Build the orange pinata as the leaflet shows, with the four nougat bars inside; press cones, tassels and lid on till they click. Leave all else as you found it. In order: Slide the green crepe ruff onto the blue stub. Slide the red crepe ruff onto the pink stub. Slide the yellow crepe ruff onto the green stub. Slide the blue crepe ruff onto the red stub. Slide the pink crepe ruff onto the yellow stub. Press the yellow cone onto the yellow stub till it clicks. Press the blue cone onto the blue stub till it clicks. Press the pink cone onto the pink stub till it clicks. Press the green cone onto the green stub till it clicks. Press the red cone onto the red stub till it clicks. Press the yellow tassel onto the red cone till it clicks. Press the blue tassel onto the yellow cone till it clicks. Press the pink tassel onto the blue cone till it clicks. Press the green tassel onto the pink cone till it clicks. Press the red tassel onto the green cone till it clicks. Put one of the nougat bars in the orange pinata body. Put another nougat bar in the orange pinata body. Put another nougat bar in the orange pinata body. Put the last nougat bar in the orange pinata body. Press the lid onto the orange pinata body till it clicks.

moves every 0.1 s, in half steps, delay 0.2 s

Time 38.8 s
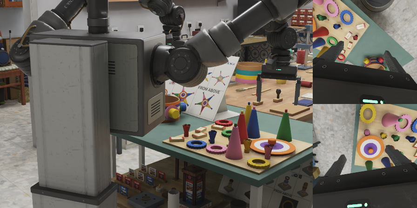C515 R604594615500600500407500536110e600497558 L516579662500600500407500536110e453488651

hold
R500494500 L500494500
R500482500e500482500 L500482500e500482500
R500464500e500464500 L500464500e500464500
R499448499e499450499 L499448499e499450499
R499444499e497450497 L497444500e497450497
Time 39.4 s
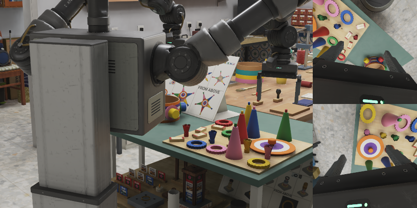C515 R604591615500600500407500536110e600496558 L517577662500600500407500536110e453487651

R499448499e499452499 L497448500e499454499
R499452501e500454500 L500454500e500454500
R499456501e500454500 L500456500e500454500
R500460500e501458501 L500460500e501456501
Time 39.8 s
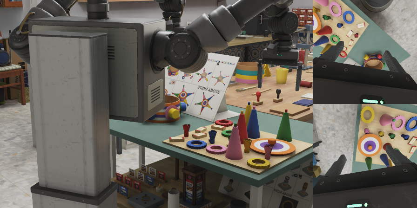C515 R604581615500600500407500536110e599486558 L516566662500600500407500536110e452477651

R500474500e504466504 L500472500e503466506
hold
hold
R500500500
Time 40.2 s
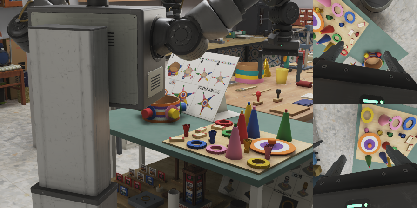C515 R604574615500600500407500536110e600478558 L516559662500600500407500536110e453468651

hold
hold
hold
Le500506511
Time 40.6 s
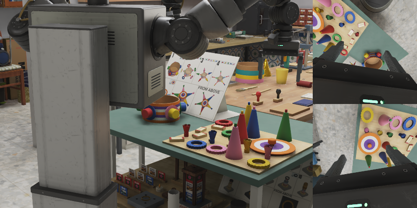C515 R604574615500600500407500536110e600477558 L517559662500600500407500536110e453468651

Le498516524
Le499524531
Le500526530
hold
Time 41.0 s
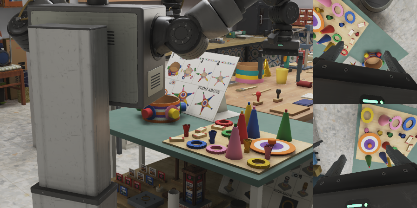C515 R604574615500600500407500536110e600477558 L517559662500600500407500536110e453469654

hold
hold
L499500499
B500500503
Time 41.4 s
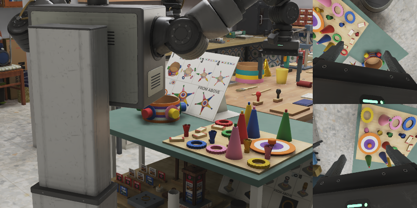C515 R604574615500600500407500536110e600477558 L517559663500600500407500536110e453473657

B499500510
B498500519
B498500528
R497498503 L496498501 B497500537
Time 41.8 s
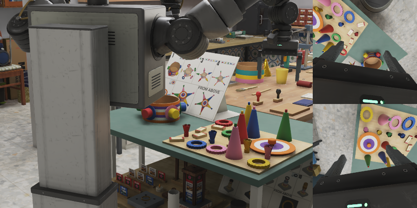C515 R603574618500600500406500534110e600477560 L515559663500600500406500535110e452473657

B496500545
R497500502 L497500502 B496500553
B496500560
B495500567
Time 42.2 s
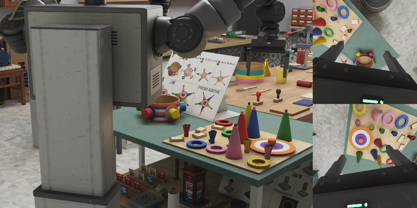C515 R596574633500600500403500524110e599477573 L503559668500600500403500524110e442472655

R497498502 L496500500 B494500572
B493500576
B493500579
B493500582
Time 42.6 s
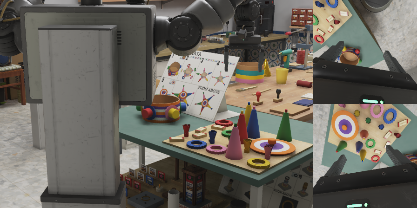C515 R579574657500600500400500504110e594477599 L480559673500600500400500504110e424472649

R500500500 B493499584
B493499586
B493499584
B494499583
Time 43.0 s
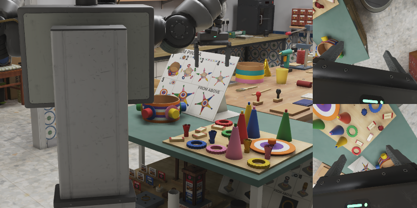C515 R552574681500600500402500480110e582477628 L453559673500600500402500480110e405472636

B494499581
B494499577
B493500573
B494500567
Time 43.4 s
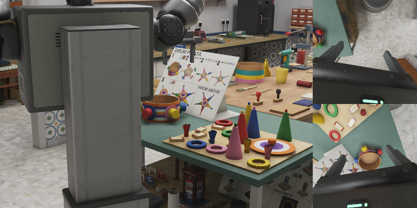C515 R520574698500600500410500457110e562477654 L426559666500600500410500457110e388472619

B495500561
R502498498 B496500555
B496500547
L502500501 B497500539
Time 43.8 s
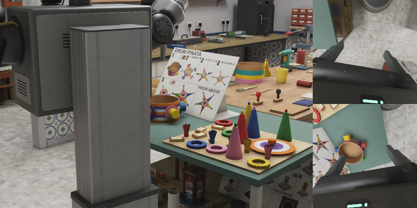C515 R493574706500600500420500440110e542477671 L407559656500600500420500440110e378472602

R503500499 B498500531
L504498501 B498500522
R504502500 B499500513
B501500504
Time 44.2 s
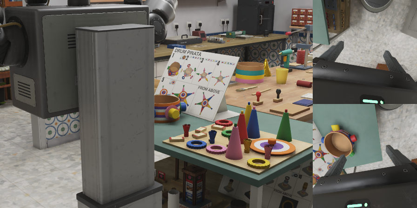C515 R478574708500600500427500432110e528477679 L397559649500600500427500432110e374472591

L502500501 B508500499
B518500498
B529500497
B539500497
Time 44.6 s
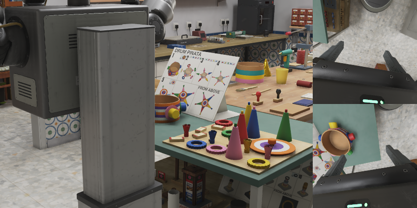C515 R475574709500600500428500431110e525477681 L396559649500600500428500431110e373472590

B549500496
B557500496
B562500496
B565499496
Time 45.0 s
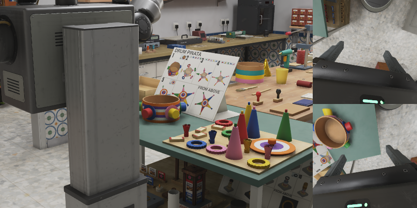C515 R464574722500600500427500431110e515477692 L384559663500600500427500432110e363472601

B568499495
B570499496
B568500498
B565500498
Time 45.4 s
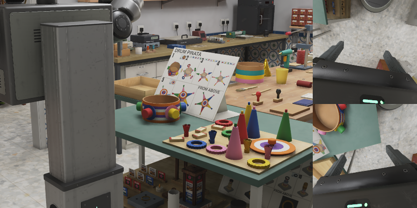C515 R447574742500600500426500433110e499477711 L366559685500600500426500433110e345472623

R501498498 B561500497
B554500496
B547500497
B537500498
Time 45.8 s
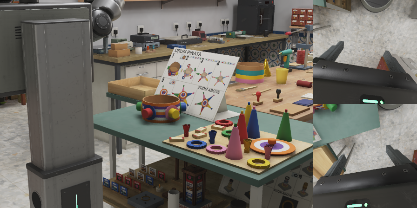C515 R430574762500600500426500433110e481477731 L348560706501600500426500433110e326473644

B526500498
B516500499
B506500499
B501500495
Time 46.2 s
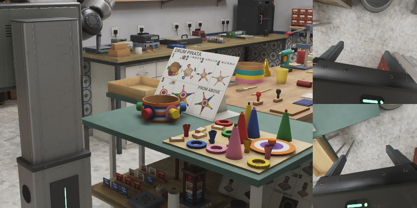C515 R421574773500600500425500434110e471477742 L339560717501600500425500434110e316473657

B499500488
B500500480
R501502503 B500500472
R501502503 L501502504 B501500465
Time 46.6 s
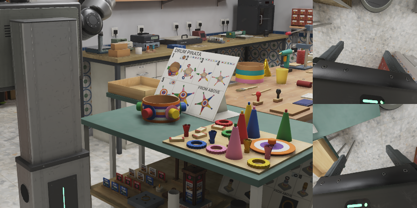C515 R424574772500600500424500435110e472477742 L341559718500600500424500435110e315472659

B501500458
R503498497 B501500451
R503498497 L503498497 B500500444
B501500438
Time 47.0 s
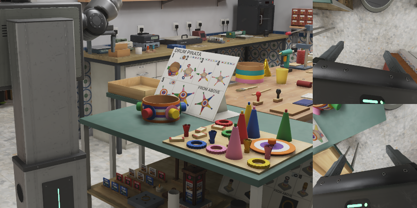C515 R441574769500600500417500444110e483477735 L352560724500600500417500444110e319473667

B501500434
R502500500 B501500430
B501500426
B502500422
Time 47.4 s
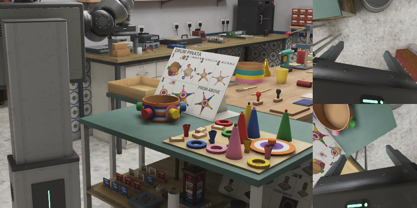C515 R468574759500600500408500460110e502477718 L372559731500600500408500460110e329473681

B502500418
B501500416
L502500500 B501500415
B501500413
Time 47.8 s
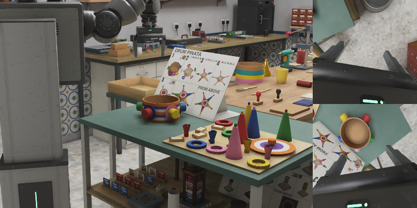C515 R498574739500600500402500482110e522477692 L399559734500600500402500483110e345473695

B502500412
B501500415
B501500415
B501500417
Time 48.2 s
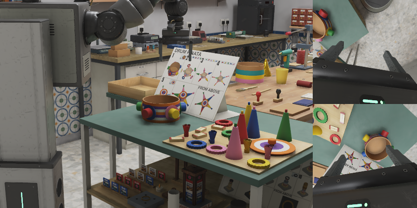C515 R525574711500600500400500508110e536477659 L428559731500600500400500508110e365473707

B502500419
B502500422
B501500427
B501500432
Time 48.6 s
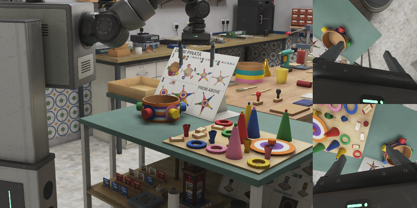C515 R543574678500600500405500531110e541477625 L453559721500600500405500532110e387473712

B501500437
L496498502 B501500442
B501500449
R499500502 B501500455
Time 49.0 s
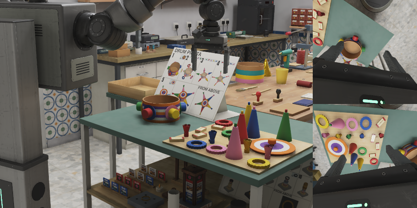C515 R551574649500600500413500549110e539477596 L472559708500600500413500550110e406473713

B501500462
R498500503 B500500470
R498498503 L496500502 B500500476
B500500484
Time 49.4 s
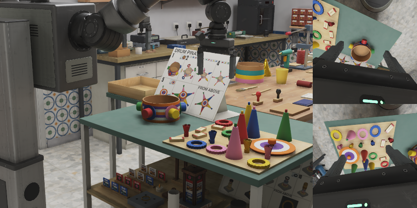C515 R554574629500600500420500560110e535477577 L482559699500600500420500560110e419473711

R498498503 L496500502 B500500492
hold
hold
hold
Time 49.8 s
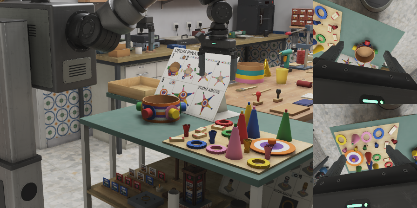C515 R554574623500600500422500563110e532477571 L485559695500600500423500563110e423472710

hold
hold
hold
hold
R501498498
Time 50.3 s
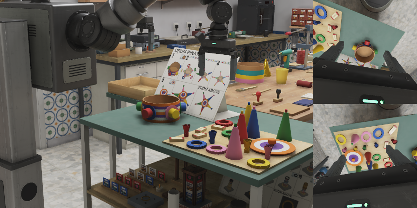C515 R553574624500600500422500563110e532477571 L485559696500600500423500563110e423472710

R503496495503500499500
R504494489505502498500
R506494485505502498500
R507494483507502499500
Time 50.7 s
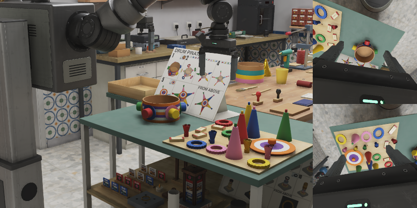C515 R554573623500600501422500563110e532477570 L485559696500600500423500563110e423472711

R508494482507502499500
R508494482510502499500
R507494479510502499500
R506496478513502498500e488520447
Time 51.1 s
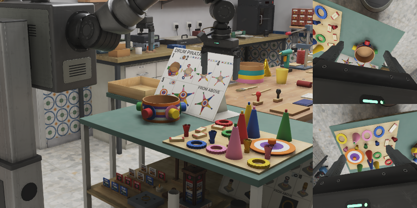C515 R556572620501600506423497564110e531480563 L485559696500600500423500563110e423472711

R506498478514502499500
R504500481514502499500
R502504485515500502500
R500508488516498500500
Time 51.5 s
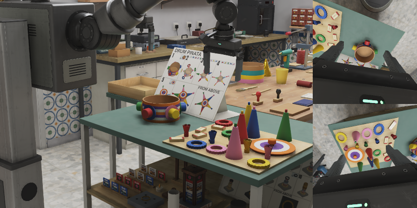C515 R557572616502599515424491565110e529484553 L485559696500600500423500563110e423472711

R498510495518496501500e495558447
R495512502520494502500e497562452
R492516509520492502500e501570457
R490516517521488500500e505574464
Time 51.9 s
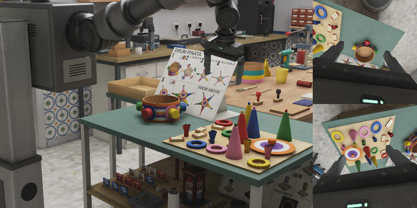C515 R557573614501596527423483562110e528493542 L485559696500600500423500563110e423472711

R489516528521486500500e510578474
R485514540521484500500e515576486
R481514549522480498500e519580495
R478512559523474497500e522576506
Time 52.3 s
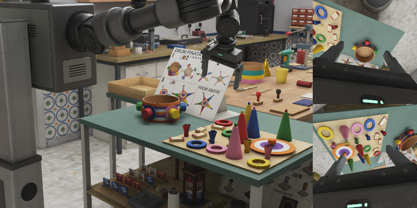C515 R555576618497591541419474552110e528508534 L485559696500600500423500563110e423472710

R473510568523470497500e528576520
R467510575521464496500e534570533
R460508588522458494500
R454506594523452492500e543558559 Le499500502
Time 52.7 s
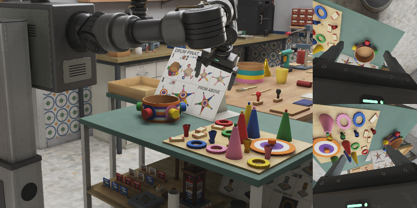C515 R550579630490584553410469532110e533523535 L485559696500600500423500563110e423473711

R448502597522446489500e545548567
R442496598521440487500e544534580
R436494593520438484500e544518585
R436492585518438480500e541506590
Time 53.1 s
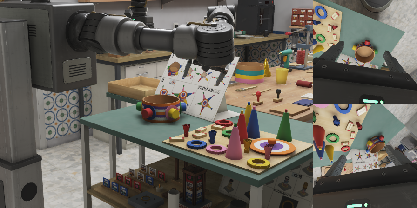C515 R541580648475577559404473495110e541536546 L485559696500600500423500563110e423473711

R441492572515440478500e536488587
R450494557507446479500e532474585
R460498542501452478500e524462580
R472502525497458477500e515456571
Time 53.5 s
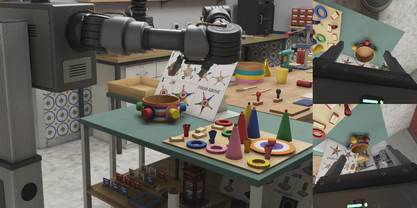C515 R529579664461575554413488453110e549537564 L485559696500600500423500563110e423473711

R485506510492464477500e509444558
R498506499489470475500e504438550
R508504491487474474500e500438546
R515502486484476475500e498438540
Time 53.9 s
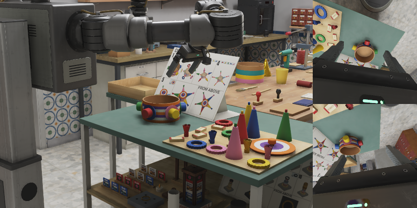C515 R524580669460582540429499430110e553529578 L485560696500600500423500563110e423473711

R523498479484480475500e492434530
R529494477484484475500e488430525
R534490473483486477500e486434520
R536486470483488477500e485438519
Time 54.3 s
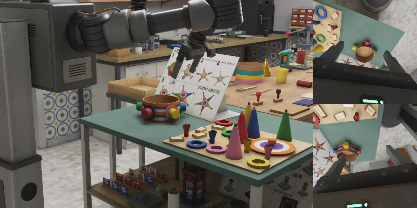C515 R528580666470592525441503419110e552516586 L485559696500600500423500563110e423473711

R536484470484490480500e483440513
R537482471486492480500e481442510
R537480471487494481500e480446507
R535478471488496484500e480454503
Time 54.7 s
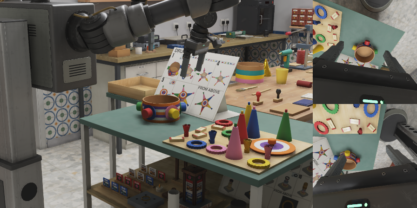C515 R535577660483598513448502415110e549503589 L485559696500600500423500563110e423473711

R530478471490498485500e481458501
R526480474489498487500e483464502
R524482477491498488500e486468501
R520486481493498492500e487474499
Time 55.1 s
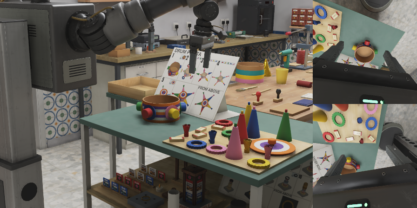C515 R542573654493600505450501413110e545494590 L485559696500600500423500563110e423473711

R516488484495500493500e489480499
R511490488496500495500e492486498
R507494492497500496500
hold
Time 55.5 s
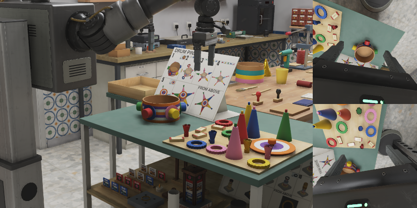C515 R546570650499600501451500413110e543488590 L485559696500600500423500563110e423473711

hold
hold
R506510506497498496494 L501510507500494500494
R515526513495498493500 L500522516500488500500
R532550525492496486494 L502542533500478500500
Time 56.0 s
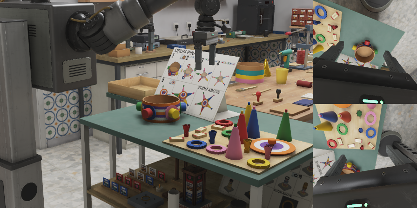C515 R546570650500600500451500413110e542487590 L485559696500600500422500563110e423473711

R545572534488494480500 L503558548500470500494
R553586541487494474494 L504568555500464500500
R556590543488492473500e503534600 L503572557500462500494
R558590544488492473494e499540603 L504572555500462500500
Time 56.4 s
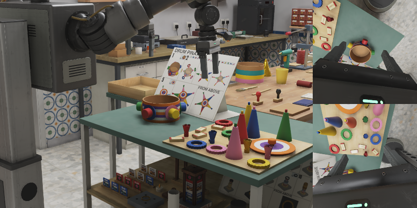C515 R553580655511599494454499411093e543490600 L485568702500600500413500549098e425478715

R557588541489492471500e501556597 L503570552500462500494
R557590541489492471497e502578595 L503568552501464498500
R556590543489492471500e497586590 L502570554501462498494
R556586543488494473500e493592581 L504570555501462498500
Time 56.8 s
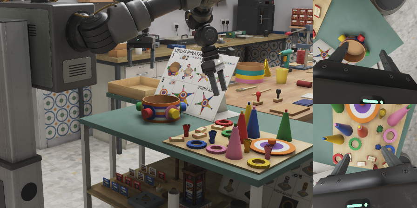C515 R565599663530594486459500409084e544498620 L486583714500600499403500525086e427488724

R551578540490494474500 L504572555500462500494
R539560529493494480500 L505572553500462500500
R526538519496496486500 L503572552502464501494
R513518510499498493500 L502574549503466499500
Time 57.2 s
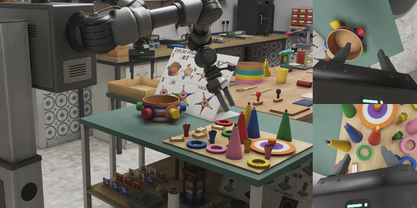C515 R575615671546586480463499407084e543516636 L487597725500600499400500498074e429500730

L501572542501470498494
R500500500501500498500 L502560529501478498500
L500542516500488500494
L500522504
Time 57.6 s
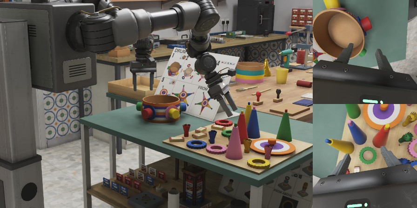C515 R578619673550584480464500407084e541521641 L487612734500600500403500476062e431513734

L500508500500500500494
hold
L500498500500500500494
R500498500
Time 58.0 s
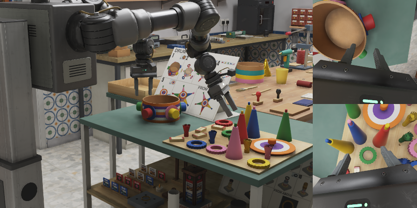C515 R578619673551584480464500407084e541521641 L488616735500600500404500473050e432518735

L500498500500500500494
hold
L499500497500500500494
L499500497
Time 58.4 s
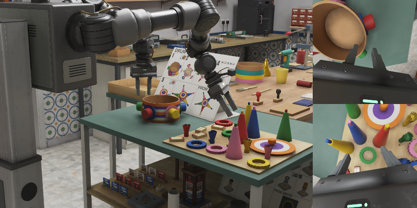C515 R578619673551584480464500407084e541521641 L488616735500600500404500473038e432517735

L499498497500500500496
L500498500
hold
hold
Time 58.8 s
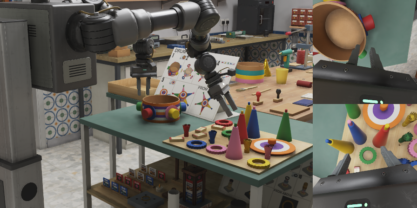C515 R578619673551584480464500407084e541521641 L488616735500600500404500473028e432517735

hold
R500514500e505518496
R500532500500500500497e507538495
R499560497
R501578498
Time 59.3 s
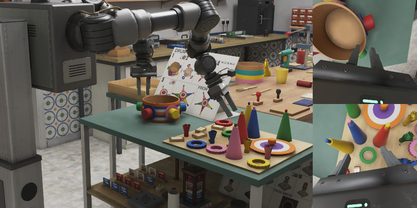C515 R578620673551584480464500407084e541522641 L488616735500600500404500473028e432517735

R501578498e500570504 Le500500500
R498562499e499562502
R498544499
R497530501
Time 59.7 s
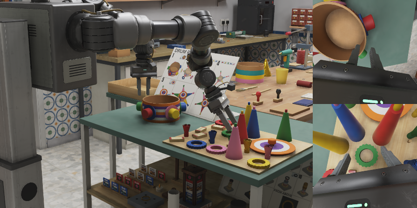C515 R578635673551584480464500407084e541534642 L488616735500600500404500473028e432517735

R500514500500500500497
hold
hold
R500500500500500500497
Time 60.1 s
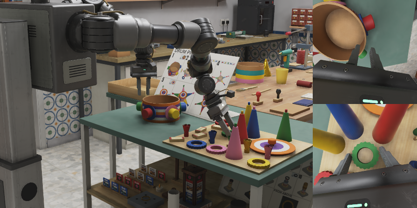C515 R578640673551584480464500407078e541541642 L488616735500600500404500473028e432517735

hold
R498500499500500500497
hold
hold
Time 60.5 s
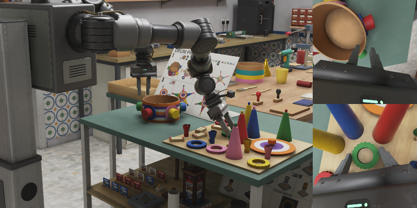C515 R578640673551584480464500407072e541541643 L488616735500600500404500473028e432517735

hold
R499486502 L500516500500500500494
R495470502502500501500 L500534500
R479456504506498510500 L498562499501502498494e503552506
R459454507507498520500 L499576502e507568504
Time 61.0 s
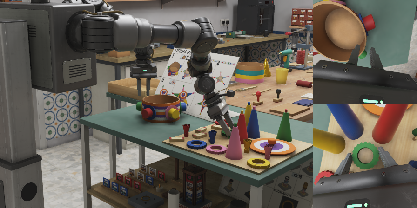C515 R578639673551584480464500407072e541540642 L488618735500600500404500473028e432518735

R444462510509498528500 L498572499500500500494
R435476514512498532500 L500548500
R429490513513498535500 L498528499500500500494
R429490515513498535500 L500508500
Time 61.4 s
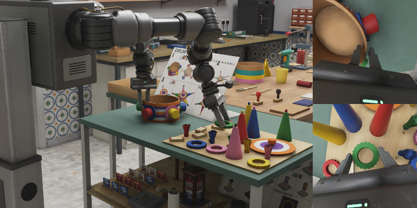C515 R569630675538591486465500406072e544531637 L488631735500600500404500473022e433529735

R430492518513498537500
R431492521513498537500 L499500502501500498494
R432494523512498536500 L499498502
R433494524512498536500 L500498500500500500496
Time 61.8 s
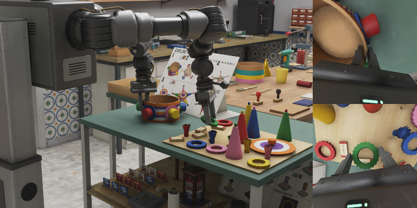C515 R555629678515599495466500406072e547529630 L488633735500600500404500473012e434532734

R434496527513498535500
R436496528513498535500 L498500499500502500497
R439498530512498536500 L488500498500504500500
R440498533512498536500 L474500497500510500500
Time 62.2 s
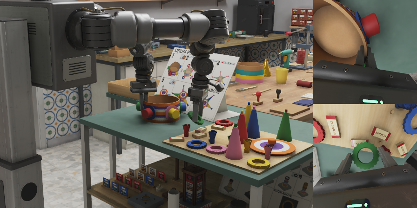C515 R542628683492600503468500405072e549531626 L488633735500600500404500473002e434532735

R440500537512498536500 L457500494500516500500
R440502537512498536500 L443500491500522500500
R443506539513496535500 L436500487500524500504
R445506540513498535500 L435500489500526500500
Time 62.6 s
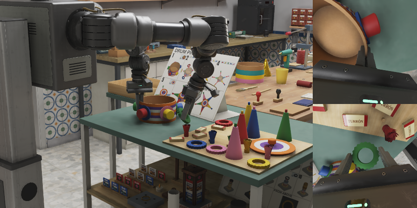C515 R530628690467594510469500405072e549536626 L482633734500600500402500481003e431530738

R446508543512498536500 L438500488500526500500
R448510544512498536500e487538527 L437500490500526500500
R448512547512498536500 L435500489500526500500
R450510548510498535500 L435500489500526500500
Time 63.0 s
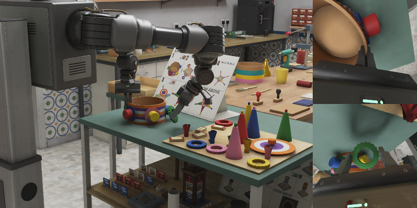C515 R519629698445582517471500404072e547544629 L469633731500600500400500499003e423526746

R452510549510498535500 L436500487500526500500
R454514545511498534500 L440500489500526500500
R463512537509500526500 L450500490500522500500
R474508526507500520500 L464500491500516500500
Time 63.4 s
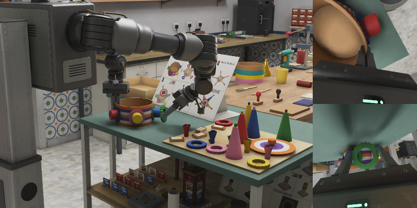C515 R509631708426564521473500404072e542552637 L456633729500600500402500518003e416523751

R488502514 L482500495
hold
L500500500
hold
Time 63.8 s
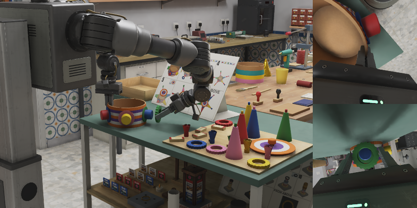C515 R505633712419554523473500404072e537559642 L450633728500600500404500527003e413522753

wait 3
L500502500
R500500500
hold
hold
R490506506
R481512513500498500500
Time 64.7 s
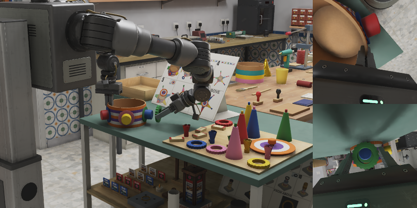C515 R505633712419555523473500404072e537559642 L450633728500600500404500527003e413522754

R474512513
R475508511 L499502502
R473504508
R473500508
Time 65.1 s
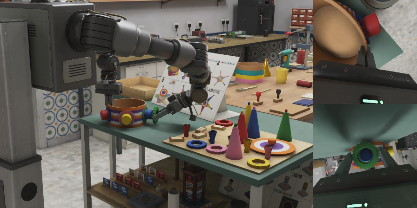C515 R501635714419555522474500403072e535560644 L450633728500600500404500527003e413522754

R473500508
R474498509
R475500507
R478500506
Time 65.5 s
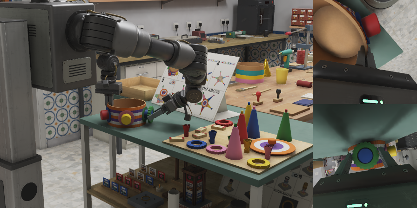C515 R496635716419555522474500403072e535562645 L450633728500600500404500527003e413522754

R486500504
hold
hold
R500500500499500502511 L502502501500500500525
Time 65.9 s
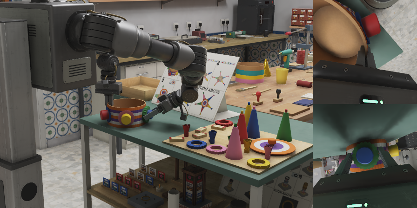C515 R492635717419555522474500403072e534563645 L450633728500600500404500527003e412522754

hold
hold
L500502500
hold
hold
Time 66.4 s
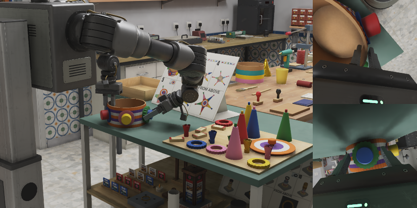C515 R492635717419554522474500403083e534563645 L450634728500600500404500527027e413522754

R501498498 L500496500
R512494495 L500484500
R529488493499500497500 L501468498
R554482489498498487500 L499446493500494500500
R572480486495496476500 L500434488500486500500e492446493
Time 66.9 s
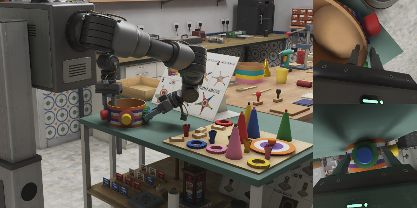C515 R493634717419554522474500403083e534563645 L450632728500600500404500527028e412521754

R576486488493496468500 L501448482500474500500
R569496491491494463500 L499474477500466500500
R566500493490494460500 L500490472500460500500
R565500495490494460500 L502496476500460500500
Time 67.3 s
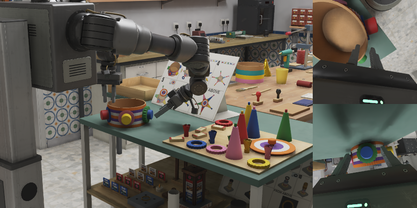C515 R506631714426565519475500403083e537554645 L450621726501600500402501518028e411512753

R565500495492494461500 L503498474500460500500
R566498493492492461500 L504498472500462500500
R567498494492494461500 L505496471500460500500
R567496494493494459500 L506498473500460500500
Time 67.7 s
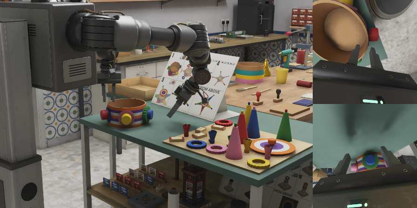C515 R519631713446583512480500402083e536544650 L451620721501600500400501490028e413513752

R567496494493494459500 L507498476500460500500
R567496494493494459500 L509498475500462500500
R569496495493494459500 L512498475500462500500
R569494495495494460500 L513500477500460500500e521504482
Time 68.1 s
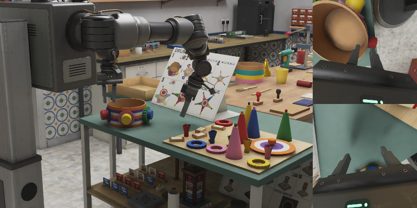C515 R532631712470595505484500401083e534537653 L452620716500600500407500463028e416514750

R569494495495494460500 L515500477500460500500
R566494496495494460500e491500511 L517500478500460500500
R566492496496494459500e494506506 L517500478500462500500
R567492494496494459500 L516500479500462500500
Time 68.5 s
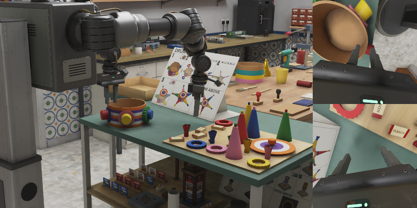C515 R546630711497600501488500401083e531533657 L454619711500600500421500439028e420515747

R569490495498494460500 L514498483500466500500
R569490495498494460500 L511500485500472500500
R568488497498494460500e499512502 L505500491501484498500e504502497
R563488499498494462500e499526497 L502500497e501498498
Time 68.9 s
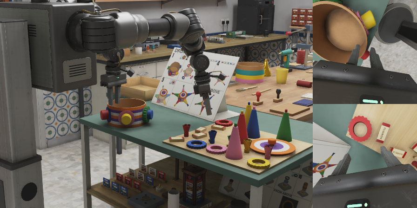C515 R560628710525597498493500400083e530533658 L458619707500600500439500421028e423517744

R555492496498496467500e503526495 L500500500500500500500
R540492498500496475500e504518497
R522496498499498486500e501514498
R507498499e500508500
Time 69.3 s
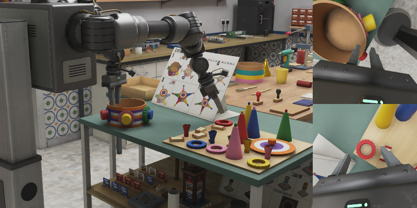C515 R573626709548587498496500400083e530536658 L459619706500600500445500417028e424517743

Re499504502
hold
hold
R500516500501498498497 L500512500500500500494
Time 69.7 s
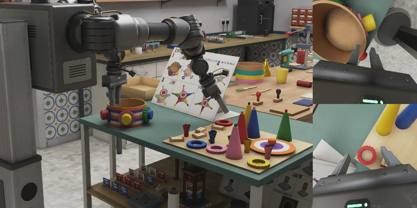C515 R576625709554584499497500400083e530538658 L459619706500600500445500417028e424517743

R500536500501498498496 L498528499
R500556500 L498548499
R499562502 L500560500500500500494
R499556502 L500556500
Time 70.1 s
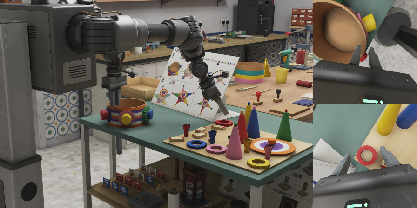C515 R576629709555584499498500400079e530540658 L458622706500600500445500417022e424519743

R500538500 L498540499
R500518500 L500520500
hold
hold
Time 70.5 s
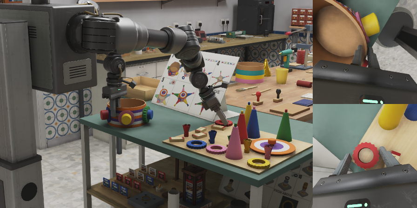C515 R576639710554584499498500400079e527548660 L458632706500600500445500417016e426528743

R500500500500500500497 L498500499500500500494
R500500500500500500496
hold
R498498499500500500497 L500500500500500500497
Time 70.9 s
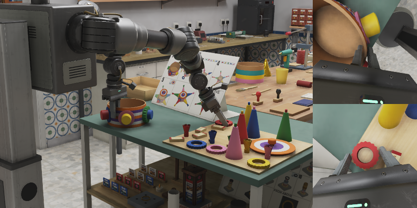C515 R576640709555584499498500400079e527549660 L458633706500600500445500417016e426529743

hold
L500500500500500500497
hold
hold
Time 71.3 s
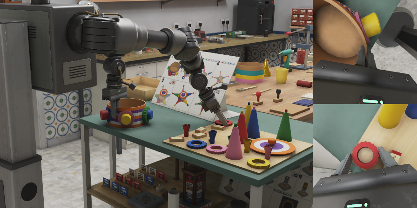C515 R576640709555584499498500400073e527549660 L458633706500600500445500417003e426529743

R500484500 L495500504500510500504
R497468501500500504500 L489500508500520500500
R486456501500502516500 L483500513500530500500
R472458500500504528500 L481500517500534500500
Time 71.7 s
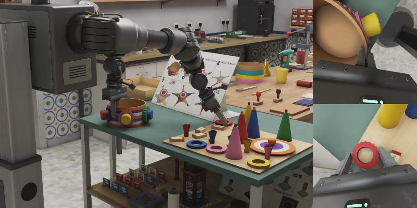C515 R576639709554584499498500400073e527549659 L458633706499600500443500418002e426528743

R468468500503506536500 L481500521500538500500
R463486500502508540500 L481500521500538500500
R461496501502508540500 L483500522500538500500
R458500501502506540500 L485500522500538500500
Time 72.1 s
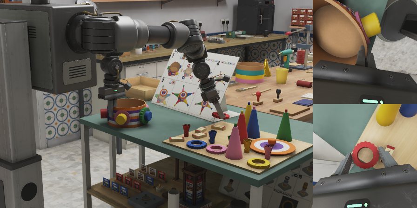C515 R571631710540591499496501400073e530542657 L455633709500600500426500433003e423527746

R455500502502506540500 L486500524500540500500e484484512
R453500501504506541500 L487500523500540500500
R452500503504506541500 L490500526500538500500
R453500501504506541500e477512521 L492500526500538500500e481502517
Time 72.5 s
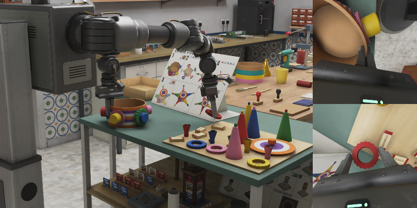C515 R563631710513599499491500400073e529542658 L452633713500600500410500455003e420525748

R450500504505506540500e482510515 L494500527500538500500e477510521
R448498503505506540500e492508507 L494500527500538500500e480508519
R443500503505506540500e494514503 L497498526500538500500
R440500501505506540500e498516499 L500500525500538500500
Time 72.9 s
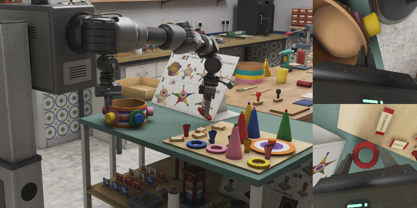C515 R554631710485599503487501401073e526544662 L450633719500600500402500481003e416525751

R435502502507506541500e505520491 L503500527500538500500
R431502505508506539500e509520489 L503500527500538500500
R422504504509506542500e512526484 L503500523500534500500
R417502504507508541500e517524473 L501500519500526500500
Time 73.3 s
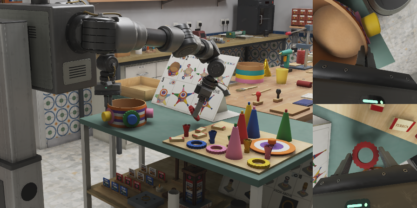C515 R542631711460591508482500402073e525547662 L450633724500600500400500508003e413524753

R411504503509508542500e532528460 L501498510500514500500
R406504504510506540500e534534452
R404504503511506538500e529546448
R406502504510506535500e520554452
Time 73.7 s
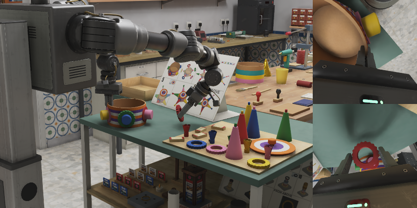C515 R526632712437576515477500403073e529552657 L450633728500600500404500526003e412523754

R422502504508504527500e513546461 L500500500
R446502502505504519500e508538474
R474500501e504520489
Re502510497
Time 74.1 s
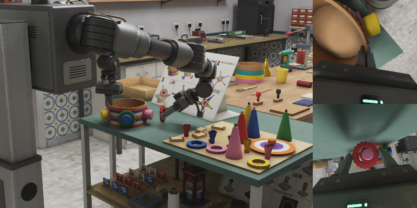C515 R508633713421558521474500403073e533562648 L450633728500600500404500527003e412523754

hold
hold
R491504504500498500500
R483510506
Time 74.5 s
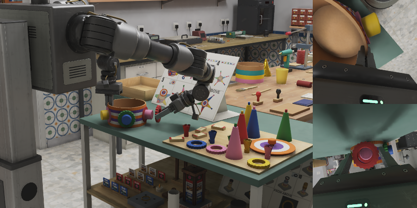C515 R504633713419555523473500404073e533564646 L450633728500600500404500526003e412523754

R475510507
R475506507
R474502506
R474500506
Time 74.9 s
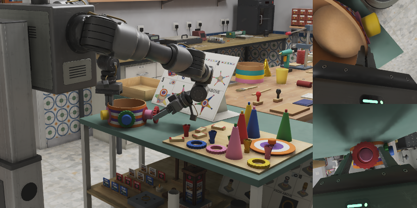C515 R502634714419555522474500404073e532566647 L450633728500600500404500526003e412523754

R474500506
R475498507
R475500507
R478500506
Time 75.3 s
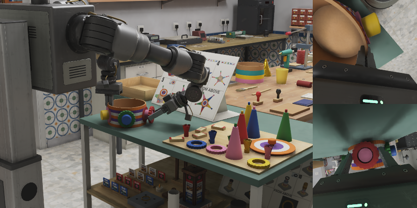C515 R496635715419555522474500404073e532568646 L450633728500600500404500526003e412523754

hold
hold
hold
R500498500499500502511 L500498500500500500525
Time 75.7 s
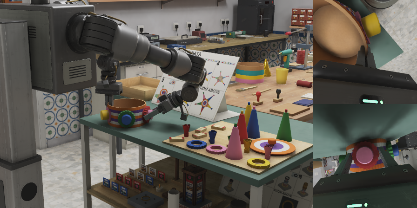C515 R492635717419555522474500404073e532569645 L450633728500600500404500526003e412523754

hold
hold
hold
L498500499
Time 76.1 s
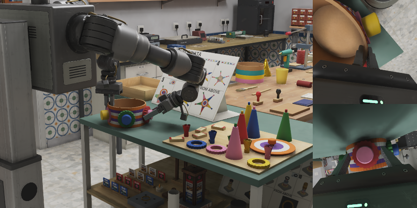C515 R492634717419554522474500404084e531569646 L450633728500600500404500526018e412522754

hold
R501500498 L500498500
R515494494 L500486500
R532486488501498498500 L500468500
R558476471499494493500 L498446495500494500500
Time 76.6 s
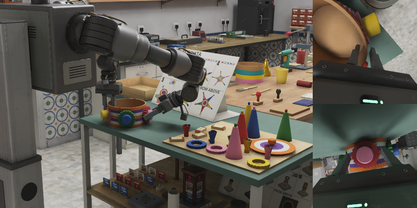C515 R492634717419554522474500404084e531569646 L450633728500600500404500526028e412522754

R578472452497490485500 L500434488500484500500
R593472437495484476500e533424486 L502448480500474500500
R596478428495480472500e533420486 L501472473499466502500
R596482423495478472500e527422488 L501490473499462502500
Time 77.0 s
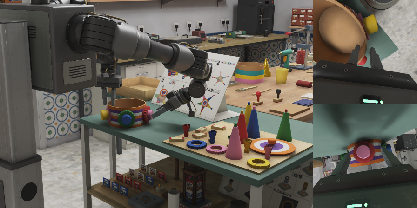C515 R503631711421558519477500403084e535563644 L450624727501600500402500522028e410515754

R598482424496478470500e526422482 L501496473500460500500
R599482423497478469500e526424478 L503498474500460500500
R595482421498476467500 L504498472500460500500
R595484418498476467500 L506496473500460500500
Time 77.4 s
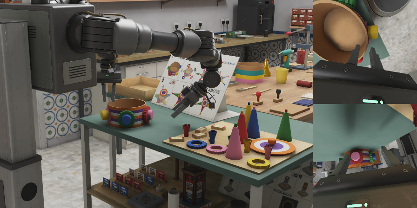C515 R522627697432573507491501400084e541547641 L451620722500600500400500497028e412514752

R592486419501476466500 L507498472500460500500
R587488418501476466500 L508498474500462500500
R585490419504476465500 L509498475500462500500
R580492419505476466500 L511498476501460498500
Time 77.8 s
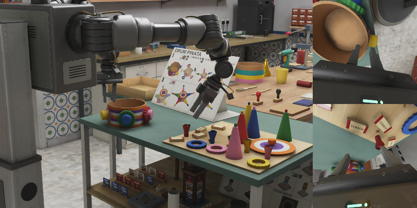C515 R541623681450586497507501400084e546535634 L452619717500600500405500469028e415515750

R577494420507476467500 L513500477501460498500
R573496419507476467500 L513500477500460500500
R569498422510476466500 L515498477500462500500
R567500423511476467500 L516500479500460500500
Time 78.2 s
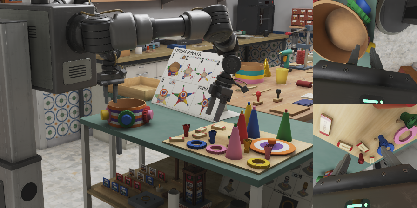C515 R558622664472596494524501403084e551527619 L454619712500600500417500445028e418516748

R565500422511476467500e511504391 L516500479500462500500e519502483
R563500421513476468500 L514500480500466500500
R560500422515476469500 L512498484500474500500
R559500421517476470500 L508498491500484500500
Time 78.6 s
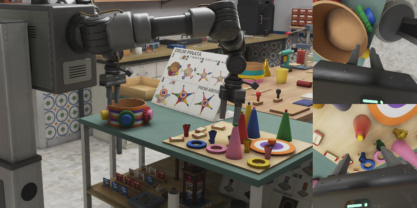C515 R571622649495600498540500408084e554525599 L457619707500600500435500424028e422518745

R553500422517476470500
R547502416518476471500e469538359
R542502413520476472500
R534506402522478473500
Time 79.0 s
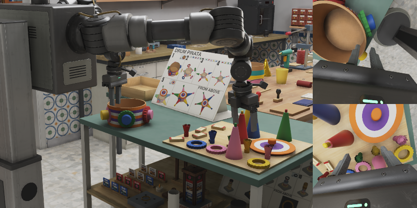C515 R583622633515598510555500416084e552528575 L459619705500600500445500417028e423518744

R523508398522478473500
R506512396520478477500
R494512405518480480500
R488510424515486486500
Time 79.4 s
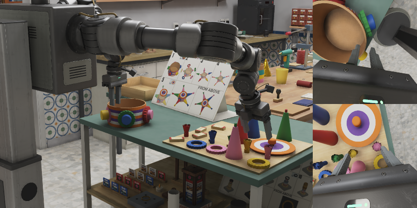C515 R590623614530592527567500426084e541536546 L459619705500600500445500417028e423518744

R488508452509492492500
R494504478505496496500
hold
hold
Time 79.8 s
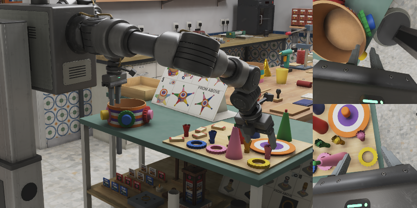C515 R589625598536585539575500433084e527541528 L459619705500600500445500417028e423518744

R499500502
hold
hold
R498510499e504488505 L500510500500500500494
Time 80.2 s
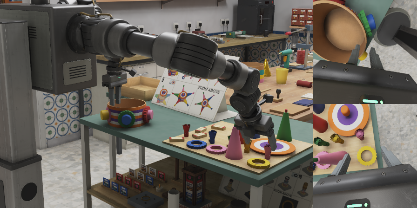C515 R588625598536584540575500434084e526541527 L459619705500600500445500417028e423518744

R497522501502500501497e510486510 L500522500
R497540501e518484517 L499534502501500498494
R498556499e524488523 L497542501501500498494
R498552499500500500497e525494525 L500544500
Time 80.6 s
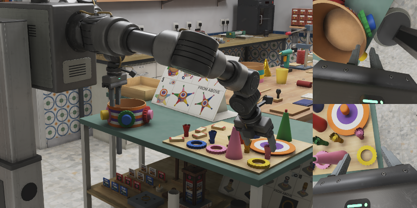C515 R588627598536584541575500434082e527539528 L459621705500600500445500417022e424519744

R498540499e521498523 L498544499500498500495
R499528502 L498536499
R500522500 L498528499
R498512499 L500516500
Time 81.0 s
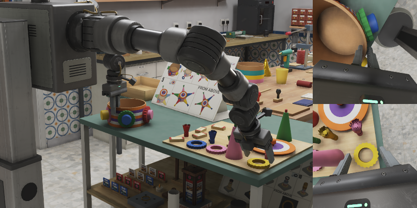C515 R588637598535584541575501434078e531538533 L459630705500600500445500417014e425526743

hold
hold
R500500500501500498497 L498498499500500500495
R499500502501500498496
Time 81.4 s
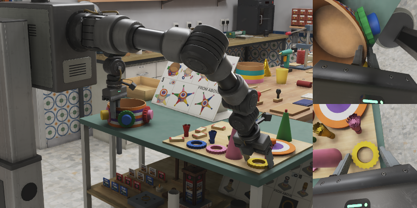C515 R588640597535584541575501434078e533538535 L459634705500600500445500416014e426529743

L499498502500500500495
R499498502500500500497 L499500502500500500497
R500498500
L500500500
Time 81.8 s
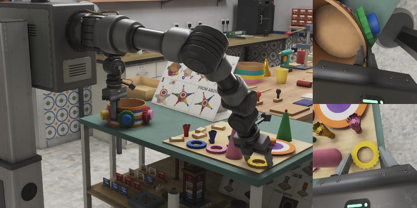C515 R588640598536584541575500434074e533538535 L458633705500600500445500416008e426529743

L500500500500500500497
hold
hold
R500482500 L495500504500510500504
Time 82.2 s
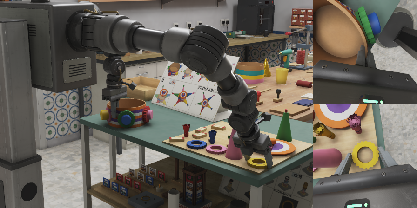C515 R588640598536584541575500434072e533538535 L458633705500600500445500416003e426529743

R500462500 L490500510500520500500
R500430500 L483500513500530500500
R497404501 L479500518500536500500
R494386506499500502500 L479500520501538498500
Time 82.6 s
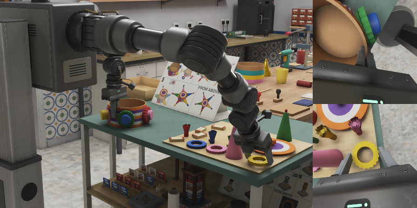C515 R588637598536584541575500434072e531537533 L458633706500600500440500420003e425529744

R488388516494504506500 L481500521501538498500
R473402540489510512500 L483500522500540500500
R458426562481518517500 L485500526500538500500
R447450578478522522500 L489500528500538500500
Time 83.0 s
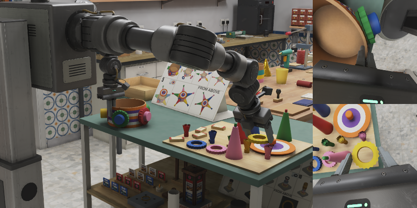C515 R587616599535585540575501433072e525535526 L454633710500600500422500438003e422527747

R439466587476524526500 L490500526500538500500
R436478588475524527500 L490500526500538500500
R433486591477524528500e578478638 L490500526500538500500e490494506
R430494591479524529500e566462640 L494500527500538500500e485488510
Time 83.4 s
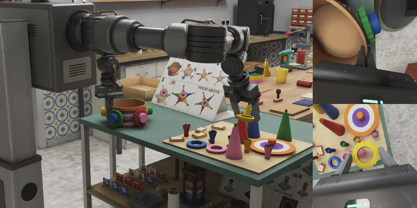C515 R577605612527593525565501424072e537534539 L451633715500600500408500461003e418525750

R430496591481524530500e550446643 L494500527500538500500e484498512
R430498591481524530500e536438640 L496500528500538500500e479508518
R430498591483524530500e522438636 L498500529500538500500e480506516
R430500591485524531500e510442629 L500500528500538500500
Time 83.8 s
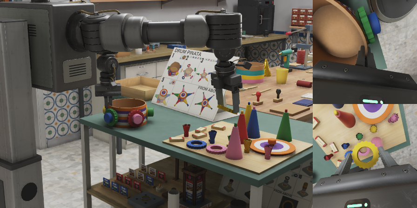C515 R564603630511599508551501414072e550527566 L450633720500600500401500488003e416524752

R430498591487524532500e500450626 L501500526500538500500
R431498590489524533500e494470616 L503500523500534500500
R431500594490524534500e493494606 L504500518500526500500
R431504594492524535500 L502500513500516500500
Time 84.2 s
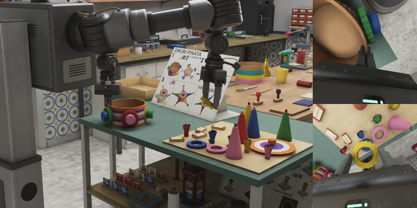C515 R550603648490599496536500407072e553515593 L450633725500600500401500514003e412524754

R432508592493524533500
R434516589495524534500
R437524588496524535500
R437532588498524536500
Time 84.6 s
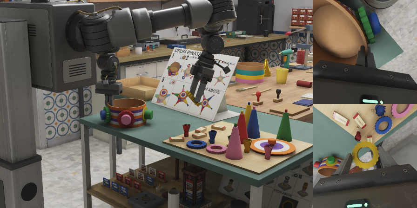C515 R536603667467594493519500402072e551517613 L450633728500600500404500527003e412523754

R437538586499524534500
R441548584500524532500
R442556582502524533500
R446562580504524534500
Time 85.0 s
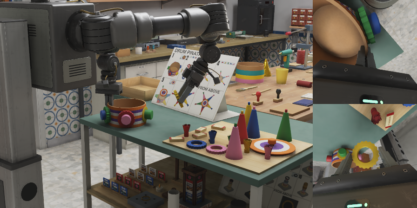C515 R523609685445583498503500400072e548528628 L450633728500600500404500527003e412523754

R449568579505526532500
R451572575506524531500
R454570568507522529500
R465554554508518523500
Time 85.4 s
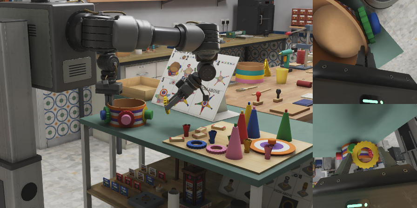C515 R512621701428568510486500401072e543545638 L450633728500600500404500527003e412523754

R478536536506514515500
R490516517
R497506505
hold
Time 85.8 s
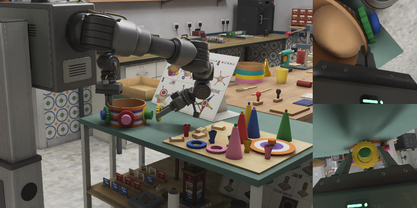C515 R505632712419555521474500403072e536560644 L450633728500600500404500527003e412523754

hold
R492504502
R483510506
R474510509
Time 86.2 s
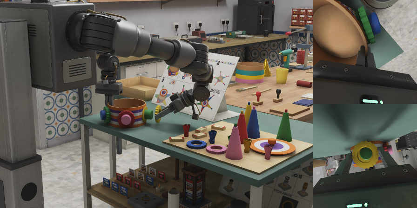C515 R504633713419555523473500404072e536561644 L450633728500600500404500527003e412523754

R474504509
R475500507
R475500507
R474500506
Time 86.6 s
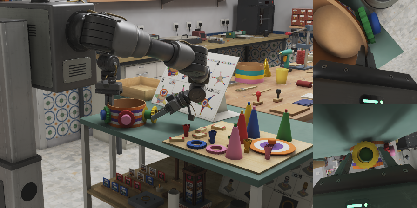C515 R499634715419555523473500404072e535562645 L450633728500600500404500527003e412523754

R474500506
R476500505
R481500505
R486500504
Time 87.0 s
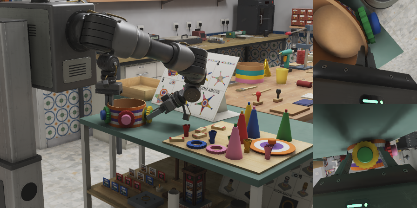C515 R494634716419555523473500404072e534564644 L450633728500600500404500527003e412523754

hold
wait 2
R500500500502500501512 L501500498500500500525
hold
hold
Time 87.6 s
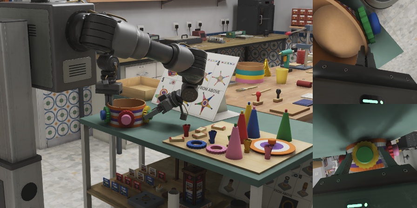C515 R492634717419555523473500404072e534565644 L450633728500600500404500527003e412523754

hold
hold
hold
R506496497 L497490501
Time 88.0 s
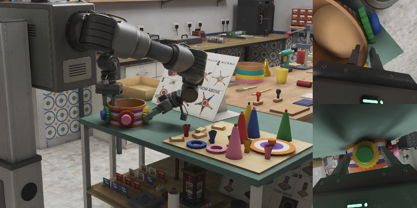C515 R492634717419554523473501404084e534565644 L450633728500600500404500527028e412523754

R520488493 L498476499
R537480479497500494500 L499456497500496500500
R553476459493500484500 L500438491500488500500
R557476440491502474500e551450439 L502438485500478500500
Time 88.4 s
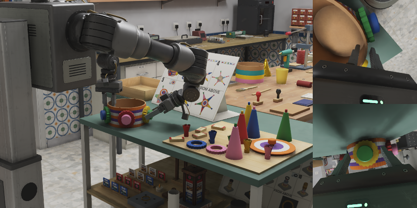C515 R495633716419555523473501404084e535564643 L450630728500600500404500527028e411522754

R549482429491502467500 L501460478500470500500
R541486427489502462500 L500482472500464500500
R538490429489502462500 L502494471500462500500
R537490434489502462500 L501498473500460500500
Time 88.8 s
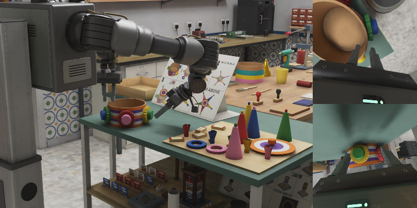C515 R505629704431570520472500404084e543556633 L450621725500600500401500511028e410514754

R538492432488502461500 L503498474500460500500
R538492432488502461500 L503496474500460500500
R538494432487502463500 L506498473500460500500
R537494434487502463500 L508498474500460500500
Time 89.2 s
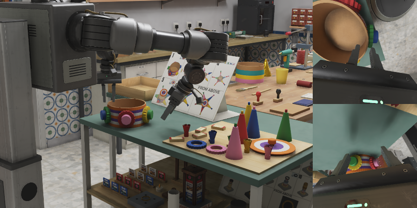C515 R513627690453587515470501405084e549548622 L451620719500600500401501483028e412515752

R536494436487502463500 L509498475500462500500
R536496436487502463500 L510498478500462500500
R535496437487502463500e504464497 L511500476500460500500e520502486
R537496438486502460500e500452512 L514500476500460500500
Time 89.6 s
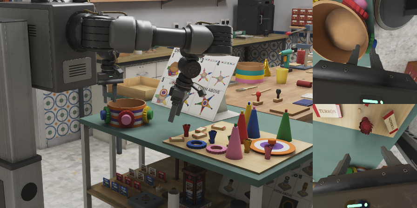C515 R520626677478597508468500405084e551541616 L452619714500600500410500457028e416516750

R536496440485502462500e497442521 L515500477500460500500
R535496442485502462500e491446532 L516500479500462500500
R534496439487502463500e487450536 L516498479501460498500
R534498439485502462500e484460544 L514500480501464498500
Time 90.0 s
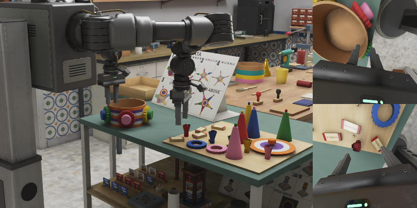C515 R528625664504600499467500406084e552533617 L455619709500600500425500434028e419517747

R535496437485504462500e479464553 L513498482500470500500
R535498437485504462500e476470562 L509500489500478500500
R534502436484502463500e469480572 L505502496
R529500448486502467500e465484574
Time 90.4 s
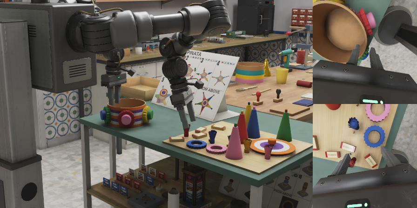C515 R535625652530595489465500406084e549524625 L458619706500600501443500418028e423519745

R524500458490502474500e470492561 L500500500
R516498472494500483500e480500539
hold
R502502497
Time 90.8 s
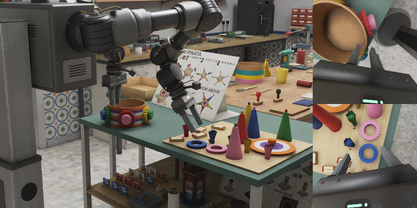C515 R541625642549585482464500407084e543521638 L459619706500600501445501416028e423519744

hold
hold
R497510501500502500500 L497510501498500499494
R496522500498502499497 L497520501
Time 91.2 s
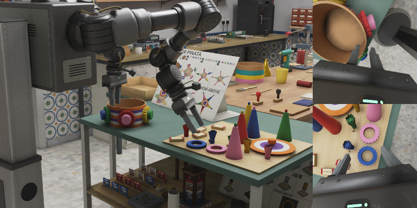C515 R541625641550584481464500407084e542521640 L459619705500600501445501417028e423519744

R496542500 L497534501500500500494
R499554502 L500540500500500500494
R500552500501500498497 L500546500
R500542500 L500544500500500500494
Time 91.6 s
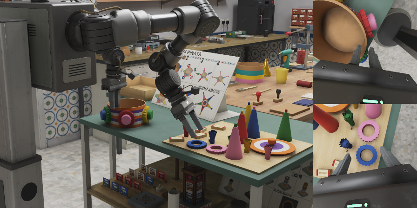C515 R541631641550584480464499407081e541525641 L458624706500600500445500417022e424522745

R498530499 L498538499
R498522499 L498528499
R500512500 L500514500
R500504500
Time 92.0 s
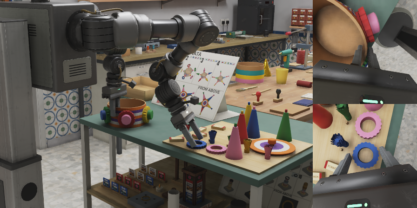C515 R541639641551584480463500407078e541534643 L458632706500600500445500417016e425529744

R500500500 L500500500500500500497
R498500499500500500497 L498500499500500500494
R500500500500500500496 L498500499500500500495
L500500500500500500497
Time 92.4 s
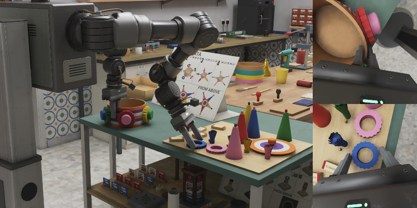C515 R541640641551584480464500407078e541535643 L458633706500600500445500417009e425531744

L500500500500500500497
hold
hold
R500498500500500500497
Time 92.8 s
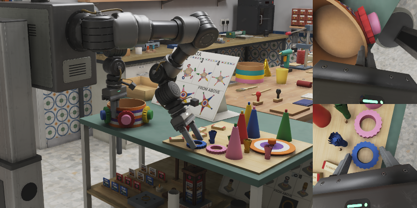C515 R541640641551584480464500407077e541535643 L458633705500600500445500417003e425531744

L500500500500500500504
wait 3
R500500500500500500496
R498500499500500500509
hold
R500500500500500500497
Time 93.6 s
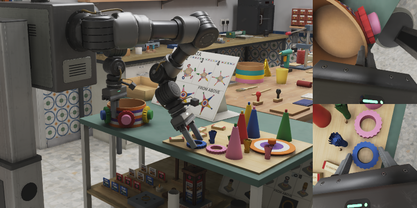C515 R541640641551584480464500407071e541535643 L458633705500600500445500417003e425531744

hold
hold
R499484502500500500509 L495500504500510500500
R497464505501500503500e502462497 L488500509500520500500e495498502
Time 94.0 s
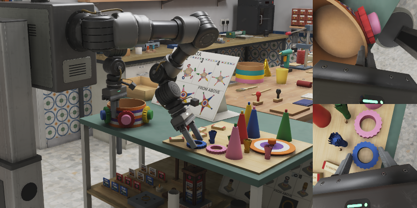C515 R541640641551584480464500407071e541535643 L458633705500600500445500417003e425531744

R490436517504500509497e510430478 L482500515500530500500e490488510
R483420530506500517500e516412459 L479500518500536500500
R475430548509498528500e521418443 L479500520500538500500
R468452560513498535509e520440440 L482500520500538500500
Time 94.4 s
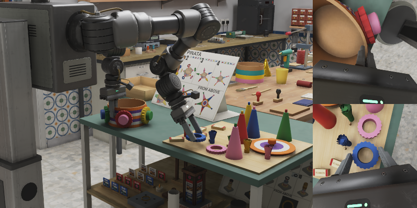C515 R540631643547586482464500407071e542528641 L456633707500600500433500426003e424530745

R466474568515498538500e523472439 L485500523500538500500
R467484571515498538500e523504442 L486500524500538500500
R467490571514496540500 L488500525500538500500
R465494570515496538500 L489500524500538500500
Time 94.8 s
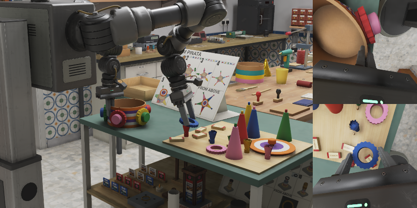C515 R533622655526596490465500406070e546516630 L452633712500600500415500447003e421527748

R464496572515498538509 L490500526500538500500
R462500571515498538500 L491500527500540500500
R462502571514498540500 L493498528500538500500
R464504567512498539500 L496498528500538500500
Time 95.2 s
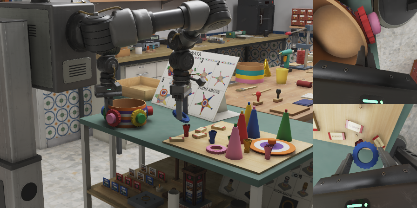C515 R527621670500600500467500406071e549519623 L450633717500600500404500471003e417525751

R466504568512498539500 L499500527500538500500e484500512
R465506565513498537500 L499500527500538500500e479512516
R465510565515498538500 L500500528500538500500
R466512564513498537500 L501500526500538500500
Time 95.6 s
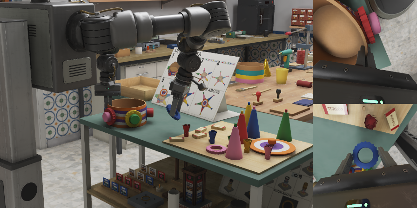C515 R519622683473596508469499405071e549525624 L450633722500600500400500498003e414524753

R467516562512498539500 L503498523499532502500
R468518560512498539500 L504498518499526502500
R469522558512498539500 L501500510500516500500
R469524558512498539500 L500500504
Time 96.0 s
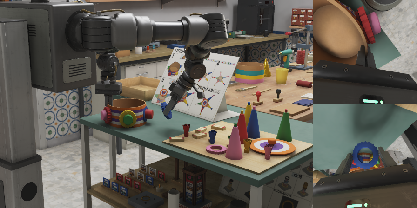C515 R513624696448584515471499404071e548534628 L450633727500600500402500522003e412525755

R470528557512498539500
R472528553513498537500
R478524543510500531500
R483518530506500522500
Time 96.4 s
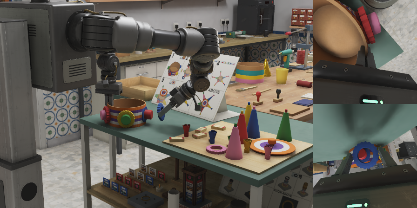C515 R507630708427566520473499404071e544547636 L450633728500600500404500527003e411524755

R491510516503500511500
hold
R500500500
R501500498500500500500
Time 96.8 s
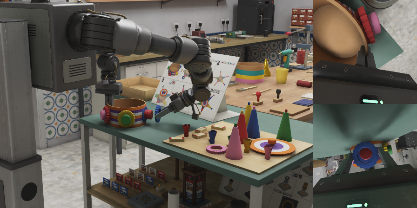C515 R504633713419555522473499404071e538557643 L450633728500600500404500527003e411524755

hold
hold
R489506503
R481510505
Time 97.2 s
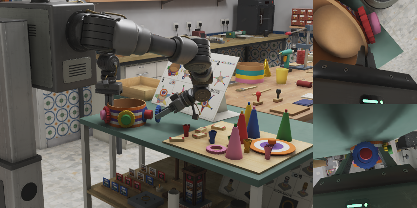C515 R504633713419555522473500404071e538557643 L450633728500600500404500527003e411524755

R475510507502500501500
R477506508
R474502509
R473500508
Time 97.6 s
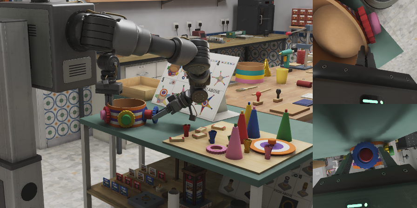C515 R501634714419554522473500404071e537558643 L450633728500600500404500527003e411524755

R474500506
R473500508500500500509
R475498507
R478500506
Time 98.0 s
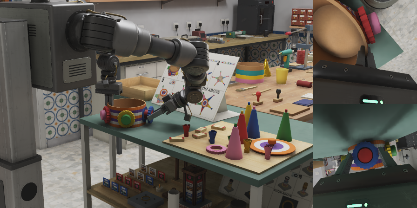C515 R496635716419554523473500404071e536560644 L450633728500600500404500527003e411524755

R487500502
hold
hold
hold
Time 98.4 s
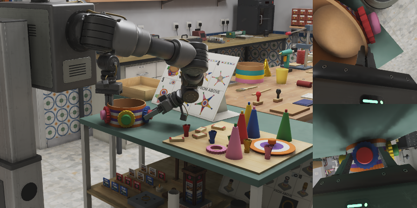C515 R492635717419554523473500404071e536560644 L450633728500600500404500527003e411524755

hold
hold
R500500500500500500513 L500500500500500500525
hold
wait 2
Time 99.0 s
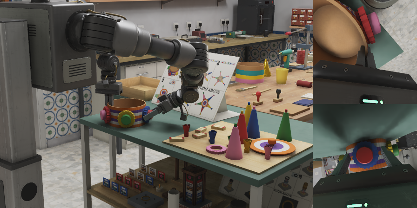C515 R492635717419554523473500404084e536560644 L450633728500600500404500527003e411524755

hold
hold
R506496497 L498490499
R520488493 L498476499
R541480477498498495500 L500456496500496500500
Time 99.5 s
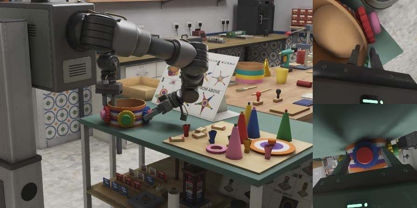C515 R492635717419554523473500404084e536560644 L450633728500600500404500527028e411524755

R560476451495496484500e536442470 L500438491500490500500
R567476430492492473500 L500440484499480502500
R563480416492490466500 L501460478500470500500
R559486412492490461500 L501482473500462500500
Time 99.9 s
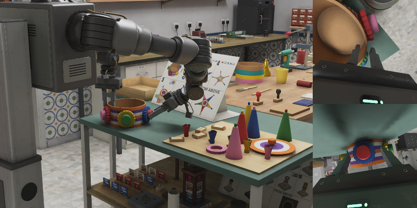C515 R499632712421558521474500403084e539555641 L450626728500600500403500524028e410518755

R556490412490490460500 L501494473500460500500
R555490414490488460500 L501496473500460500500
R554490416491488458500 L501498473500460500500
R553492418493488459500 L504498472500460500500
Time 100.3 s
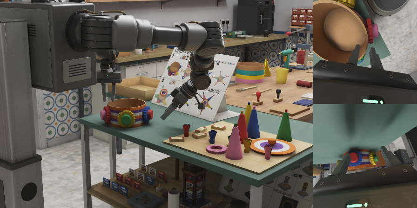C515 R511628695437577513480500402084e547540631 L451620723500600500400500501028e411516754

R554492420495488460500e511446460 L506498473500460500500
R553494422495488460500e509460459 L508498474500460500500
R552494424496488459500e510476453 L509498475500462500500
R551496426496488459500e510480453 L511498476500462500500
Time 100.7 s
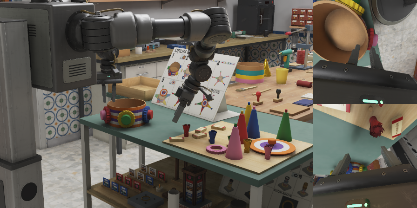C515 R523627679460592505489500401084e550529622 L451620717500600500404500473028e413517752

R552496428498490460500e507480458 L513498477500462500500
R549498429498490460500e509494452 L513500477500460500500
R548496431499490461500e507502456 L515500477500460500500
R550496432500488459500 L515500477500460500500
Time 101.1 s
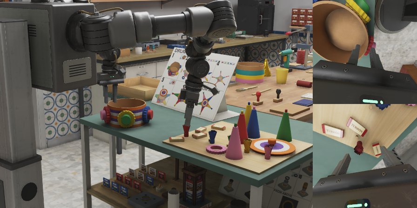C515 R533626664488599501496500400084e552524612 L453619713500600500415500448028e417518750

R552496433500488459500 L517498478500460500500
R548500431500490459500 L515502481500464500500
R549498433502490460500 L514500483501470498500
R550498432503490458500 L509500489500478500500
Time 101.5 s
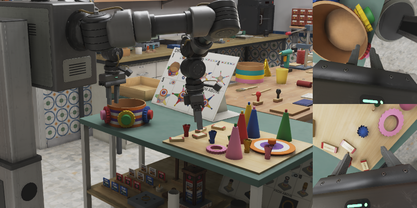C515 R543625650515599501504500400084e554524603 L456619708500600500432499426028e421520747

R551500430503490458500
R543500439505490464500
R533500454503492474500
R521500471503496483500
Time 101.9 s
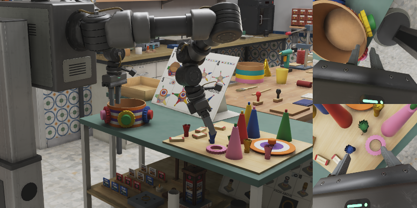C515 R553625636542591505511500401084e554526593 L459619706500600500445499417028e423521745

hold
R502502497499500497500 L500500500
hold
hold
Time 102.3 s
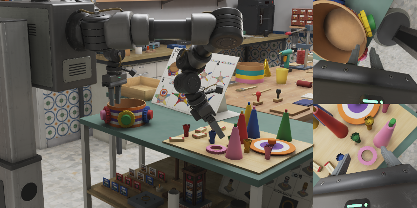C515 R558625629554584509515501401084e554529587 L459619706500600500445499417028e423521745

R500510500 L498508499501500498494
R500522500500500500497e502524497 L498520499
R499540502e499544493 L498534499500500500494
R499552502500500500497e498558487 L499540502500500500494
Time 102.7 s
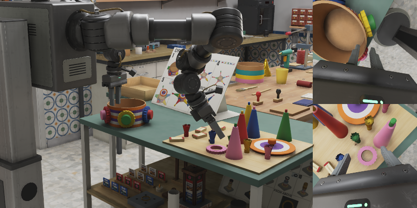C515 R558626629554584508515500401084e554530587 L459620706500600500445500417028e423521745

R499552502e496556486 L500544500
R498542499e497548480 L498544499500500500494
R498530499e498528487 L498536499500500500493
R498522499 L499526502
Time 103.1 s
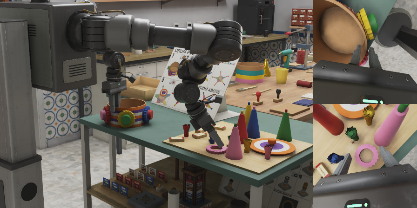C515 R558635629554584508515499401078e554540586 L458627706500600500445500417020e424527745

L498516499
R500504500
R500500500 L500500500
R498500499500500500497 L500498500500500500495
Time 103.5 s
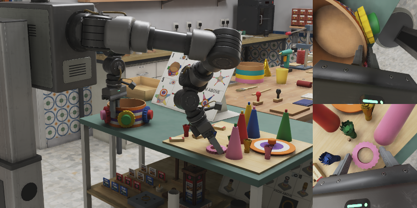C515 R558640629554584508515500401078e553544585 L458633705500600500445500417013e424532745

hold
R500500500 L499500502500500500497
R500500500500500500497 L499500502
L499500502500500500497
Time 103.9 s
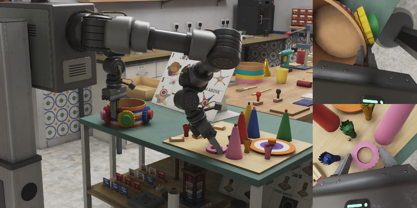C515 R558640629554584508515500401075e553544585 L458633705500600500445500417007e424532745

hold
hold
L500500500500500500504
hold
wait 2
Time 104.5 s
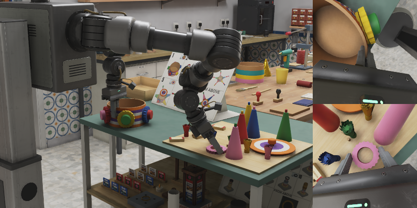C515 R558640629554584508515500401073e553544584 L458633706500600500445500417003e424532745

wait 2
R499482502 L495500504501510498500
R495462504501500503500 L490500510500520500500
R478440519500502512500e503482499 L485500514500530500500e492486507
R459430536496506523500e508438546 L481500517500536500500
R444432551496510532500e509416574 L479500520501538498500
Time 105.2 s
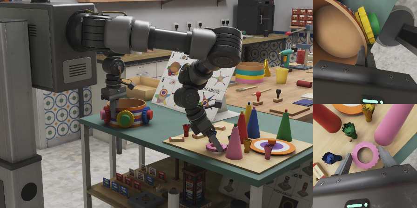C515 R557637630553584508515500401073e553542584 L457633706500600500440500420003e423532746

R437442559495512536500e503418573 L480500523501538498500
R431454562494512540500 L482500524500538500500
R431458565495510541500 L485500522500538500500
R433464566497510542500 L488500521500538500500
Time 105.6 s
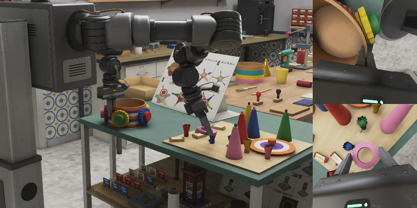C515 R548624638536593504510501400073e554530594 L454633710500600500421500438003e421529748

R436468569499512543500 L489500524500538500500
R437474570501512544500 L490500526500538500500
R441480572501510544500 L491500527500538500500
R445488573501510542500 L493500528500538500500
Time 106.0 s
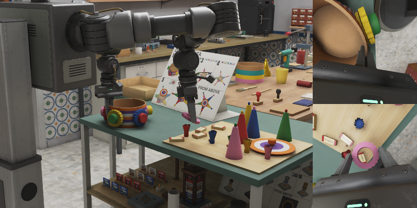C515 R534617651509600500502500400073e553523603 L451633714500600500408500462003e417527751

R448494576501510542500e494510543 L496500528500538500500
R452502576502512540500e495524541 L498500529500538500500
R454506577504512541500e495540538 L499500527500538500500
R458514579505512540500 L501500526500538500500
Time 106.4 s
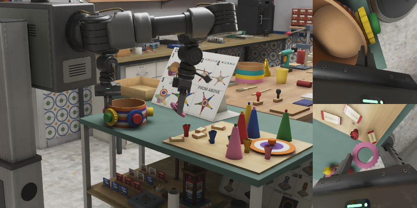C515 R523614666480598501494500400073e553525610 L450633720500600500401500488003e414526753

R461522581505510540500 L502500524500538500500
R464530583507510541500 L503500523500534500500
R465534586507512541500 L503500520500526500500
R470538586508512539500 L502500513500514500500
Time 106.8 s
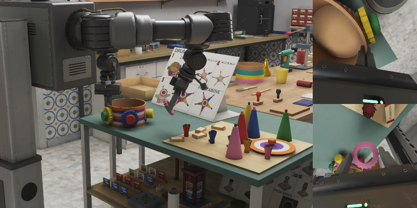C515 R514616682454589506487499401073e551533619 L450633725500600500401500515003e413524754

R471544587510512540500 L502500505500506500500
R474550586510512540500 L500500500
R477552581510512535500
R484542565508508527500
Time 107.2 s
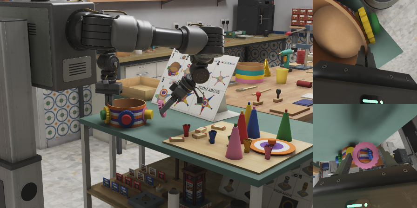C515 R508624699432572514479500402073e546546631 L450633728500600500404500527003e412523754

R489528544505506519500
R494512522504504509500
hold
hold
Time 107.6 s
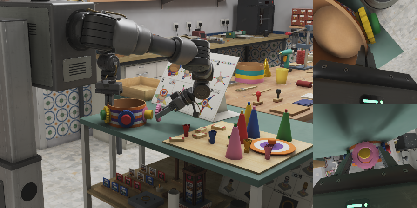C515 R505632712420555521474499403073e536558644 L450633728500600500404500527003e412523754

hold
hold
hold
R490508501
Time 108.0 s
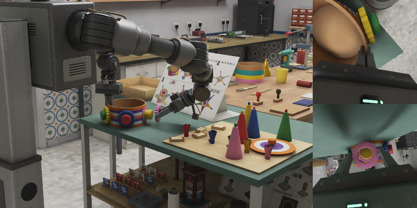C515 R504632713419554523473500404073e536559644 L450633728500600500404500527003e412523754

R482514504
R475512504
R475504507
R474500506
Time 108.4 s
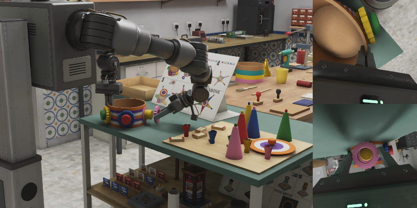C515 R503634713419554523473500404073e535560644 L450633728500600500404500527003e412523754

R473502508
R473500508
R474500509
R477498508
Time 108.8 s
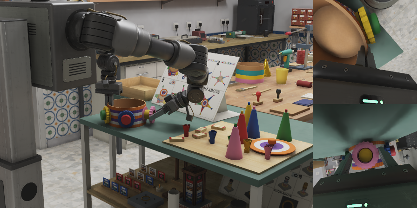C515 R498635715419554523473500404073e535562644 L450633728500600500404500527003e412523754

R478500506
R487500502
hold
hold
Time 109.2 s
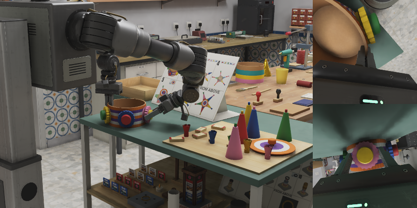C515 R493635716419554523473500404073e534563644 L450633728500600500404500527003e412523754

hold
hold
R500500500500500500511
hold
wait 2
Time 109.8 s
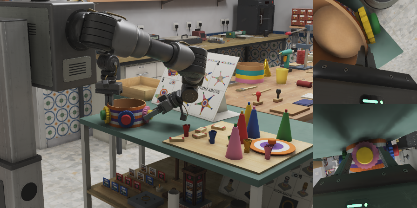C515 R492635716419554523473500404073e534564644 L450633728500600500404500527003e412523754

R505496498
R519488495
R544482488497500494497
R571476480495500484500
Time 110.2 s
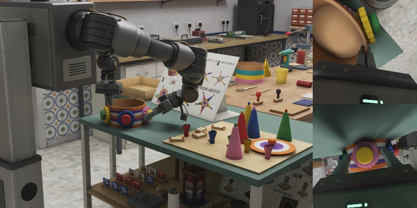C515 R493634716419554523473500404084e534564644 L450633728500600500404500527003e412523754

R586474477491502474500
R589478477491502467497
R584484476489502462500
R584486476488502461497
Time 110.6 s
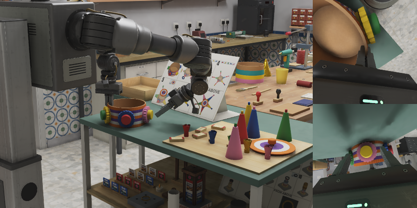C515 R507630713427565521472500404078e538556642 L450633728500600500404500527003e412523754

R584484476488502461500
R586484477488502461497e510438503
R586482477488502461500
R586482477486502460497
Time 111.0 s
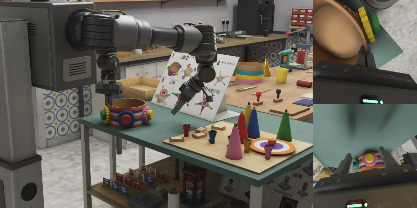C515 R524627708447583516471500404072e541544641 L450633728500600500404500527003e412523754

R587480476486502460500
R587482476488502461497
R586480477488502461500
R586480477488502461497
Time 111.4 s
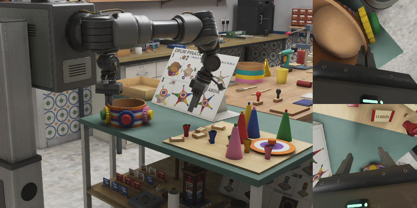C515 R542623703472595509469500405066e542533642 L450633728500600500404500527003e412523754

R586478477486504460500
R587478476486504460497
R587478476486502460500
R587478476485502462497
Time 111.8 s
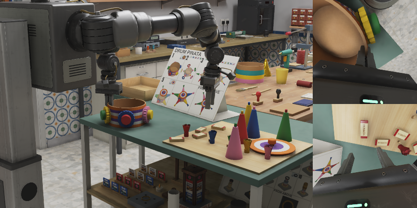C515 R559619698498600501467500406060e540527644 L450633728500600500404500527003e412523754

R587476476487502463500
R586474477488502461500
R587474476486502460500
R584474476485502462500
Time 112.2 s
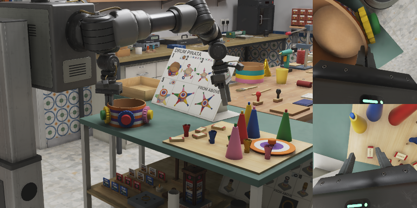C515 R577614693524597491466500406057e537524648 L450633728500600500404500527003e412523754

R574478479486502467500
R554484485491502474500
R533490491494502483500
hold
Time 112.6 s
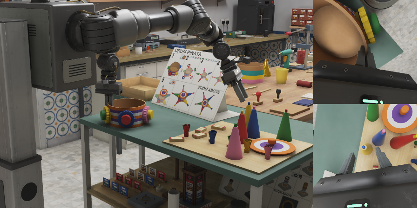C515 R593609689546587482464500407057e534525652 L450633728500600500404500527003e412523754

R503498499
hold
hold
hold
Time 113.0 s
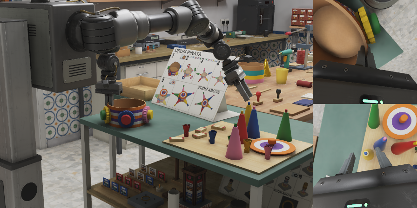C515 R596608688551584480464500407057e533526654 L450633728500600500404500527003e412523754

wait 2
R499516502
R499536502500500500497e501534503
R497566501e503562499 Le502500501
R500582500e500578500
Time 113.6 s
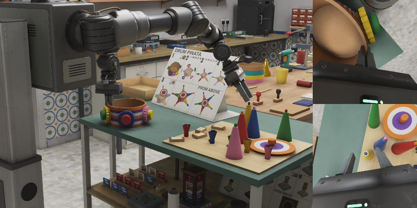C515 R596610688551584480464500407057e533527654 L450633728500600500404500527003e412523754

R499584497500500500497e493576505 Le506496497
R500568500e486560508
R500544500502500501497e488540505
R498536499500498500500e491536504
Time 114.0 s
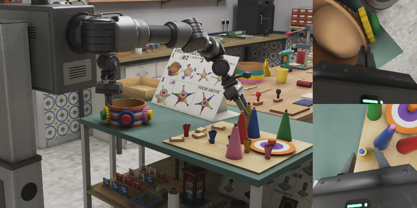C515 R596625688550584480463500407051e533541655 L450633728500600500404500527003e412523754

R499514502
hold
hold
R501500498500500500497
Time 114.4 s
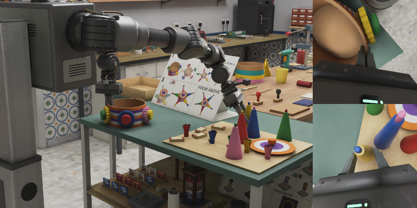C515 R595631688551584480464500407048e530548656 L450633728500600500404500527003e412522754

R500500500
R500500500500500500497
hold
R501498498500500500497
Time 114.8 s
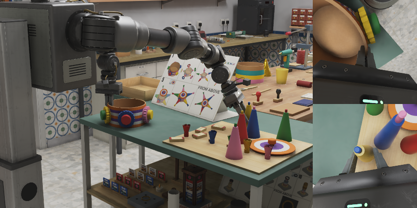C515 R595631688551584481464500407043e530548656 L450633728500600500404500527003e412522754

hold
hold
hold
R497484501
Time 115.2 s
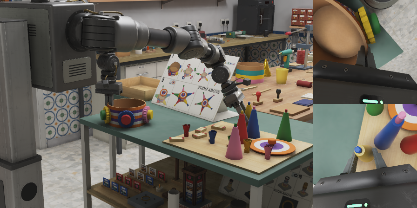C515 R596631688551584481464500407042e531548656 L450633728500600500404500527003e412522754

R494470503501500503500
R475456507507500513500
R455458511510500524500
R440468517512498532500
R429488520513498537500
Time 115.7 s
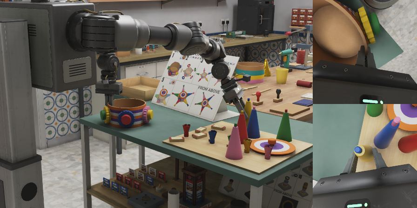C515 R594627689548586482464500407042e533543653 L450633728500600500404500527003e412522754

R426498521513498537500
R426500521513498537500e514480483
R425500520514498540500
R425500520514498540500
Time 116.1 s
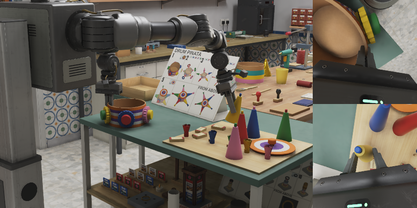C515 R581622692527596490465500406042e538536648 L450633728500600500404500527003e412522754

R425500520514498540500
R426500521512498539500e508498486
R426500521512498539500e503500490
R425498520512498539500
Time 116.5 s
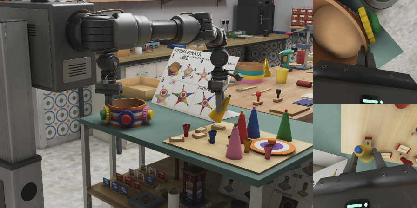C515 R566622696501600500467500406042e540535644 L450633728500600500404500527003e412522754

R426498521512498539500
R427504516512496539500
R427502519512498539500
R427500519513498537500
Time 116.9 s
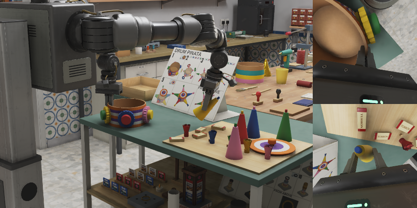C515 R551622701475597508468500405042e541536643 L450633728500600500404500527003e412522754

R426500521513498537500
R427500519512498539500
R428502517512498539500
R427502519512498539500
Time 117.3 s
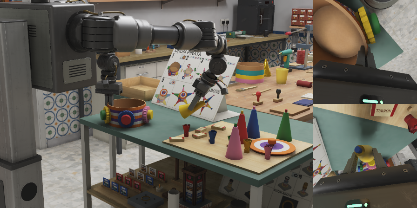C515 R537623705451586516470500405042e541542642 L450633728500600500404500527003e412522754

R428502517511496538500
R433500517511496538500
R446500515508498530500
R459500511506500522500
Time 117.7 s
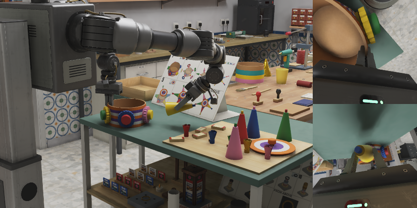C515 R522623708430568521472500404042e539550643 L450633728500600500404500527003e412522754

R479500504505500512500
hold
hold
hold
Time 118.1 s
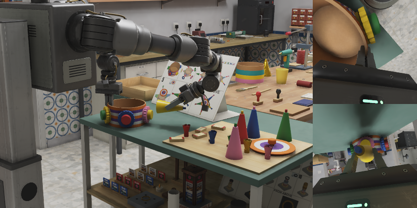C515 R514623710419555523473500404042e537555645 L450633728500600500404500527003e412522754

R495516502
R487532502
R482546504
R478548506
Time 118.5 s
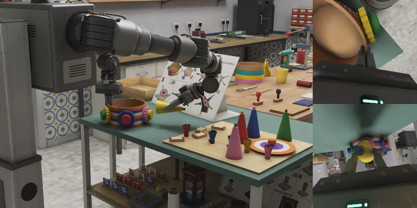C515 R513625711419554523473500404042e537556645 L450633728500600500404500527003e412522754

R474536506
R473516508
R473502508500498500500
R473500508
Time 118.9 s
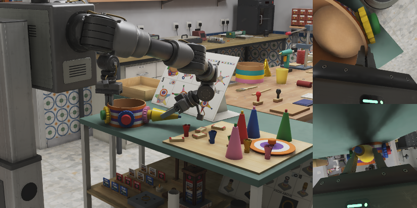C515 R508633712419554523473500404042e533561647 L450633728500600500404500527003e412522754

R470500508
R473500508
R471498507
R467498509499500502500
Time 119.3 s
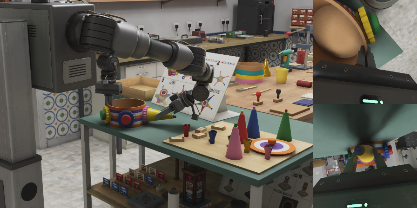C515 R504633713419554522473500404042e533563647 L450633728500600500404500527003e412522754

R470498508
hold
hold
hold
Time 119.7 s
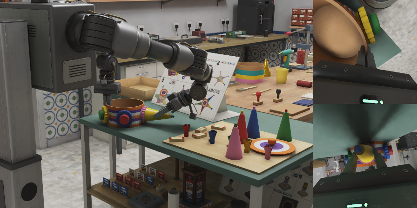C515 R502633714420556523473500404042e534564645 L448633729500600500404500527003e411522755

R494500503
R505500498
R511500497
R509500496501500503516 L508500498501500498525
hold
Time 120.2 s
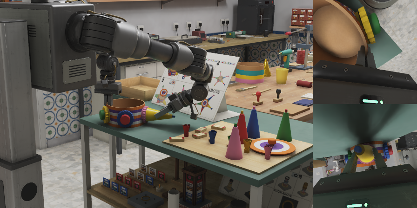C515 R503633713420555522473500404042e533563646 L449633728500600500404500527003e411522754

hold
L498500499500500500500
hold
hold
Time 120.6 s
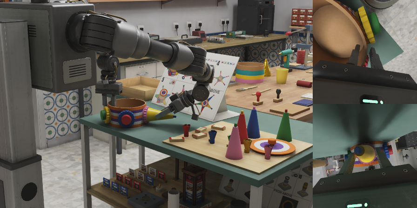C515 R504633713419554522473500404058e533563646 L450633728501600500404501527028e412522754

R503498499 L500496500
R514492496 L500484500
R531484490499500497500 L501468498
R556478479497500489500 L501446494500492500500
R575474469494498478500 L500434488500484500500
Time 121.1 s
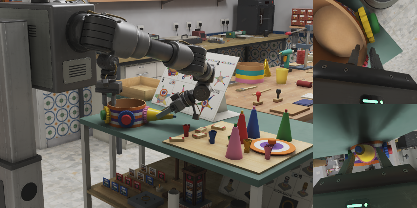C515 R506632713419554522473500404058e533563646 L450631728500600500404500527028e412522754

R582478464492498470500 L501448482500474500500
R578482464490498465500 L500472475500466500500
R575486464489498462500 L500490472500462500500
R575486464489498459500 L501496473500460500500
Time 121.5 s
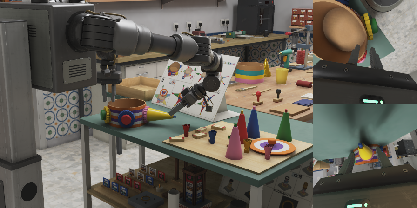C515 R520628707428567519474500403058e538554644 L450621725501600500401501514028e410514754

R575486464489498459500 L504498472500460500500
R576484463490498460500 L504498472500460500500
R576482463490498460500 L506498473500460500500
R576484463490498460500e515450481 L506498473500462500500
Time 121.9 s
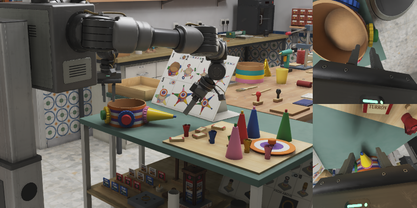C515 R535625699449585513475500403058e543545639 L451620720501600500401501486028e412514752

R577484465490498460500e509444484 L508498474500462500500
R577482465490498460500 L509498475500460500500
R575482464490498460500 L511500476500460500500
R578480464490498460500 L513498477500460500500
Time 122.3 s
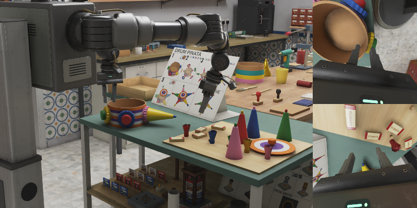C515 R551622692474596507476500403058e546535634 L452619715500600500408500460028e415515750

R579478462490498460500 L515498478500460500500
R579478462490498460500 L517498478500460500500
R575478464490498460500 L516500479500462500500e519502483
R578478464490498460500 L516500479500462500500
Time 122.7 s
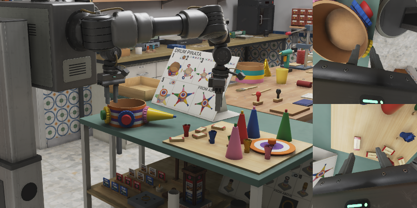C515 R566618685501600500478500403058e547528631 L455619710500600500423500436028e419517748

R577476465490498460500 L514500480501466498500
R580476465491498458500 L512500484501472498500
R577476465491498458500 L507500492500484500500
R572476465492498461500
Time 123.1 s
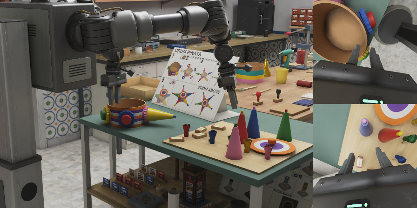C515 R582613678528596494479500402058e548524628 L458619706500600501441501419028e423518745

R559480473493498468500 L500500500
R540486481497500477500
R522492489498500487500
hold
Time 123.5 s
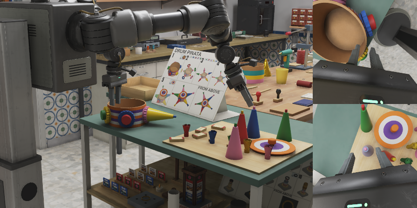C515 R595609671550586490480500402058e548523626 L459619706500600500445500416028e424518744

hold
hold
R497516501 L498510499500502500494
R497534501500500500497 L498520499
R498564499 L498532499500502500494
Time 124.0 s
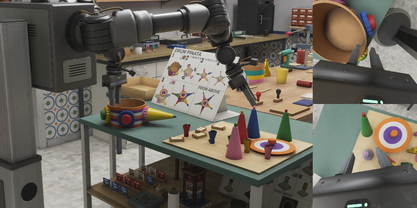C515 R597608670554584489480500402058e548523626 L459619705500600500445500416028e424518744

R500584500 L502538501500502500494
R500584500499500502497 L500544500500502500495
R499568502 L500544500
R499546502502498501497 L498538499
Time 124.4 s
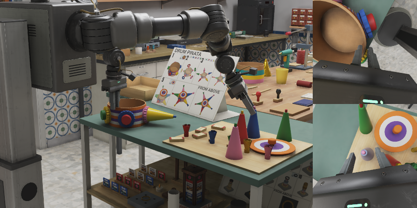C515 R597620670553584489480500402055e548530628 L458625705500600500444500417016e425523744

R498530499e501530494 L498526499
R498514499501500498500 L498514499
hold
hold
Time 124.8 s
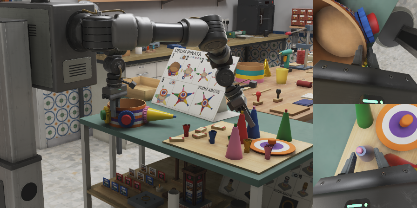C515 R597630671553584490481500402049e548537629 L458633705500600500443500417014e426529743

R500500500500500500497 L500500500498502499495
hold
R500500500500500500497 L500500500500500500495
L500500500500498500497
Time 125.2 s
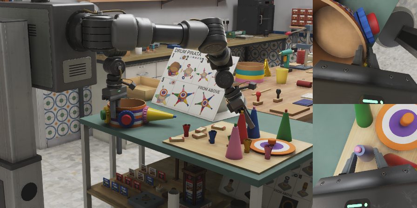C515 R597631671553584489480500402046e548539629 L459633705500600500443500418014e425530744

R500500500500500500497
L498500499500500500500
L498500499500502500497
hold
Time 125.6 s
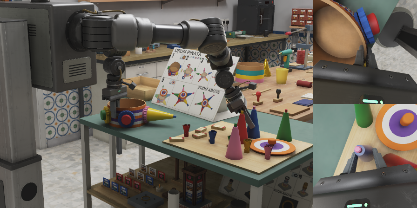C515 R597631671553584489480500402042e548539629 L459633705500600500443500418004e425530744

hold
hold
R498484499 L495500504500508500504
R495468502501500503500 L490500510500518500500
R474454513504500514500 L482500515500530500500
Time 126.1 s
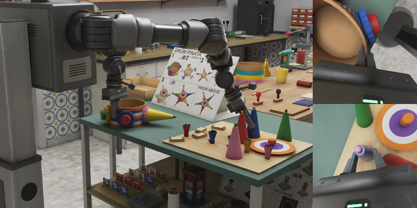C515 R597631671553584489480500402041e548539629 L458633705500600500443500418002e425530744

R452456524504500525500 L480500519500536500500
R436468533506502533500 L481500521500538500500
R428488533506502538500 L481500521500538500500
R426498534508502539500 L483500522500538500500
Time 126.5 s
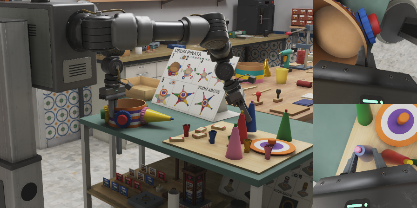C515 R593624673546588491480500402041e548533627 L456633708500600500429500429003e423529746

R425500536508502539500 L485500523500538500500
R425500536510502540500e495498513 L489500524500538500500e490482506
R425500536509502542500e493490517 L489500524500538500500e488484509
R426498534510502540500e493494517 L490500526500538500500
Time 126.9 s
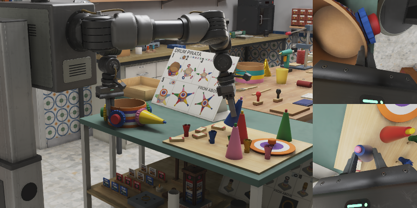C515 R578622679522598495479500402041e548532629 L452633712500600500413500451003e420527749

R425498536508502539500e493508517 L490500526500538500500
R423500535508502539500e496516516 L493500528500538500500
R424504533510502540500e495524513 L494500527500536500500e480504512
R427498537510502540500 L498500529500538500500e479512516
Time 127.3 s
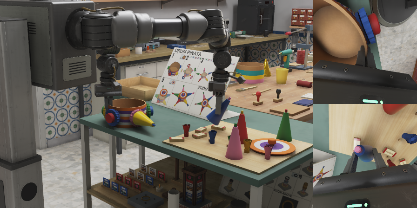C515 R563622687494600502478500403041e546531632 L450633717500600499403500476003e417524751

R425502536510502540500 L499500527500538500500e479510518
R425500536510502540500 L500500528502538501500
R426500534510502540500 L500500528500536500500
R426500534511502538500 L502500524500532500500
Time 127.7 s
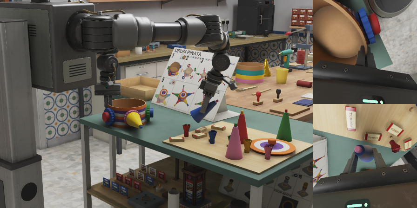C515 R548622694468594508476500403041e545536635 L450633723500600499400500502003e413525754

R428502535511502538500 L504500518500526500500
R428502535510502540500 L501500510502516501500
R428502535510502540500
R428500535511502538500
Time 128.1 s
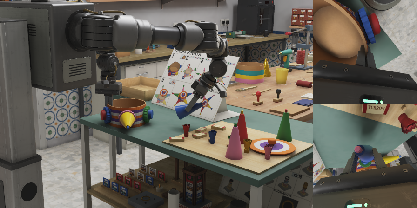C515 R533623701444582514475500403041e543543639 L450633727500600499403500525003e412524755

R431500532512502536500
R446500527508502530500
R461500520506502522500
R480500512503502511500
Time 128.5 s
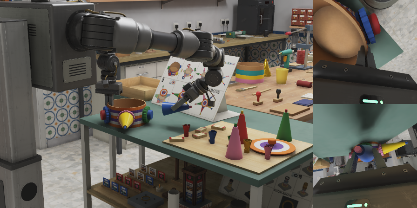C515 R519623708425563520474500403041e539551643 L450633728500600500404500527003e412524755

hold
R498500499502500501500
hold
hold
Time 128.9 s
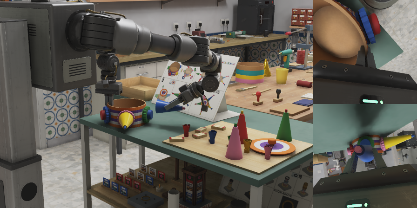C515 R513623711419554523473500404041e537555645 L450633728500600500404500527003e412524755

R496516503
R492532502
R482548504
R479548504
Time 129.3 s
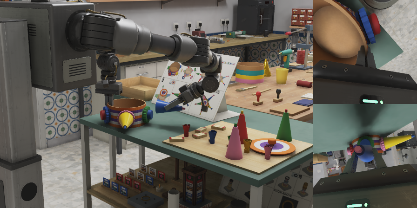C515 R513624710419554523473500404041e536555645 L450633728500600500404500527003e412524755

R475534504
R473514508
R473504508
R473500508 L500500500
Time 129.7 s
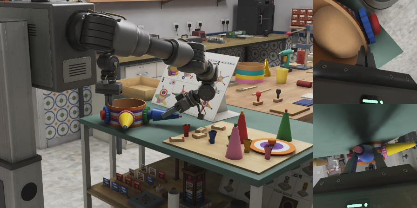C515 R509633711419554523473500404041e533561647 L450633728500600500404500527003e412524755

R473500508
R473498508
R470498508
R467498509
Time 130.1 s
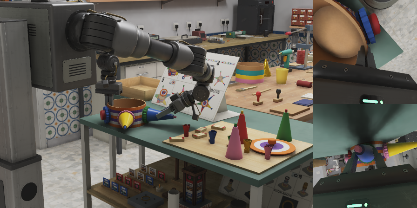C515 R504633713419554523473500404042e533563646 L450633728500600500404500527003e411524755

R470500508
hold
hold
R493500501
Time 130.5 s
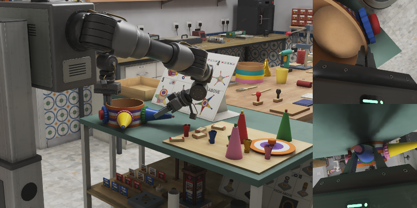C515 R502633714420556523472500404042e534564644 L448633729500600500404500527003e410524755

R505500498
R511500497
R509500496501500503516 L508500498500500500525
hold
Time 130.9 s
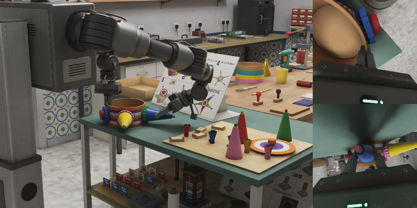C515 R503633713420555523473500404042e534563645 L449633728500600500404500527003e411523755

hold
hold
hold
hold
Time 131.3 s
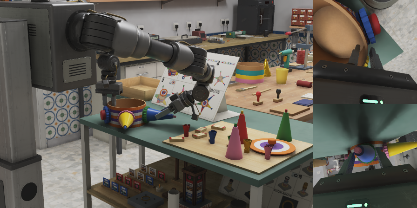C515 R504633713419554523472500404058e534563645 L450633728500600500404500527028e412524755

R503498499 L500496500
R514492496 L500484500
R527484488498498499500 L498468499500498500500
R546470466498496492500 L498446495500492500500
R559460444495492484500 L501434487500484500500
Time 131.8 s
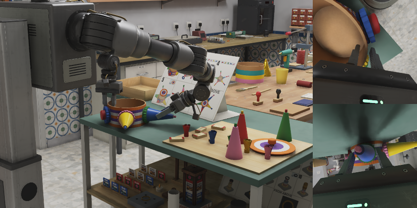C515 R506632712419554523473500404058e534563645 L450631728500600500404500527028e412523754

R562452422494490474500 L502446480501474498500
R556452410491486467500e555432419 L501472473500466500500
R554454404491486463500e553422410 L500490472500462500500
R552456408494484462500e542422421 L501496473500462500500
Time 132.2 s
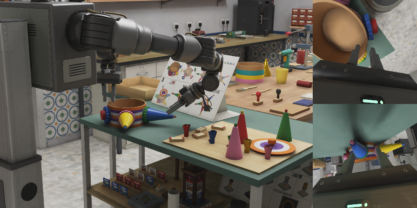C515 R517624701426565517478500402058e541554638 L450621725500600500401500514028e410515754

R551460409494484462500e530422427 L503498474500460500500
R549466413493486464500e524430438 L504498472500460500500
R551470414496486463500e518430435 L506498473500460500500
R550476416497484464500e512436438 L506498473500462500500
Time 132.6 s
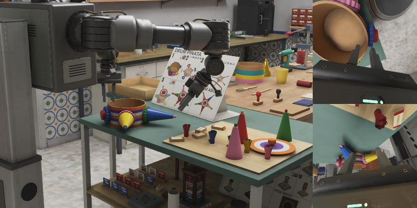C515 R527616682444583507488500401058e550539622 L451620720500600500401500487028e412515753

R550480416498484462500e509444436 L508498474500460500500
R550484420498486462500e505456438 L509498475500460500500
R549488422498486462500e502456439 L511500476500460500500
R548490424498486462500e500462438 L514498476500460500500
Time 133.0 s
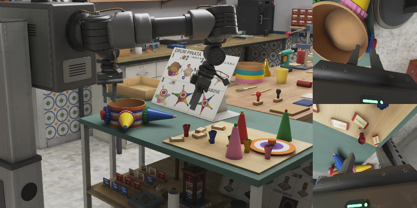C515 R537611665467594501498501400058e553526608 L452619715500600500408500460028e415516751

R546492427501486462500e499474437 L515498478500462500500
R546498427503486463500e498490435 L515500478500462500500
R547498428503484463500e497496427 L517500478501460498500
R547498428503486463500e496504426 L517500478501460498500
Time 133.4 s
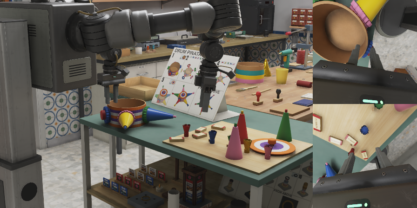C515 R547610650493600500508500400058e553519596 L455619710500600500422500437028e419518748

R546498430505486462500e492512420 L515500481500466500500
R546498430505486462500e489516413 L511500485500474500500
R547498428507486463500e482522405 L507500492500484500500
R546498430507486463500
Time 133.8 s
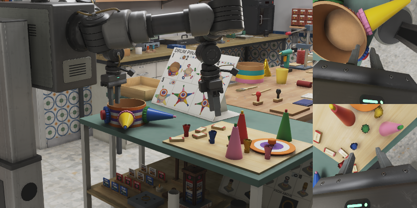C515 R557609636518598504518500402058e552520580 L458619706500600500441500419028e422519745

R544498431509486464500
R543496432508486465500
R536496444509490473500
R523496463506492481500
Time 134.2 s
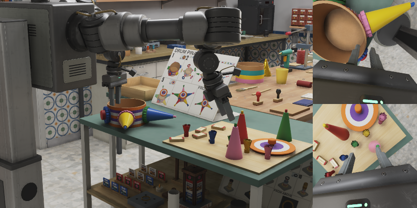C515 R566609622542590512528500404058e548526561 L459619706500600500445500417028e423520745

R514498480
R506500494500498496500 L499500502
hold
R499500502
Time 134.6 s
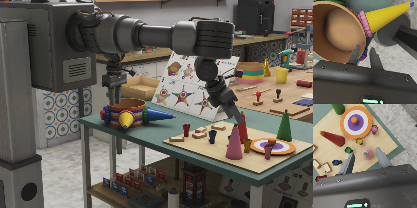C515 R570608615551584518532500405058e540533545 L459619705500600500445500417028e423520745

hold
R498508499 L498504499500500500494
R497522501 L497514501
R497548501500500500497 L499526502500502500494
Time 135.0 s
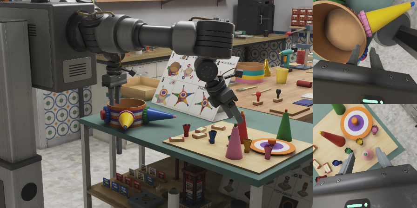C515 R570608615551584517532500405058e540533545 L459619705500600500445500417028e423520745

R496574503 L499536502500502500494
R497586501502500501497 L499544502
R498576499e503520506 L499546502500500500496
R499556497501500498497e503518506 L498540499
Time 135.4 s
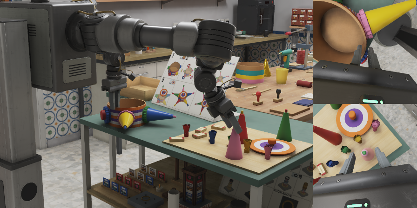C515 R570620615551584517532500405052e541534546 L458625706500600500444500417017e424523745

R498538499e503514506 L498532499
R499522502 L497522501
R497510501
hold
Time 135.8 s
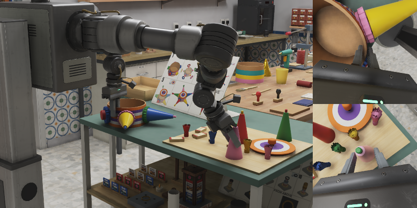C515 R570630615552584517532500405049e542537548 L458632706500600500444500417014e425530745

hold
R500500500500500500497 L500498500500500500495
R500500500
L500500500500500500495
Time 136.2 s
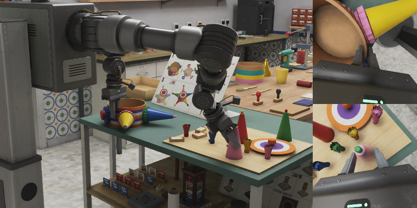C515 R570631615552584518532500405049e542538549 L458633706500600500444500417014e425531745

R500500500500500500497 L500500500
L500500500500500500497
R498500499500500500497
L500500500500500500497
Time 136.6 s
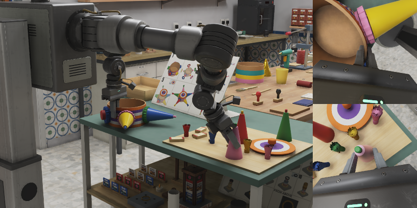C515 R570631615552584517532500405043e542538549 L458633706500600500444500417008e425531745

hold
R500498500500500500497
L500500500500500500504
hold
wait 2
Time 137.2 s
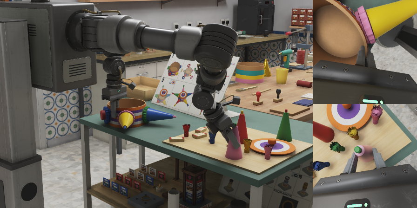C515 R570631615552584518532500405041e542538548 L458633706500600500444500417003e425531745

hold
R499484502 L495500504500510500500
R497468505501502503500 L490500510500520500500
R486450524498504512500 L482500515500530500500
R473442544494508522500 L479500518500536500500
R463448562491512527500 L479500520500538500500e489484508
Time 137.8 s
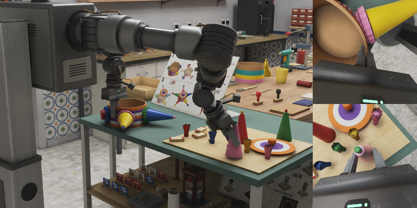C515 R569628615551584518532500405041e542537548 L458633706500600500439500421003e424531745

R457464572489514533500e545458620 L483500522500538500500
R453474575487514536500 L485500523500538500500
R453476575488514537500 L485500522500538500500
R451480575493516537500 L487500523500538500500
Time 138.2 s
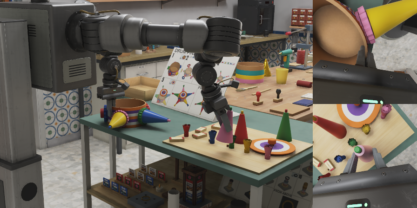C515 R563619626536592511525501403041e549532564 L454633710500600500421500439003e421528748

R451482575493516537500e510464595 L489500524500538500500
R450484577495514538500e505468593 L490500526500538500500
R452484576495514536500e501480583 L491500527500538500500
R452490576497514537500e499498575 L491500527500538500500
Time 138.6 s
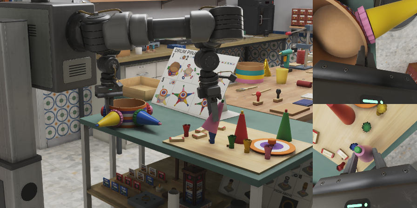C515 R553615641512599502515500401041e553525584 L451633715500600500407500463003e418526750

R452492576497514537500e497504574 L495500525500538500500
R451496578499514538500e497508567 L497500526500538500500
R450500580499514538500 L500500528500538500500e484502512
R453504579502514538500 L502500529500538500500e480512516
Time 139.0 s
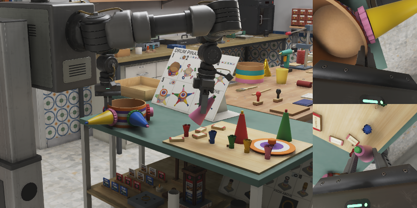C515 R544612657487599499505500400041e553522600 L450633720500600500401500489003e415524752

R452506581502514538500 L503500527500536500500e483508513
R453510579503514536500 L503500523500532500500
R452512581504514537500 L502500517500526500500
R454516577504514537500 L501500510500514500500
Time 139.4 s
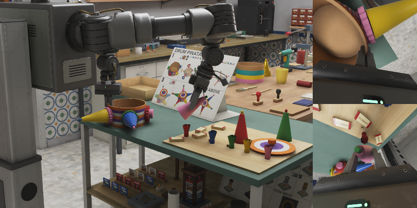C515 R534613672461592501495499400041e552526614 L450633726500600500401500515003e412525754

R455518580506516538500
R454522582507516536500
R455524580507514536500
R458526579508514534500
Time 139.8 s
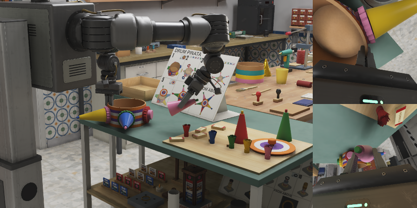C515 R525616689439579509485500401041e549536626 L450633728500600500404500527003e411524755

R460528576508514534500
R468522560508512527500
R479514541506508517500
R491506520502504508500
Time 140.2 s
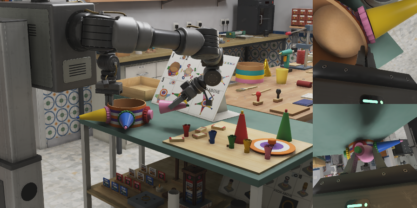C515 R516621705423561519476499403041e543548638 L450633728500600500404500527003e411524755

R495502504501502503500
hold
R501500498
hold
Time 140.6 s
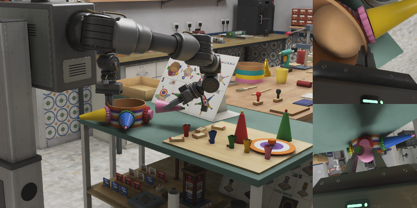C515 R513623710419554523473499404041e539553642 L450633728500600500404500527003e411524755

hold
R496516503
R493532505500498500500
R485548506
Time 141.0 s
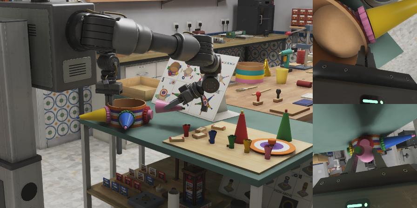C515 R513623710419554523472500404041e539553641 L450633728500600500404500527003e411524755

R482550508501498498500
R477536508
R474516509
R473502508
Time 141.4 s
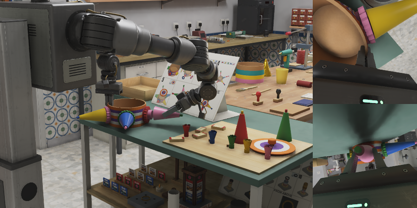C515 R510632711419555522474500404041e536558645 L450633728500600500404500527003e411524755

R471500507
R471500507
R473500508
R473498508
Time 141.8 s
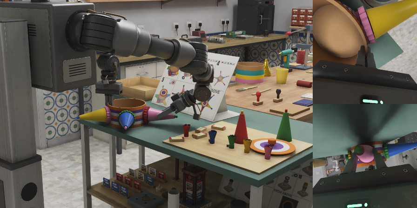C515 R505633713419555522474500404041e535560645 L450633728500600500404500527003e411524755

R467498509
R470500508
hold
hold
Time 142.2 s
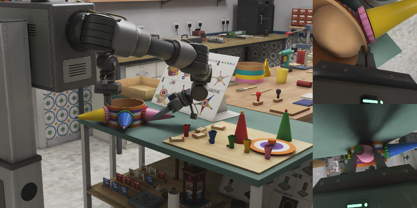C515 R502633713420556523473500404041e536561644 L449633729500600500404500527003e410524756

R492500502
R504500500
R510500499
R510500499501498503517 L506500497500502500525
R505500498
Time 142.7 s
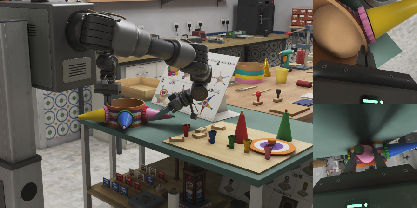C515 R503633713420556522473500404041e536561644 L449633728500600500404500527003e411524755

hold
hold
R503498499 L500496500
R515492494 L500484500
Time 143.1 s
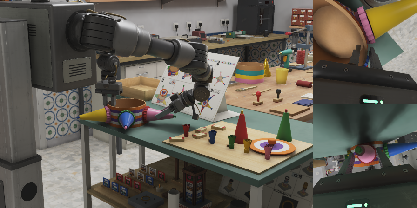C515 R504633713419555522474500403058e535560645 L450633728500600500404500527028e411524755

R532486488499500497500 L501468498500498500500
R560480479497500489500 L500446496500492500500
R585474468495500481500 L500434488500484500500
R599476459492498470500 L501446482500474500500
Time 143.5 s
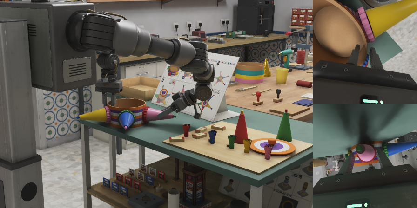C515 R507632712419555522474500403058e536559645 L450630728500600500404500527028e411522755

R602482454490498465500 L500472475500466500500
R599486455489498462500 L501490470500462500500
R602486454489498459500 L501496473500460500500
R604486453489498459500 L501498473500460500500
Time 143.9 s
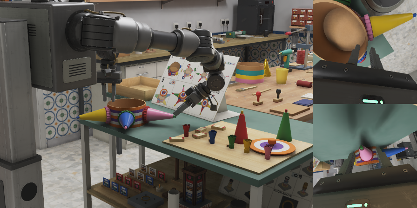C515 R525627705431570518475500403058e540548643 L450620725500600500401500511028e410515754

R604484453489498459500 L504498472500460500500
R603484452489498459500 L506498473500460500500
R603482455490498460500 L508498474500460500500
R604482453490498460500 L508498474500462500500
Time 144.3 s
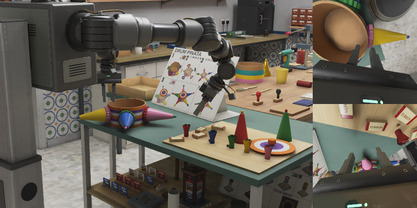C515 R546625696452587512476500403058e543537639 L451620719500600500401500483028e412517753

R603482455491498458500 L509498475500462500500
R604480453490498457500 L511498476500460500500
R604480453489498459500e505486487 L513500477500460500500e520500486
R603480455490498460500e505494487 L515500477500460500500
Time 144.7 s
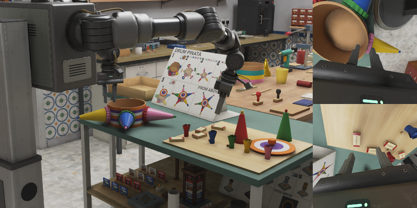C515 R567621686478597506477500403058e544530636 L452619714500600500409500457028e416518751

R603480455491498458500e505496482 L516500479500460500500
R606478454491498458500e510496478 L517498478500462500500
R604478453491498458500 L515500478500462500500
R604476453491498458500 L514500480501466498500
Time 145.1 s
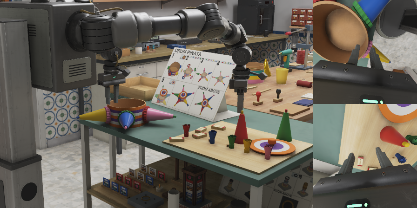C515 R588617677506600499478500402058e546527633 L456619710500600500425500434028e420518748

R603476455491498458500e508506482 L511500485501472498500
R601476458490498460500e507516483 L507500492500484500500
R596478460491498463500e507520479
R575482469494498469500e509520480 L500500500
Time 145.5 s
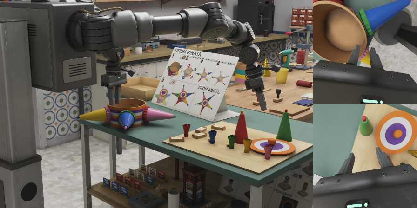C515 R609612668533594493480500402058e548527629 L458619706500600500443500418028e423520745

R549486477496500479500
R524494490499500490500
R508496498500500496500
hold
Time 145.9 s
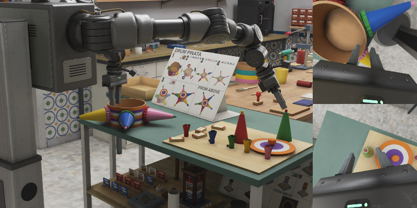C515 R624609661552585489480499402058e549531626 L459619705500600500445500417028e423520745

hold
hold
R500516500 L500508500500500500494
R499534502500500500497 L498520499
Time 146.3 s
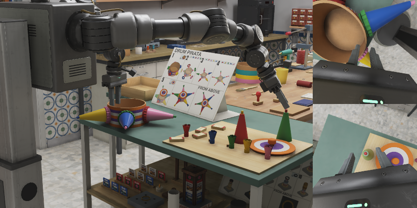C515 R626608661553584489480500402058e549531626 L459619706500600500445500417028e423520745

R499564502 L498534499500500500494
R499584502 L500540500500500500494
R498586499500498500497 L500544500500500500494
R500570500 L500544500
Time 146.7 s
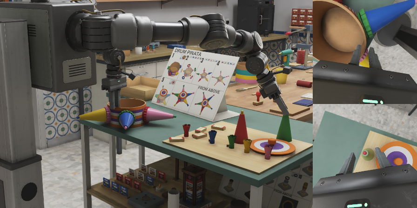C515 R625617661553584489480500402055e548535627 L458624705500600500445500417022e424523745

R500548500501500498497 L500536500501500498496
R497532501 L498526499
R497516501 L497516501
hold
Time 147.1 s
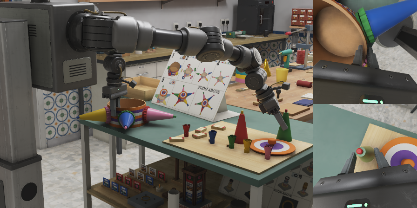C515 R626630661553584490481500402049e546546631 L459632705500600500445500417013e425530744

hold
R501500498500500500497 L500498500500500500495
hold
R498498499500500500497 L500500500500500500497
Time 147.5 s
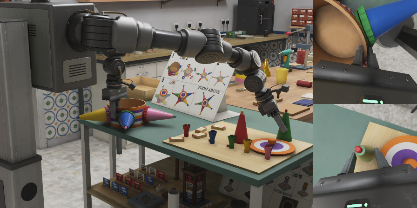C515 R625631661554584490481500402046e546548631 L458633705500600500445500417007e425532744

L500500500
R500498500500500500497
hold
L500500500500500500497
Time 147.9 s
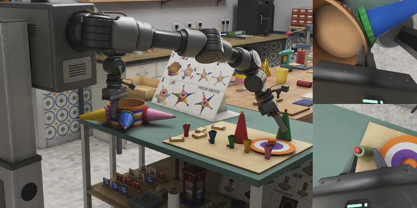C515 R625631661554584490481500402043e546548631 L458633705500600500445500417003e425532744

hold
hold
R497484501 L495500504500510500504
R494468503501500503500 L489500508500520500500
R469456515502500513500 L483500513500530500500
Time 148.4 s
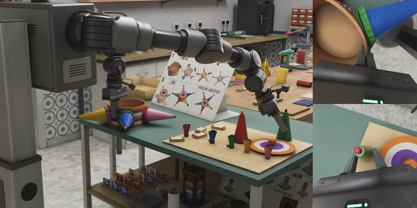C515 R625631661554584490481500402042e546548631 L458633705500600500444500417002e425532744

R439456527504502525500 L481500517500534500500
R414468539506502533500 L479500520500538500500
R403486542508502539500 L480500523500538500500
R397500545509502542500 L483500522500538500500
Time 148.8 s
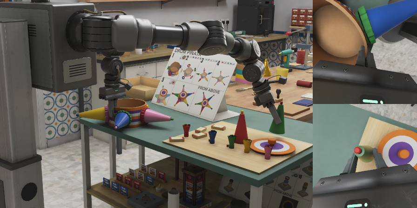C515 R618623664544589491480500402042e547541629 L455633708500600500428500431003e423530746

R396500547509502542500 L485500522500538500500
R396500547509502542500 L486500524500538500500
R394500546509502542500 L488500525500538500500
R394500546509502542500e487488523 L490500526500538500500
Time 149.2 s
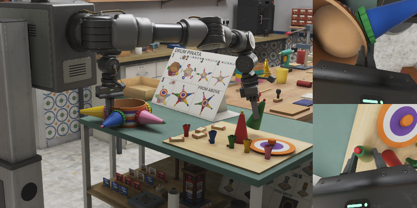C515 R598623673519598496479500402042e547537631 L452633713500600500412500452003e419529749

R394500546509502542500e490484522 L492500526500538500500e488484509
R397498545509502542500e490486522 L493500528500538500500
R397500545509502542500e491498520 L494500527500538500500
R397500545510502540500e491512516 L496500528500538500500
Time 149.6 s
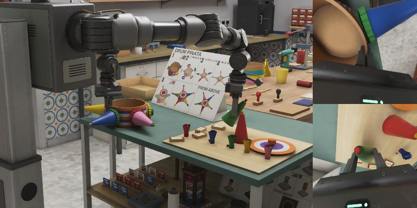C515 R577622682491600502478500403042e545535636 L450633718500600500403500478003e416527752

R397502545510502540500e492516514 L499500527500538500500
R398502546511502541500e493518512 L502500529500538500500
R398504543510500543500e490524517 L502500524500538500500
R398500546511502541500 L503500523500532500500
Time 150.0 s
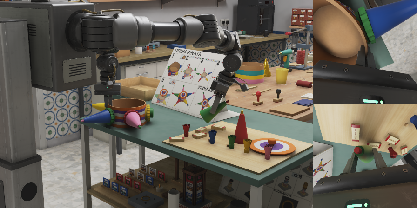C515 R557622691465593509476500403042e543536639 L450633723500600500400500505003e414524753

R398500546511502541500 L503500520500526500500
R399502544511502541500 L502500513500516500500
R402502543510502540500
R402500543510502540500
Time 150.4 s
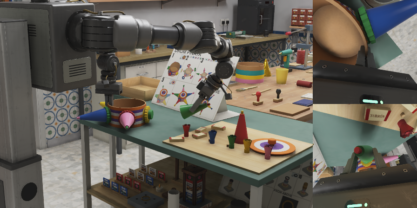C515 R537623700441579516475500403042e542542641 L450633728500600500403500526003e412523754

R409500543509502537500
R429500531509502528500
R453500522507502520500
R479500509
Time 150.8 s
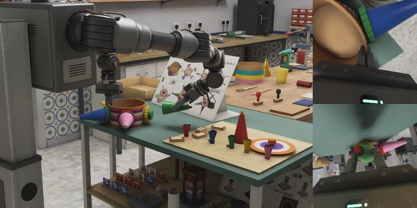C515 R518623709423560521474500403042e538551645 L450633728500600500404500527003e412523754

R492500502
hold
hold
R500500500
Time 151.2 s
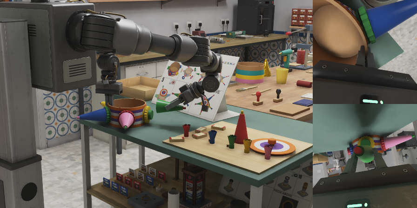C515 R514623710419555523473500404042e537555645 L450633728500600500404500527003e412523754

R497508501
R493524501
R487540502
R482550504
R476544505
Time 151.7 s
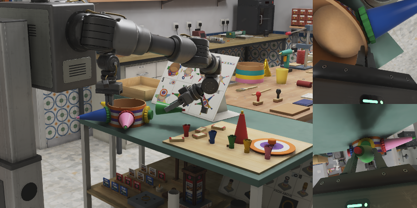C515 R513626711419555523473500404042e536556645 L450633728500600500404500527003e412523754

R473526508
R472508509
R473500508
R473500508
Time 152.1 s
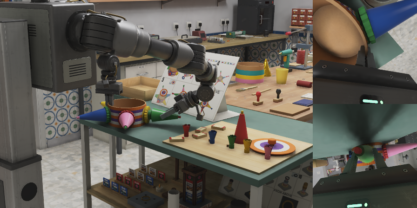C515 R508633712419555523473500404042e533561647 L450633728500600500404500527003e412523754

R473500508
R473500508
R470500508
R470500508 L506500497
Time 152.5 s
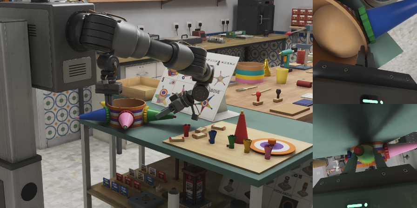C515 R504633713420555523473500404042e534563646 L450633728500600500404500527003e412523754

R473500508
hold
hold
R494500503
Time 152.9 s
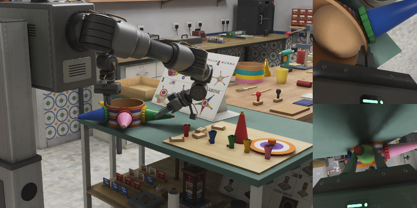C515 R502633713420556523472500404042e534564644 L449633729500600500404500527003e411522755

R507500499
R511500497
R511500497501500503516 L506500497500500500525
hold
L500500500
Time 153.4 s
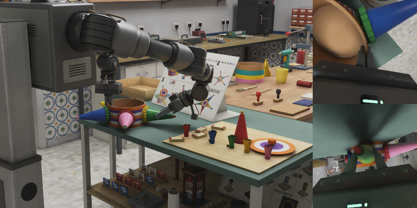C515 R504633713420555523473500404042e534563646 L450633728500600500404500527003e412523754

hold
hold
hold
R503498499 L500496500
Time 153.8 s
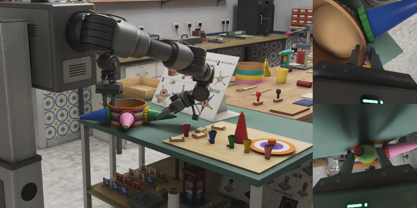C515 R504633713419555523473500404058e533563646 L450633728500600500404500527028e412523754

R514492496 L500484500
R529486489499500497500 L501468498
R550478476495500488500 L499446493500492500500
R567476462493498480500 L500434488500484500500
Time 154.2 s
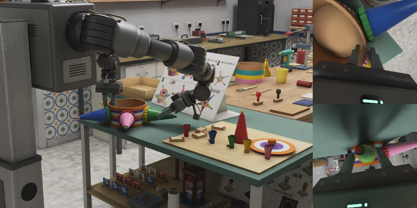C515 R506632713419555523473500404058e533562646 L450631728500600500404500527028e412522754

R572476453492498470500 L499448481500474500500
R566482448490498465500 L500472475500466500500
R562484448490498460500 L501490473500462500500
R562486450489498459500 L503496474500460500500
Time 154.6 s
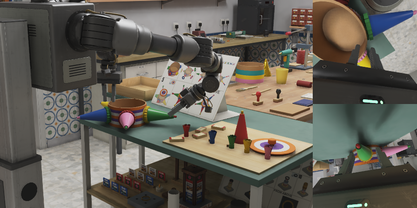C515 R519628705429568519474500404058e539555642 L450621725500600500401500514028e410514754

R562486450489498462500 L501498473500460500500
R562484450489496462500 L501498473500460500500
R562484450489496462500e518442469 L506498473500462500500
R562482450490498460500 L508498474500462500500
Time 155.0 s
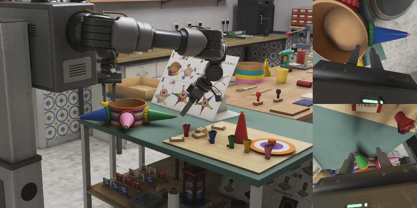C515 R532625695449585513475500403058e546546631 L451620720500600500401500486028e412514752

R563482449490498460500 L508498474500460500500
R565482450490498460500e510456471 L509498475500460500500
R565480450490498460500e507450479 L512498475500460500500
R565480450490498460500e503450479 L513500477500460500500
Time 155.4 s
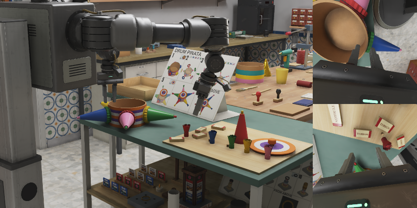C515 R544622685474596507477500403058e549536624 L452619715500600500408500460028e415516750

R562480450489498462500e502452485 L515500478500462500500
R563482449489498462500e501458482 L513502477500462500500
R566474452490498460500 L518496480501460498500e519498483
R565478450490498460500 L516500479500460500500
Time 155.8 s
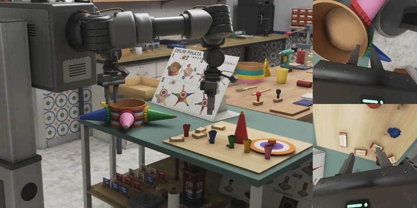C515 R557618675501600500478500402058e551527620 L455619710500600500423500437028e419518748

R562476450490498460500 L515500481500466500500
R562476450490498460500 L512500484500474500500
R564474451490498460500 L506500490500486500500
R561476454492498461500 L502500497500494500500
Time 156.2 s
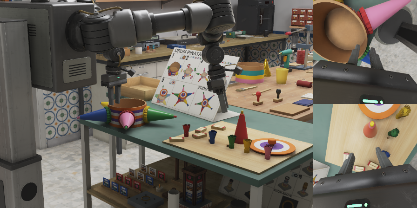C515 R570613665528596494479500402058e551521616 L458619706500600500441500419028e423518745

R549480461494498469500
R535486471497498477500
R518492485498500487500
hold
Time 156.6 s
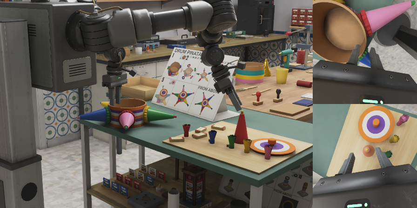C515 R582609656550586490481500402058e552519612 L459619705500600500445500416028e424518744

hold
R499500502
hold
R500508500 L498504499500500500494
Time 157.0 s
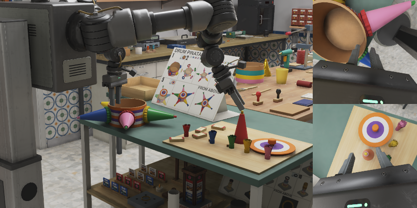C515 R583608655553584489481500402058e552519612 L459619705500600500445500417028e424518744

R500522500 L498514499
R497548501500500500497e500524516 L500526500500500500494
R497576501e501542519 L499536502498502499494
R497586501e500548521 L499544502
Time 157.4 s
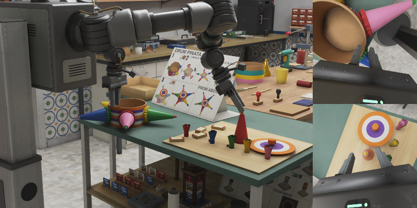C515 R583611655553584489480500402058e552520612 L459621705500600500445500417022e424519744

R500576500500500500497 L500546500501500498494
R500558500 L500542500501500498493
R499540497500500500497 L498532499
R498524499 L498520499500500500500
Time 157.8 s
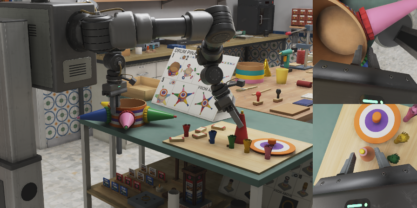C515 R583627655553584489480499402052e552529616 L459630706500600500444500417013e425526744

hold
L500502500
hold
R498498499500500500497 L500500500500500500495
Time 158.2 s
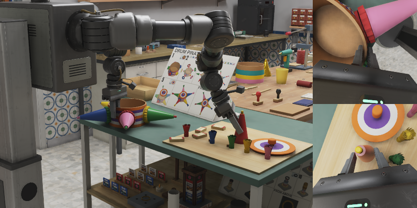C515 R583631655553584489480500402049e551533618 L459633705500600500444500417013e425530744

hold
R500500500500500500497
L500500500500500500497
R500500500500500500497
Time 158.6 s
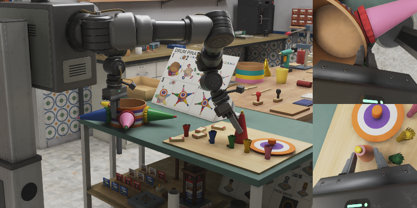C515 R583631655553584489480500402043e551533617 L459633705500600500444500417007e425530744

L500500500500500500497
hold
hold
L500500500500500500504
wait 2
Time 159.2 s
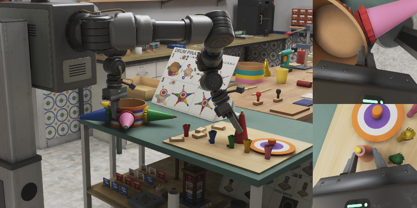C515 R583631655553584489480500402042e551533617 L459633705500600500444500417002e425530744

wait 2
R500484500 L494500503500510500500
R496468503501500503500 L488500509500520500500
R480456516504500514500 L482500515500530500500
R460456530505500524500 L480500519500534500500
R446470543506502533500 L479500520500538500500
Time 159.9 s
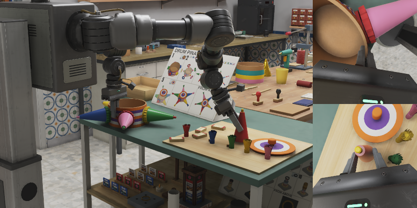C515 R583629655553584489480500402042e552531617 L458633706500600500439500421003e425529745

R441488547506502538500 L481500521500538500500
R440498549508502539500 L483500522500538500500
R438500550508502539500e496496516 L486500524500538500500
R438500550510502540500 L487500523500538500500
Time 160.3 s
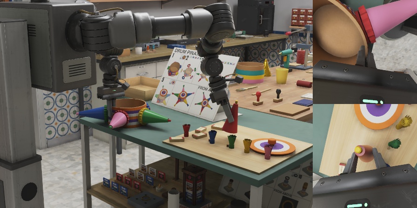C515 R573622662534594492480500402042e552527616 L454633710500600500421500439003e421528747

R438498550510502540500 L488500525500538500500e489482508
R438498550510502540500 L490500526500538500500e489482508
R438500550508502539500 L491500527500538500500e484488512
R439502548508502539500 L492500526500538500500
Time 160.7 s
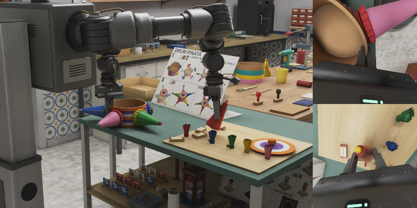C515 R561622672508600498478500402042e551527619 L451633715500600500407500462003e418526750

R439500548510502540500 L494500527500538500500e480502516
R439500548510502540500 L496500528500538500500e480510516
R439500548510502540500 L499500527500538500500e480508516
R439500548511502538500 L500500528500538500500
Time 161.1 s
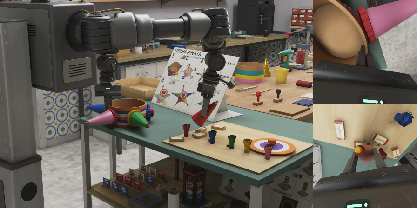C515 R548622682481598504477499403042e550530624 L450633720500600500401500488003e415524752

R438502550511502538500 L501500526500538500500
R440502549511502538500 L502500524500532500500
R440502549510502540500 L504500518500524500500
R441500547511502538500 L503500511500514500500
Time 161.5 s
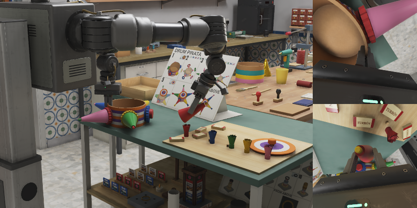C515 R536622692456589511476500403042e548537629 L450633725500600500401500516003e412524754

R440500549511502538500
R441502547511502538500
R444502546511502538500
R453500538510502531500
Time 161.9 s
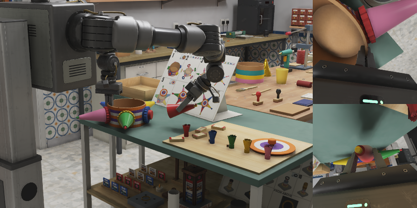C515 R524623702434573517475500403042e544545636 L450633728500600500404500527003e411524755

R468500528506502522500
R482500515503502511500
hold
hold
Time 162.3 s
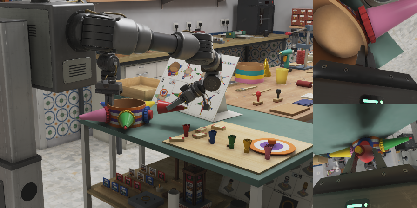C515 R515623710420556522474500404042e539552643 L450633728500600500404500527003e411524755

R501500498500500500500
hold
hold
R495516502
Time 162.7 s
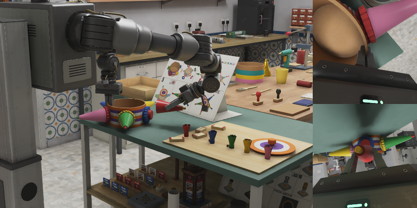C515 R514623710419555522473500404042e538553643 L450633728500600500404500527003e411524755

R489532503
R482546504
R478548506502498501500
R474534506
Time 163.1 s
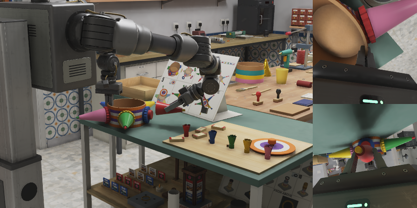C515 R513626710419555522473500404042e537555644 L450633728500600500404500527003e411524755

R473516508500500500500
R473502508
R471500507
R471500507
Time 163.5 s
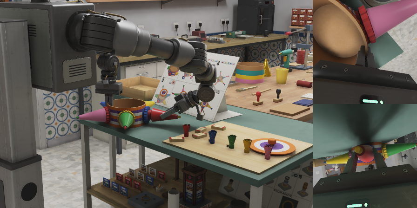C515 R508633712419554522474500403042e535560646 L450633728500600500404500527003e411524755

R473500508
R473498508
R467498509
hold
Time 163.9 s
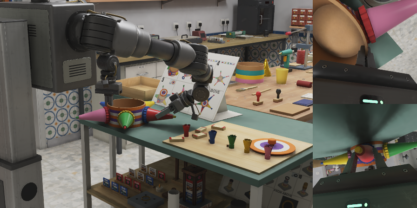C515 R504633713419555522473500404042e535561644 L450633728500600500404500527003e411524755

R475500507
hold
hold
R492500502
R505500498
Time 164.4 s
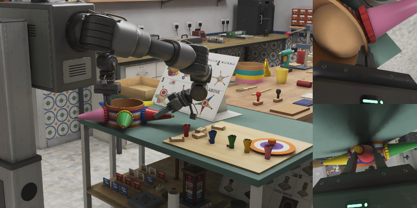C515 R502633713420556522473500404042e535562644 L448633729500600500404500527003e410524755

R510500499 L512500495
R508500498501498503516
R504500497
hold
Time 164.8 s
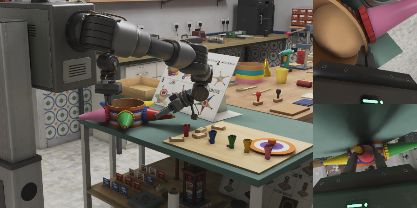C515 R504633713419555522473500404042e535561645 L450633728500600500404500527003e411524755

hold
R504498497
R516492495
R532482488499500497497
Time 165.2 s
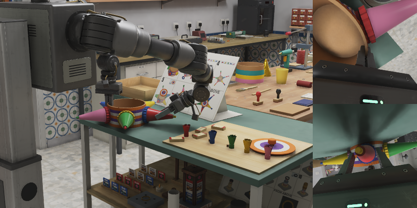C515 R504633713419554522474500403058e535561645 L450633728500600500404500527003e411524755

R549468470497496489500
R561462452496490479500
R562468439493486471497
R556482433492484466500
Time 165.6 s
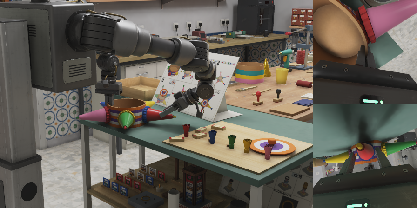C515 R510630710420557521475500403055e537557644 L450633728500600500404500527003e411524755

R551494430494484462497
R553498431494482462500
R554500429495482460497e524446458
R554500432495482460500
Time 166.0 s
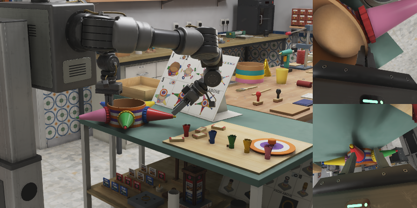C515 R521625697433574511485501401049e544545636 L450633728500600500404500527003e411524755

R554502432497484461497
R553502434498484462500
R554502432499484461500
R555500435502482460500
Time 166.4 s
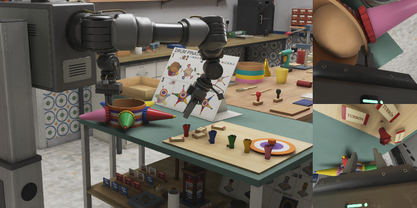C515 R532626684455589502496500400043e548536628 L450633728500600500404500527003e411524755

R555500435502482460500
R555500435503484463500
R555498435504484461500e509478443
R555500435505484462500e509480436
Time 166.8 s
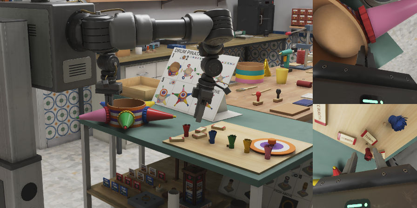C515 R543626670480598499508501400043e552530616 L450633728500600500404500527003e411524755

R555498439505484462500
R556496437507484463500
R556496437508482461500
R554496436510482462500
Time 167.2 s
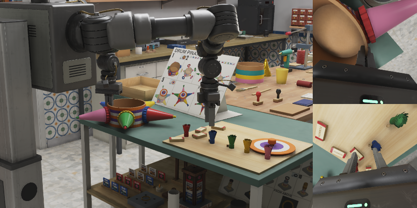C515 R555626657507600502519500402043e554527604 L450633728500600500404500527003e411524755

R553498438512484463500e497526400
R555496439513484464500
R555498439514484462500
R554498441514484462500
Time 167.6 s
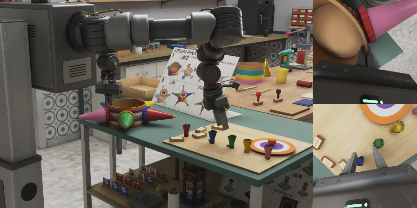C515 R565625645531594511531500405043e554529586 L450633728500600500404500527003e411524755

R551500442516484463500
R549500442517484466500
R542500450514486471500
R531498465510490478500
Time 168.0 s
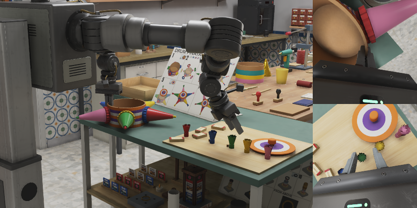C515 R576625633552582524542500409043e549535562 L450633728500600500404500527003e411524755

R516498484507494488500
hold
R501500503
hold
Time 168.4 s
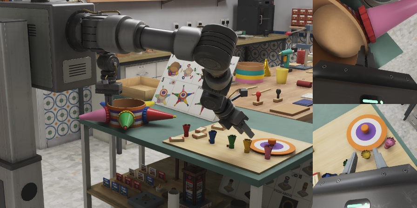C515 R583625625562571533548500412043e541538547 L450633728500600500404500527003e411524755

hold
hold
R499510502
R497522501
R498540499e506518515
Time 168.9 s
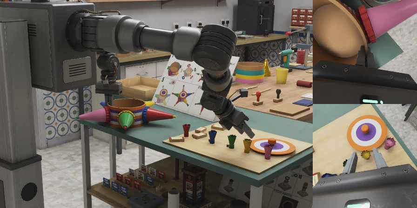C515 R583625625562571534548500412043e541538546 L450633728500600500404500527003e411524755

R498554499500500500497
R498552499
R499542502
R500530500500500500497
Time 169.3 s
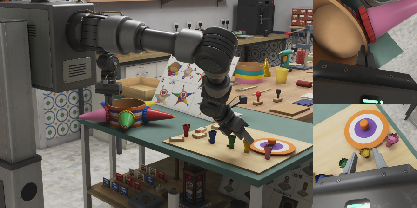C515 R583632625562571534548500412043e543541549 L450633728500600500404500527003e411524755

R500522500
R499512497500500500497
hold
R497500501500500500497
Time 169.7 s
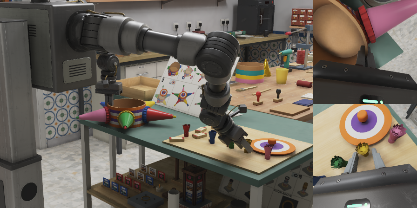C515 R583639626562571534548500412038e544544553 L450633728500600500404500527003e411524755

hold
R500500500500500500497
hold
R500500500500500500497
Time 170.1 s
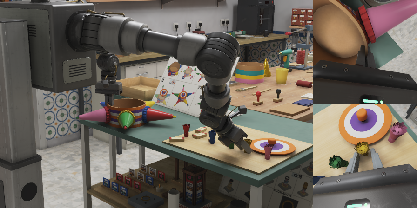C515 R582640626562571534548500412032e544544553 L450633728500600500404500527003e411524755

hold
R500500500500500500497
hold
R500500500500500500497
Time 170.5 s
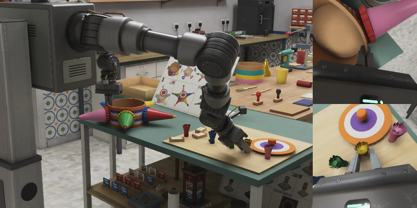C515 R583640626562571534548500412026e544544553 L450633728500600500404500527003e411524755

hold
hold
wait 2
R497482501
R496464503499502502500
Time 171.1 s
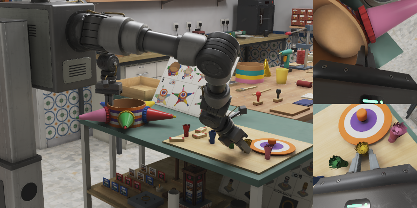C515 R583640626562571534548500412021e544544553 L450633728500600500404500527003e411524755

R490436517496504507500
R480420532493508517500
R470426550488512525500e530466556
R463446557485518531500e548462603
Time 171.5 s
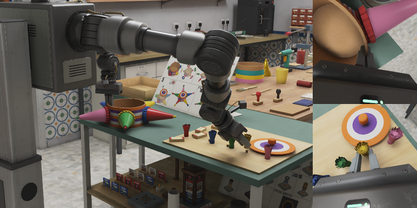C515 R582633627561572533547500412021e544542551 L450633728500600500404500527003e411524755

R461464565484520532500e548462630
R458476566483520534500e536464635
R455486564485520535500e527466628
R451490567486520538500e518466627
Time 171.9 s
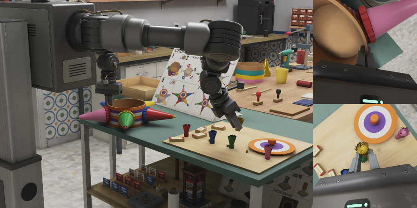C515 R575622638548585522538502408021e550535567 L450633728500600500404500527003e411524755

R450496568488520537500
R451498571488520537500
R451500571491518536500
R450500573493518537500
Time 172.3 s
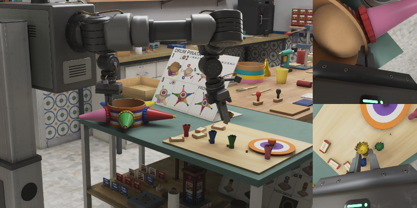C515 R566620650528596508526501403021e554529590 L450633728500600500404500527003e411524755

R452500569495518538500e491490582
R453500568495518536500e486486582
R454498568497518537500
R453500567497518537500
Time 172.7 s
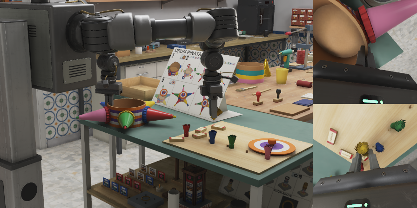C515 R556620665503600500513500401021e553528608 L450633728500600500404500527003e411524755

R455498567500518537500
R455498567502518538500
R456496565502518538500
R457496563503518536500
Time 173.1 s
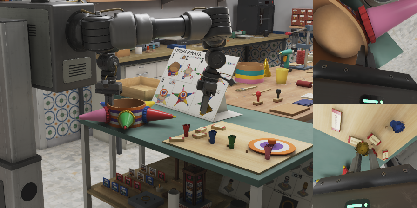C515 R547619678477597500500500400021e550529623 L450633728500600500404500527003e411524755

R457496563504518537500
R459496564506518538500
R462494563507518536500
R464494560506518533500
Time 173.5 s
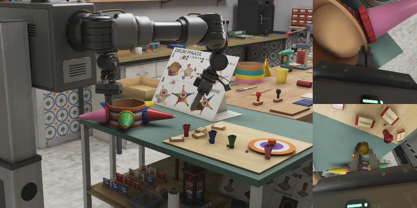C515 R538619691453588506488500401021e546535634 L450633728500600500404500527003e411524755

R468496549507516529500
R478496536506512522500
R489498519504506514500
R496498507
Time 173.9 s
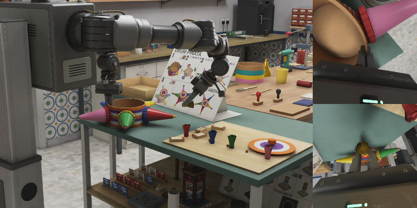C515 R531618703435575516476500403021e541542643 L450633728500600500404500527003e411524755

hold
hold
hold
hold
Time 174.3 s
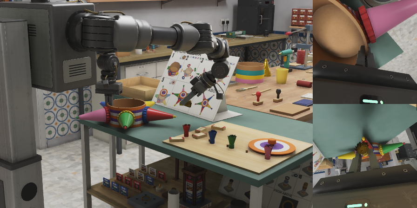C515 R529617706431570519473500404021e539543645 L450633728500600500404500527003e411524755

R500514500
R500532500
R498558499
R499570502501500498500
R495562502
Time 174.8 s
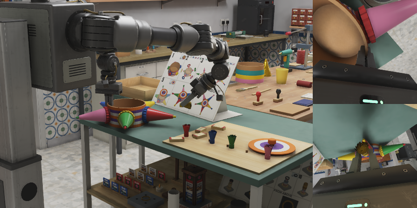C515 R529620706432570519473500404021e538545646 L450633728500600500404500527003e411524755

R492540502
R487520502
R485506506
R484500505
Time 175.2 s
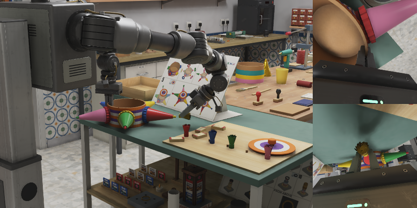C515 R528632706432571519473500404021e535552648 L450633728500600500404500527003e411524755

R482500504
R481500505
R481500505
R485500506
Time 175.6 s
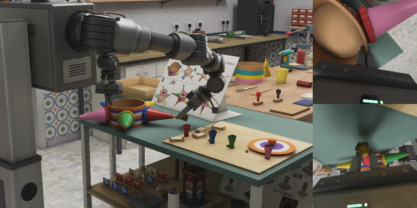C515 R525633707432571519473500404021e536553647 L450633728500600500404500527003e411524755

R495498502
hold
hold
hold
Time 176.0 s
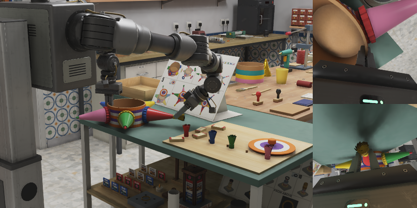C515 R522633708432571519473500404021e536554646 L450633728500600500404500527003e411524755

R500500500500500500519
hold
hold
hold
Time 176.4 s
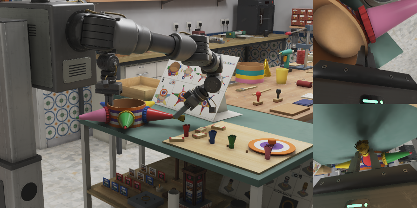C515 R523633708432571519473500404033e536554646 L450633728500600500404500527003e411524755

R506500497
R519498495
R541498489
R565496482
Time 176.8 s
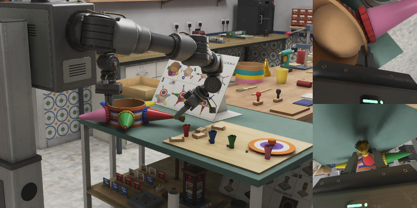C515 R523633707432571519473500404040e536554646 L450633728500600500404500527003e411524755

R564498472
R540506461
R508514461
R489514471
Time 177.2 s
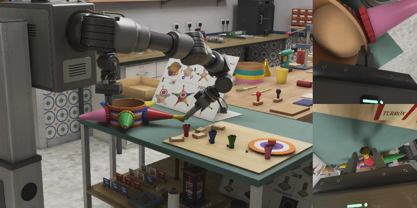C515 R534632703432571519473500404040e534552650 L450633728500600500404500527003e411524755

R479506488
R475502500
R476500505
R478500506
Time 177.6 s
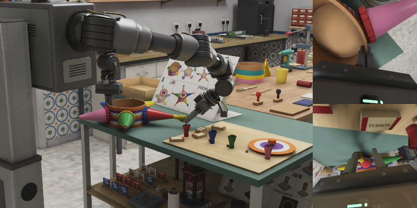C515 R533634698432571519473500404040e538553644 L450633728500600500404500527003e411524755

R481498505
hold
hold
hold
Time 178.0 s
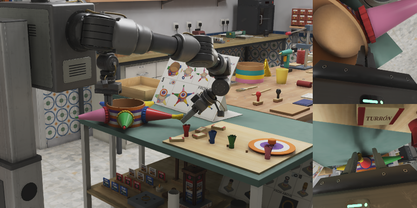C515 R530634699433572520472500404040e540554641 L449633728500600500404500527003e411524755

R508490498
R528478491500496500503
R535470478498490492500
R530468467496482482500 L500500500500500500525
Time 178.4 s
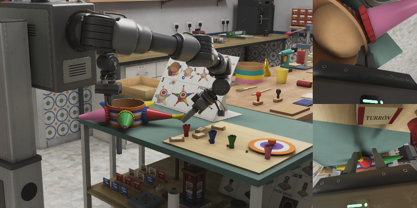C515 R531633699432571519473500404040e540553641 L450633728500600500404500527003e411524755

R522476462496478475500
R516486459495476472500 L500496500
R514494459494474469500 L500484500
R514496459497474469500 L500468500
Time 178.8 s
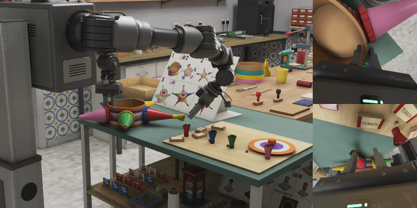C515 R537628692441580510484501401043e542545640 L450633728500600500404500527027e411524755

R514496462500474468500 L498446495500494500500
R514496462500474468500 L498434487500484500500
R514496462502474469500 L500448479500474500500
R516496463503474470500 L500472475500466500500
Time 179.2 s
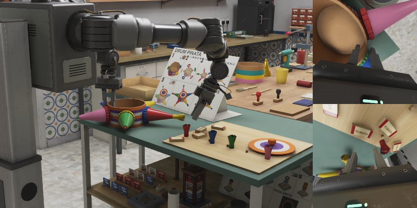C515 R540627685459591500502501400043e546539633 L450626727500600500403500524028e410519755

R518498464505474471500 L501490473500462500500
R517496466506474469500 L503496474500460500500
R516498463506474469500 L504498472500460500500
R515496465508476470500 L504498472500460500500
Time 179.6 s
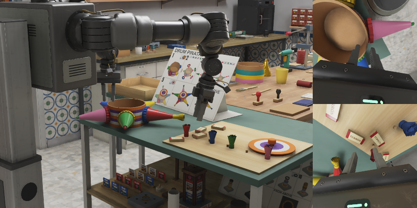C515 R543627677479598496521501402043e549533626 L450620723500600500400500501028e410515754

R514498467510476471500 L504498472500460500500
R515498469512474470500 L506498473500460500500
R516498468514474471500 L509498475500460500500
R515498469513474473500 L511498476500462500500
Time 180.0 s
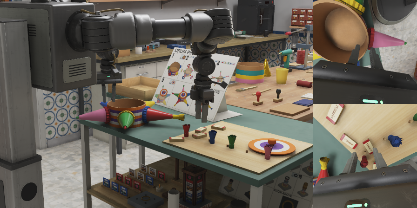C515 R546626670501600501537500407043e552530617 L451620717500600500404500473028e413516752

R515498469515474474500 L512498475500462500500e520500486
R515498469516474472500 L513498477500460500500
R513498468517476473500 L515500478500460500500
R512498470518476476500 L515500478500460500500
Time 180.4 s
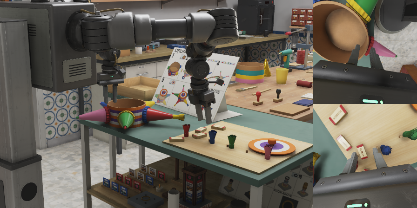C515 R550626664519597513554501416043e553529606 L453619712500600500414500448028e417517750

R511498472520474477500 L515500478500462500500
R511500472522474478500 L516500479501462498500
R510498471523474479500 L515500481501466498500
R510498471523474479500 L512500484500474500500
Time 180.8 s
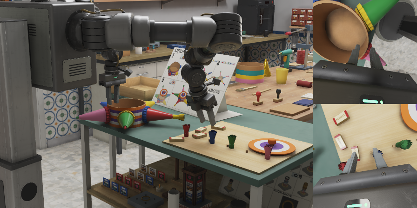C515 R552625659531590529568500427043e554532591 L456619708500600500432500427028e420519747

R509498473524474482500 L506498490500484500500
R508498474524476482500 L502500497
R508496477522478485500
R506496481519482487500
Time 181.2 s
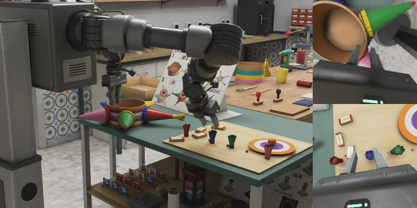C515 R554625653536580549580500440043e550539568 L459619705500600500445500417028e423520745

R505496491514490492500
R501498498506496497500
hold
hold
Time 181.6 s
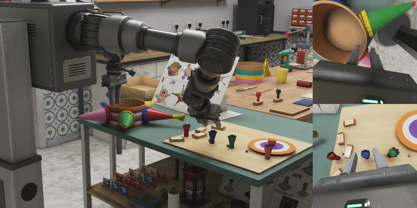C515 R555625649537571560585500448043e545541553 L459619705500600500445500417028e423520745

hold
R500510500 L498508499500500500494
R500522500 L498518499
R499542502 L498532499500502500494
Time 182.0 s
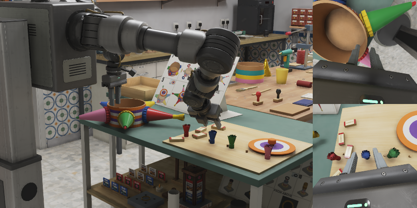C515 R555625650536571561586500448043e544541553 L459619706500600500445500417028e423520745

R498554503500500500497 L498540499500502500494
R499554502 L498546499
R500544500 L498546499500500500494
R500530500500500500497 L498536499
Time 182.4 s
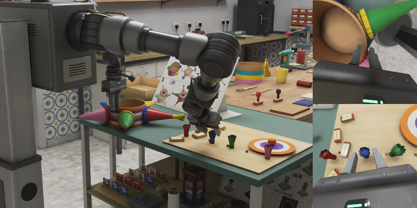C515 R555633650536571561586500448040e546545557 L458626705500600500444500417019e424524745

R496522500 L497526501
R498512499500500500497 L497514501
hold
R500500500500500500497 L500500500500500500497
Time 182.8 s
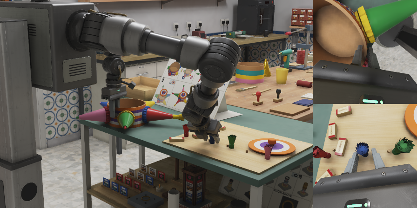C515 R555639650536571561586501448034e546548560 L458633705500600500444500417016e425531744

L500500500500500500494
R500498500500500500497
L500500500500500500497
R499498502501500498497
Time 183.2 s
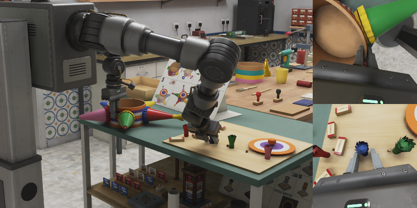C515 R555640650536571561586501448028e546549560 L458633705500600500444500417009e425531744

L500498500500500500497
R500500500500500500497
hold
R500500500500500500497 L500500500500500500504
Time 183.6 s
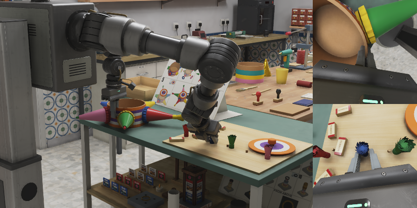C515 R555640650537570561586500448022e546549560 L458633705500600500444500417003e425531744

hold
hold
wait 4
R500486500 L495498504500508500500
R498470503496502503500 L490498510500520500500
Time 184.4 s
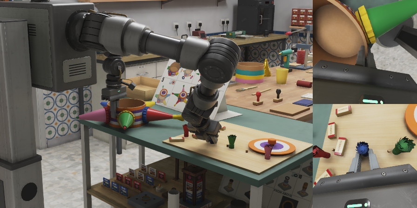C515 R555640650537570561586500448021e546549560 L458633705500600500444500417003e425531744

R495456513489510508500e509468512 L483498513500530500500e486488508
R489454524483516513500e521462544 L480500516500534500500e488484514
R487466532478522515500 L479500520500538500500
R489482533474524518500 L483500522500538500500
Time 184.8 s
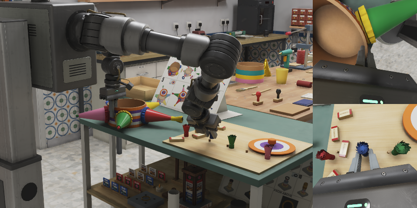C515 R554634651536574556583501445021e547546560 L456633707500600500432500427003e423530746

R489492535476526518500 L485500523500538500500
R489494533475528520500 L486498524500538500500
R486494533477528521500 L486498524500538500500
R486492533476528523500 L488498525500538500500
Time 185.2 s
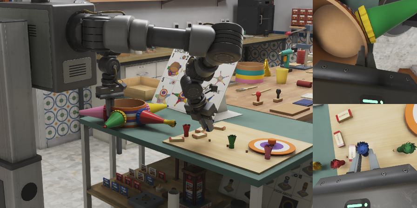C515 R552630658534586538573501432021e553539578 L452633711500600500415500447003e420528748

R483492534477526524500 L490500526500538500500
R481492533479526525500 L492498526500538500500
R480492535483526527500 L494498527500538500500
R482492536483526527500 L495500525500538500500
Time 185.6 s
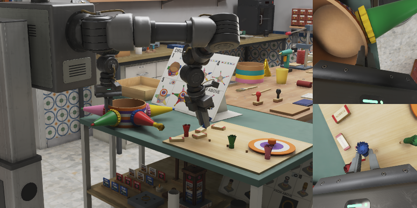C515 R549629665525595519560500420021e554533601 L450633717500600500404500472003e417526751

R482492536484526528500 L497500526500536500500
R479492537485526526500 L499498527499538502500
R479492537487526527500 L502498529499538502500e494486503
R478490538489526528500 L503500527500538500500e494486503
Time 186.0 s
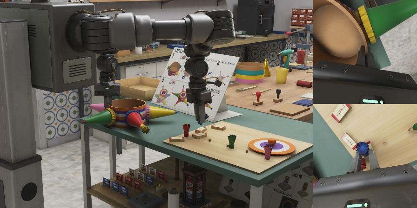C515 R545627672508600504544500410021e552531615 L449633722500600500400500498003e414525753

R480490539490526531500 L503500523500532500500e497488501
R479490537492524530500 L502500517500524500500
R480488539494524531500 L501500510499514502500
R480490539494526531500 L500500504500506500500
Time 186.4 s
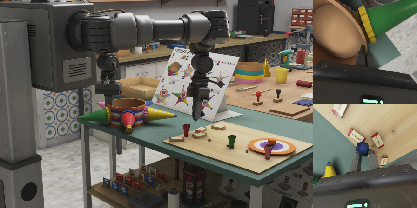C515 R541625679488599497527500404021e549532625 L450633727500600500403500523003e413522753

R479490541494526531500
R478488543497526530500e483506539
R480486544499526530500e485502535
R481486542501526531500e487508532
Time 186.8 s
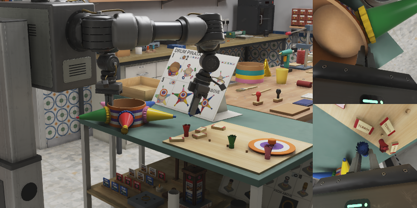C515 R537623687467594497509500400021e546534633 L450633728500600500404500527003e413522754

R481488542501524531500e485520531
R482490545503524531500e484526528
R481486546503526531500
R483482546506526531500
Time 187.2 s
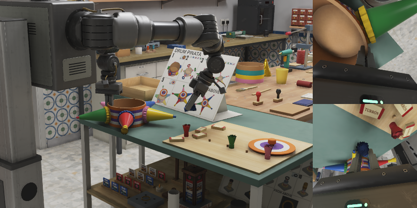C515 R533621696448585504492500400021e543536640 L450633728500600500404500527003e413522754

R484488537506522526500
R489492528505516519500
R494494515503510511500
hold
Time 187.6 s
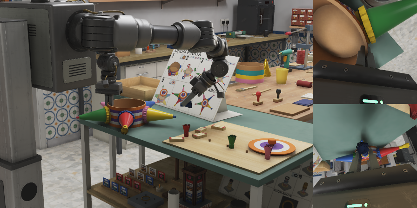C515 R530618704434573517476500403021e540541643 L450633728500600500404500527003e413522754

hold
R500500500
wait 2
R500514500
R498532499
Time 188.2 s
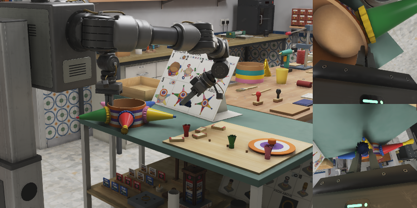C515 R529617706432571519473500404021e540543643 L450633728500600500404500527003e413522754

R497558501
R497572501500498500500
R495564502
R492542502
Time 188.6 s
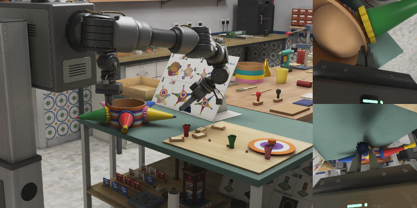C515 R529625706432571519473500404021e539546645 L450633728500600500404500527003e413522754

R489518503500500500500
R486506504
R484500505
R482500504
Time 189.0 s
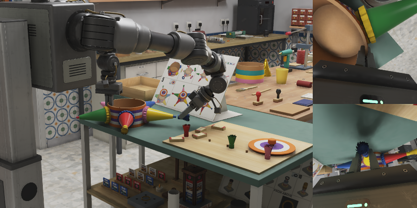C515 R527633706432571518474500403021e535553649 L450633728500600500404500527003e413522754

R481500505
R479500504
R486500504
hold
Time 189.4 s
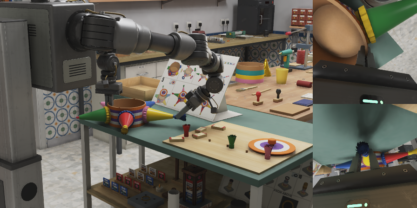C515 R524633707432571518474500403021e536553647 L450633728500600500404500527003e413522754

hold
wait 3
R500500500500500500521 L500498500499500502525
hold
hold
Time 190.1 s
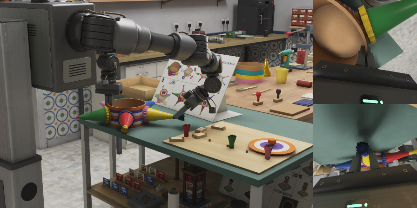C515 R522633708432571518474500403021e536553647 L450633728500600500404500527003e413522753

hold
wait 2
R503496499 L498498499
R508484498 L500486500
R520470493 L500468500
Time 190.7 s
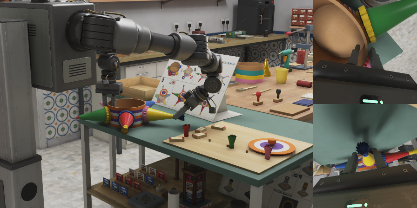C515 R522633708432571518474500403042e536553647 L450633728500600500404500527028e413522753

R538456473499496493500 L500446496501494498500
R554450453497492485500 L498434487500484500500
R561466433494488474500 L500446479500474500500
R560490419491484467500 L501470473500466500500
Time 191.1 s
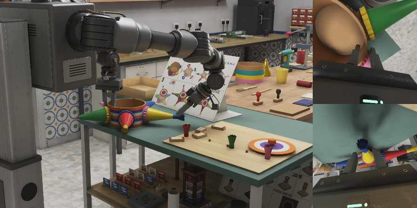C515 R527628706433572518475500403042e538549645 L450628728500600500403500526028e412517753

R558506413493482464500 L502492471500462500500
R559506416494480462500 L503496474500460500500
R558506418496480463500 L503498474500460500500
R558504418496480463500 L502498471500460500500
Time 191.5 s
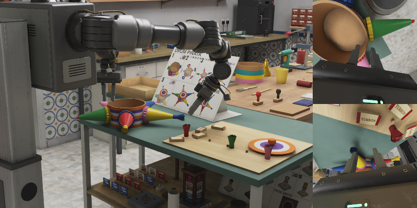C515 R538624691448585509484500401042e545540635 L450620723500600500400500505028e412513752

R559504416497482461500 L504498472500460500500
R558504418499482461500 L506498473500460500500
R558504418501482462500 L509498475500460500500
R559504421502482464500 L509498475500462500500e517500487
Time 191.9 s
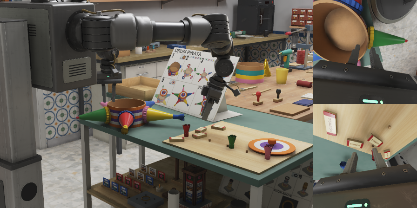C515 R550625674471596501498500400042e551534621 L451620718500600500403500477028e414514751

R558502422503482463500 L511498476500462500500
R559502421504482461500e507482419 L513498477500460500500
R559500421505482462500e503486412 L515498478500460500500
R558500422507482463500 L515500477501460498500
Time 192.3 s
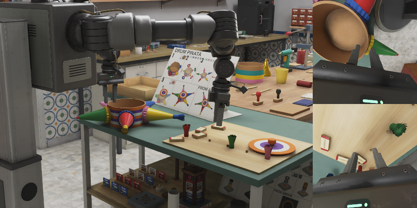C515 R562626658496600500510500401042e554531605 L453619713500600500413500451028e417515748

R558500422507482463500 L515500477501462498500
R559498423507482463500 L517500478500462500500
R559498423509482464500 L514500483500466500500
R557498424512482463500 L512500486500472500500
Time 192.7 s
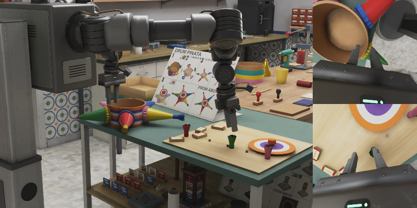C515 R574626643523597506523500403042e554529585 L456619708500600500429500429028e421516746

R555498423513482464500
R555498423515482465500 L502500497500494500500
R556496426515482465500 L498500499
R554494429514482467500
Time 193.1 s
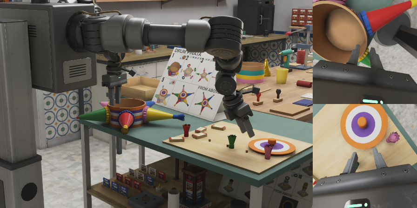C515 R585626627544588517535500406042e549534562 L459619706500600500444500417028e423518744

R542494446513486473500
R529496461511490481500
R515496481506494490500
hold
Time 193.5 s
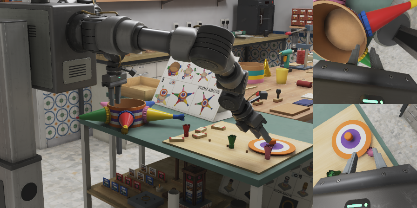C515 R596625613559575530546499411042e538538541 L459619705500600500445500417028e423518744

hold
hold
hold
R499510502 L498508499500500500494
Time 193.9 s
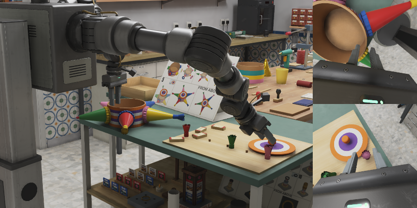C515 R598625611562571533548500412042e536538538 L459619705500600500445500417028e423518744

R499522502502498501500 L498520499
R499542502 L498534499500500500494
R500554500503500499497 L498542499
R497552501501500498496 L499544502500500500494
R498542499 L497544501
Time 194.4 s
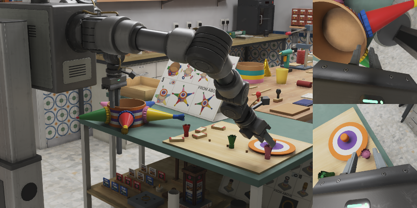C515 R598629611561571534548500413042e537539540 L458623705500600500445500417022e424521744

R498530499 L498536499501500498494
R498522499500500500497e503512511 L498528499
R500512500 L500516500
R498506499500500500497
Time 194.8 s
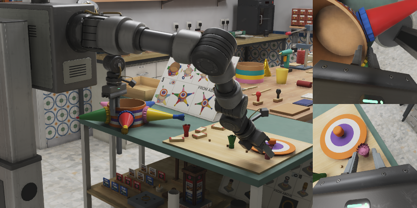C515 R598638611562570535549500413038e541541546 L458631705500600500445500417016e425528744

hold
R498500499500500500497 L500498500500500500494
hold
R500500500500500500497 L498498499500500500497
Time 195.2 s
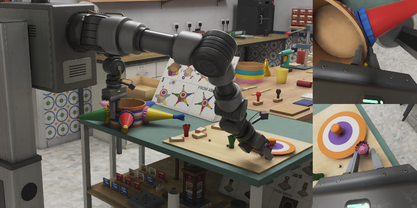C515 R597640611562570535549501413032e541542546 L458633705500600500445500417016e425530744

hold
R500500500500500500497 L500500500500502500497
hold
R498498499500500500497 L499500502500500500500
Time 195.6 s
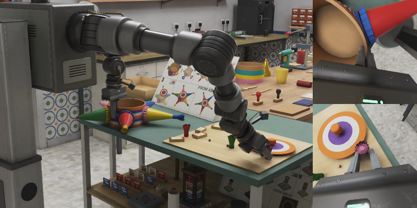C515 R598640611562570535548501413026e541542546 L458633705500600500445500417003e426529744

L499500502500498500504
hold
L500500500
R499500502
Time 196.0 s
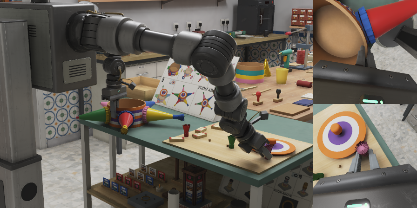C515 R597640611562570535548501413021e541542546 L458633705500600500444500417003e425529744

hold
hold
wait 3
R499482502499500502500 L495500504500510500500
R496466507498502503500 L488500509500520500500
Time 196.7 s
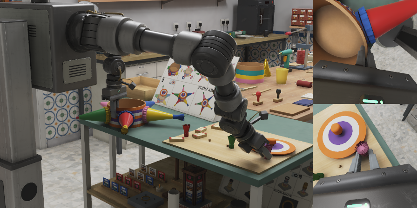C515 R597640611562570535548501413021e541542546 L458633705500600500445500417003e425529744

R483448527497506510500 L482500515500530500500
R465444549492510518500 L480500519500536500500e486488513
R451450571487514527500 L481500521500538500500e486484513
R442462582484516532500 L481500521500538500500e487484511
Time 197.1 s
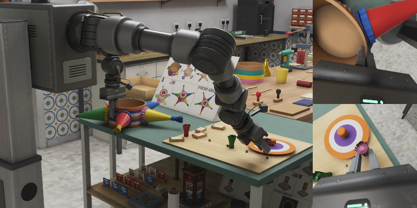C515 R595633614559574532546501411021e540540544 L456633707500600500433500426003e424529745

R440472586483518534500 L485500523500538500500
R441476584485520535500 L486500524500538500500
R439478583485520535500 L485500526500538500500
R438480582486520538500 L486500524500538500500
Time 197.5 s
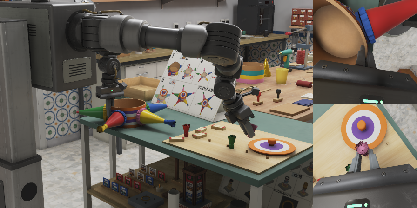C515 R584626630545587519536501407021e547537558 L453633711500600500415500447003e421526747

R439482580488520537500 L490500526500538500500
R439486580490520538500 L491500527500538500500
R440490578490518538500e508482608 L493500528500538500500e480500516
R440490578492518539500e499470607 L496500528500538500500e479510518
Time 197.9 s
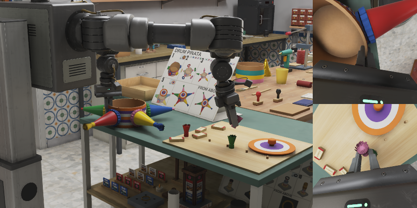C515 R572622645524597507523501403021e553534582 L450633717500600500404500472003e418524750

R443490576495518538500e495472594 L498500529500538500500e480508516
R444490574496518536500e491482589 L499500527500538500500
R446494571497518537500e490488579 L500500528500538500500
R448494572498518536500 L504500525500536500500
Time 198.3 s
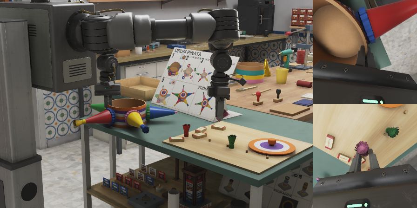C515 R561620661498600500510501401021e554529603 L449633722500600500400500499003e414525753

R448496572500518537500 L503500523500532500500
R446496575502518538500 L504500518500526500500
R446498575502518538500 L500500512500514500500
R446496575503518539500
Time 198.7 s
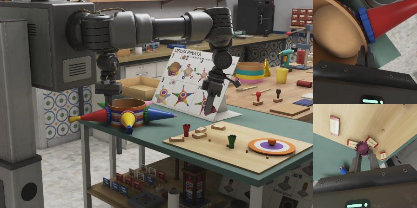C515 R550619675473596501497500400021e551529618 L450633727500600500403500523003e412523754

R446496575504518537500
R446496575507520536500 L500500500500500500500
R448496576507518536500
R452496574508518534500
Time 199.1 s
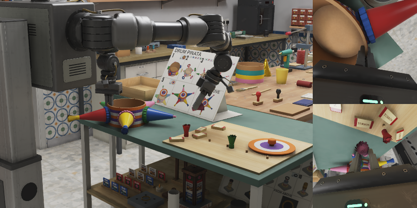C515 R539618691450586508485500401021e547535631 L450633728500600500404500527003e412523754

R461498561506514526500
R471500543505510519500
R485500522
hold
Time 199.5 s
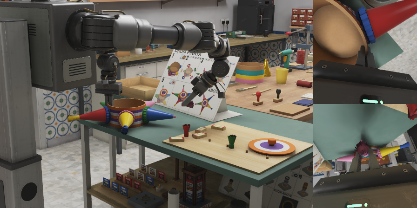C515 R530618704434573518474500403021e541542642 L450633728500600500404500527003e412523754

hold
hold
R500500500
R500502500
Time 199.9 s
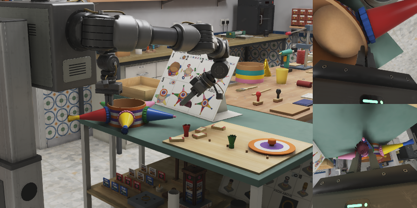C515 R529618706432571520473500404021e540544644 L450633728500600500404500527003e412523754

R500514500
R498532499499500502500
R497554501
R498568503
R496560503
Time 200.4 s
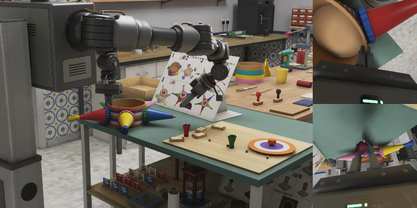C515 R529621706432571519473500404021e539545645 L450633728500600500404500527003e412523754

R492540502
R488518505
R486506504
R484500505
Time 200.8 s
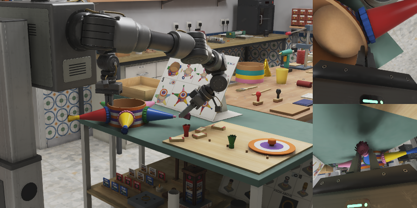C515 R528632706432570519473500404021e535552649 L450633728500600500404500527003e412523754

R484500505 L500500500
R481500505
R481498505
R485498503
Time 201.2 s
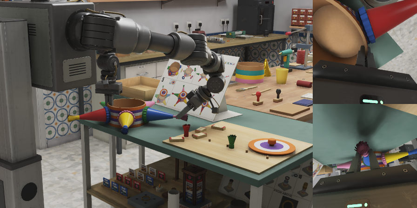C515 R525633707432571519473500404021e535553648 L450633728500600500404500527003e412523754

hold
hold
R500500500
hold
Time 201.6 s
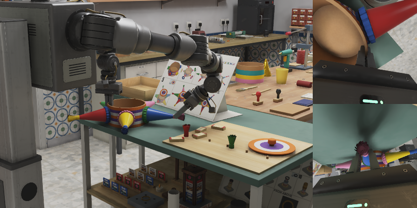C515 R522633708432571519473500404021e536554646 L450633728500600500404500527003e412523754

hold
R500500500500500500519
hold
hold
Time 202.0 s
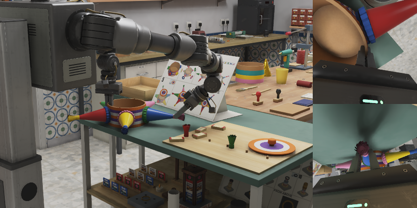C515 R522633708432571519473500404021e536554647 L450633728500600500404500527003e412523754

hold
hold
hold
R506500497
R519498495
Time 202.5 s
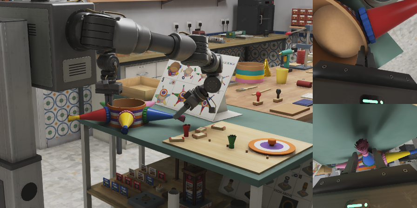C515 R522633708432571519473500404040e536554647 L450633728500600500404500527003e412523754

R541498489
R565496482
R566498473
R540506461
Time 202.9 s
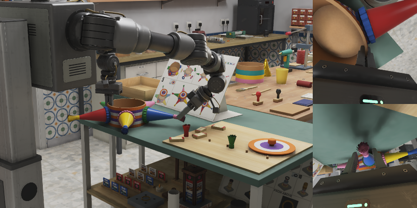C515 R528633706432571519473500404040e535553648 L450633728500600500404500527003e412523754

R508514461
R489514471
R479508488
R475502500
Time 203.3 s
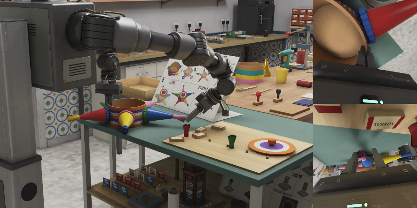C515 R535634700432571519473500404040e536553647 L450633728500600500404500527003e412523754

R476498505
R478498506
R481500505
R484500505
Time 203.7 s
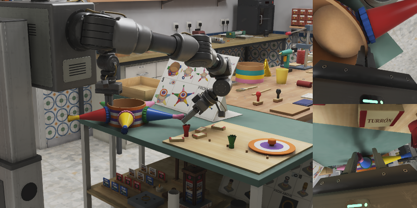C515 R531634699432571520472500404040e538554642 L450633728500600500404500527003e412523754

hold
hold
hold
R508490498
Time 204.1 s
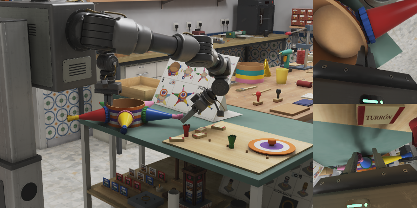C515 R530634699433571520471500404040e539554641 L449633728500600500404500527003e411523755

R529480489502496501503
R541472477498490492500
R537470463495482484500 L500500500500500500525
R527478456495476476500
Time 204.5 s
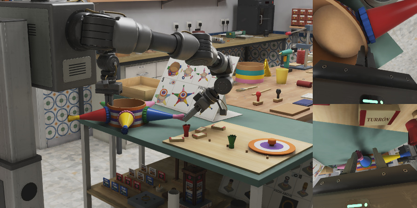C515 R534632698433571519473500404043e539552642 L450633728500600500404500527003e412523754

R525492452495472472500 L500498500
R525500452496472470500 L500484500
R526502455498472471500 L501468498
R526500455500472472500 L498446495500494500500
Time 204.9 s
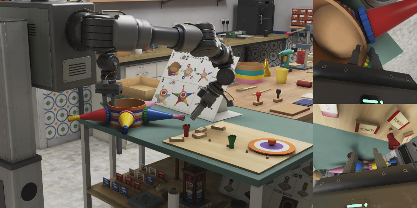C515 R539629689444582506490500401043e542544640 L450633728500600500404500527028e412523754

R526500455501472470500 L498434487500484500500
R526500455502472469500 L499446481500474500500
R525500456503474470500 L500472475499466502500
R526500457505472471500 L501490473499462502500
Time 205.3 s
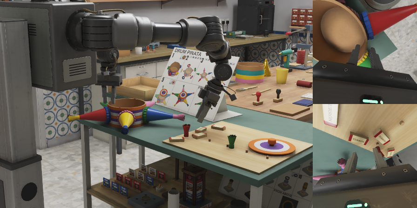C515 R545629680461592497509500400043e546537633 L450622727501600500402501520028e410516754

R528500458506472473500 L503496474500460500500
R526500457507472472500 L503498474500460500500
R525498459509474473500 L504498472500460500500
R524498461510474474500 L504498472500460500500
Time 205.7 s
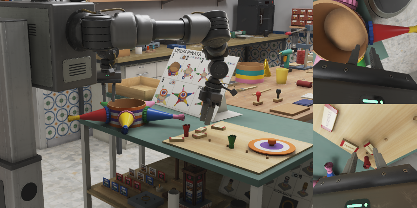C515 R550629672481598495528500404043e550532624 L451620721500600500400500494028e412514753

R527498460513472473500 L506498473500460500500
R526498462513472473500 L508498474500462500500
R524498461515472474500 L511498476500460500500e518500485
R523496463515474477500 L511498476500460500500
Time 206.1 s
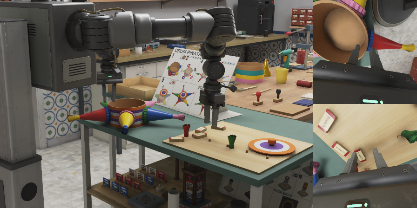C515 R555629664500600501546500411043e553529612 L452619716500600500406500467028e414516751

R523496463515474477500 L513498477501460498500
R525494464517472478500 L514498476500460500500
R522496464520472477500 L515500477500462500500
R522496464521472480500 L517500478500460500500
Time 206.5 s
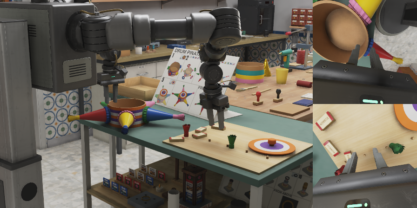C515 R560628656516598513561500421043e554529597 L454619711500600500418500442028e418516749

R521496463521474480500 L516500479500462500500
R522494464522472481500 L515500481500466500500
R520494465524472482500 L511500485500474500500
R520494465525472484500 L505500491501484498500
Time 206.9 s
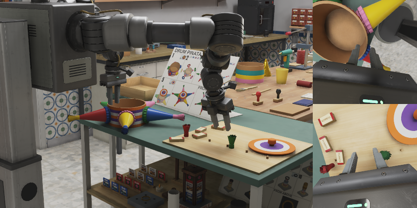C515 R565627649526592530575500434043e553532577 L457619707500600500437500423028e421518746

R517494466525474484500
R518494464525472484500 L500500500
R517492466527472485500
R517492470523476488500
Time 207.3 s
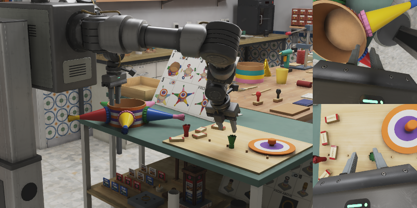C515 R569626642528582550586501449043e546536556 L459619705500600500445500417028e423519745

R513494477518482492500
R507496488510490494500
hold
hold
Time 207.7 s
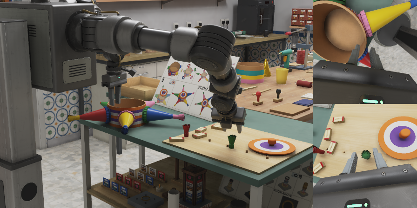C515 R572625637525572565593500463043e539538543 L459619705500600500444500417028e423519745

hold
hold
R497510501502500501500 L498510499499500502494
R496522503 L498520499
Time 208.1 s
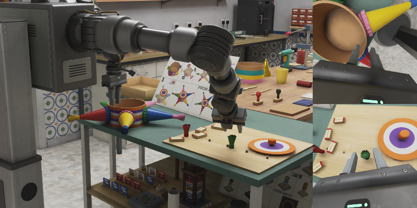C515 R572625637526571565593500464043e539538542 L459619706500600500444500417028e423519745

R496542503 L498534499
R496554503500500500497 L499540502500500500494
R497554501500500500496 L499546502
R498542499e507524520 L497544501
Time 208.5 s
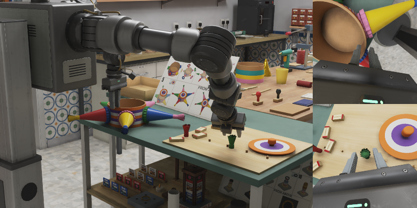C515 R571631637525571566593500464043e540539545 L458624705500600500444499417016e424522745

R498530499500500500497 L498536499
R498524499 L498526499
R500512500500500500497 L500514500
L499506502500500500497
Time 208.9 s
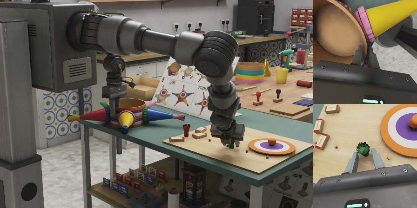C515 R571639637525571566593501464036e542543549 L458632705499600500444499417016e425529744

R500498500500500500497 L500502500500500500497
L498500499
R500498500500500500497 L498500499500500500495
R500500500
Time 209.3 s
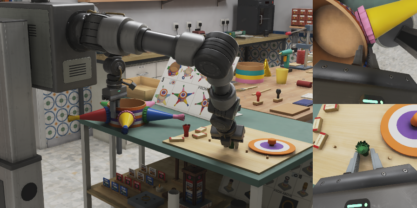C515 R571640637525571566593501464030e543544550 L458633706500600500444499417013e425531744

R500500500500500500497 L500500500500500500497
hold
R500500500500500500497
hold
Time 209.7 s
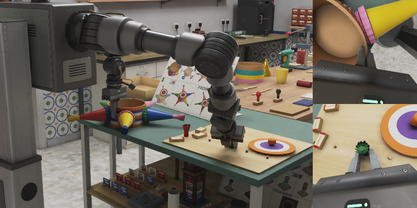C515 R571640637525571566593501464024e543544550 L458633705500600500444500417003e425531744

R500500500500500500497
L500500500500500500504
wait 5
R499482502 L495500504500510500500
R497466505497502501500 L490500510500520500500
R492454518490512506500 L482500515500530500500
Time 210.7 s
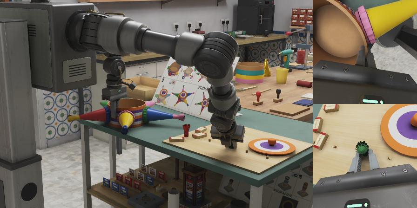C515 R571640637525571566593501464020e543544550 L458633705500600500445500417003e425531744

R482456531481520510500 L479500518500534500500
R477468540474526513500 L479500520500538500500e487484511
R476484542472528514500 L483500522500538500500
R477494545472528517500 L485500523500538500500
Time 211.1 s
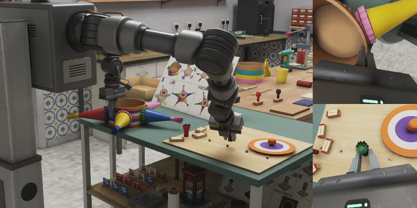C515 R569632640527576560590502457020e542541549 L455633708500600500430500429003e423529746

R477494545474528518500 L486500524500538500500
R474494545473530519500 L488500525500538500500
R473492544473530519500 L488500525500538500500
R473494544475530520500 L490500526500538500500
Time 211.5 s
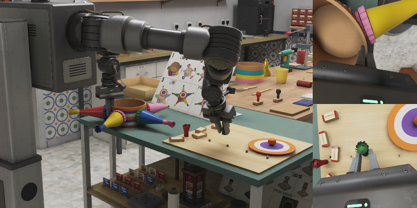C515 R565630648527588540581502441020e549539565 L452633712500600500413500450003e420527749

R471494543477530521500e515476621 L491500527500538500500
R471494543479530525500 L494500527500536500500
R470492545479530525500 L494500527500536500500
R467492546481530526500 L496500528500538500500e484498512
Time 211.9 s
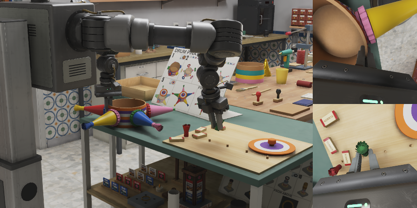C515 R559629657521596519567501425020e554536589 L450633717500600500403500475003e417525751

R467492546483528527500 L499500527500538500500e484506512
R467490546484528528500 L502500529500538500500e484506512
R467490546486528529500e485488579 L503500527500536500500e490500506
R469490547487530527500e483488575 L502500524500532500500e494496503
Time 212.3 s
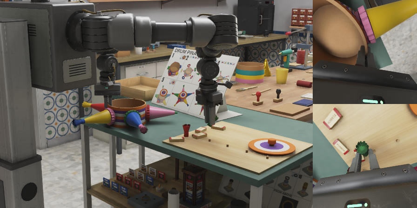C515 R553627666505600504550501413020e553533608 L450633723500600500400500502003e414524753

R471490548489530528500e481496567 L502500517500526500500e496496503
R467490550490530529500e480498564 L501500510e500498500
R467488550492528530500e478500559 L502500505502506501500e503500499
R470488550495528529500e482508552
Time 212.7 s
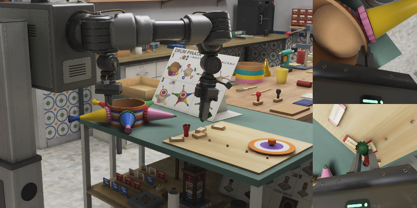C515 R547625675486599496531500405020e550532623 L450633728500600500403500524003e412524755

R470488550496528532500e479516550
R469488551498528531500e482512545
R468488553498528531500e476512542
R469488551499528530500
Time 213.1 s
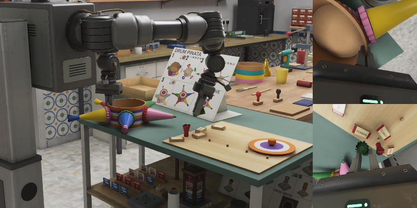C515 R541623685464593496511500401020e546533634 L450633728500600500404500527003e411524755

R470488554501530531500
R470486554503530531500
R471486552506528531500
R476486546506524526500
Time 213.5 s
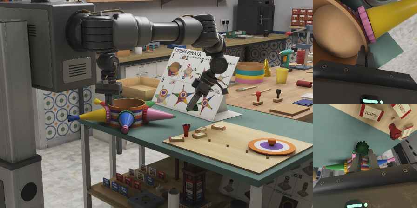C515 R534620696445584505491500400020e542537642 L450633728500600500404500527003e411524755

R482490536504520521500
R489494519
R496498507503504504500
hold
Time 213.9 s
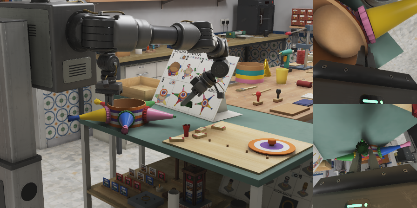C515 R530618705433572518474500403020e540543644 L450633728500600500404500527003e411524755

hold
hold
R500516500
R500532500
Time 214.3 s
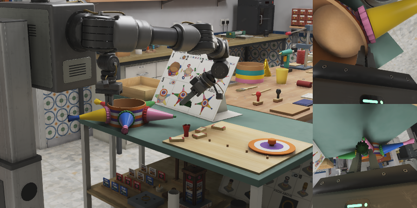C515 R529618706432571520472500404020e540543644 L450633728500600500404500527003e411524755

R498558499
R498568499498498499500
R496562500
R493538505501500498500
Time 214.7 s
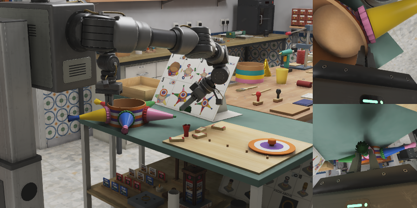C515 R529625706432571519473500404020e538547645 L450633728500600500404500527003e411524755

R488520505
R486506504
R485500503
R482498504
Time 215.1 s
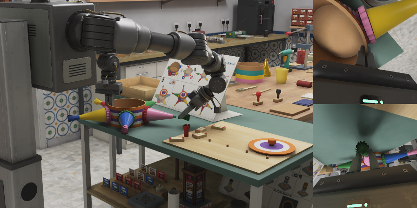C515 R527633707432571519473500404020e535553648 L450633728500600500404500527003e411524755

R479500504
R481500505
R487500502
hold
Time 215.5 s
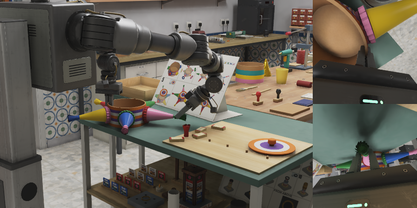C515 R523633708432571519473500404021e536553646 L450633728500600500404500527003e411524755

hold
hold
R499498502500500500519
hold
hold
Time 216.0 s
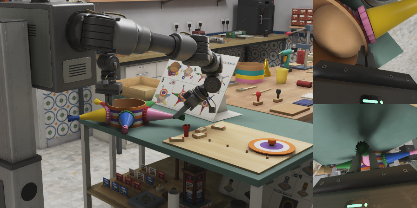C515 R523633708432571519473500404021e537554646 L450633728500600500404500527003e411524755

hold
R506500497
R519498495
R541498489
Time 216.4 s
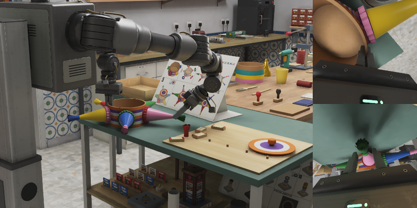C515 R522633708432571519473500404040e537554646 L450633728500600500404500527003e411524755

R565498482
R567500471
R540506461
R509514459
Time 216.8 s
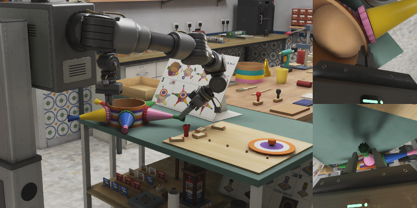C515 R530632706432571519473500404040e535553649 L450633728500600500404500527003e411524755

R489514471
R479506488
R475502500
R476500505
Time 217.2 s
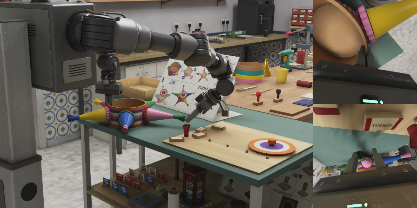C515 R534634699432571519473500404040e538553644 L450633728500600500404500527003e411524755

R478500506
R481500505 L501500498
hold
R485500506 L506500497500500500500
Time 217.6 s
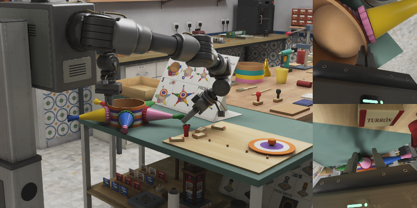C515 R531635699433572519472500404040e540554641 L450633728500600500404500527003e411524755

hold
hold
R510490499
R528480491500496500503
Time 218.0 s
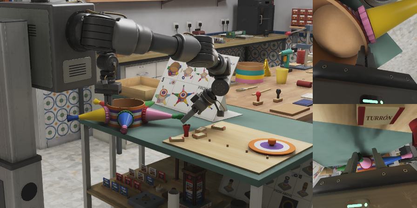C515 R530635699433572520472500404040e540554640 L449633728500600500404500527003e411524755

R532472484496500491500
R519472479492502477500 L500500500500500500525
R507480476490504469500
R500490475488506464500 L498496499
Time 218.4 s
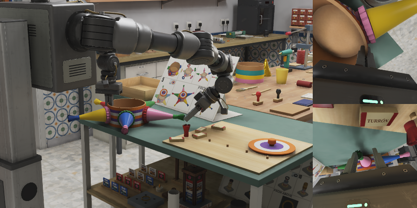C515 R534632698434573519472500404043e540551641 L450633728500600500404500527003e411524755

R498500476489508462500 L500484500
R497500480489506462500e519478467 L500468500500498500500
R496500479487506463500 L500446496500492500500
R497500477486506464500 L498434487500484500500
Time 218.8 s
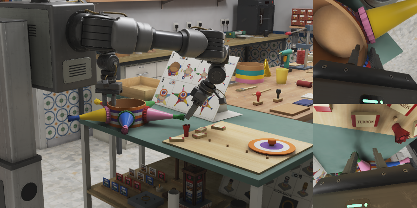C515 R535629693454588515468500405043e547547627 L450632728500600500404500527028e411523755

R496500475486508464500 L499446481500474500500
R498498476487506463500e498476512 L500472475500466500500
R497498477487506463500e493464528 L501492473499462502500
R497498477484506463500e486458541 L503496474499460502500
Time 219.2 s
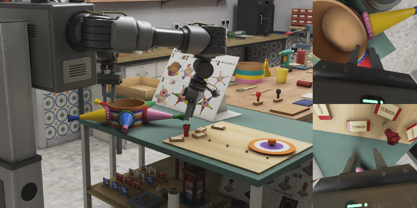C515 R534629689478597508464500407043e549543625 L450621726501600500401501517028e410515754

R496498475483508465500e482458552 L503498474500460500500
R496496475483506465500e477460558 L503498474500460500500
R496494475484506463500e467462566 L504498472500460500500e509504496
R496494475483506465500e459466573 L506498473500462500500e516504488
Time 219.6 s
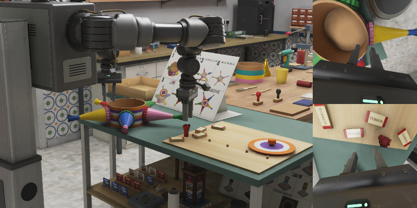C515 R534629684504600498460500409043e546535632 L451620721500600500401500490028e412515753

R496494475481508464500e450472580 L508498474500462500500
R498492476481508464500e446476580 L511498476500460500500
R496492475481506464500e438482582 L511498476500460500500
R494492474480506466500e431486581 L513500477500460500500
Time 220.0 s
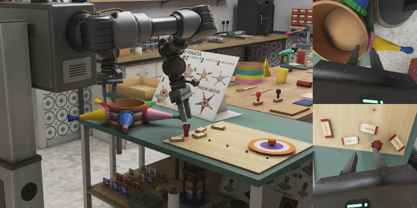C515 R533628679528595486455500411043e539528646 L452619715500600500407500463028e415516751

R494492474480508466500e425494580 L515498478500462500500
R494492474480508466500e424506574 L515500477500462500500
R494492478483506470500e427508564 L515500477500460500500
R495492484486504476500e437506551 L517500478500460500500
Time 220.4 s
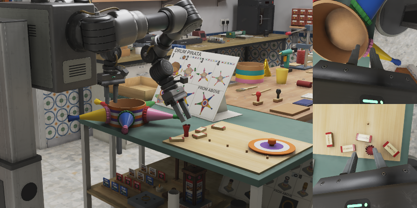C515 R532626674548583473451500413043e526526662 L454619711499600500421499439028e418518748

R499494490492502486500e460502530 L515500481500466500500
L511500485501476498500
L505500491501488498500
L502498497500496500500
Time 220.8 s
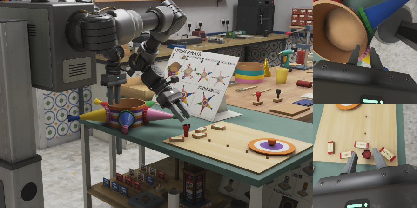C515 R531625670561571464449500414043e514527672 L458619707499600499439499420028e422519745

hold
hold
R498508499 L500512500500500500494
R498510499 L500524500
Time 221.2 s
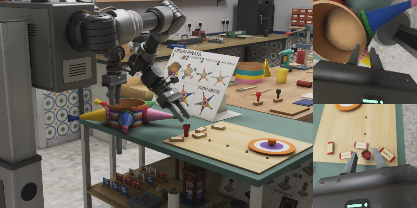C515 R532625670561571464448500414043e514527672 L458619706499600500444499417028e423520745

L498522499500500500494
L500508500
R500500500 L500500500501500498496
hold
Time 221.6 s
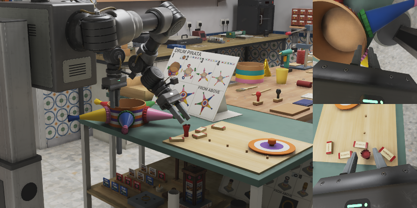C515 R531626670561571464448500414043e513528672 L458622706499600500444499417017e423522745

hold
hold
hold
L500508500
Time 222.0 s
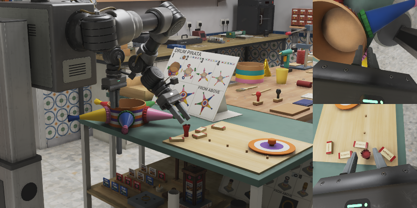C515 R531626670561571464448500414043e513528672 L458623706500600500444500417013e423522745

L498520499
L498538499
L500548500502500501500
L500544500
L500532500
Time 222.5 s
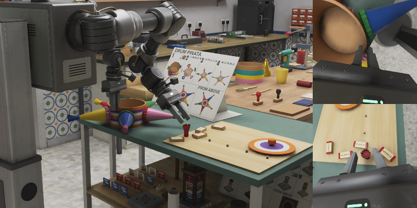C515 R531626670561571464448500414043e513528672 L458626706500600500444500417013e424526745

hold
L498504499
hold
L500500500500498500495
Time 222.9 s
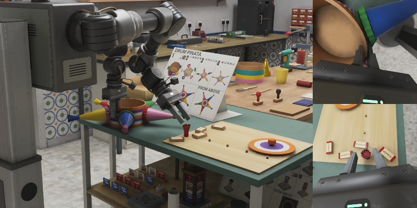C515 R532626670561571464448500414043e513528672 L458633706499600501444500417013e425531744

hold
L500500500500500500496
L500500500500500500497
hold
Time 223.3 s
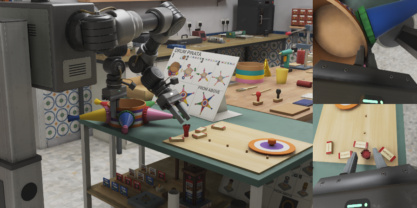C515 R531626670561571464448500414043e513528672 L458633706499600501445500417007e425531744

L500500500500500500500
L496500503500506500497
L493500505500514500500
L487500511500524500500
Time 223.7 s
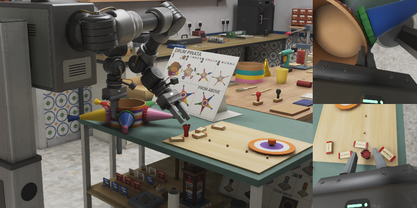C515 R531626670561571464448500414043e513528672 L458633706499600500445500417003e425531744

L482500515500532500504
L480500519500538500500
L481500521500538500500
L483500522500538500500
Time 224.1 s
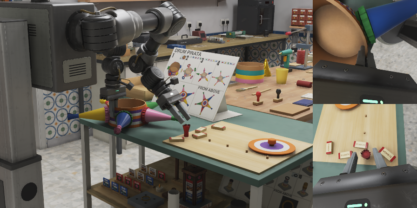C515 R531626670561571464448500414043e513528672 L456633708499600500433500426002e423530746

L485500523500538500500
L486500524500538500500
L489500524500538500500
L491500525500538500500
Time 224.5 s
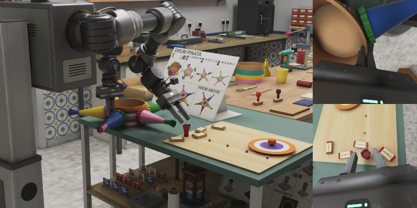C515 R531626670561571464448500414043e513528672 L452633712500600501415500447003e420528749

L491500525500538500500e489482508
L491500527500538500500e485486510
L494500527500536500500e485488510
L499500527500536500500
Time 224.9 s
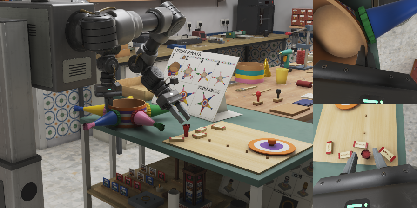C515 R531626670561571464448500414043e513528672 L450633717500600501404500472003e417526751

L500500528500538500500
L500500528500538500500
L501500526500538500500
L502500524500534500500
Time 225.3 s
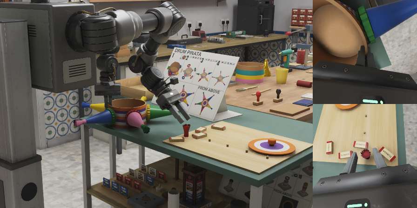C515 R531626670561571464448500414043e514528672 L450633722500600501400500498003e414524753

L503500523500530500500
L503500515500520500500
hold
hold
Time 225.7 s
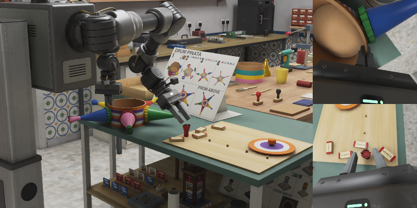C515 R531626670561571464448500414043e514528672 L450633727500600501403500523003e413523754

hold
R498516499e485506510
R498534499500502500497e474516518
R497550501
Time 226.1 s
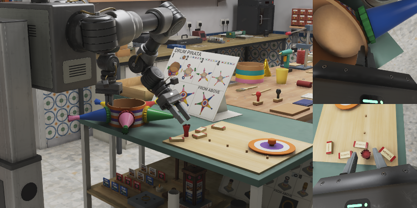C515 R531626670561571464448500414043e514528672 L450633728501600501404500527003e412522754

R499554502
R500550500500500500497
R501536498
R501518498500498500497
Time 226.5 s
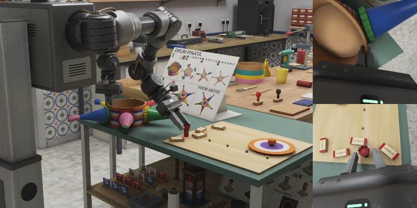C515 R531635670560571463448500415040e510534675 L450633728501600501404500527003e413522754

hold
R500500500500500500497
hold
R498500499500500500497
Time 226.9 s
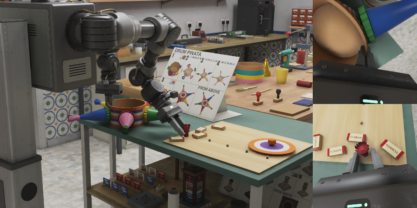C515 R531640670561570463448500414034e509538675 L450633728501600501404500526003e413522754

hold
R500500500500500500497
hold
R500500500500500500497
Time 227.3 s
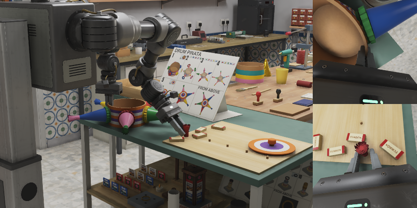C515 R531640670561570463448500415028e509538675 L450633728501600501404500526003e413522754

hold
R500500500500500500497
hold
hold
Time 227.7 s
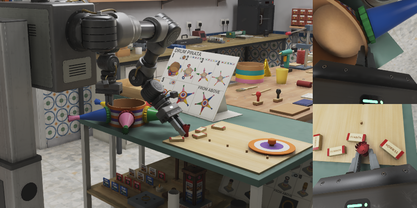C515 R531640670561570463448500415022e509538675 L450633728501600501404500526003e413522754

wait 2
R500484500
R499470502503500504500
R500456512507498513500
R502454522512496523500
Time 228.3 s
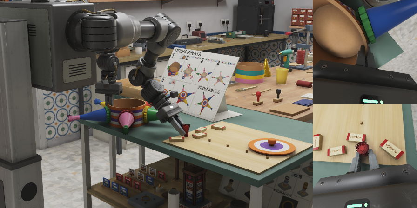C515 R531639670561570463448500415020e509538675 L450633728501600501404500526003e413522754

R502464529517494530500
R501482531520494534500
R498492531520494534500e570468434
R497494533519494536500e570488429
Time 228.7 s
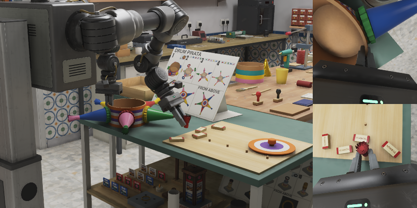C515 R531631674551580470450499413020e518525669 L450633728501600501404500526003e413522754

R497492533519492536500e572500421
R500492532517492535500e563506425
R500492532517494535500e558516425
R498490531517494535500e552524428
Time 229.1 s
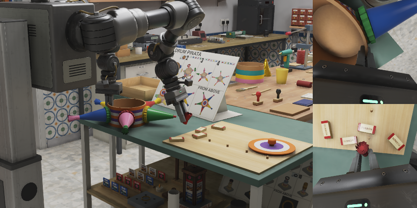C515 R531629680531594483454499411020e531521655 L450633728501600501404500526003e412522754

R498490531517494535500e544520435
R497490530516494537500e532512447
R497488533516494537500e526508455
R496488532516492537500e517512466
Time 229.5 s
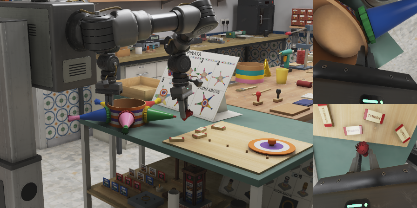C515 R531627686508600495459499409020e541525641 L450633728501600501404500526003e413522754

R496488532516492537500
R497486530516494537500
R497486530514494536500
R497486530513494537500
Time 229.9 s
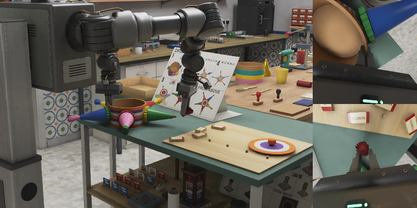C515 R530625693483598506464499407020e545527634 L450633728501600501404500526003e412522754

R497484530513494537500
R498482531513494537500
R498484529512492536500
R498484529512492536500
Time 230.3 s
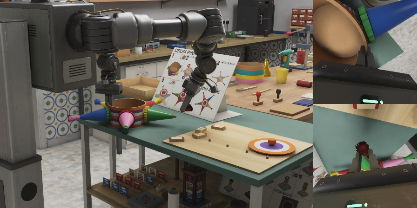C515 R530622699458590514468499405020e546532633 L450633728501600501404500526003e412522754

R498486524509494533500
R498486520509496526500
R499492511506498515500
hold
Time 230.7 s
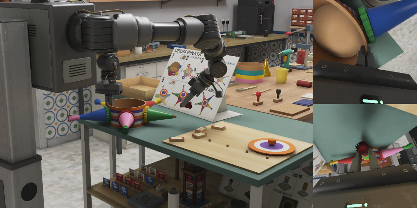C515 R530619705437575517473499404020e543537639 L450633728501600501404500526003e412522754

hold
R500498500
hold
hold
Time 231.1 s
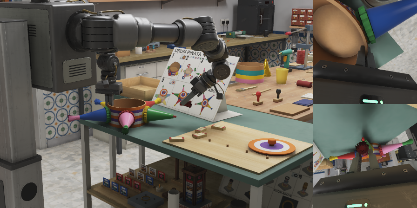C515 R529618706432571519474500404020e542538641 L450633728501600501404500526003e412522754

R499516502
R499534502
R497558501
R497570501
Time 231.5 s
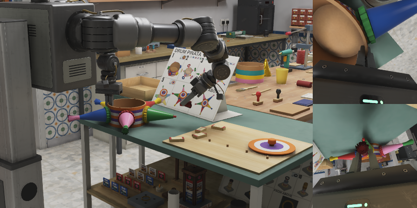C515 R529619706432571519474500404020e542539641 L450633728501600501404500526003e412522754

R495560502
R491538504
R488518505
R484506505
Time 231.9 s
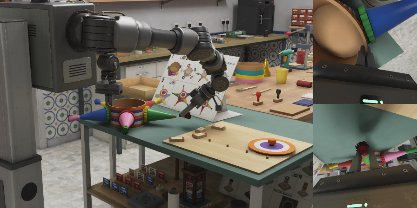C515 R529631707432571518474500403020e539547645 L450633728501600501404500527003e412522754

R484500505
R484500505
R481500505
R479498504
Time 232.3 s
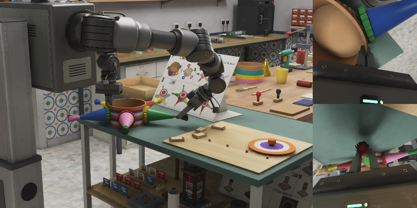C515 R526633708432571519474500404020e538549645 L450633728501600501404500526003e412522754

hold
R496500500
hold
R499500502
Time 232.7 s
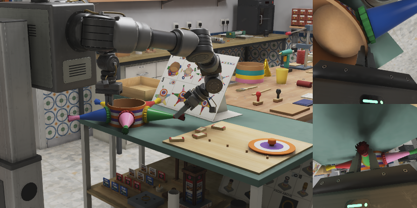C515 R523633708432571518474500404021e539549644 L450633728501600501404500526003e412522754

hold
hold
R498500499500498500520
hold
hold
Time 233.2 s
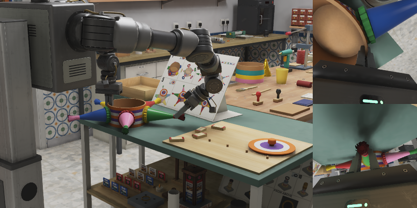C515 R523633708432571518474500404021e539549644 L450633728501600501404500526003e412522754

hold
R507498499
R519498495
R541498489
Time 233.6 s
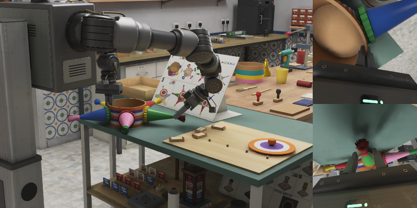C515 R523633708432571518475500403041e538549645 L450633728501600501404500526003e413522754

R565496482
R566498473
R540508461
R509516459
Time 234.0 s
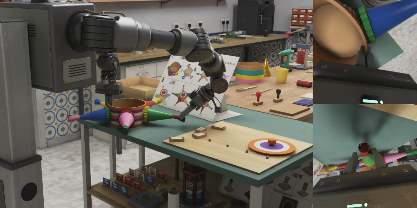C515 R530632706432571518474500403041e537549647 L450633728501600501404500526003e412522754

R489514471
R479506488
R475500500
R477498503
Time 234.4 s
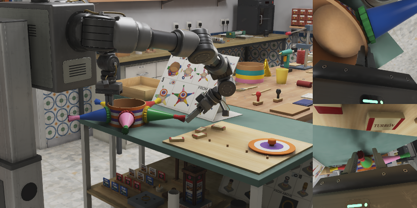C515 R534634699432571518474500403041e540549642 L450633728501600501404500526003e412522754

R478498506
R480500507
hold
hold
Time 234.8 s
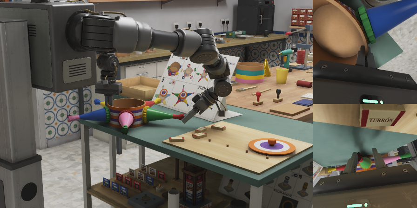C515 R531634699432571518474500404041e542549639 L450633728500600501404500526003e412522754

hold
R508490498
R526480487
R527470469498494492500
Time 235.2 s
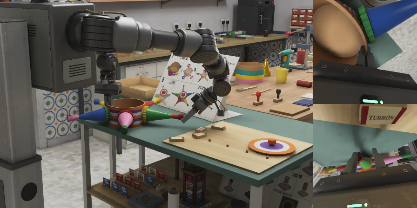C515 R531634700433572519473500404041e542549639 L449633728500600501404500526003e412522754

R510468450496490479500 L500498500500500500525
R489474439494486469500
R479488431492484466500e528444438 L498496499
R476496429493484464500e523450442 L500486500
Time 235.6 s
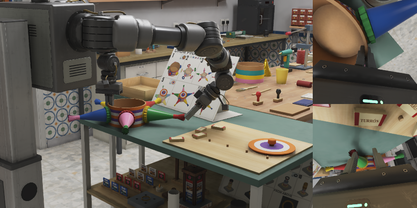C515 R534629693438577514478500402041e545542635 L450633728500600501404500526011e412522754

R478498430495484465500e520452449 L500472500
R477496432496484466500 L497444501
R477496432496484466500 L491420504
R478494430497484464500 L475410516
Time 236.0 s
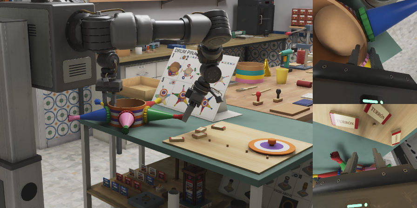C515 R529628679458591505489501401041e550532623 L450629728500600501404500526028e412520754

R477494432497484464500 L455416527
R477494434498484462500 L434430539e422436520
R478494437499484465500 L423442546
R483494449500486472500e502504488 L417448550499500502500
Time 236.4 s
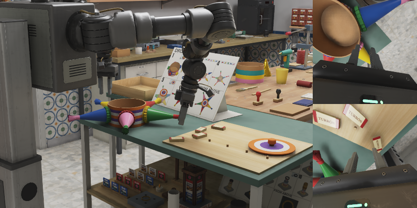C515 R525627665481598501500501400041e552526615 L444612732501600501404500527028e404507756

R487496465501490482500e502508492 L421450547
R495500481500496491500e501506498 L424454545e400476522
R499500493500498496500 L431456541e403490521
L444468535
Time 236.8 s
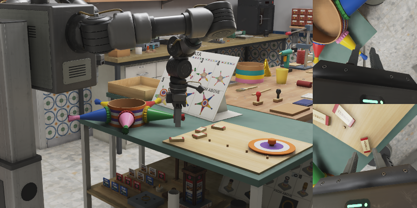C515 R522626656499600500508500400041e552525613 L428602741501600501404500527028e384497760

L464480523
L482490511
hold
hold
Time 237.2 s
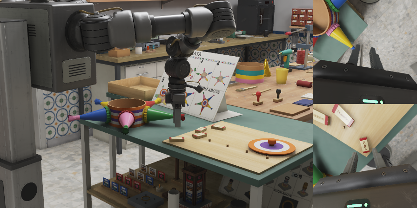C515 R522626656500600500509500400041e552525613 L418596747501600500404500527028e368496763

hold
hold
R497508501500500500497
R497522501
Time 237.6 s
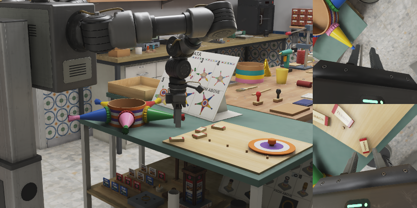C515 R522626656500600500509500400041e552525613 L418596747500600501404500527028e367495763

R497542501
R497554501499500502497
R500552500
R500542500500500500497
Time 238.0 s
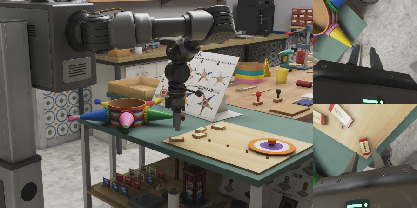C515 R521632656500600500509500400035e552528614 L418596747500600501404500527028e367495763

R500530500
R498524499
hold
hold
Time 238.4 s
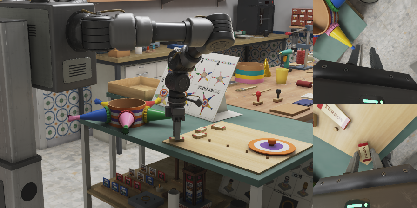C515 R522640656500600500509500400032e552535616 L418596747500600501404500527028e367495763

R500500500
R500500500500500500497
hold
R500500500500500500497
hold
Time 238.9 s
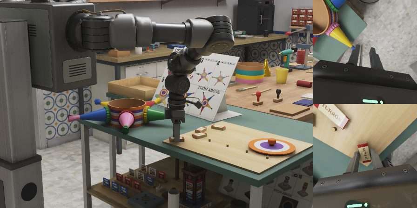C515 R521641656500600500509500400029e552536616 L418596747500600501404500527028e367495763

R500500500500500500497
hold
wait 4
R500482500
R495464504
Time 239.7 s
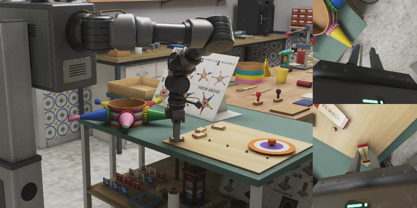C515 R521641656500600500509500400024e552536616 L418596747500600501404500527028e367495763

R479446525e494458527 Le500500500
R460438546e483454555
R444442567e474458579 L499500502
R432452579e462468596
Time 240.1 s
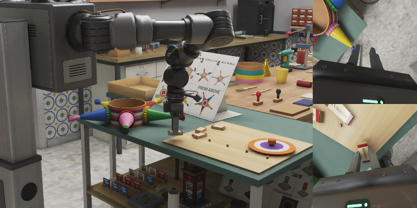C515 R519633659500600500509500400024e551532618 L418596747500600501404500527028e367495763

R429460586e453470604
R427468585
R428466588
R427470585
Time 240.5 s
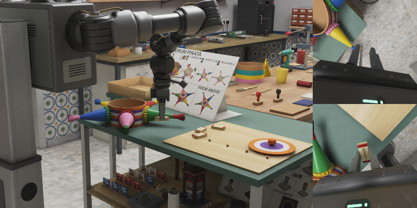C515 R506624674500600500509500400024e545525635 L418596748500600501404500527028e367495763

R425472588
R427478589
R427484589e424488579
R426492587
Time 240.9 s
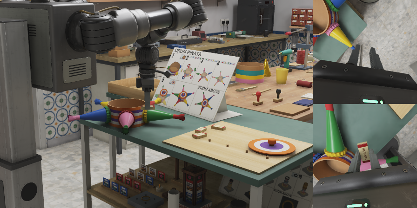C515 R491618692500600500508500400024e533521654 L418596747500600501404500527028e368495763

R425496588
R427506585
R445536565
R465568542
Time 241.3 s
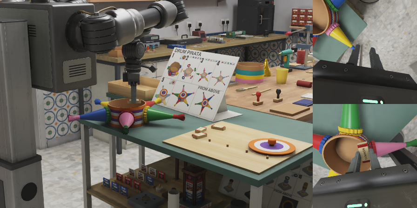C515 R476617710500600499508499400024e517520669 L418596747500600501404500527028e367495763

R486588520
R497590505
R504574497
R501554498
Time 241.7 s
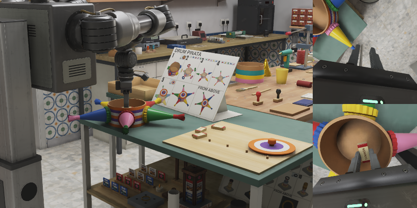C515 R470630718500600499509499400024e505530677 L418596748500600501404500527028e367495763

R500536500e491518504
R498528499e495516502
R501516498e496506503
R501508498e499506502
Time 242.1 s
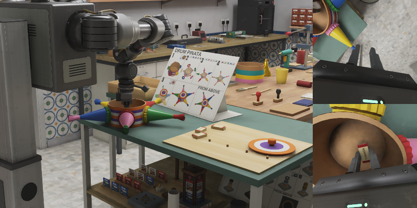C515 R470640718500600500509500400024e504539678 L418596747500600501404500527028e367495763

Re500496500
hold
hold
R500498500500500500508
hold
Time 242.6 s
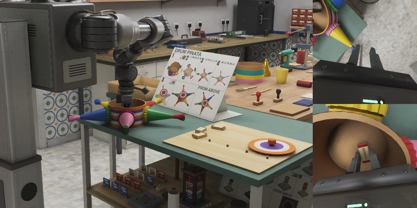C515 R470642718500600500509500400024e503540678 L418596747500600501404500527028e367495763

hold
hold
R500492500
R500478500
R500452500
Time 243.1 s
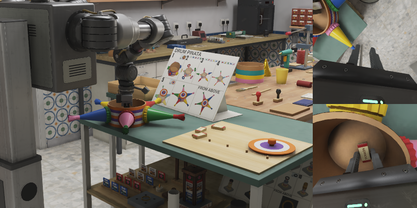C515 R470642718500600500509500400032e503539678 L418596747500600501404500527028e367495763

R498422499
R505402496500498500507
R517396491500496500500
R542418482500486500500
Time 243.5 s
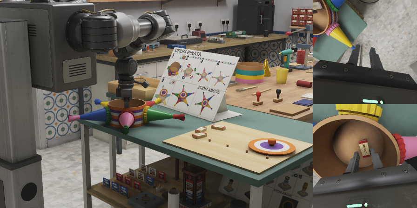C515 R470633718500600500509500400032e505533678 L418596748500600501404500527028e367495763

R572458470500476500500
R596494460498468499500
R606510454498466499500e568486444
R606514454500464500500e565488442
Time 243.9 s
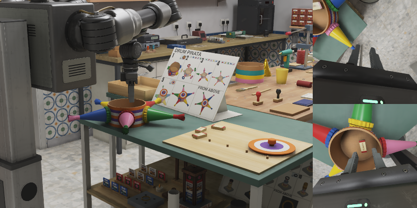C515 R477617714500600500517500402039e513521672 L418596748500600501404500527028e367495763

R602512457500466500500
R602512457500466500500
R603514455500466500500
R605514456500464500500
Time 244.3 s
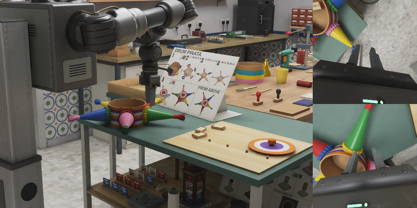C515 R498619706500600500540500409039e526519660 L418596747500600501404500527028e367495763

R605514456500464500500
R602514457500466500500
R603514455500466500500e542514438
R602512457501466498500e536514440
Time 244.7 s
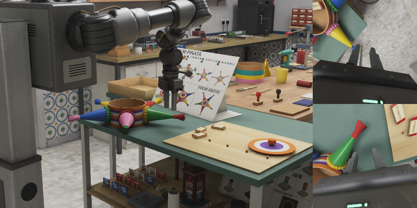C515 R519622697500600500561500421039e536519648 L418596747500600501404500527028e367495763

R597512458501466498500e532520443
R580510465500472500500e524520458
R558506475500480500500
R533504486500488500500
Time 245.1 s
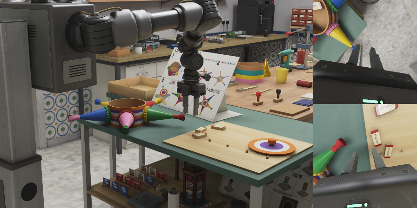C515 R539625688500600500578500437039e544522636 L418596747500600501404500527028e367496763

hold
R502500501
hold
hold
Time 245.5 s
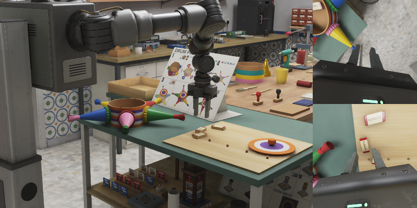C515 R548626685499600500584501445039e546523632 L418596747500600501404500527028e368495763

R499510497
R498522499500500500497
R498542499498500499496
R498554499e502550505
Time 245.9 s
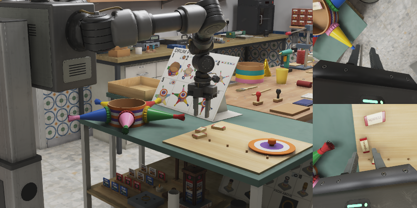C515 R548626685500600500584501445039e546524632 L418596747500600501404500527028e368495763

R498554499501500498497
R501544498
R500530500
R498524499
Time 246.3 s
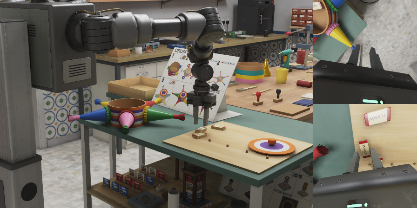C515 R547636684500600499584500445032e546532634 L418596748500600501404500527028e367495763

R500512500
hold
hold
R500500500500500500497
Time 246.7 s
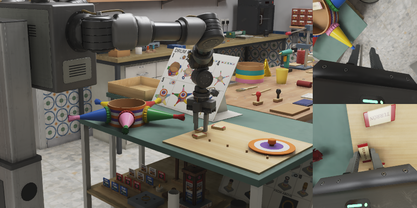C515 R547641684500600500584500445032e545536634 L418596747500600501404500527028e367495763

R498500499500500500496
hold
R500498500500500500497
hold
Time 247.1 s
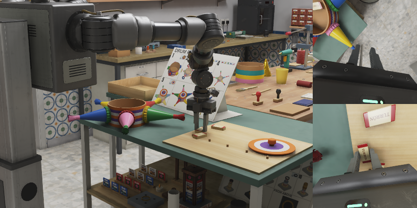C515 R547641684500600500584500445028e545536634 L418596747500600501404500527028e367495763

R500500500500500500497
hold
hold
R500500500500500500496
R500500500500500500509
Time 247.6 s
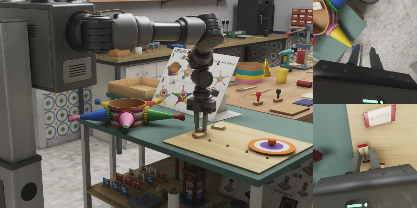C515 R547641684500600500584500445023e545536634 L418596747500600501404500527028e367495763

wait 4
R500484500
R495468502500502500500
R476444514500508500500
R451434525500514500500
R426436541500520500500
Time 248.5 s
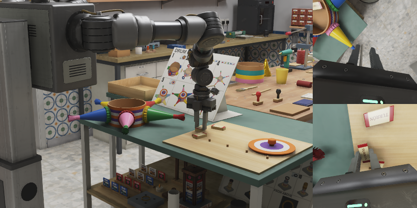C515 R547638685500600500583500445024e546534634 L418596748500600501404500527028e367495763

R413450548497526501500
R406460553497528501500
R405464554500530500500
R403468553500530500500e457482563
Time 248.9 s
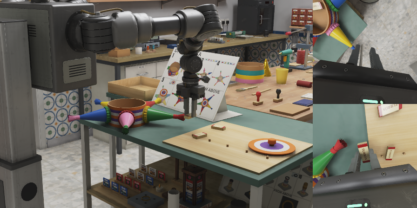C515 R534626692500600500576500434024e543528639 L418596747500600501404500527028e367495763

R401470554500532500500e455486564
R401474554500532500500e449492566
R400482556500534500500e441490568
R400490556500534500500e433488570
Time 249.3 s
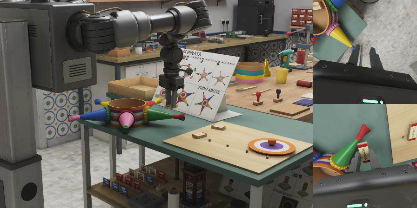C515 R515620702501600500560499420024e535525651 L418596747500600501404500527028e367495763

R400494556500536500500e430492566
R398496555502536501500e424502565
R400498556502536501500e416496563
R400502556500536500500e410504562
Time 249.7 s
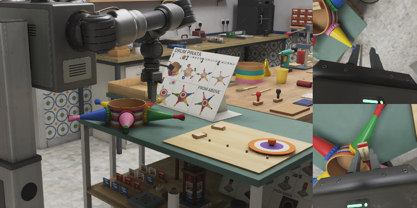C515 R495617714501600500540499408024e522523665 L418596748500600501404500527028e368495763

R405510554500534500500e411514556
R427538539502526501500
R457568524502516501500
R483586509
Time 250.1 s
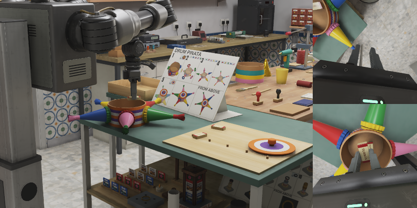C515 R475617725500600499516499401024e504524677 L418596747500600501404500527028e367495763

R496588503
R503572499
R500552500
R500534500
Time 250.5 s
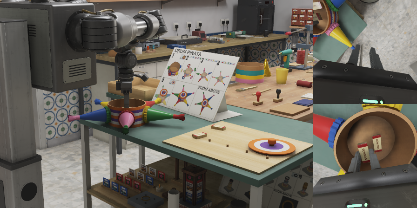C515 R469633728500600500509500400024e498536681 L418596748500600501404500527028e367495763

R498526499
R501514498
hold
hold
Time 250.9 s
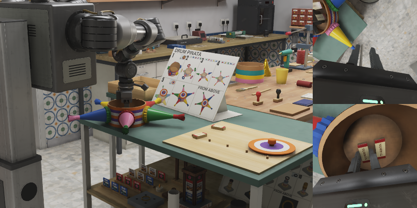C515 R469641728500600500509500400024e496543681 L418596748500600501404500527028e367495763

R500500500
hold
R500500500498500499510
R500500500500500500508
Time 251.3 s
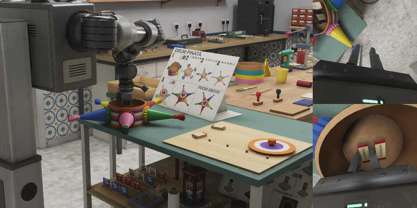C515 R469642728500600500509500400024e496543681 L418596747500600501404500527028e367495763

hold
hold
R500492500
R500476500
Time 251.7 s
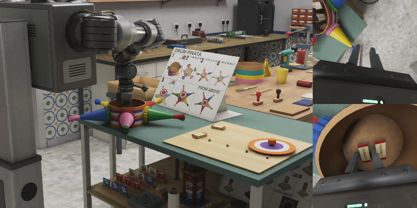C515 R469642728500600500509500400033e496543681 L418596748500600501404500527028e367495763

R500450500
R501422498
R507402495500500500507
R517396487500498500500
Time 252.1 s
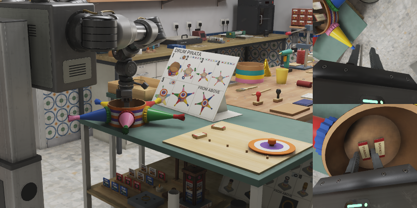C515 R469638728500600500509500400032e497540681 L418596748500600501404500527028e367495763

R537418471498492499500e542426475
R564458451497486501500e564444460
R584492437497482501500e580470448
R593508429499480502500e587488439
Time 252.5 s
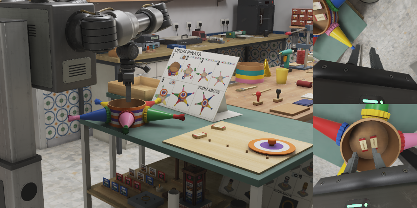C515 R473619725501600500511500401039e503526678 L418596748500600501404500527028e367495763

R593510429500480500500e582490436
R590514429500480500500e580504432
R588512430500480500500
R590512429500480500500
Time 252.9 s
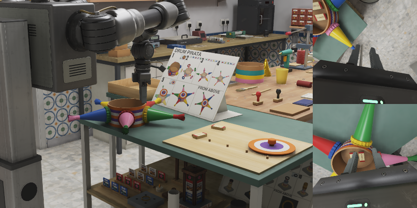C515 R490618712500600500524500403039e520521667 L418596748500600501404500527028e367495763

R591512432500482500500
R589512431500482500500
R589512431498480499500
R590512429498480499500e547496421
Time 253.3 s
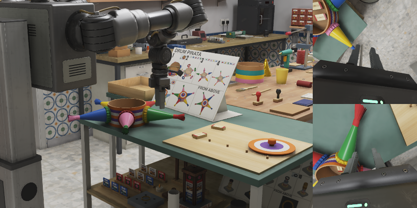C515 R508621698500600500537500407039e534522651 L418596748500600501404500527028e367495763

R589512431500480500500e540492421
R589510431500480500500e538496420
R588510433500482500500e533498422
R588512433500482500500e528504426
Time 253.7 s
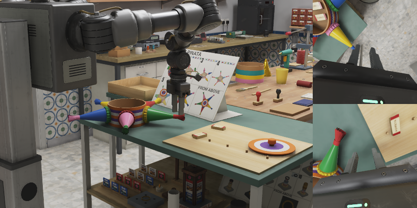C515 R526624684500600500549500413039e544522636 L418596748500600501404500527028e367495763

R574512443500484500500e522514437
R552504461500488500500
R529504477
hold
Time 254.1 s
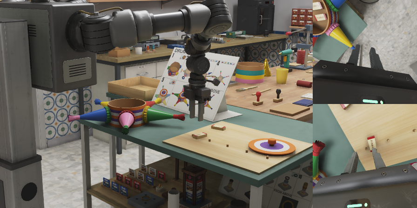C515 R543626672500600500560500420039e550523621 L418596747500600501404500527028e367495763

R503500499499500497500
hold
hold
R498508499
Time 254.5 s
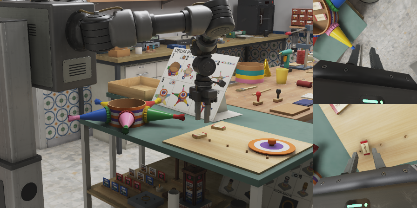C515 R547626669500600500562500421039e551523617 L418596747500600501404500527028e368495763

R498522499501500503497
R498542499501498503496
R498554499e502552501
R498552499500500500497
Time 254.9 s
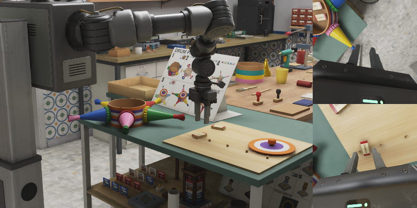C515 R547628668500600500562500422039e551525618 L418596747500600501404500527028e368495763

R501542498
R500528500
R498522499
R498514499
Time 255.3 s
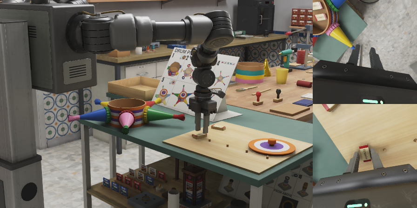C515 R547638668499600500562500422032e551533618 L418596748500600501404500527028e367496763

hold
R502500501
R500498500500500500497
hold
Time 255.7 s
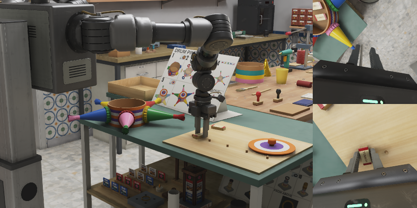C515 R547641668499600500562500422032e551535619 L418596748500600501404500527028e367496763

hold
R500500500500500500497
hold
R500500500500500500497
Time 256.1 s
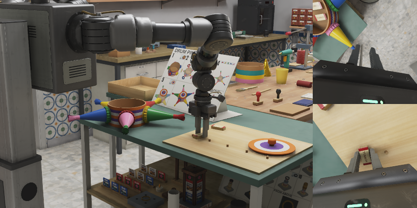C515 R547641668499600500562500422029e551535619 L418596747500600501404500527028e367496763

hold
hold
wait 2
R499484502
R495466504
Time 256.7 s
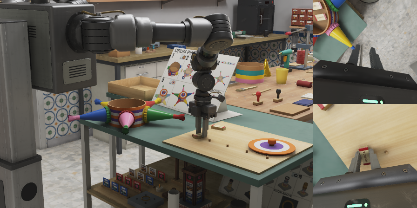C515 R547641668499600500562500422024e551535619 L418596747500600501404500527028e367496763

R477446517
R456434530
R434436548
R419448558
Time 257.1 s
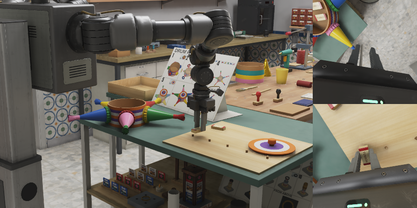C515 R544633670499600500562501422024e551532619 L418596747500600501404500527028e367496763

R415458562
R415458562e468472574
R414460564e460470579
R412462563
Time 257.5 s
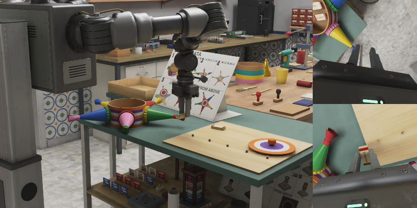C515 R528623682499600500562500422024e547526629 L418596748500600501404500527028e367496763

R409466564
R411466565
R410474566
R410482566
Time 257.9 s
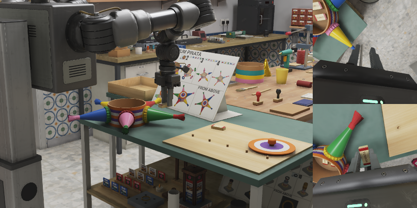C515 R511616694500600500562500422024e539521644 L418596747500600501404500527028e367495763

R408492565
R405500566
R407510567e419506574
R415522562e418518568
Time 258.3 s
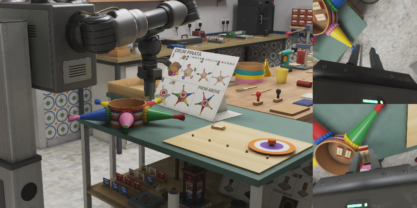C515 R492612708499600500562500422024e527520660 L418596747500600501404500527028e367495763

R431546549e433536554
R455572532
R480586516
R494588506
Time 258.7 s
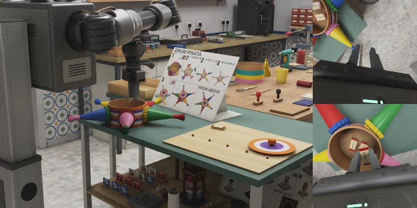C515 R477619719500600499562500422024e511524673 L418596748500600501404500527028e368495763

R501570498
R501550498
R500534500
R500526500
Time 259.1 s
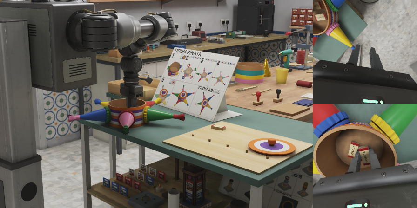C515 R475635720499600500562500422024e507536677 L418596748500600501404500527028e368495763

hold
hold
R500502500
hold
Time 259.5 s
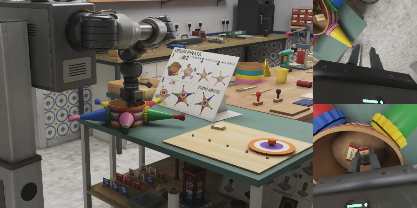C515 R475639720499600500562500422024e506540677 L418596747500600501404500527028e368495763

hold
R500500500
hold
hold
hold
R500500500500500500508
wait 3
R500494500
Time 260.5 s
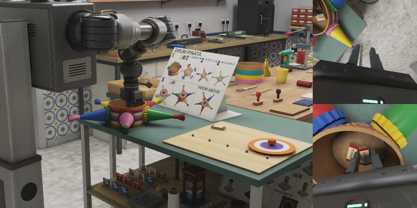C515 R475639720499600500562500422032e506540677 L418596747500600501404500527028e368495763

R501480498
R501454498
R501424498
R507402499500502500507
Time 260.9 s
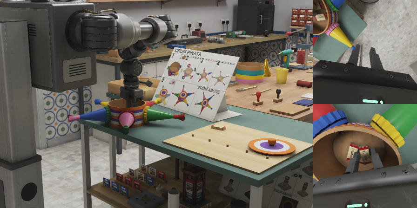C515 R475636720499600500562500422032e506539677 L418596748500600501404500527028e368495763

R525396493500508500500
R547416485500518500500e532422472
R576458476500530500500e548446460
R596494472498538499500
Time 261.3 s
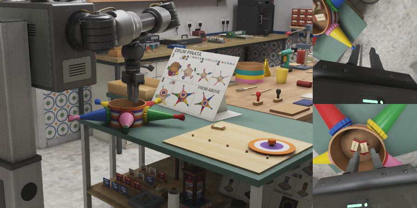C515 R478618720500600500559501420032e510527674 L418596748500600501404500527028e368495763

R605514468498542499500
R607516469500542500500
R605518469500540500500
R605516469500540500500
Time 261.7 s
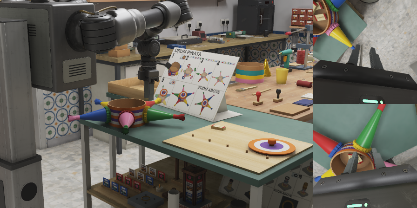C515 R497616714500600500537500407039e521521666 L418596747500600501404500527028e367495763

R603514468500542500500
R605514468500542500500
R605516469500542500500
R605516469500540500500e529510461
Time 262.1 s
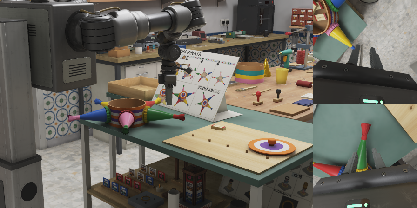C515 R518619708500600500509500400039e532525655 L418596747500600501404500527028e367495763

R602516470499540497500
R604514471499542497500
R603514468500542500500
R603514468500542500500
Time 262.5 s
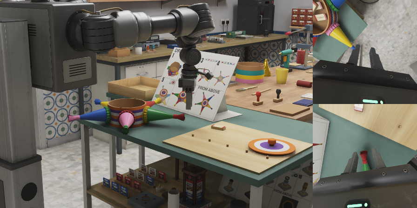C515 R539622702500600500480500402039e538527647 L418596747500600501404500527028e367495763

R603514468501540498500
R591514473501534498500
R566510480500526500500
R541506489498516499500
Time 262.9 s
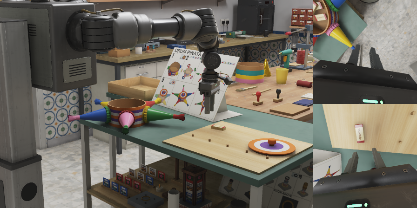C515 R559625695500600500453500412039e541531642 L418596747500600501404500527028e367495763

R516502495
R504500500501502498500
hold
hold
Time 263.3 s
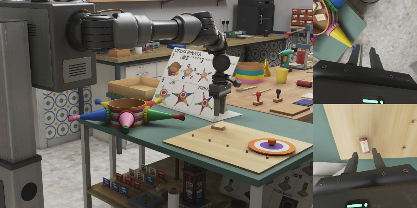C515 R567627693500600499445499417039e541534643 L418596748500600501404500527028e368495763

R500516500500500500497
R497536501500500500496
R497556501
R499562502500500500497
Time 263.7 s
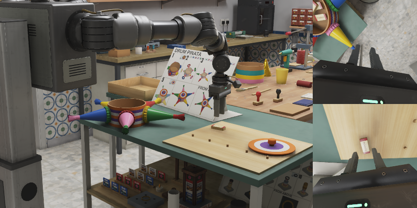C515 R567628693500600500444500417035e541535642 L418596747500600501404500527028e368495763

R500554500
R498540499
R501518498
R500506500
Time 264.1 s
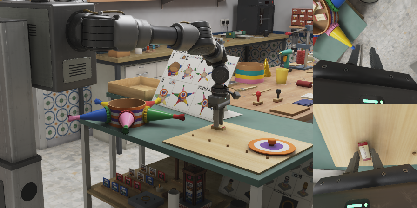C515 R566639694500600500444500417032e539543645 L418596748500600501404500527028e368495763

hold
R500500500500500500497
R500500500500500500496
hold
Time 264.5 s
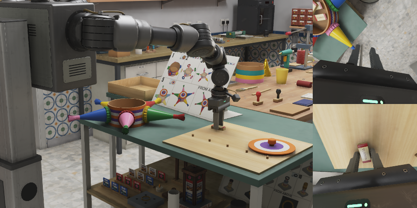C515 R566641694500600500444500417032e539545645 L418596747500600501404500527028e368495763

R498500499500500500497
hold
R501498498500500500497
hold
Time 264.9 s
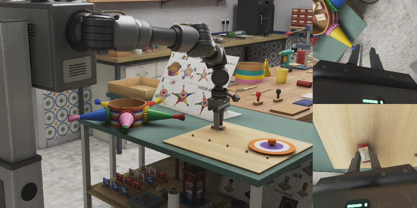C515 R566641694500600500444500417025e539545645 L418596747500600501404500527028e368495763

hold
R500500500
hold
R498500499500500500496
R500500500500500500509
R500500500
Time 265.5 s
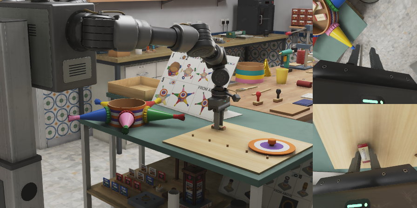C515 R566641694500600500444500417023e539544645 L418596747500600501404500527028e368495763

hold
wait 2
R500484500
R495466502500498500500
R474442509500492500500
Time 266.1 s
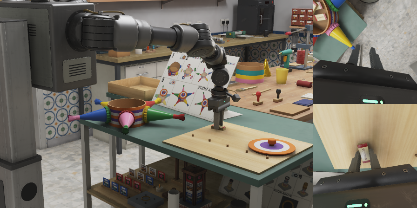C515 R566641694500600500444500417024e539545645 L418596747500600501404500527028e368495763

R450432515500482500500
R424434524500474500500
R407446530500466500500
R398456534499464502500
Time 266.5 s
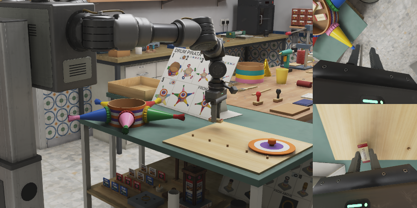C515 R562632695500600500449500414024e541537643 L418596747500600501404500527028e368495763

R395462535499462502500e483464527
R395468535499462502500
R394474534500462500500
R394480534500462500500
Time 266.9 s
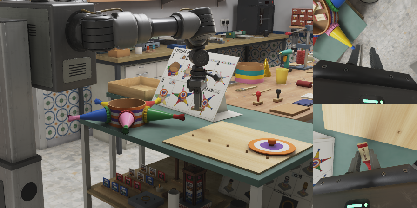C515 R543622702500600500471500404024e540530645 L418596747500600501404500527028e368495763

R393486536500460500500
R390494537499460502500
R390498537499460502500
R390500537500460500500e445492556
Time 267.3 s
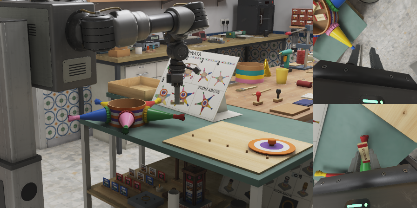C515 R521618709501600500498500400024e533526653 L418596747500600501404500527028e368495763

R391498535500460500500
R391498535500462500500
R391500535502462501500
R390502537502460501500
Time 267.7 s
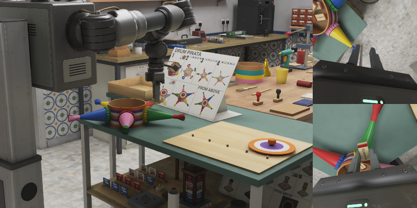C515 R499617716500600500526500403024e522525665 L418596748500600501404500527028e368495763

R395508535500462500500
R406526532500466500500
R422548525500472500500
R453568515502482501500
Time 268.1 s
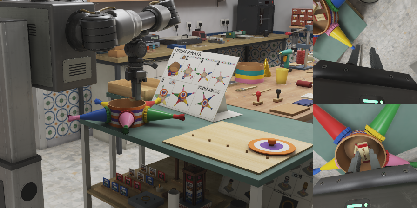C515 R478618723500600500551500414024e508525676 L418596747500600501404500527028e368495763

R480578507
R499568502
R503550499500500500500e488528505
R501536498
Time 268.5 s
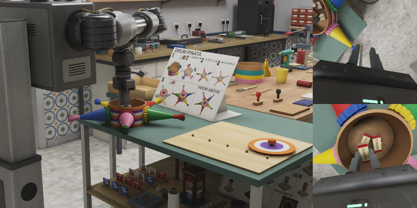C515 R466630727500600500562500422024e498534681 L418596748500600501404500527028e368495763

R498526499
R498514499
hold
hold
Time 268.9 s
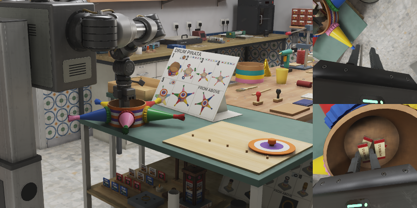C515 R467639727500600500562500422024e496539682 L418596747500600501404500527028e368495763

R500502500500500500510
R500502500500500500508
hold
hold
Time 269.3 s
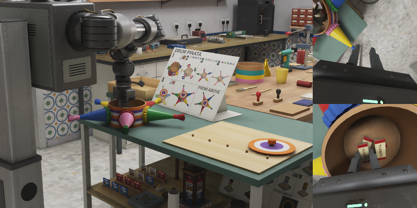C515 R466639727500600500562500422026e495539682 L418596747500600501404500527028e368495763

R501490498
R501472498
R500444500
R500414500
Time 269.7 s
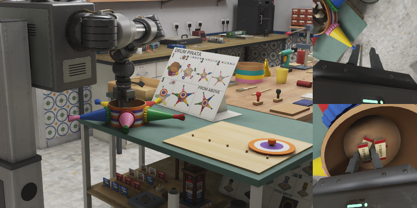C515 R466639727500600500562500422032e496539682 L418596748500600501404500527028e368495763

R510396494500502500514
R529396482
R555424464500506500500
R581464449500508500500
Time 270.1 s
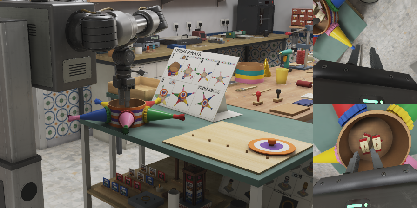C515 R467624726500600500562500422032e499529681 L418596748500600501404500527028e368495763

R597496438497510501500
R605508433497510501500e590494434
R603508432499510502500e587494427
R602508433500512500500e578496427
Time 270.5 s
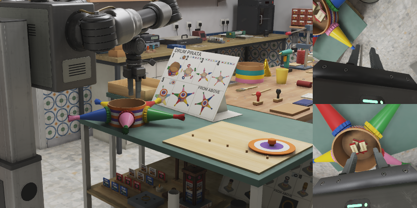C515 R481614717500600500558500419046e514522671 L418596747500600501404500527028e367495763

R602508433500512500500
R599508434500510500500
R605508433500510500500
R604508434498510499500
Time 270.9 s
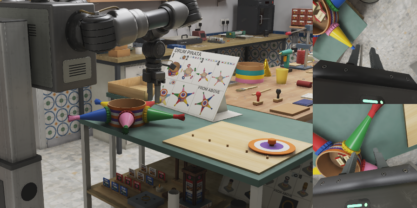C515 R502616704500600500552500414046e530521657 L418596747500600501404500527028e367495763

R602508433498512499500
R602508433500512500500e545500415
R602508433500512500500e540500417
R604506434500510500500e532502424
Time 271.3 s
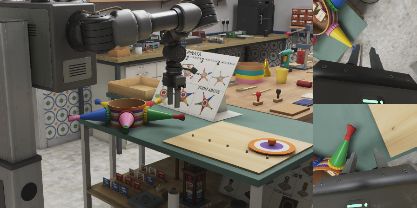C515 R522617691500600500545500411046e542522640 L418596747500600501404500527028e367495763

R602508433500510500500e527500423
R602508433500510500500
R602506433501512498500
R604506434499512497500
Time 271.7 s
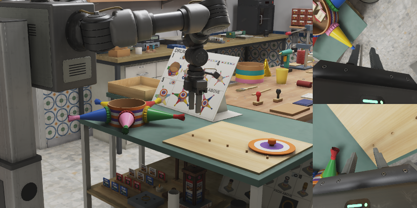C515 R543619678499600500538500408046e549522623 L418596747500600501404500527028e367495763

R603508436498510499500
R601508435500510500500
R602508433500510500500
R602508433501512498500
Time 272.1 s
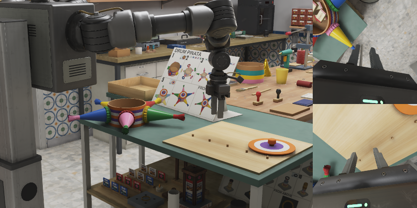C515 R563620665500600500531500405046e552523611 L418596747500600501404500527028e367495763

R604508434501512498500
R602508433500512500500
R601506435498510499500e503530506
R597508438498510499500e497536526
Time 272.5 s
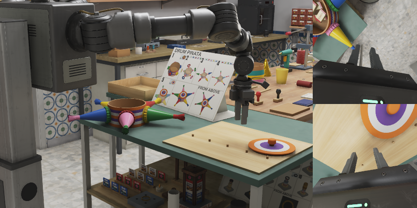C515 R584622651499600501524501403046e554526604 L418596747500600501404500527028e367495763

R585508447500508500500e496536539
R563506462501506498500e495532538
R535502478499504497500e496524528
R514500492e497508514
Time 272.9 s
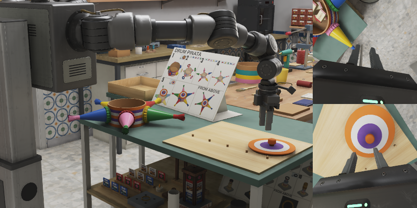C515 R603624639499600500517501401046e553533609 L418596747500600501404500527028e367495763

hold
R500498500
hold
R500502500
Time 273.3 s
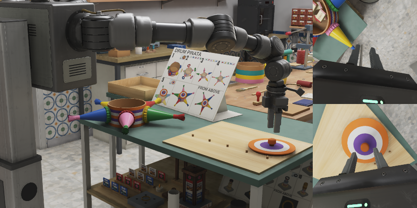C515 R608624636500600500515500401046e553535612 L418596747500600501404500527028e368495763

R498510499
R498522499500500500495
R497540498
R497552501
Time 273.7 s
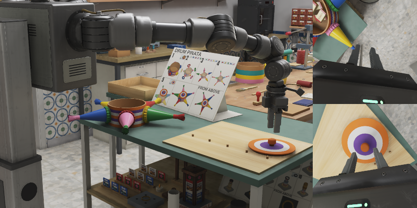C515 R608625636500600500515500401046e553536612 L418596747500600501404500527028e368495763

R497552501500500500495
R499542502
R500530500
R500522500
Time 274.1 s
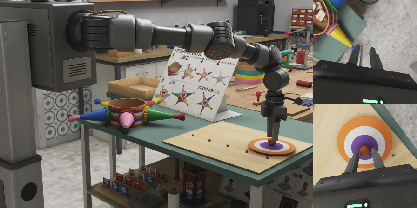C515 R607634636500600500515500401036e552542614 L418596747500600501404500527028e368495763

R500512500
hold
hold
R501500498500500500495
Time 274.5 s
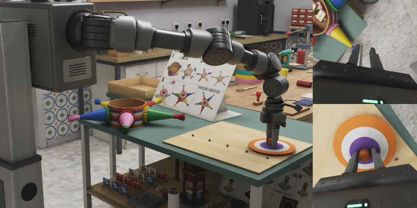C515 R607639636500600500515500401036e551546616 L418596747500600501404500527028e368495763

hold
hold
R500498500500500500495
hold
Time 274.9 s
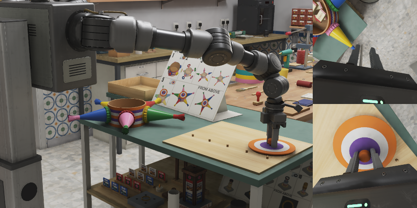C515 R607639636500600500515500401031e551547616 L418596747500600501404500527028e368495763

R500498500500500500495
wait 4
R497484501
R494468503
R471450518
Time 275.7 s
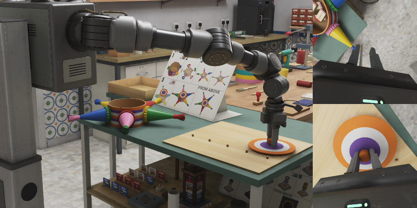C515 R607639636500600500515500401028e551547616 L418596747500600501404500527028e368495763

R445446533
R421450550
R406466557
R401478561
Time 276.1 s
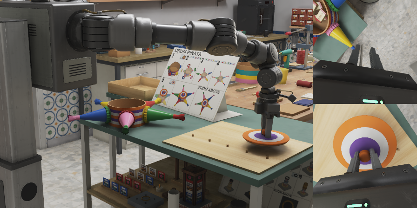C515 R600630640500600500515500401028e553537608 L418596747500600501404500527028e368495763

R403482562
R403482562e500482509
R401482561
R401480561
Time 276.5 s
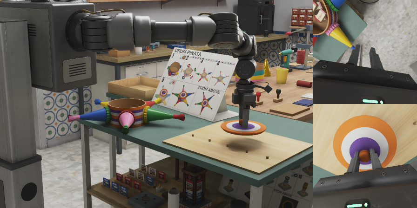C515 R581625652500600500515500401028e554532603 L418596747500600501404500527028e368495763

R403480562
R402480564e491476548
R403482562e487474559
R401480561e484480565
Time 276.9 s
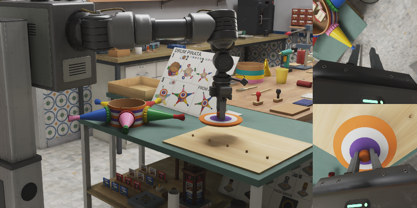C515 R562621665500600500515500401028e553530608 L418596747500600501404500527028e368495763

R401482561e482478565
R401486561e477476574
R401486561e473482577
R400486563e470490577
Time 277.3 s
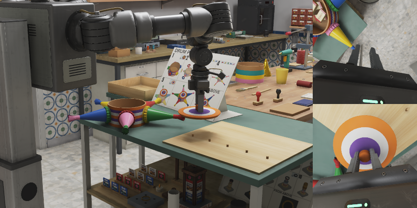C515 R542618677500600500515500401028e551525620 L418596747500600501404500527028e368495763

R402492560e466500577
R403492562e456492583
R403492562e446480587
R401494561e443482585
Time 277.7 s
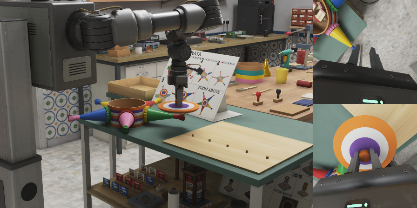C515 R522615690500600500515500401028e544523636 L418596748500600501404500527028e368495763

R400494563e440490581
R401500561e433502582
R403498562
R403500562
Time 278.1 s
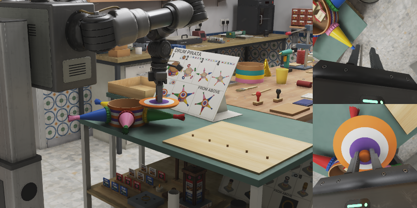C515 R502614702500600500515500401028e533520653 L418596747500600501404500527028e368495763

R401500561
R405502559
R411502556
R430502543
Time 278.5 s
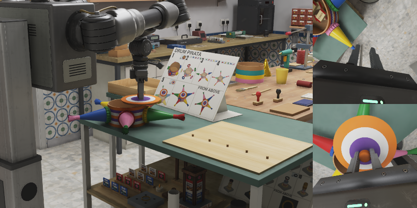C515 R483614715500600500515500401028e518521668 L418596748500600501404500527028e368495763

R454500529
R479500513
R494500503
hold
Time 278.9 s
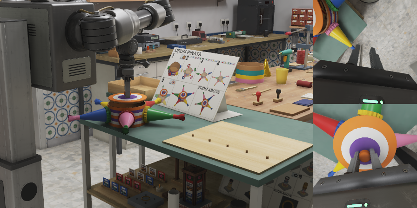C515 R470615723500600500515500401028e505523677 L418596748500600501404500527028e368495763

hold
hold
R500510500
R502520501
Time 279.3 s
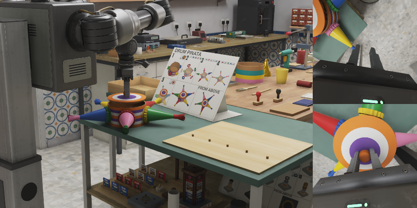C515 R470615723500600500515500401028e504523677 L418596747500600501404500527028e368495763

R503524499
R500520500
R500518500
R498518499
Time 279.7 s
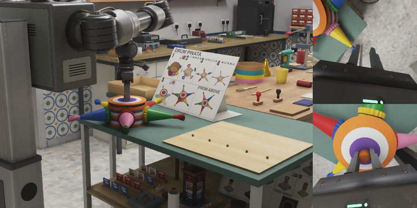C515 R470619723500600500515500401028e504526678 L418596748500600501404500527028e368495763

R500516500
R500516500
hold
hold
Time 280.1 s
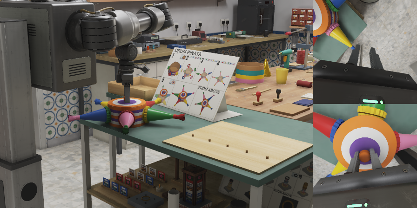C515 R470621723500600500515500401028e504528678 L418596747500600501404500527028e368495763

R500510500
R500506500
R500502500
R500502500500500500518
hold
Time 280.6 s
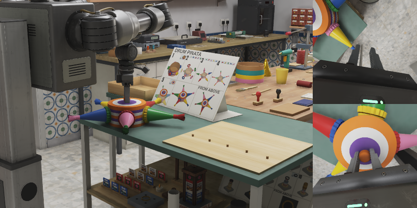C515 R470621723500600500515500401028e504528678 L418596747500600501404500527028e368495763

hold
hold
R501496498
R501486498e498480499
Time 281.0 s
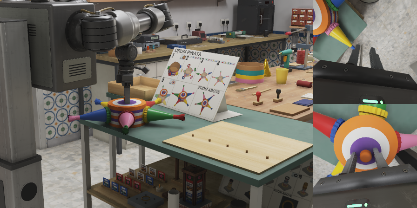C515 R470621723500600500515500401046e504528678 L418596748500600501404500527028e368495763

R503470499e496472500
R504444500
R511420501500500500524e504436489
R532412504
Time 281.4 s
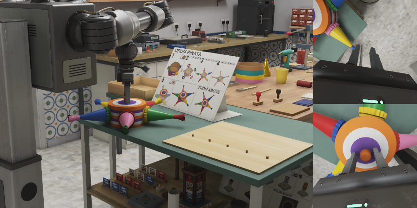C515 R470619723500600500515500401046e504525678 L418596748500600501404500527028e367495763

R551416508e511426476
R572426511e516430472
R585440511e517444473
R591448514
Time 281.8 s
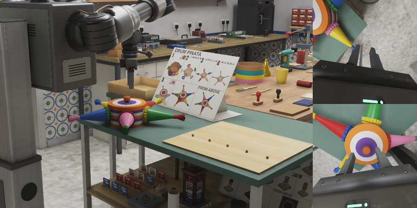C515 R476602724500600500515500401063e506512674 L418596748500600501404500527028e367495763

R592450515
R589452513
R583456512
R562466508
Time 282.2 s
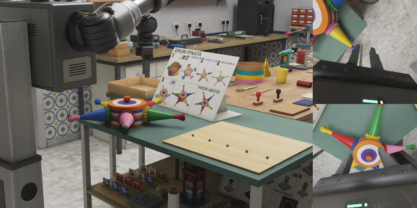C515 R493591727500600500516500401070e509503669 L418596747500600501404500527028e368495763

R541478505
R519490504
hold
hold
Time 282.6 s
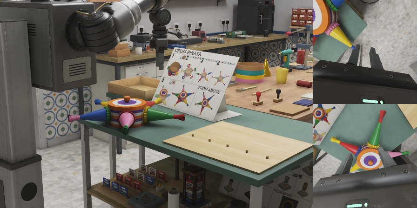C515 R506584728500600500516500401070e510500667 L418596747500600501404500527028e368495763

hold
hold
hold
hold
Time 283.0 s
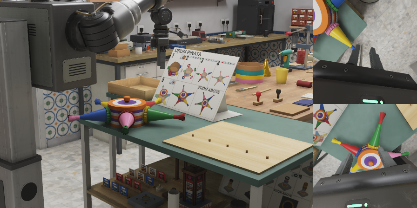C515 R507584729500600500515500401070e510500668 L418596748500600501404500527028e368495763

hold
hold
hold
hold
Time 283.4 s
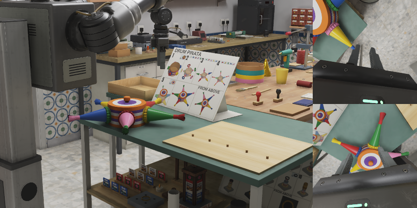C515 R507584729500600500515500401070e510500668 L418596747500600501404500527028e368495763

hold
hold
hold
hold
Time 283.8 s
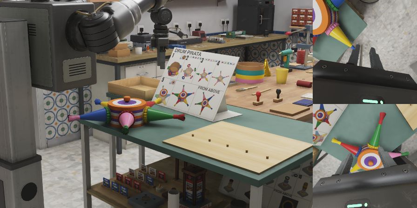C515 R507584729500600500515500401070e510500668 L418596748500600501404500527028e368495763

done
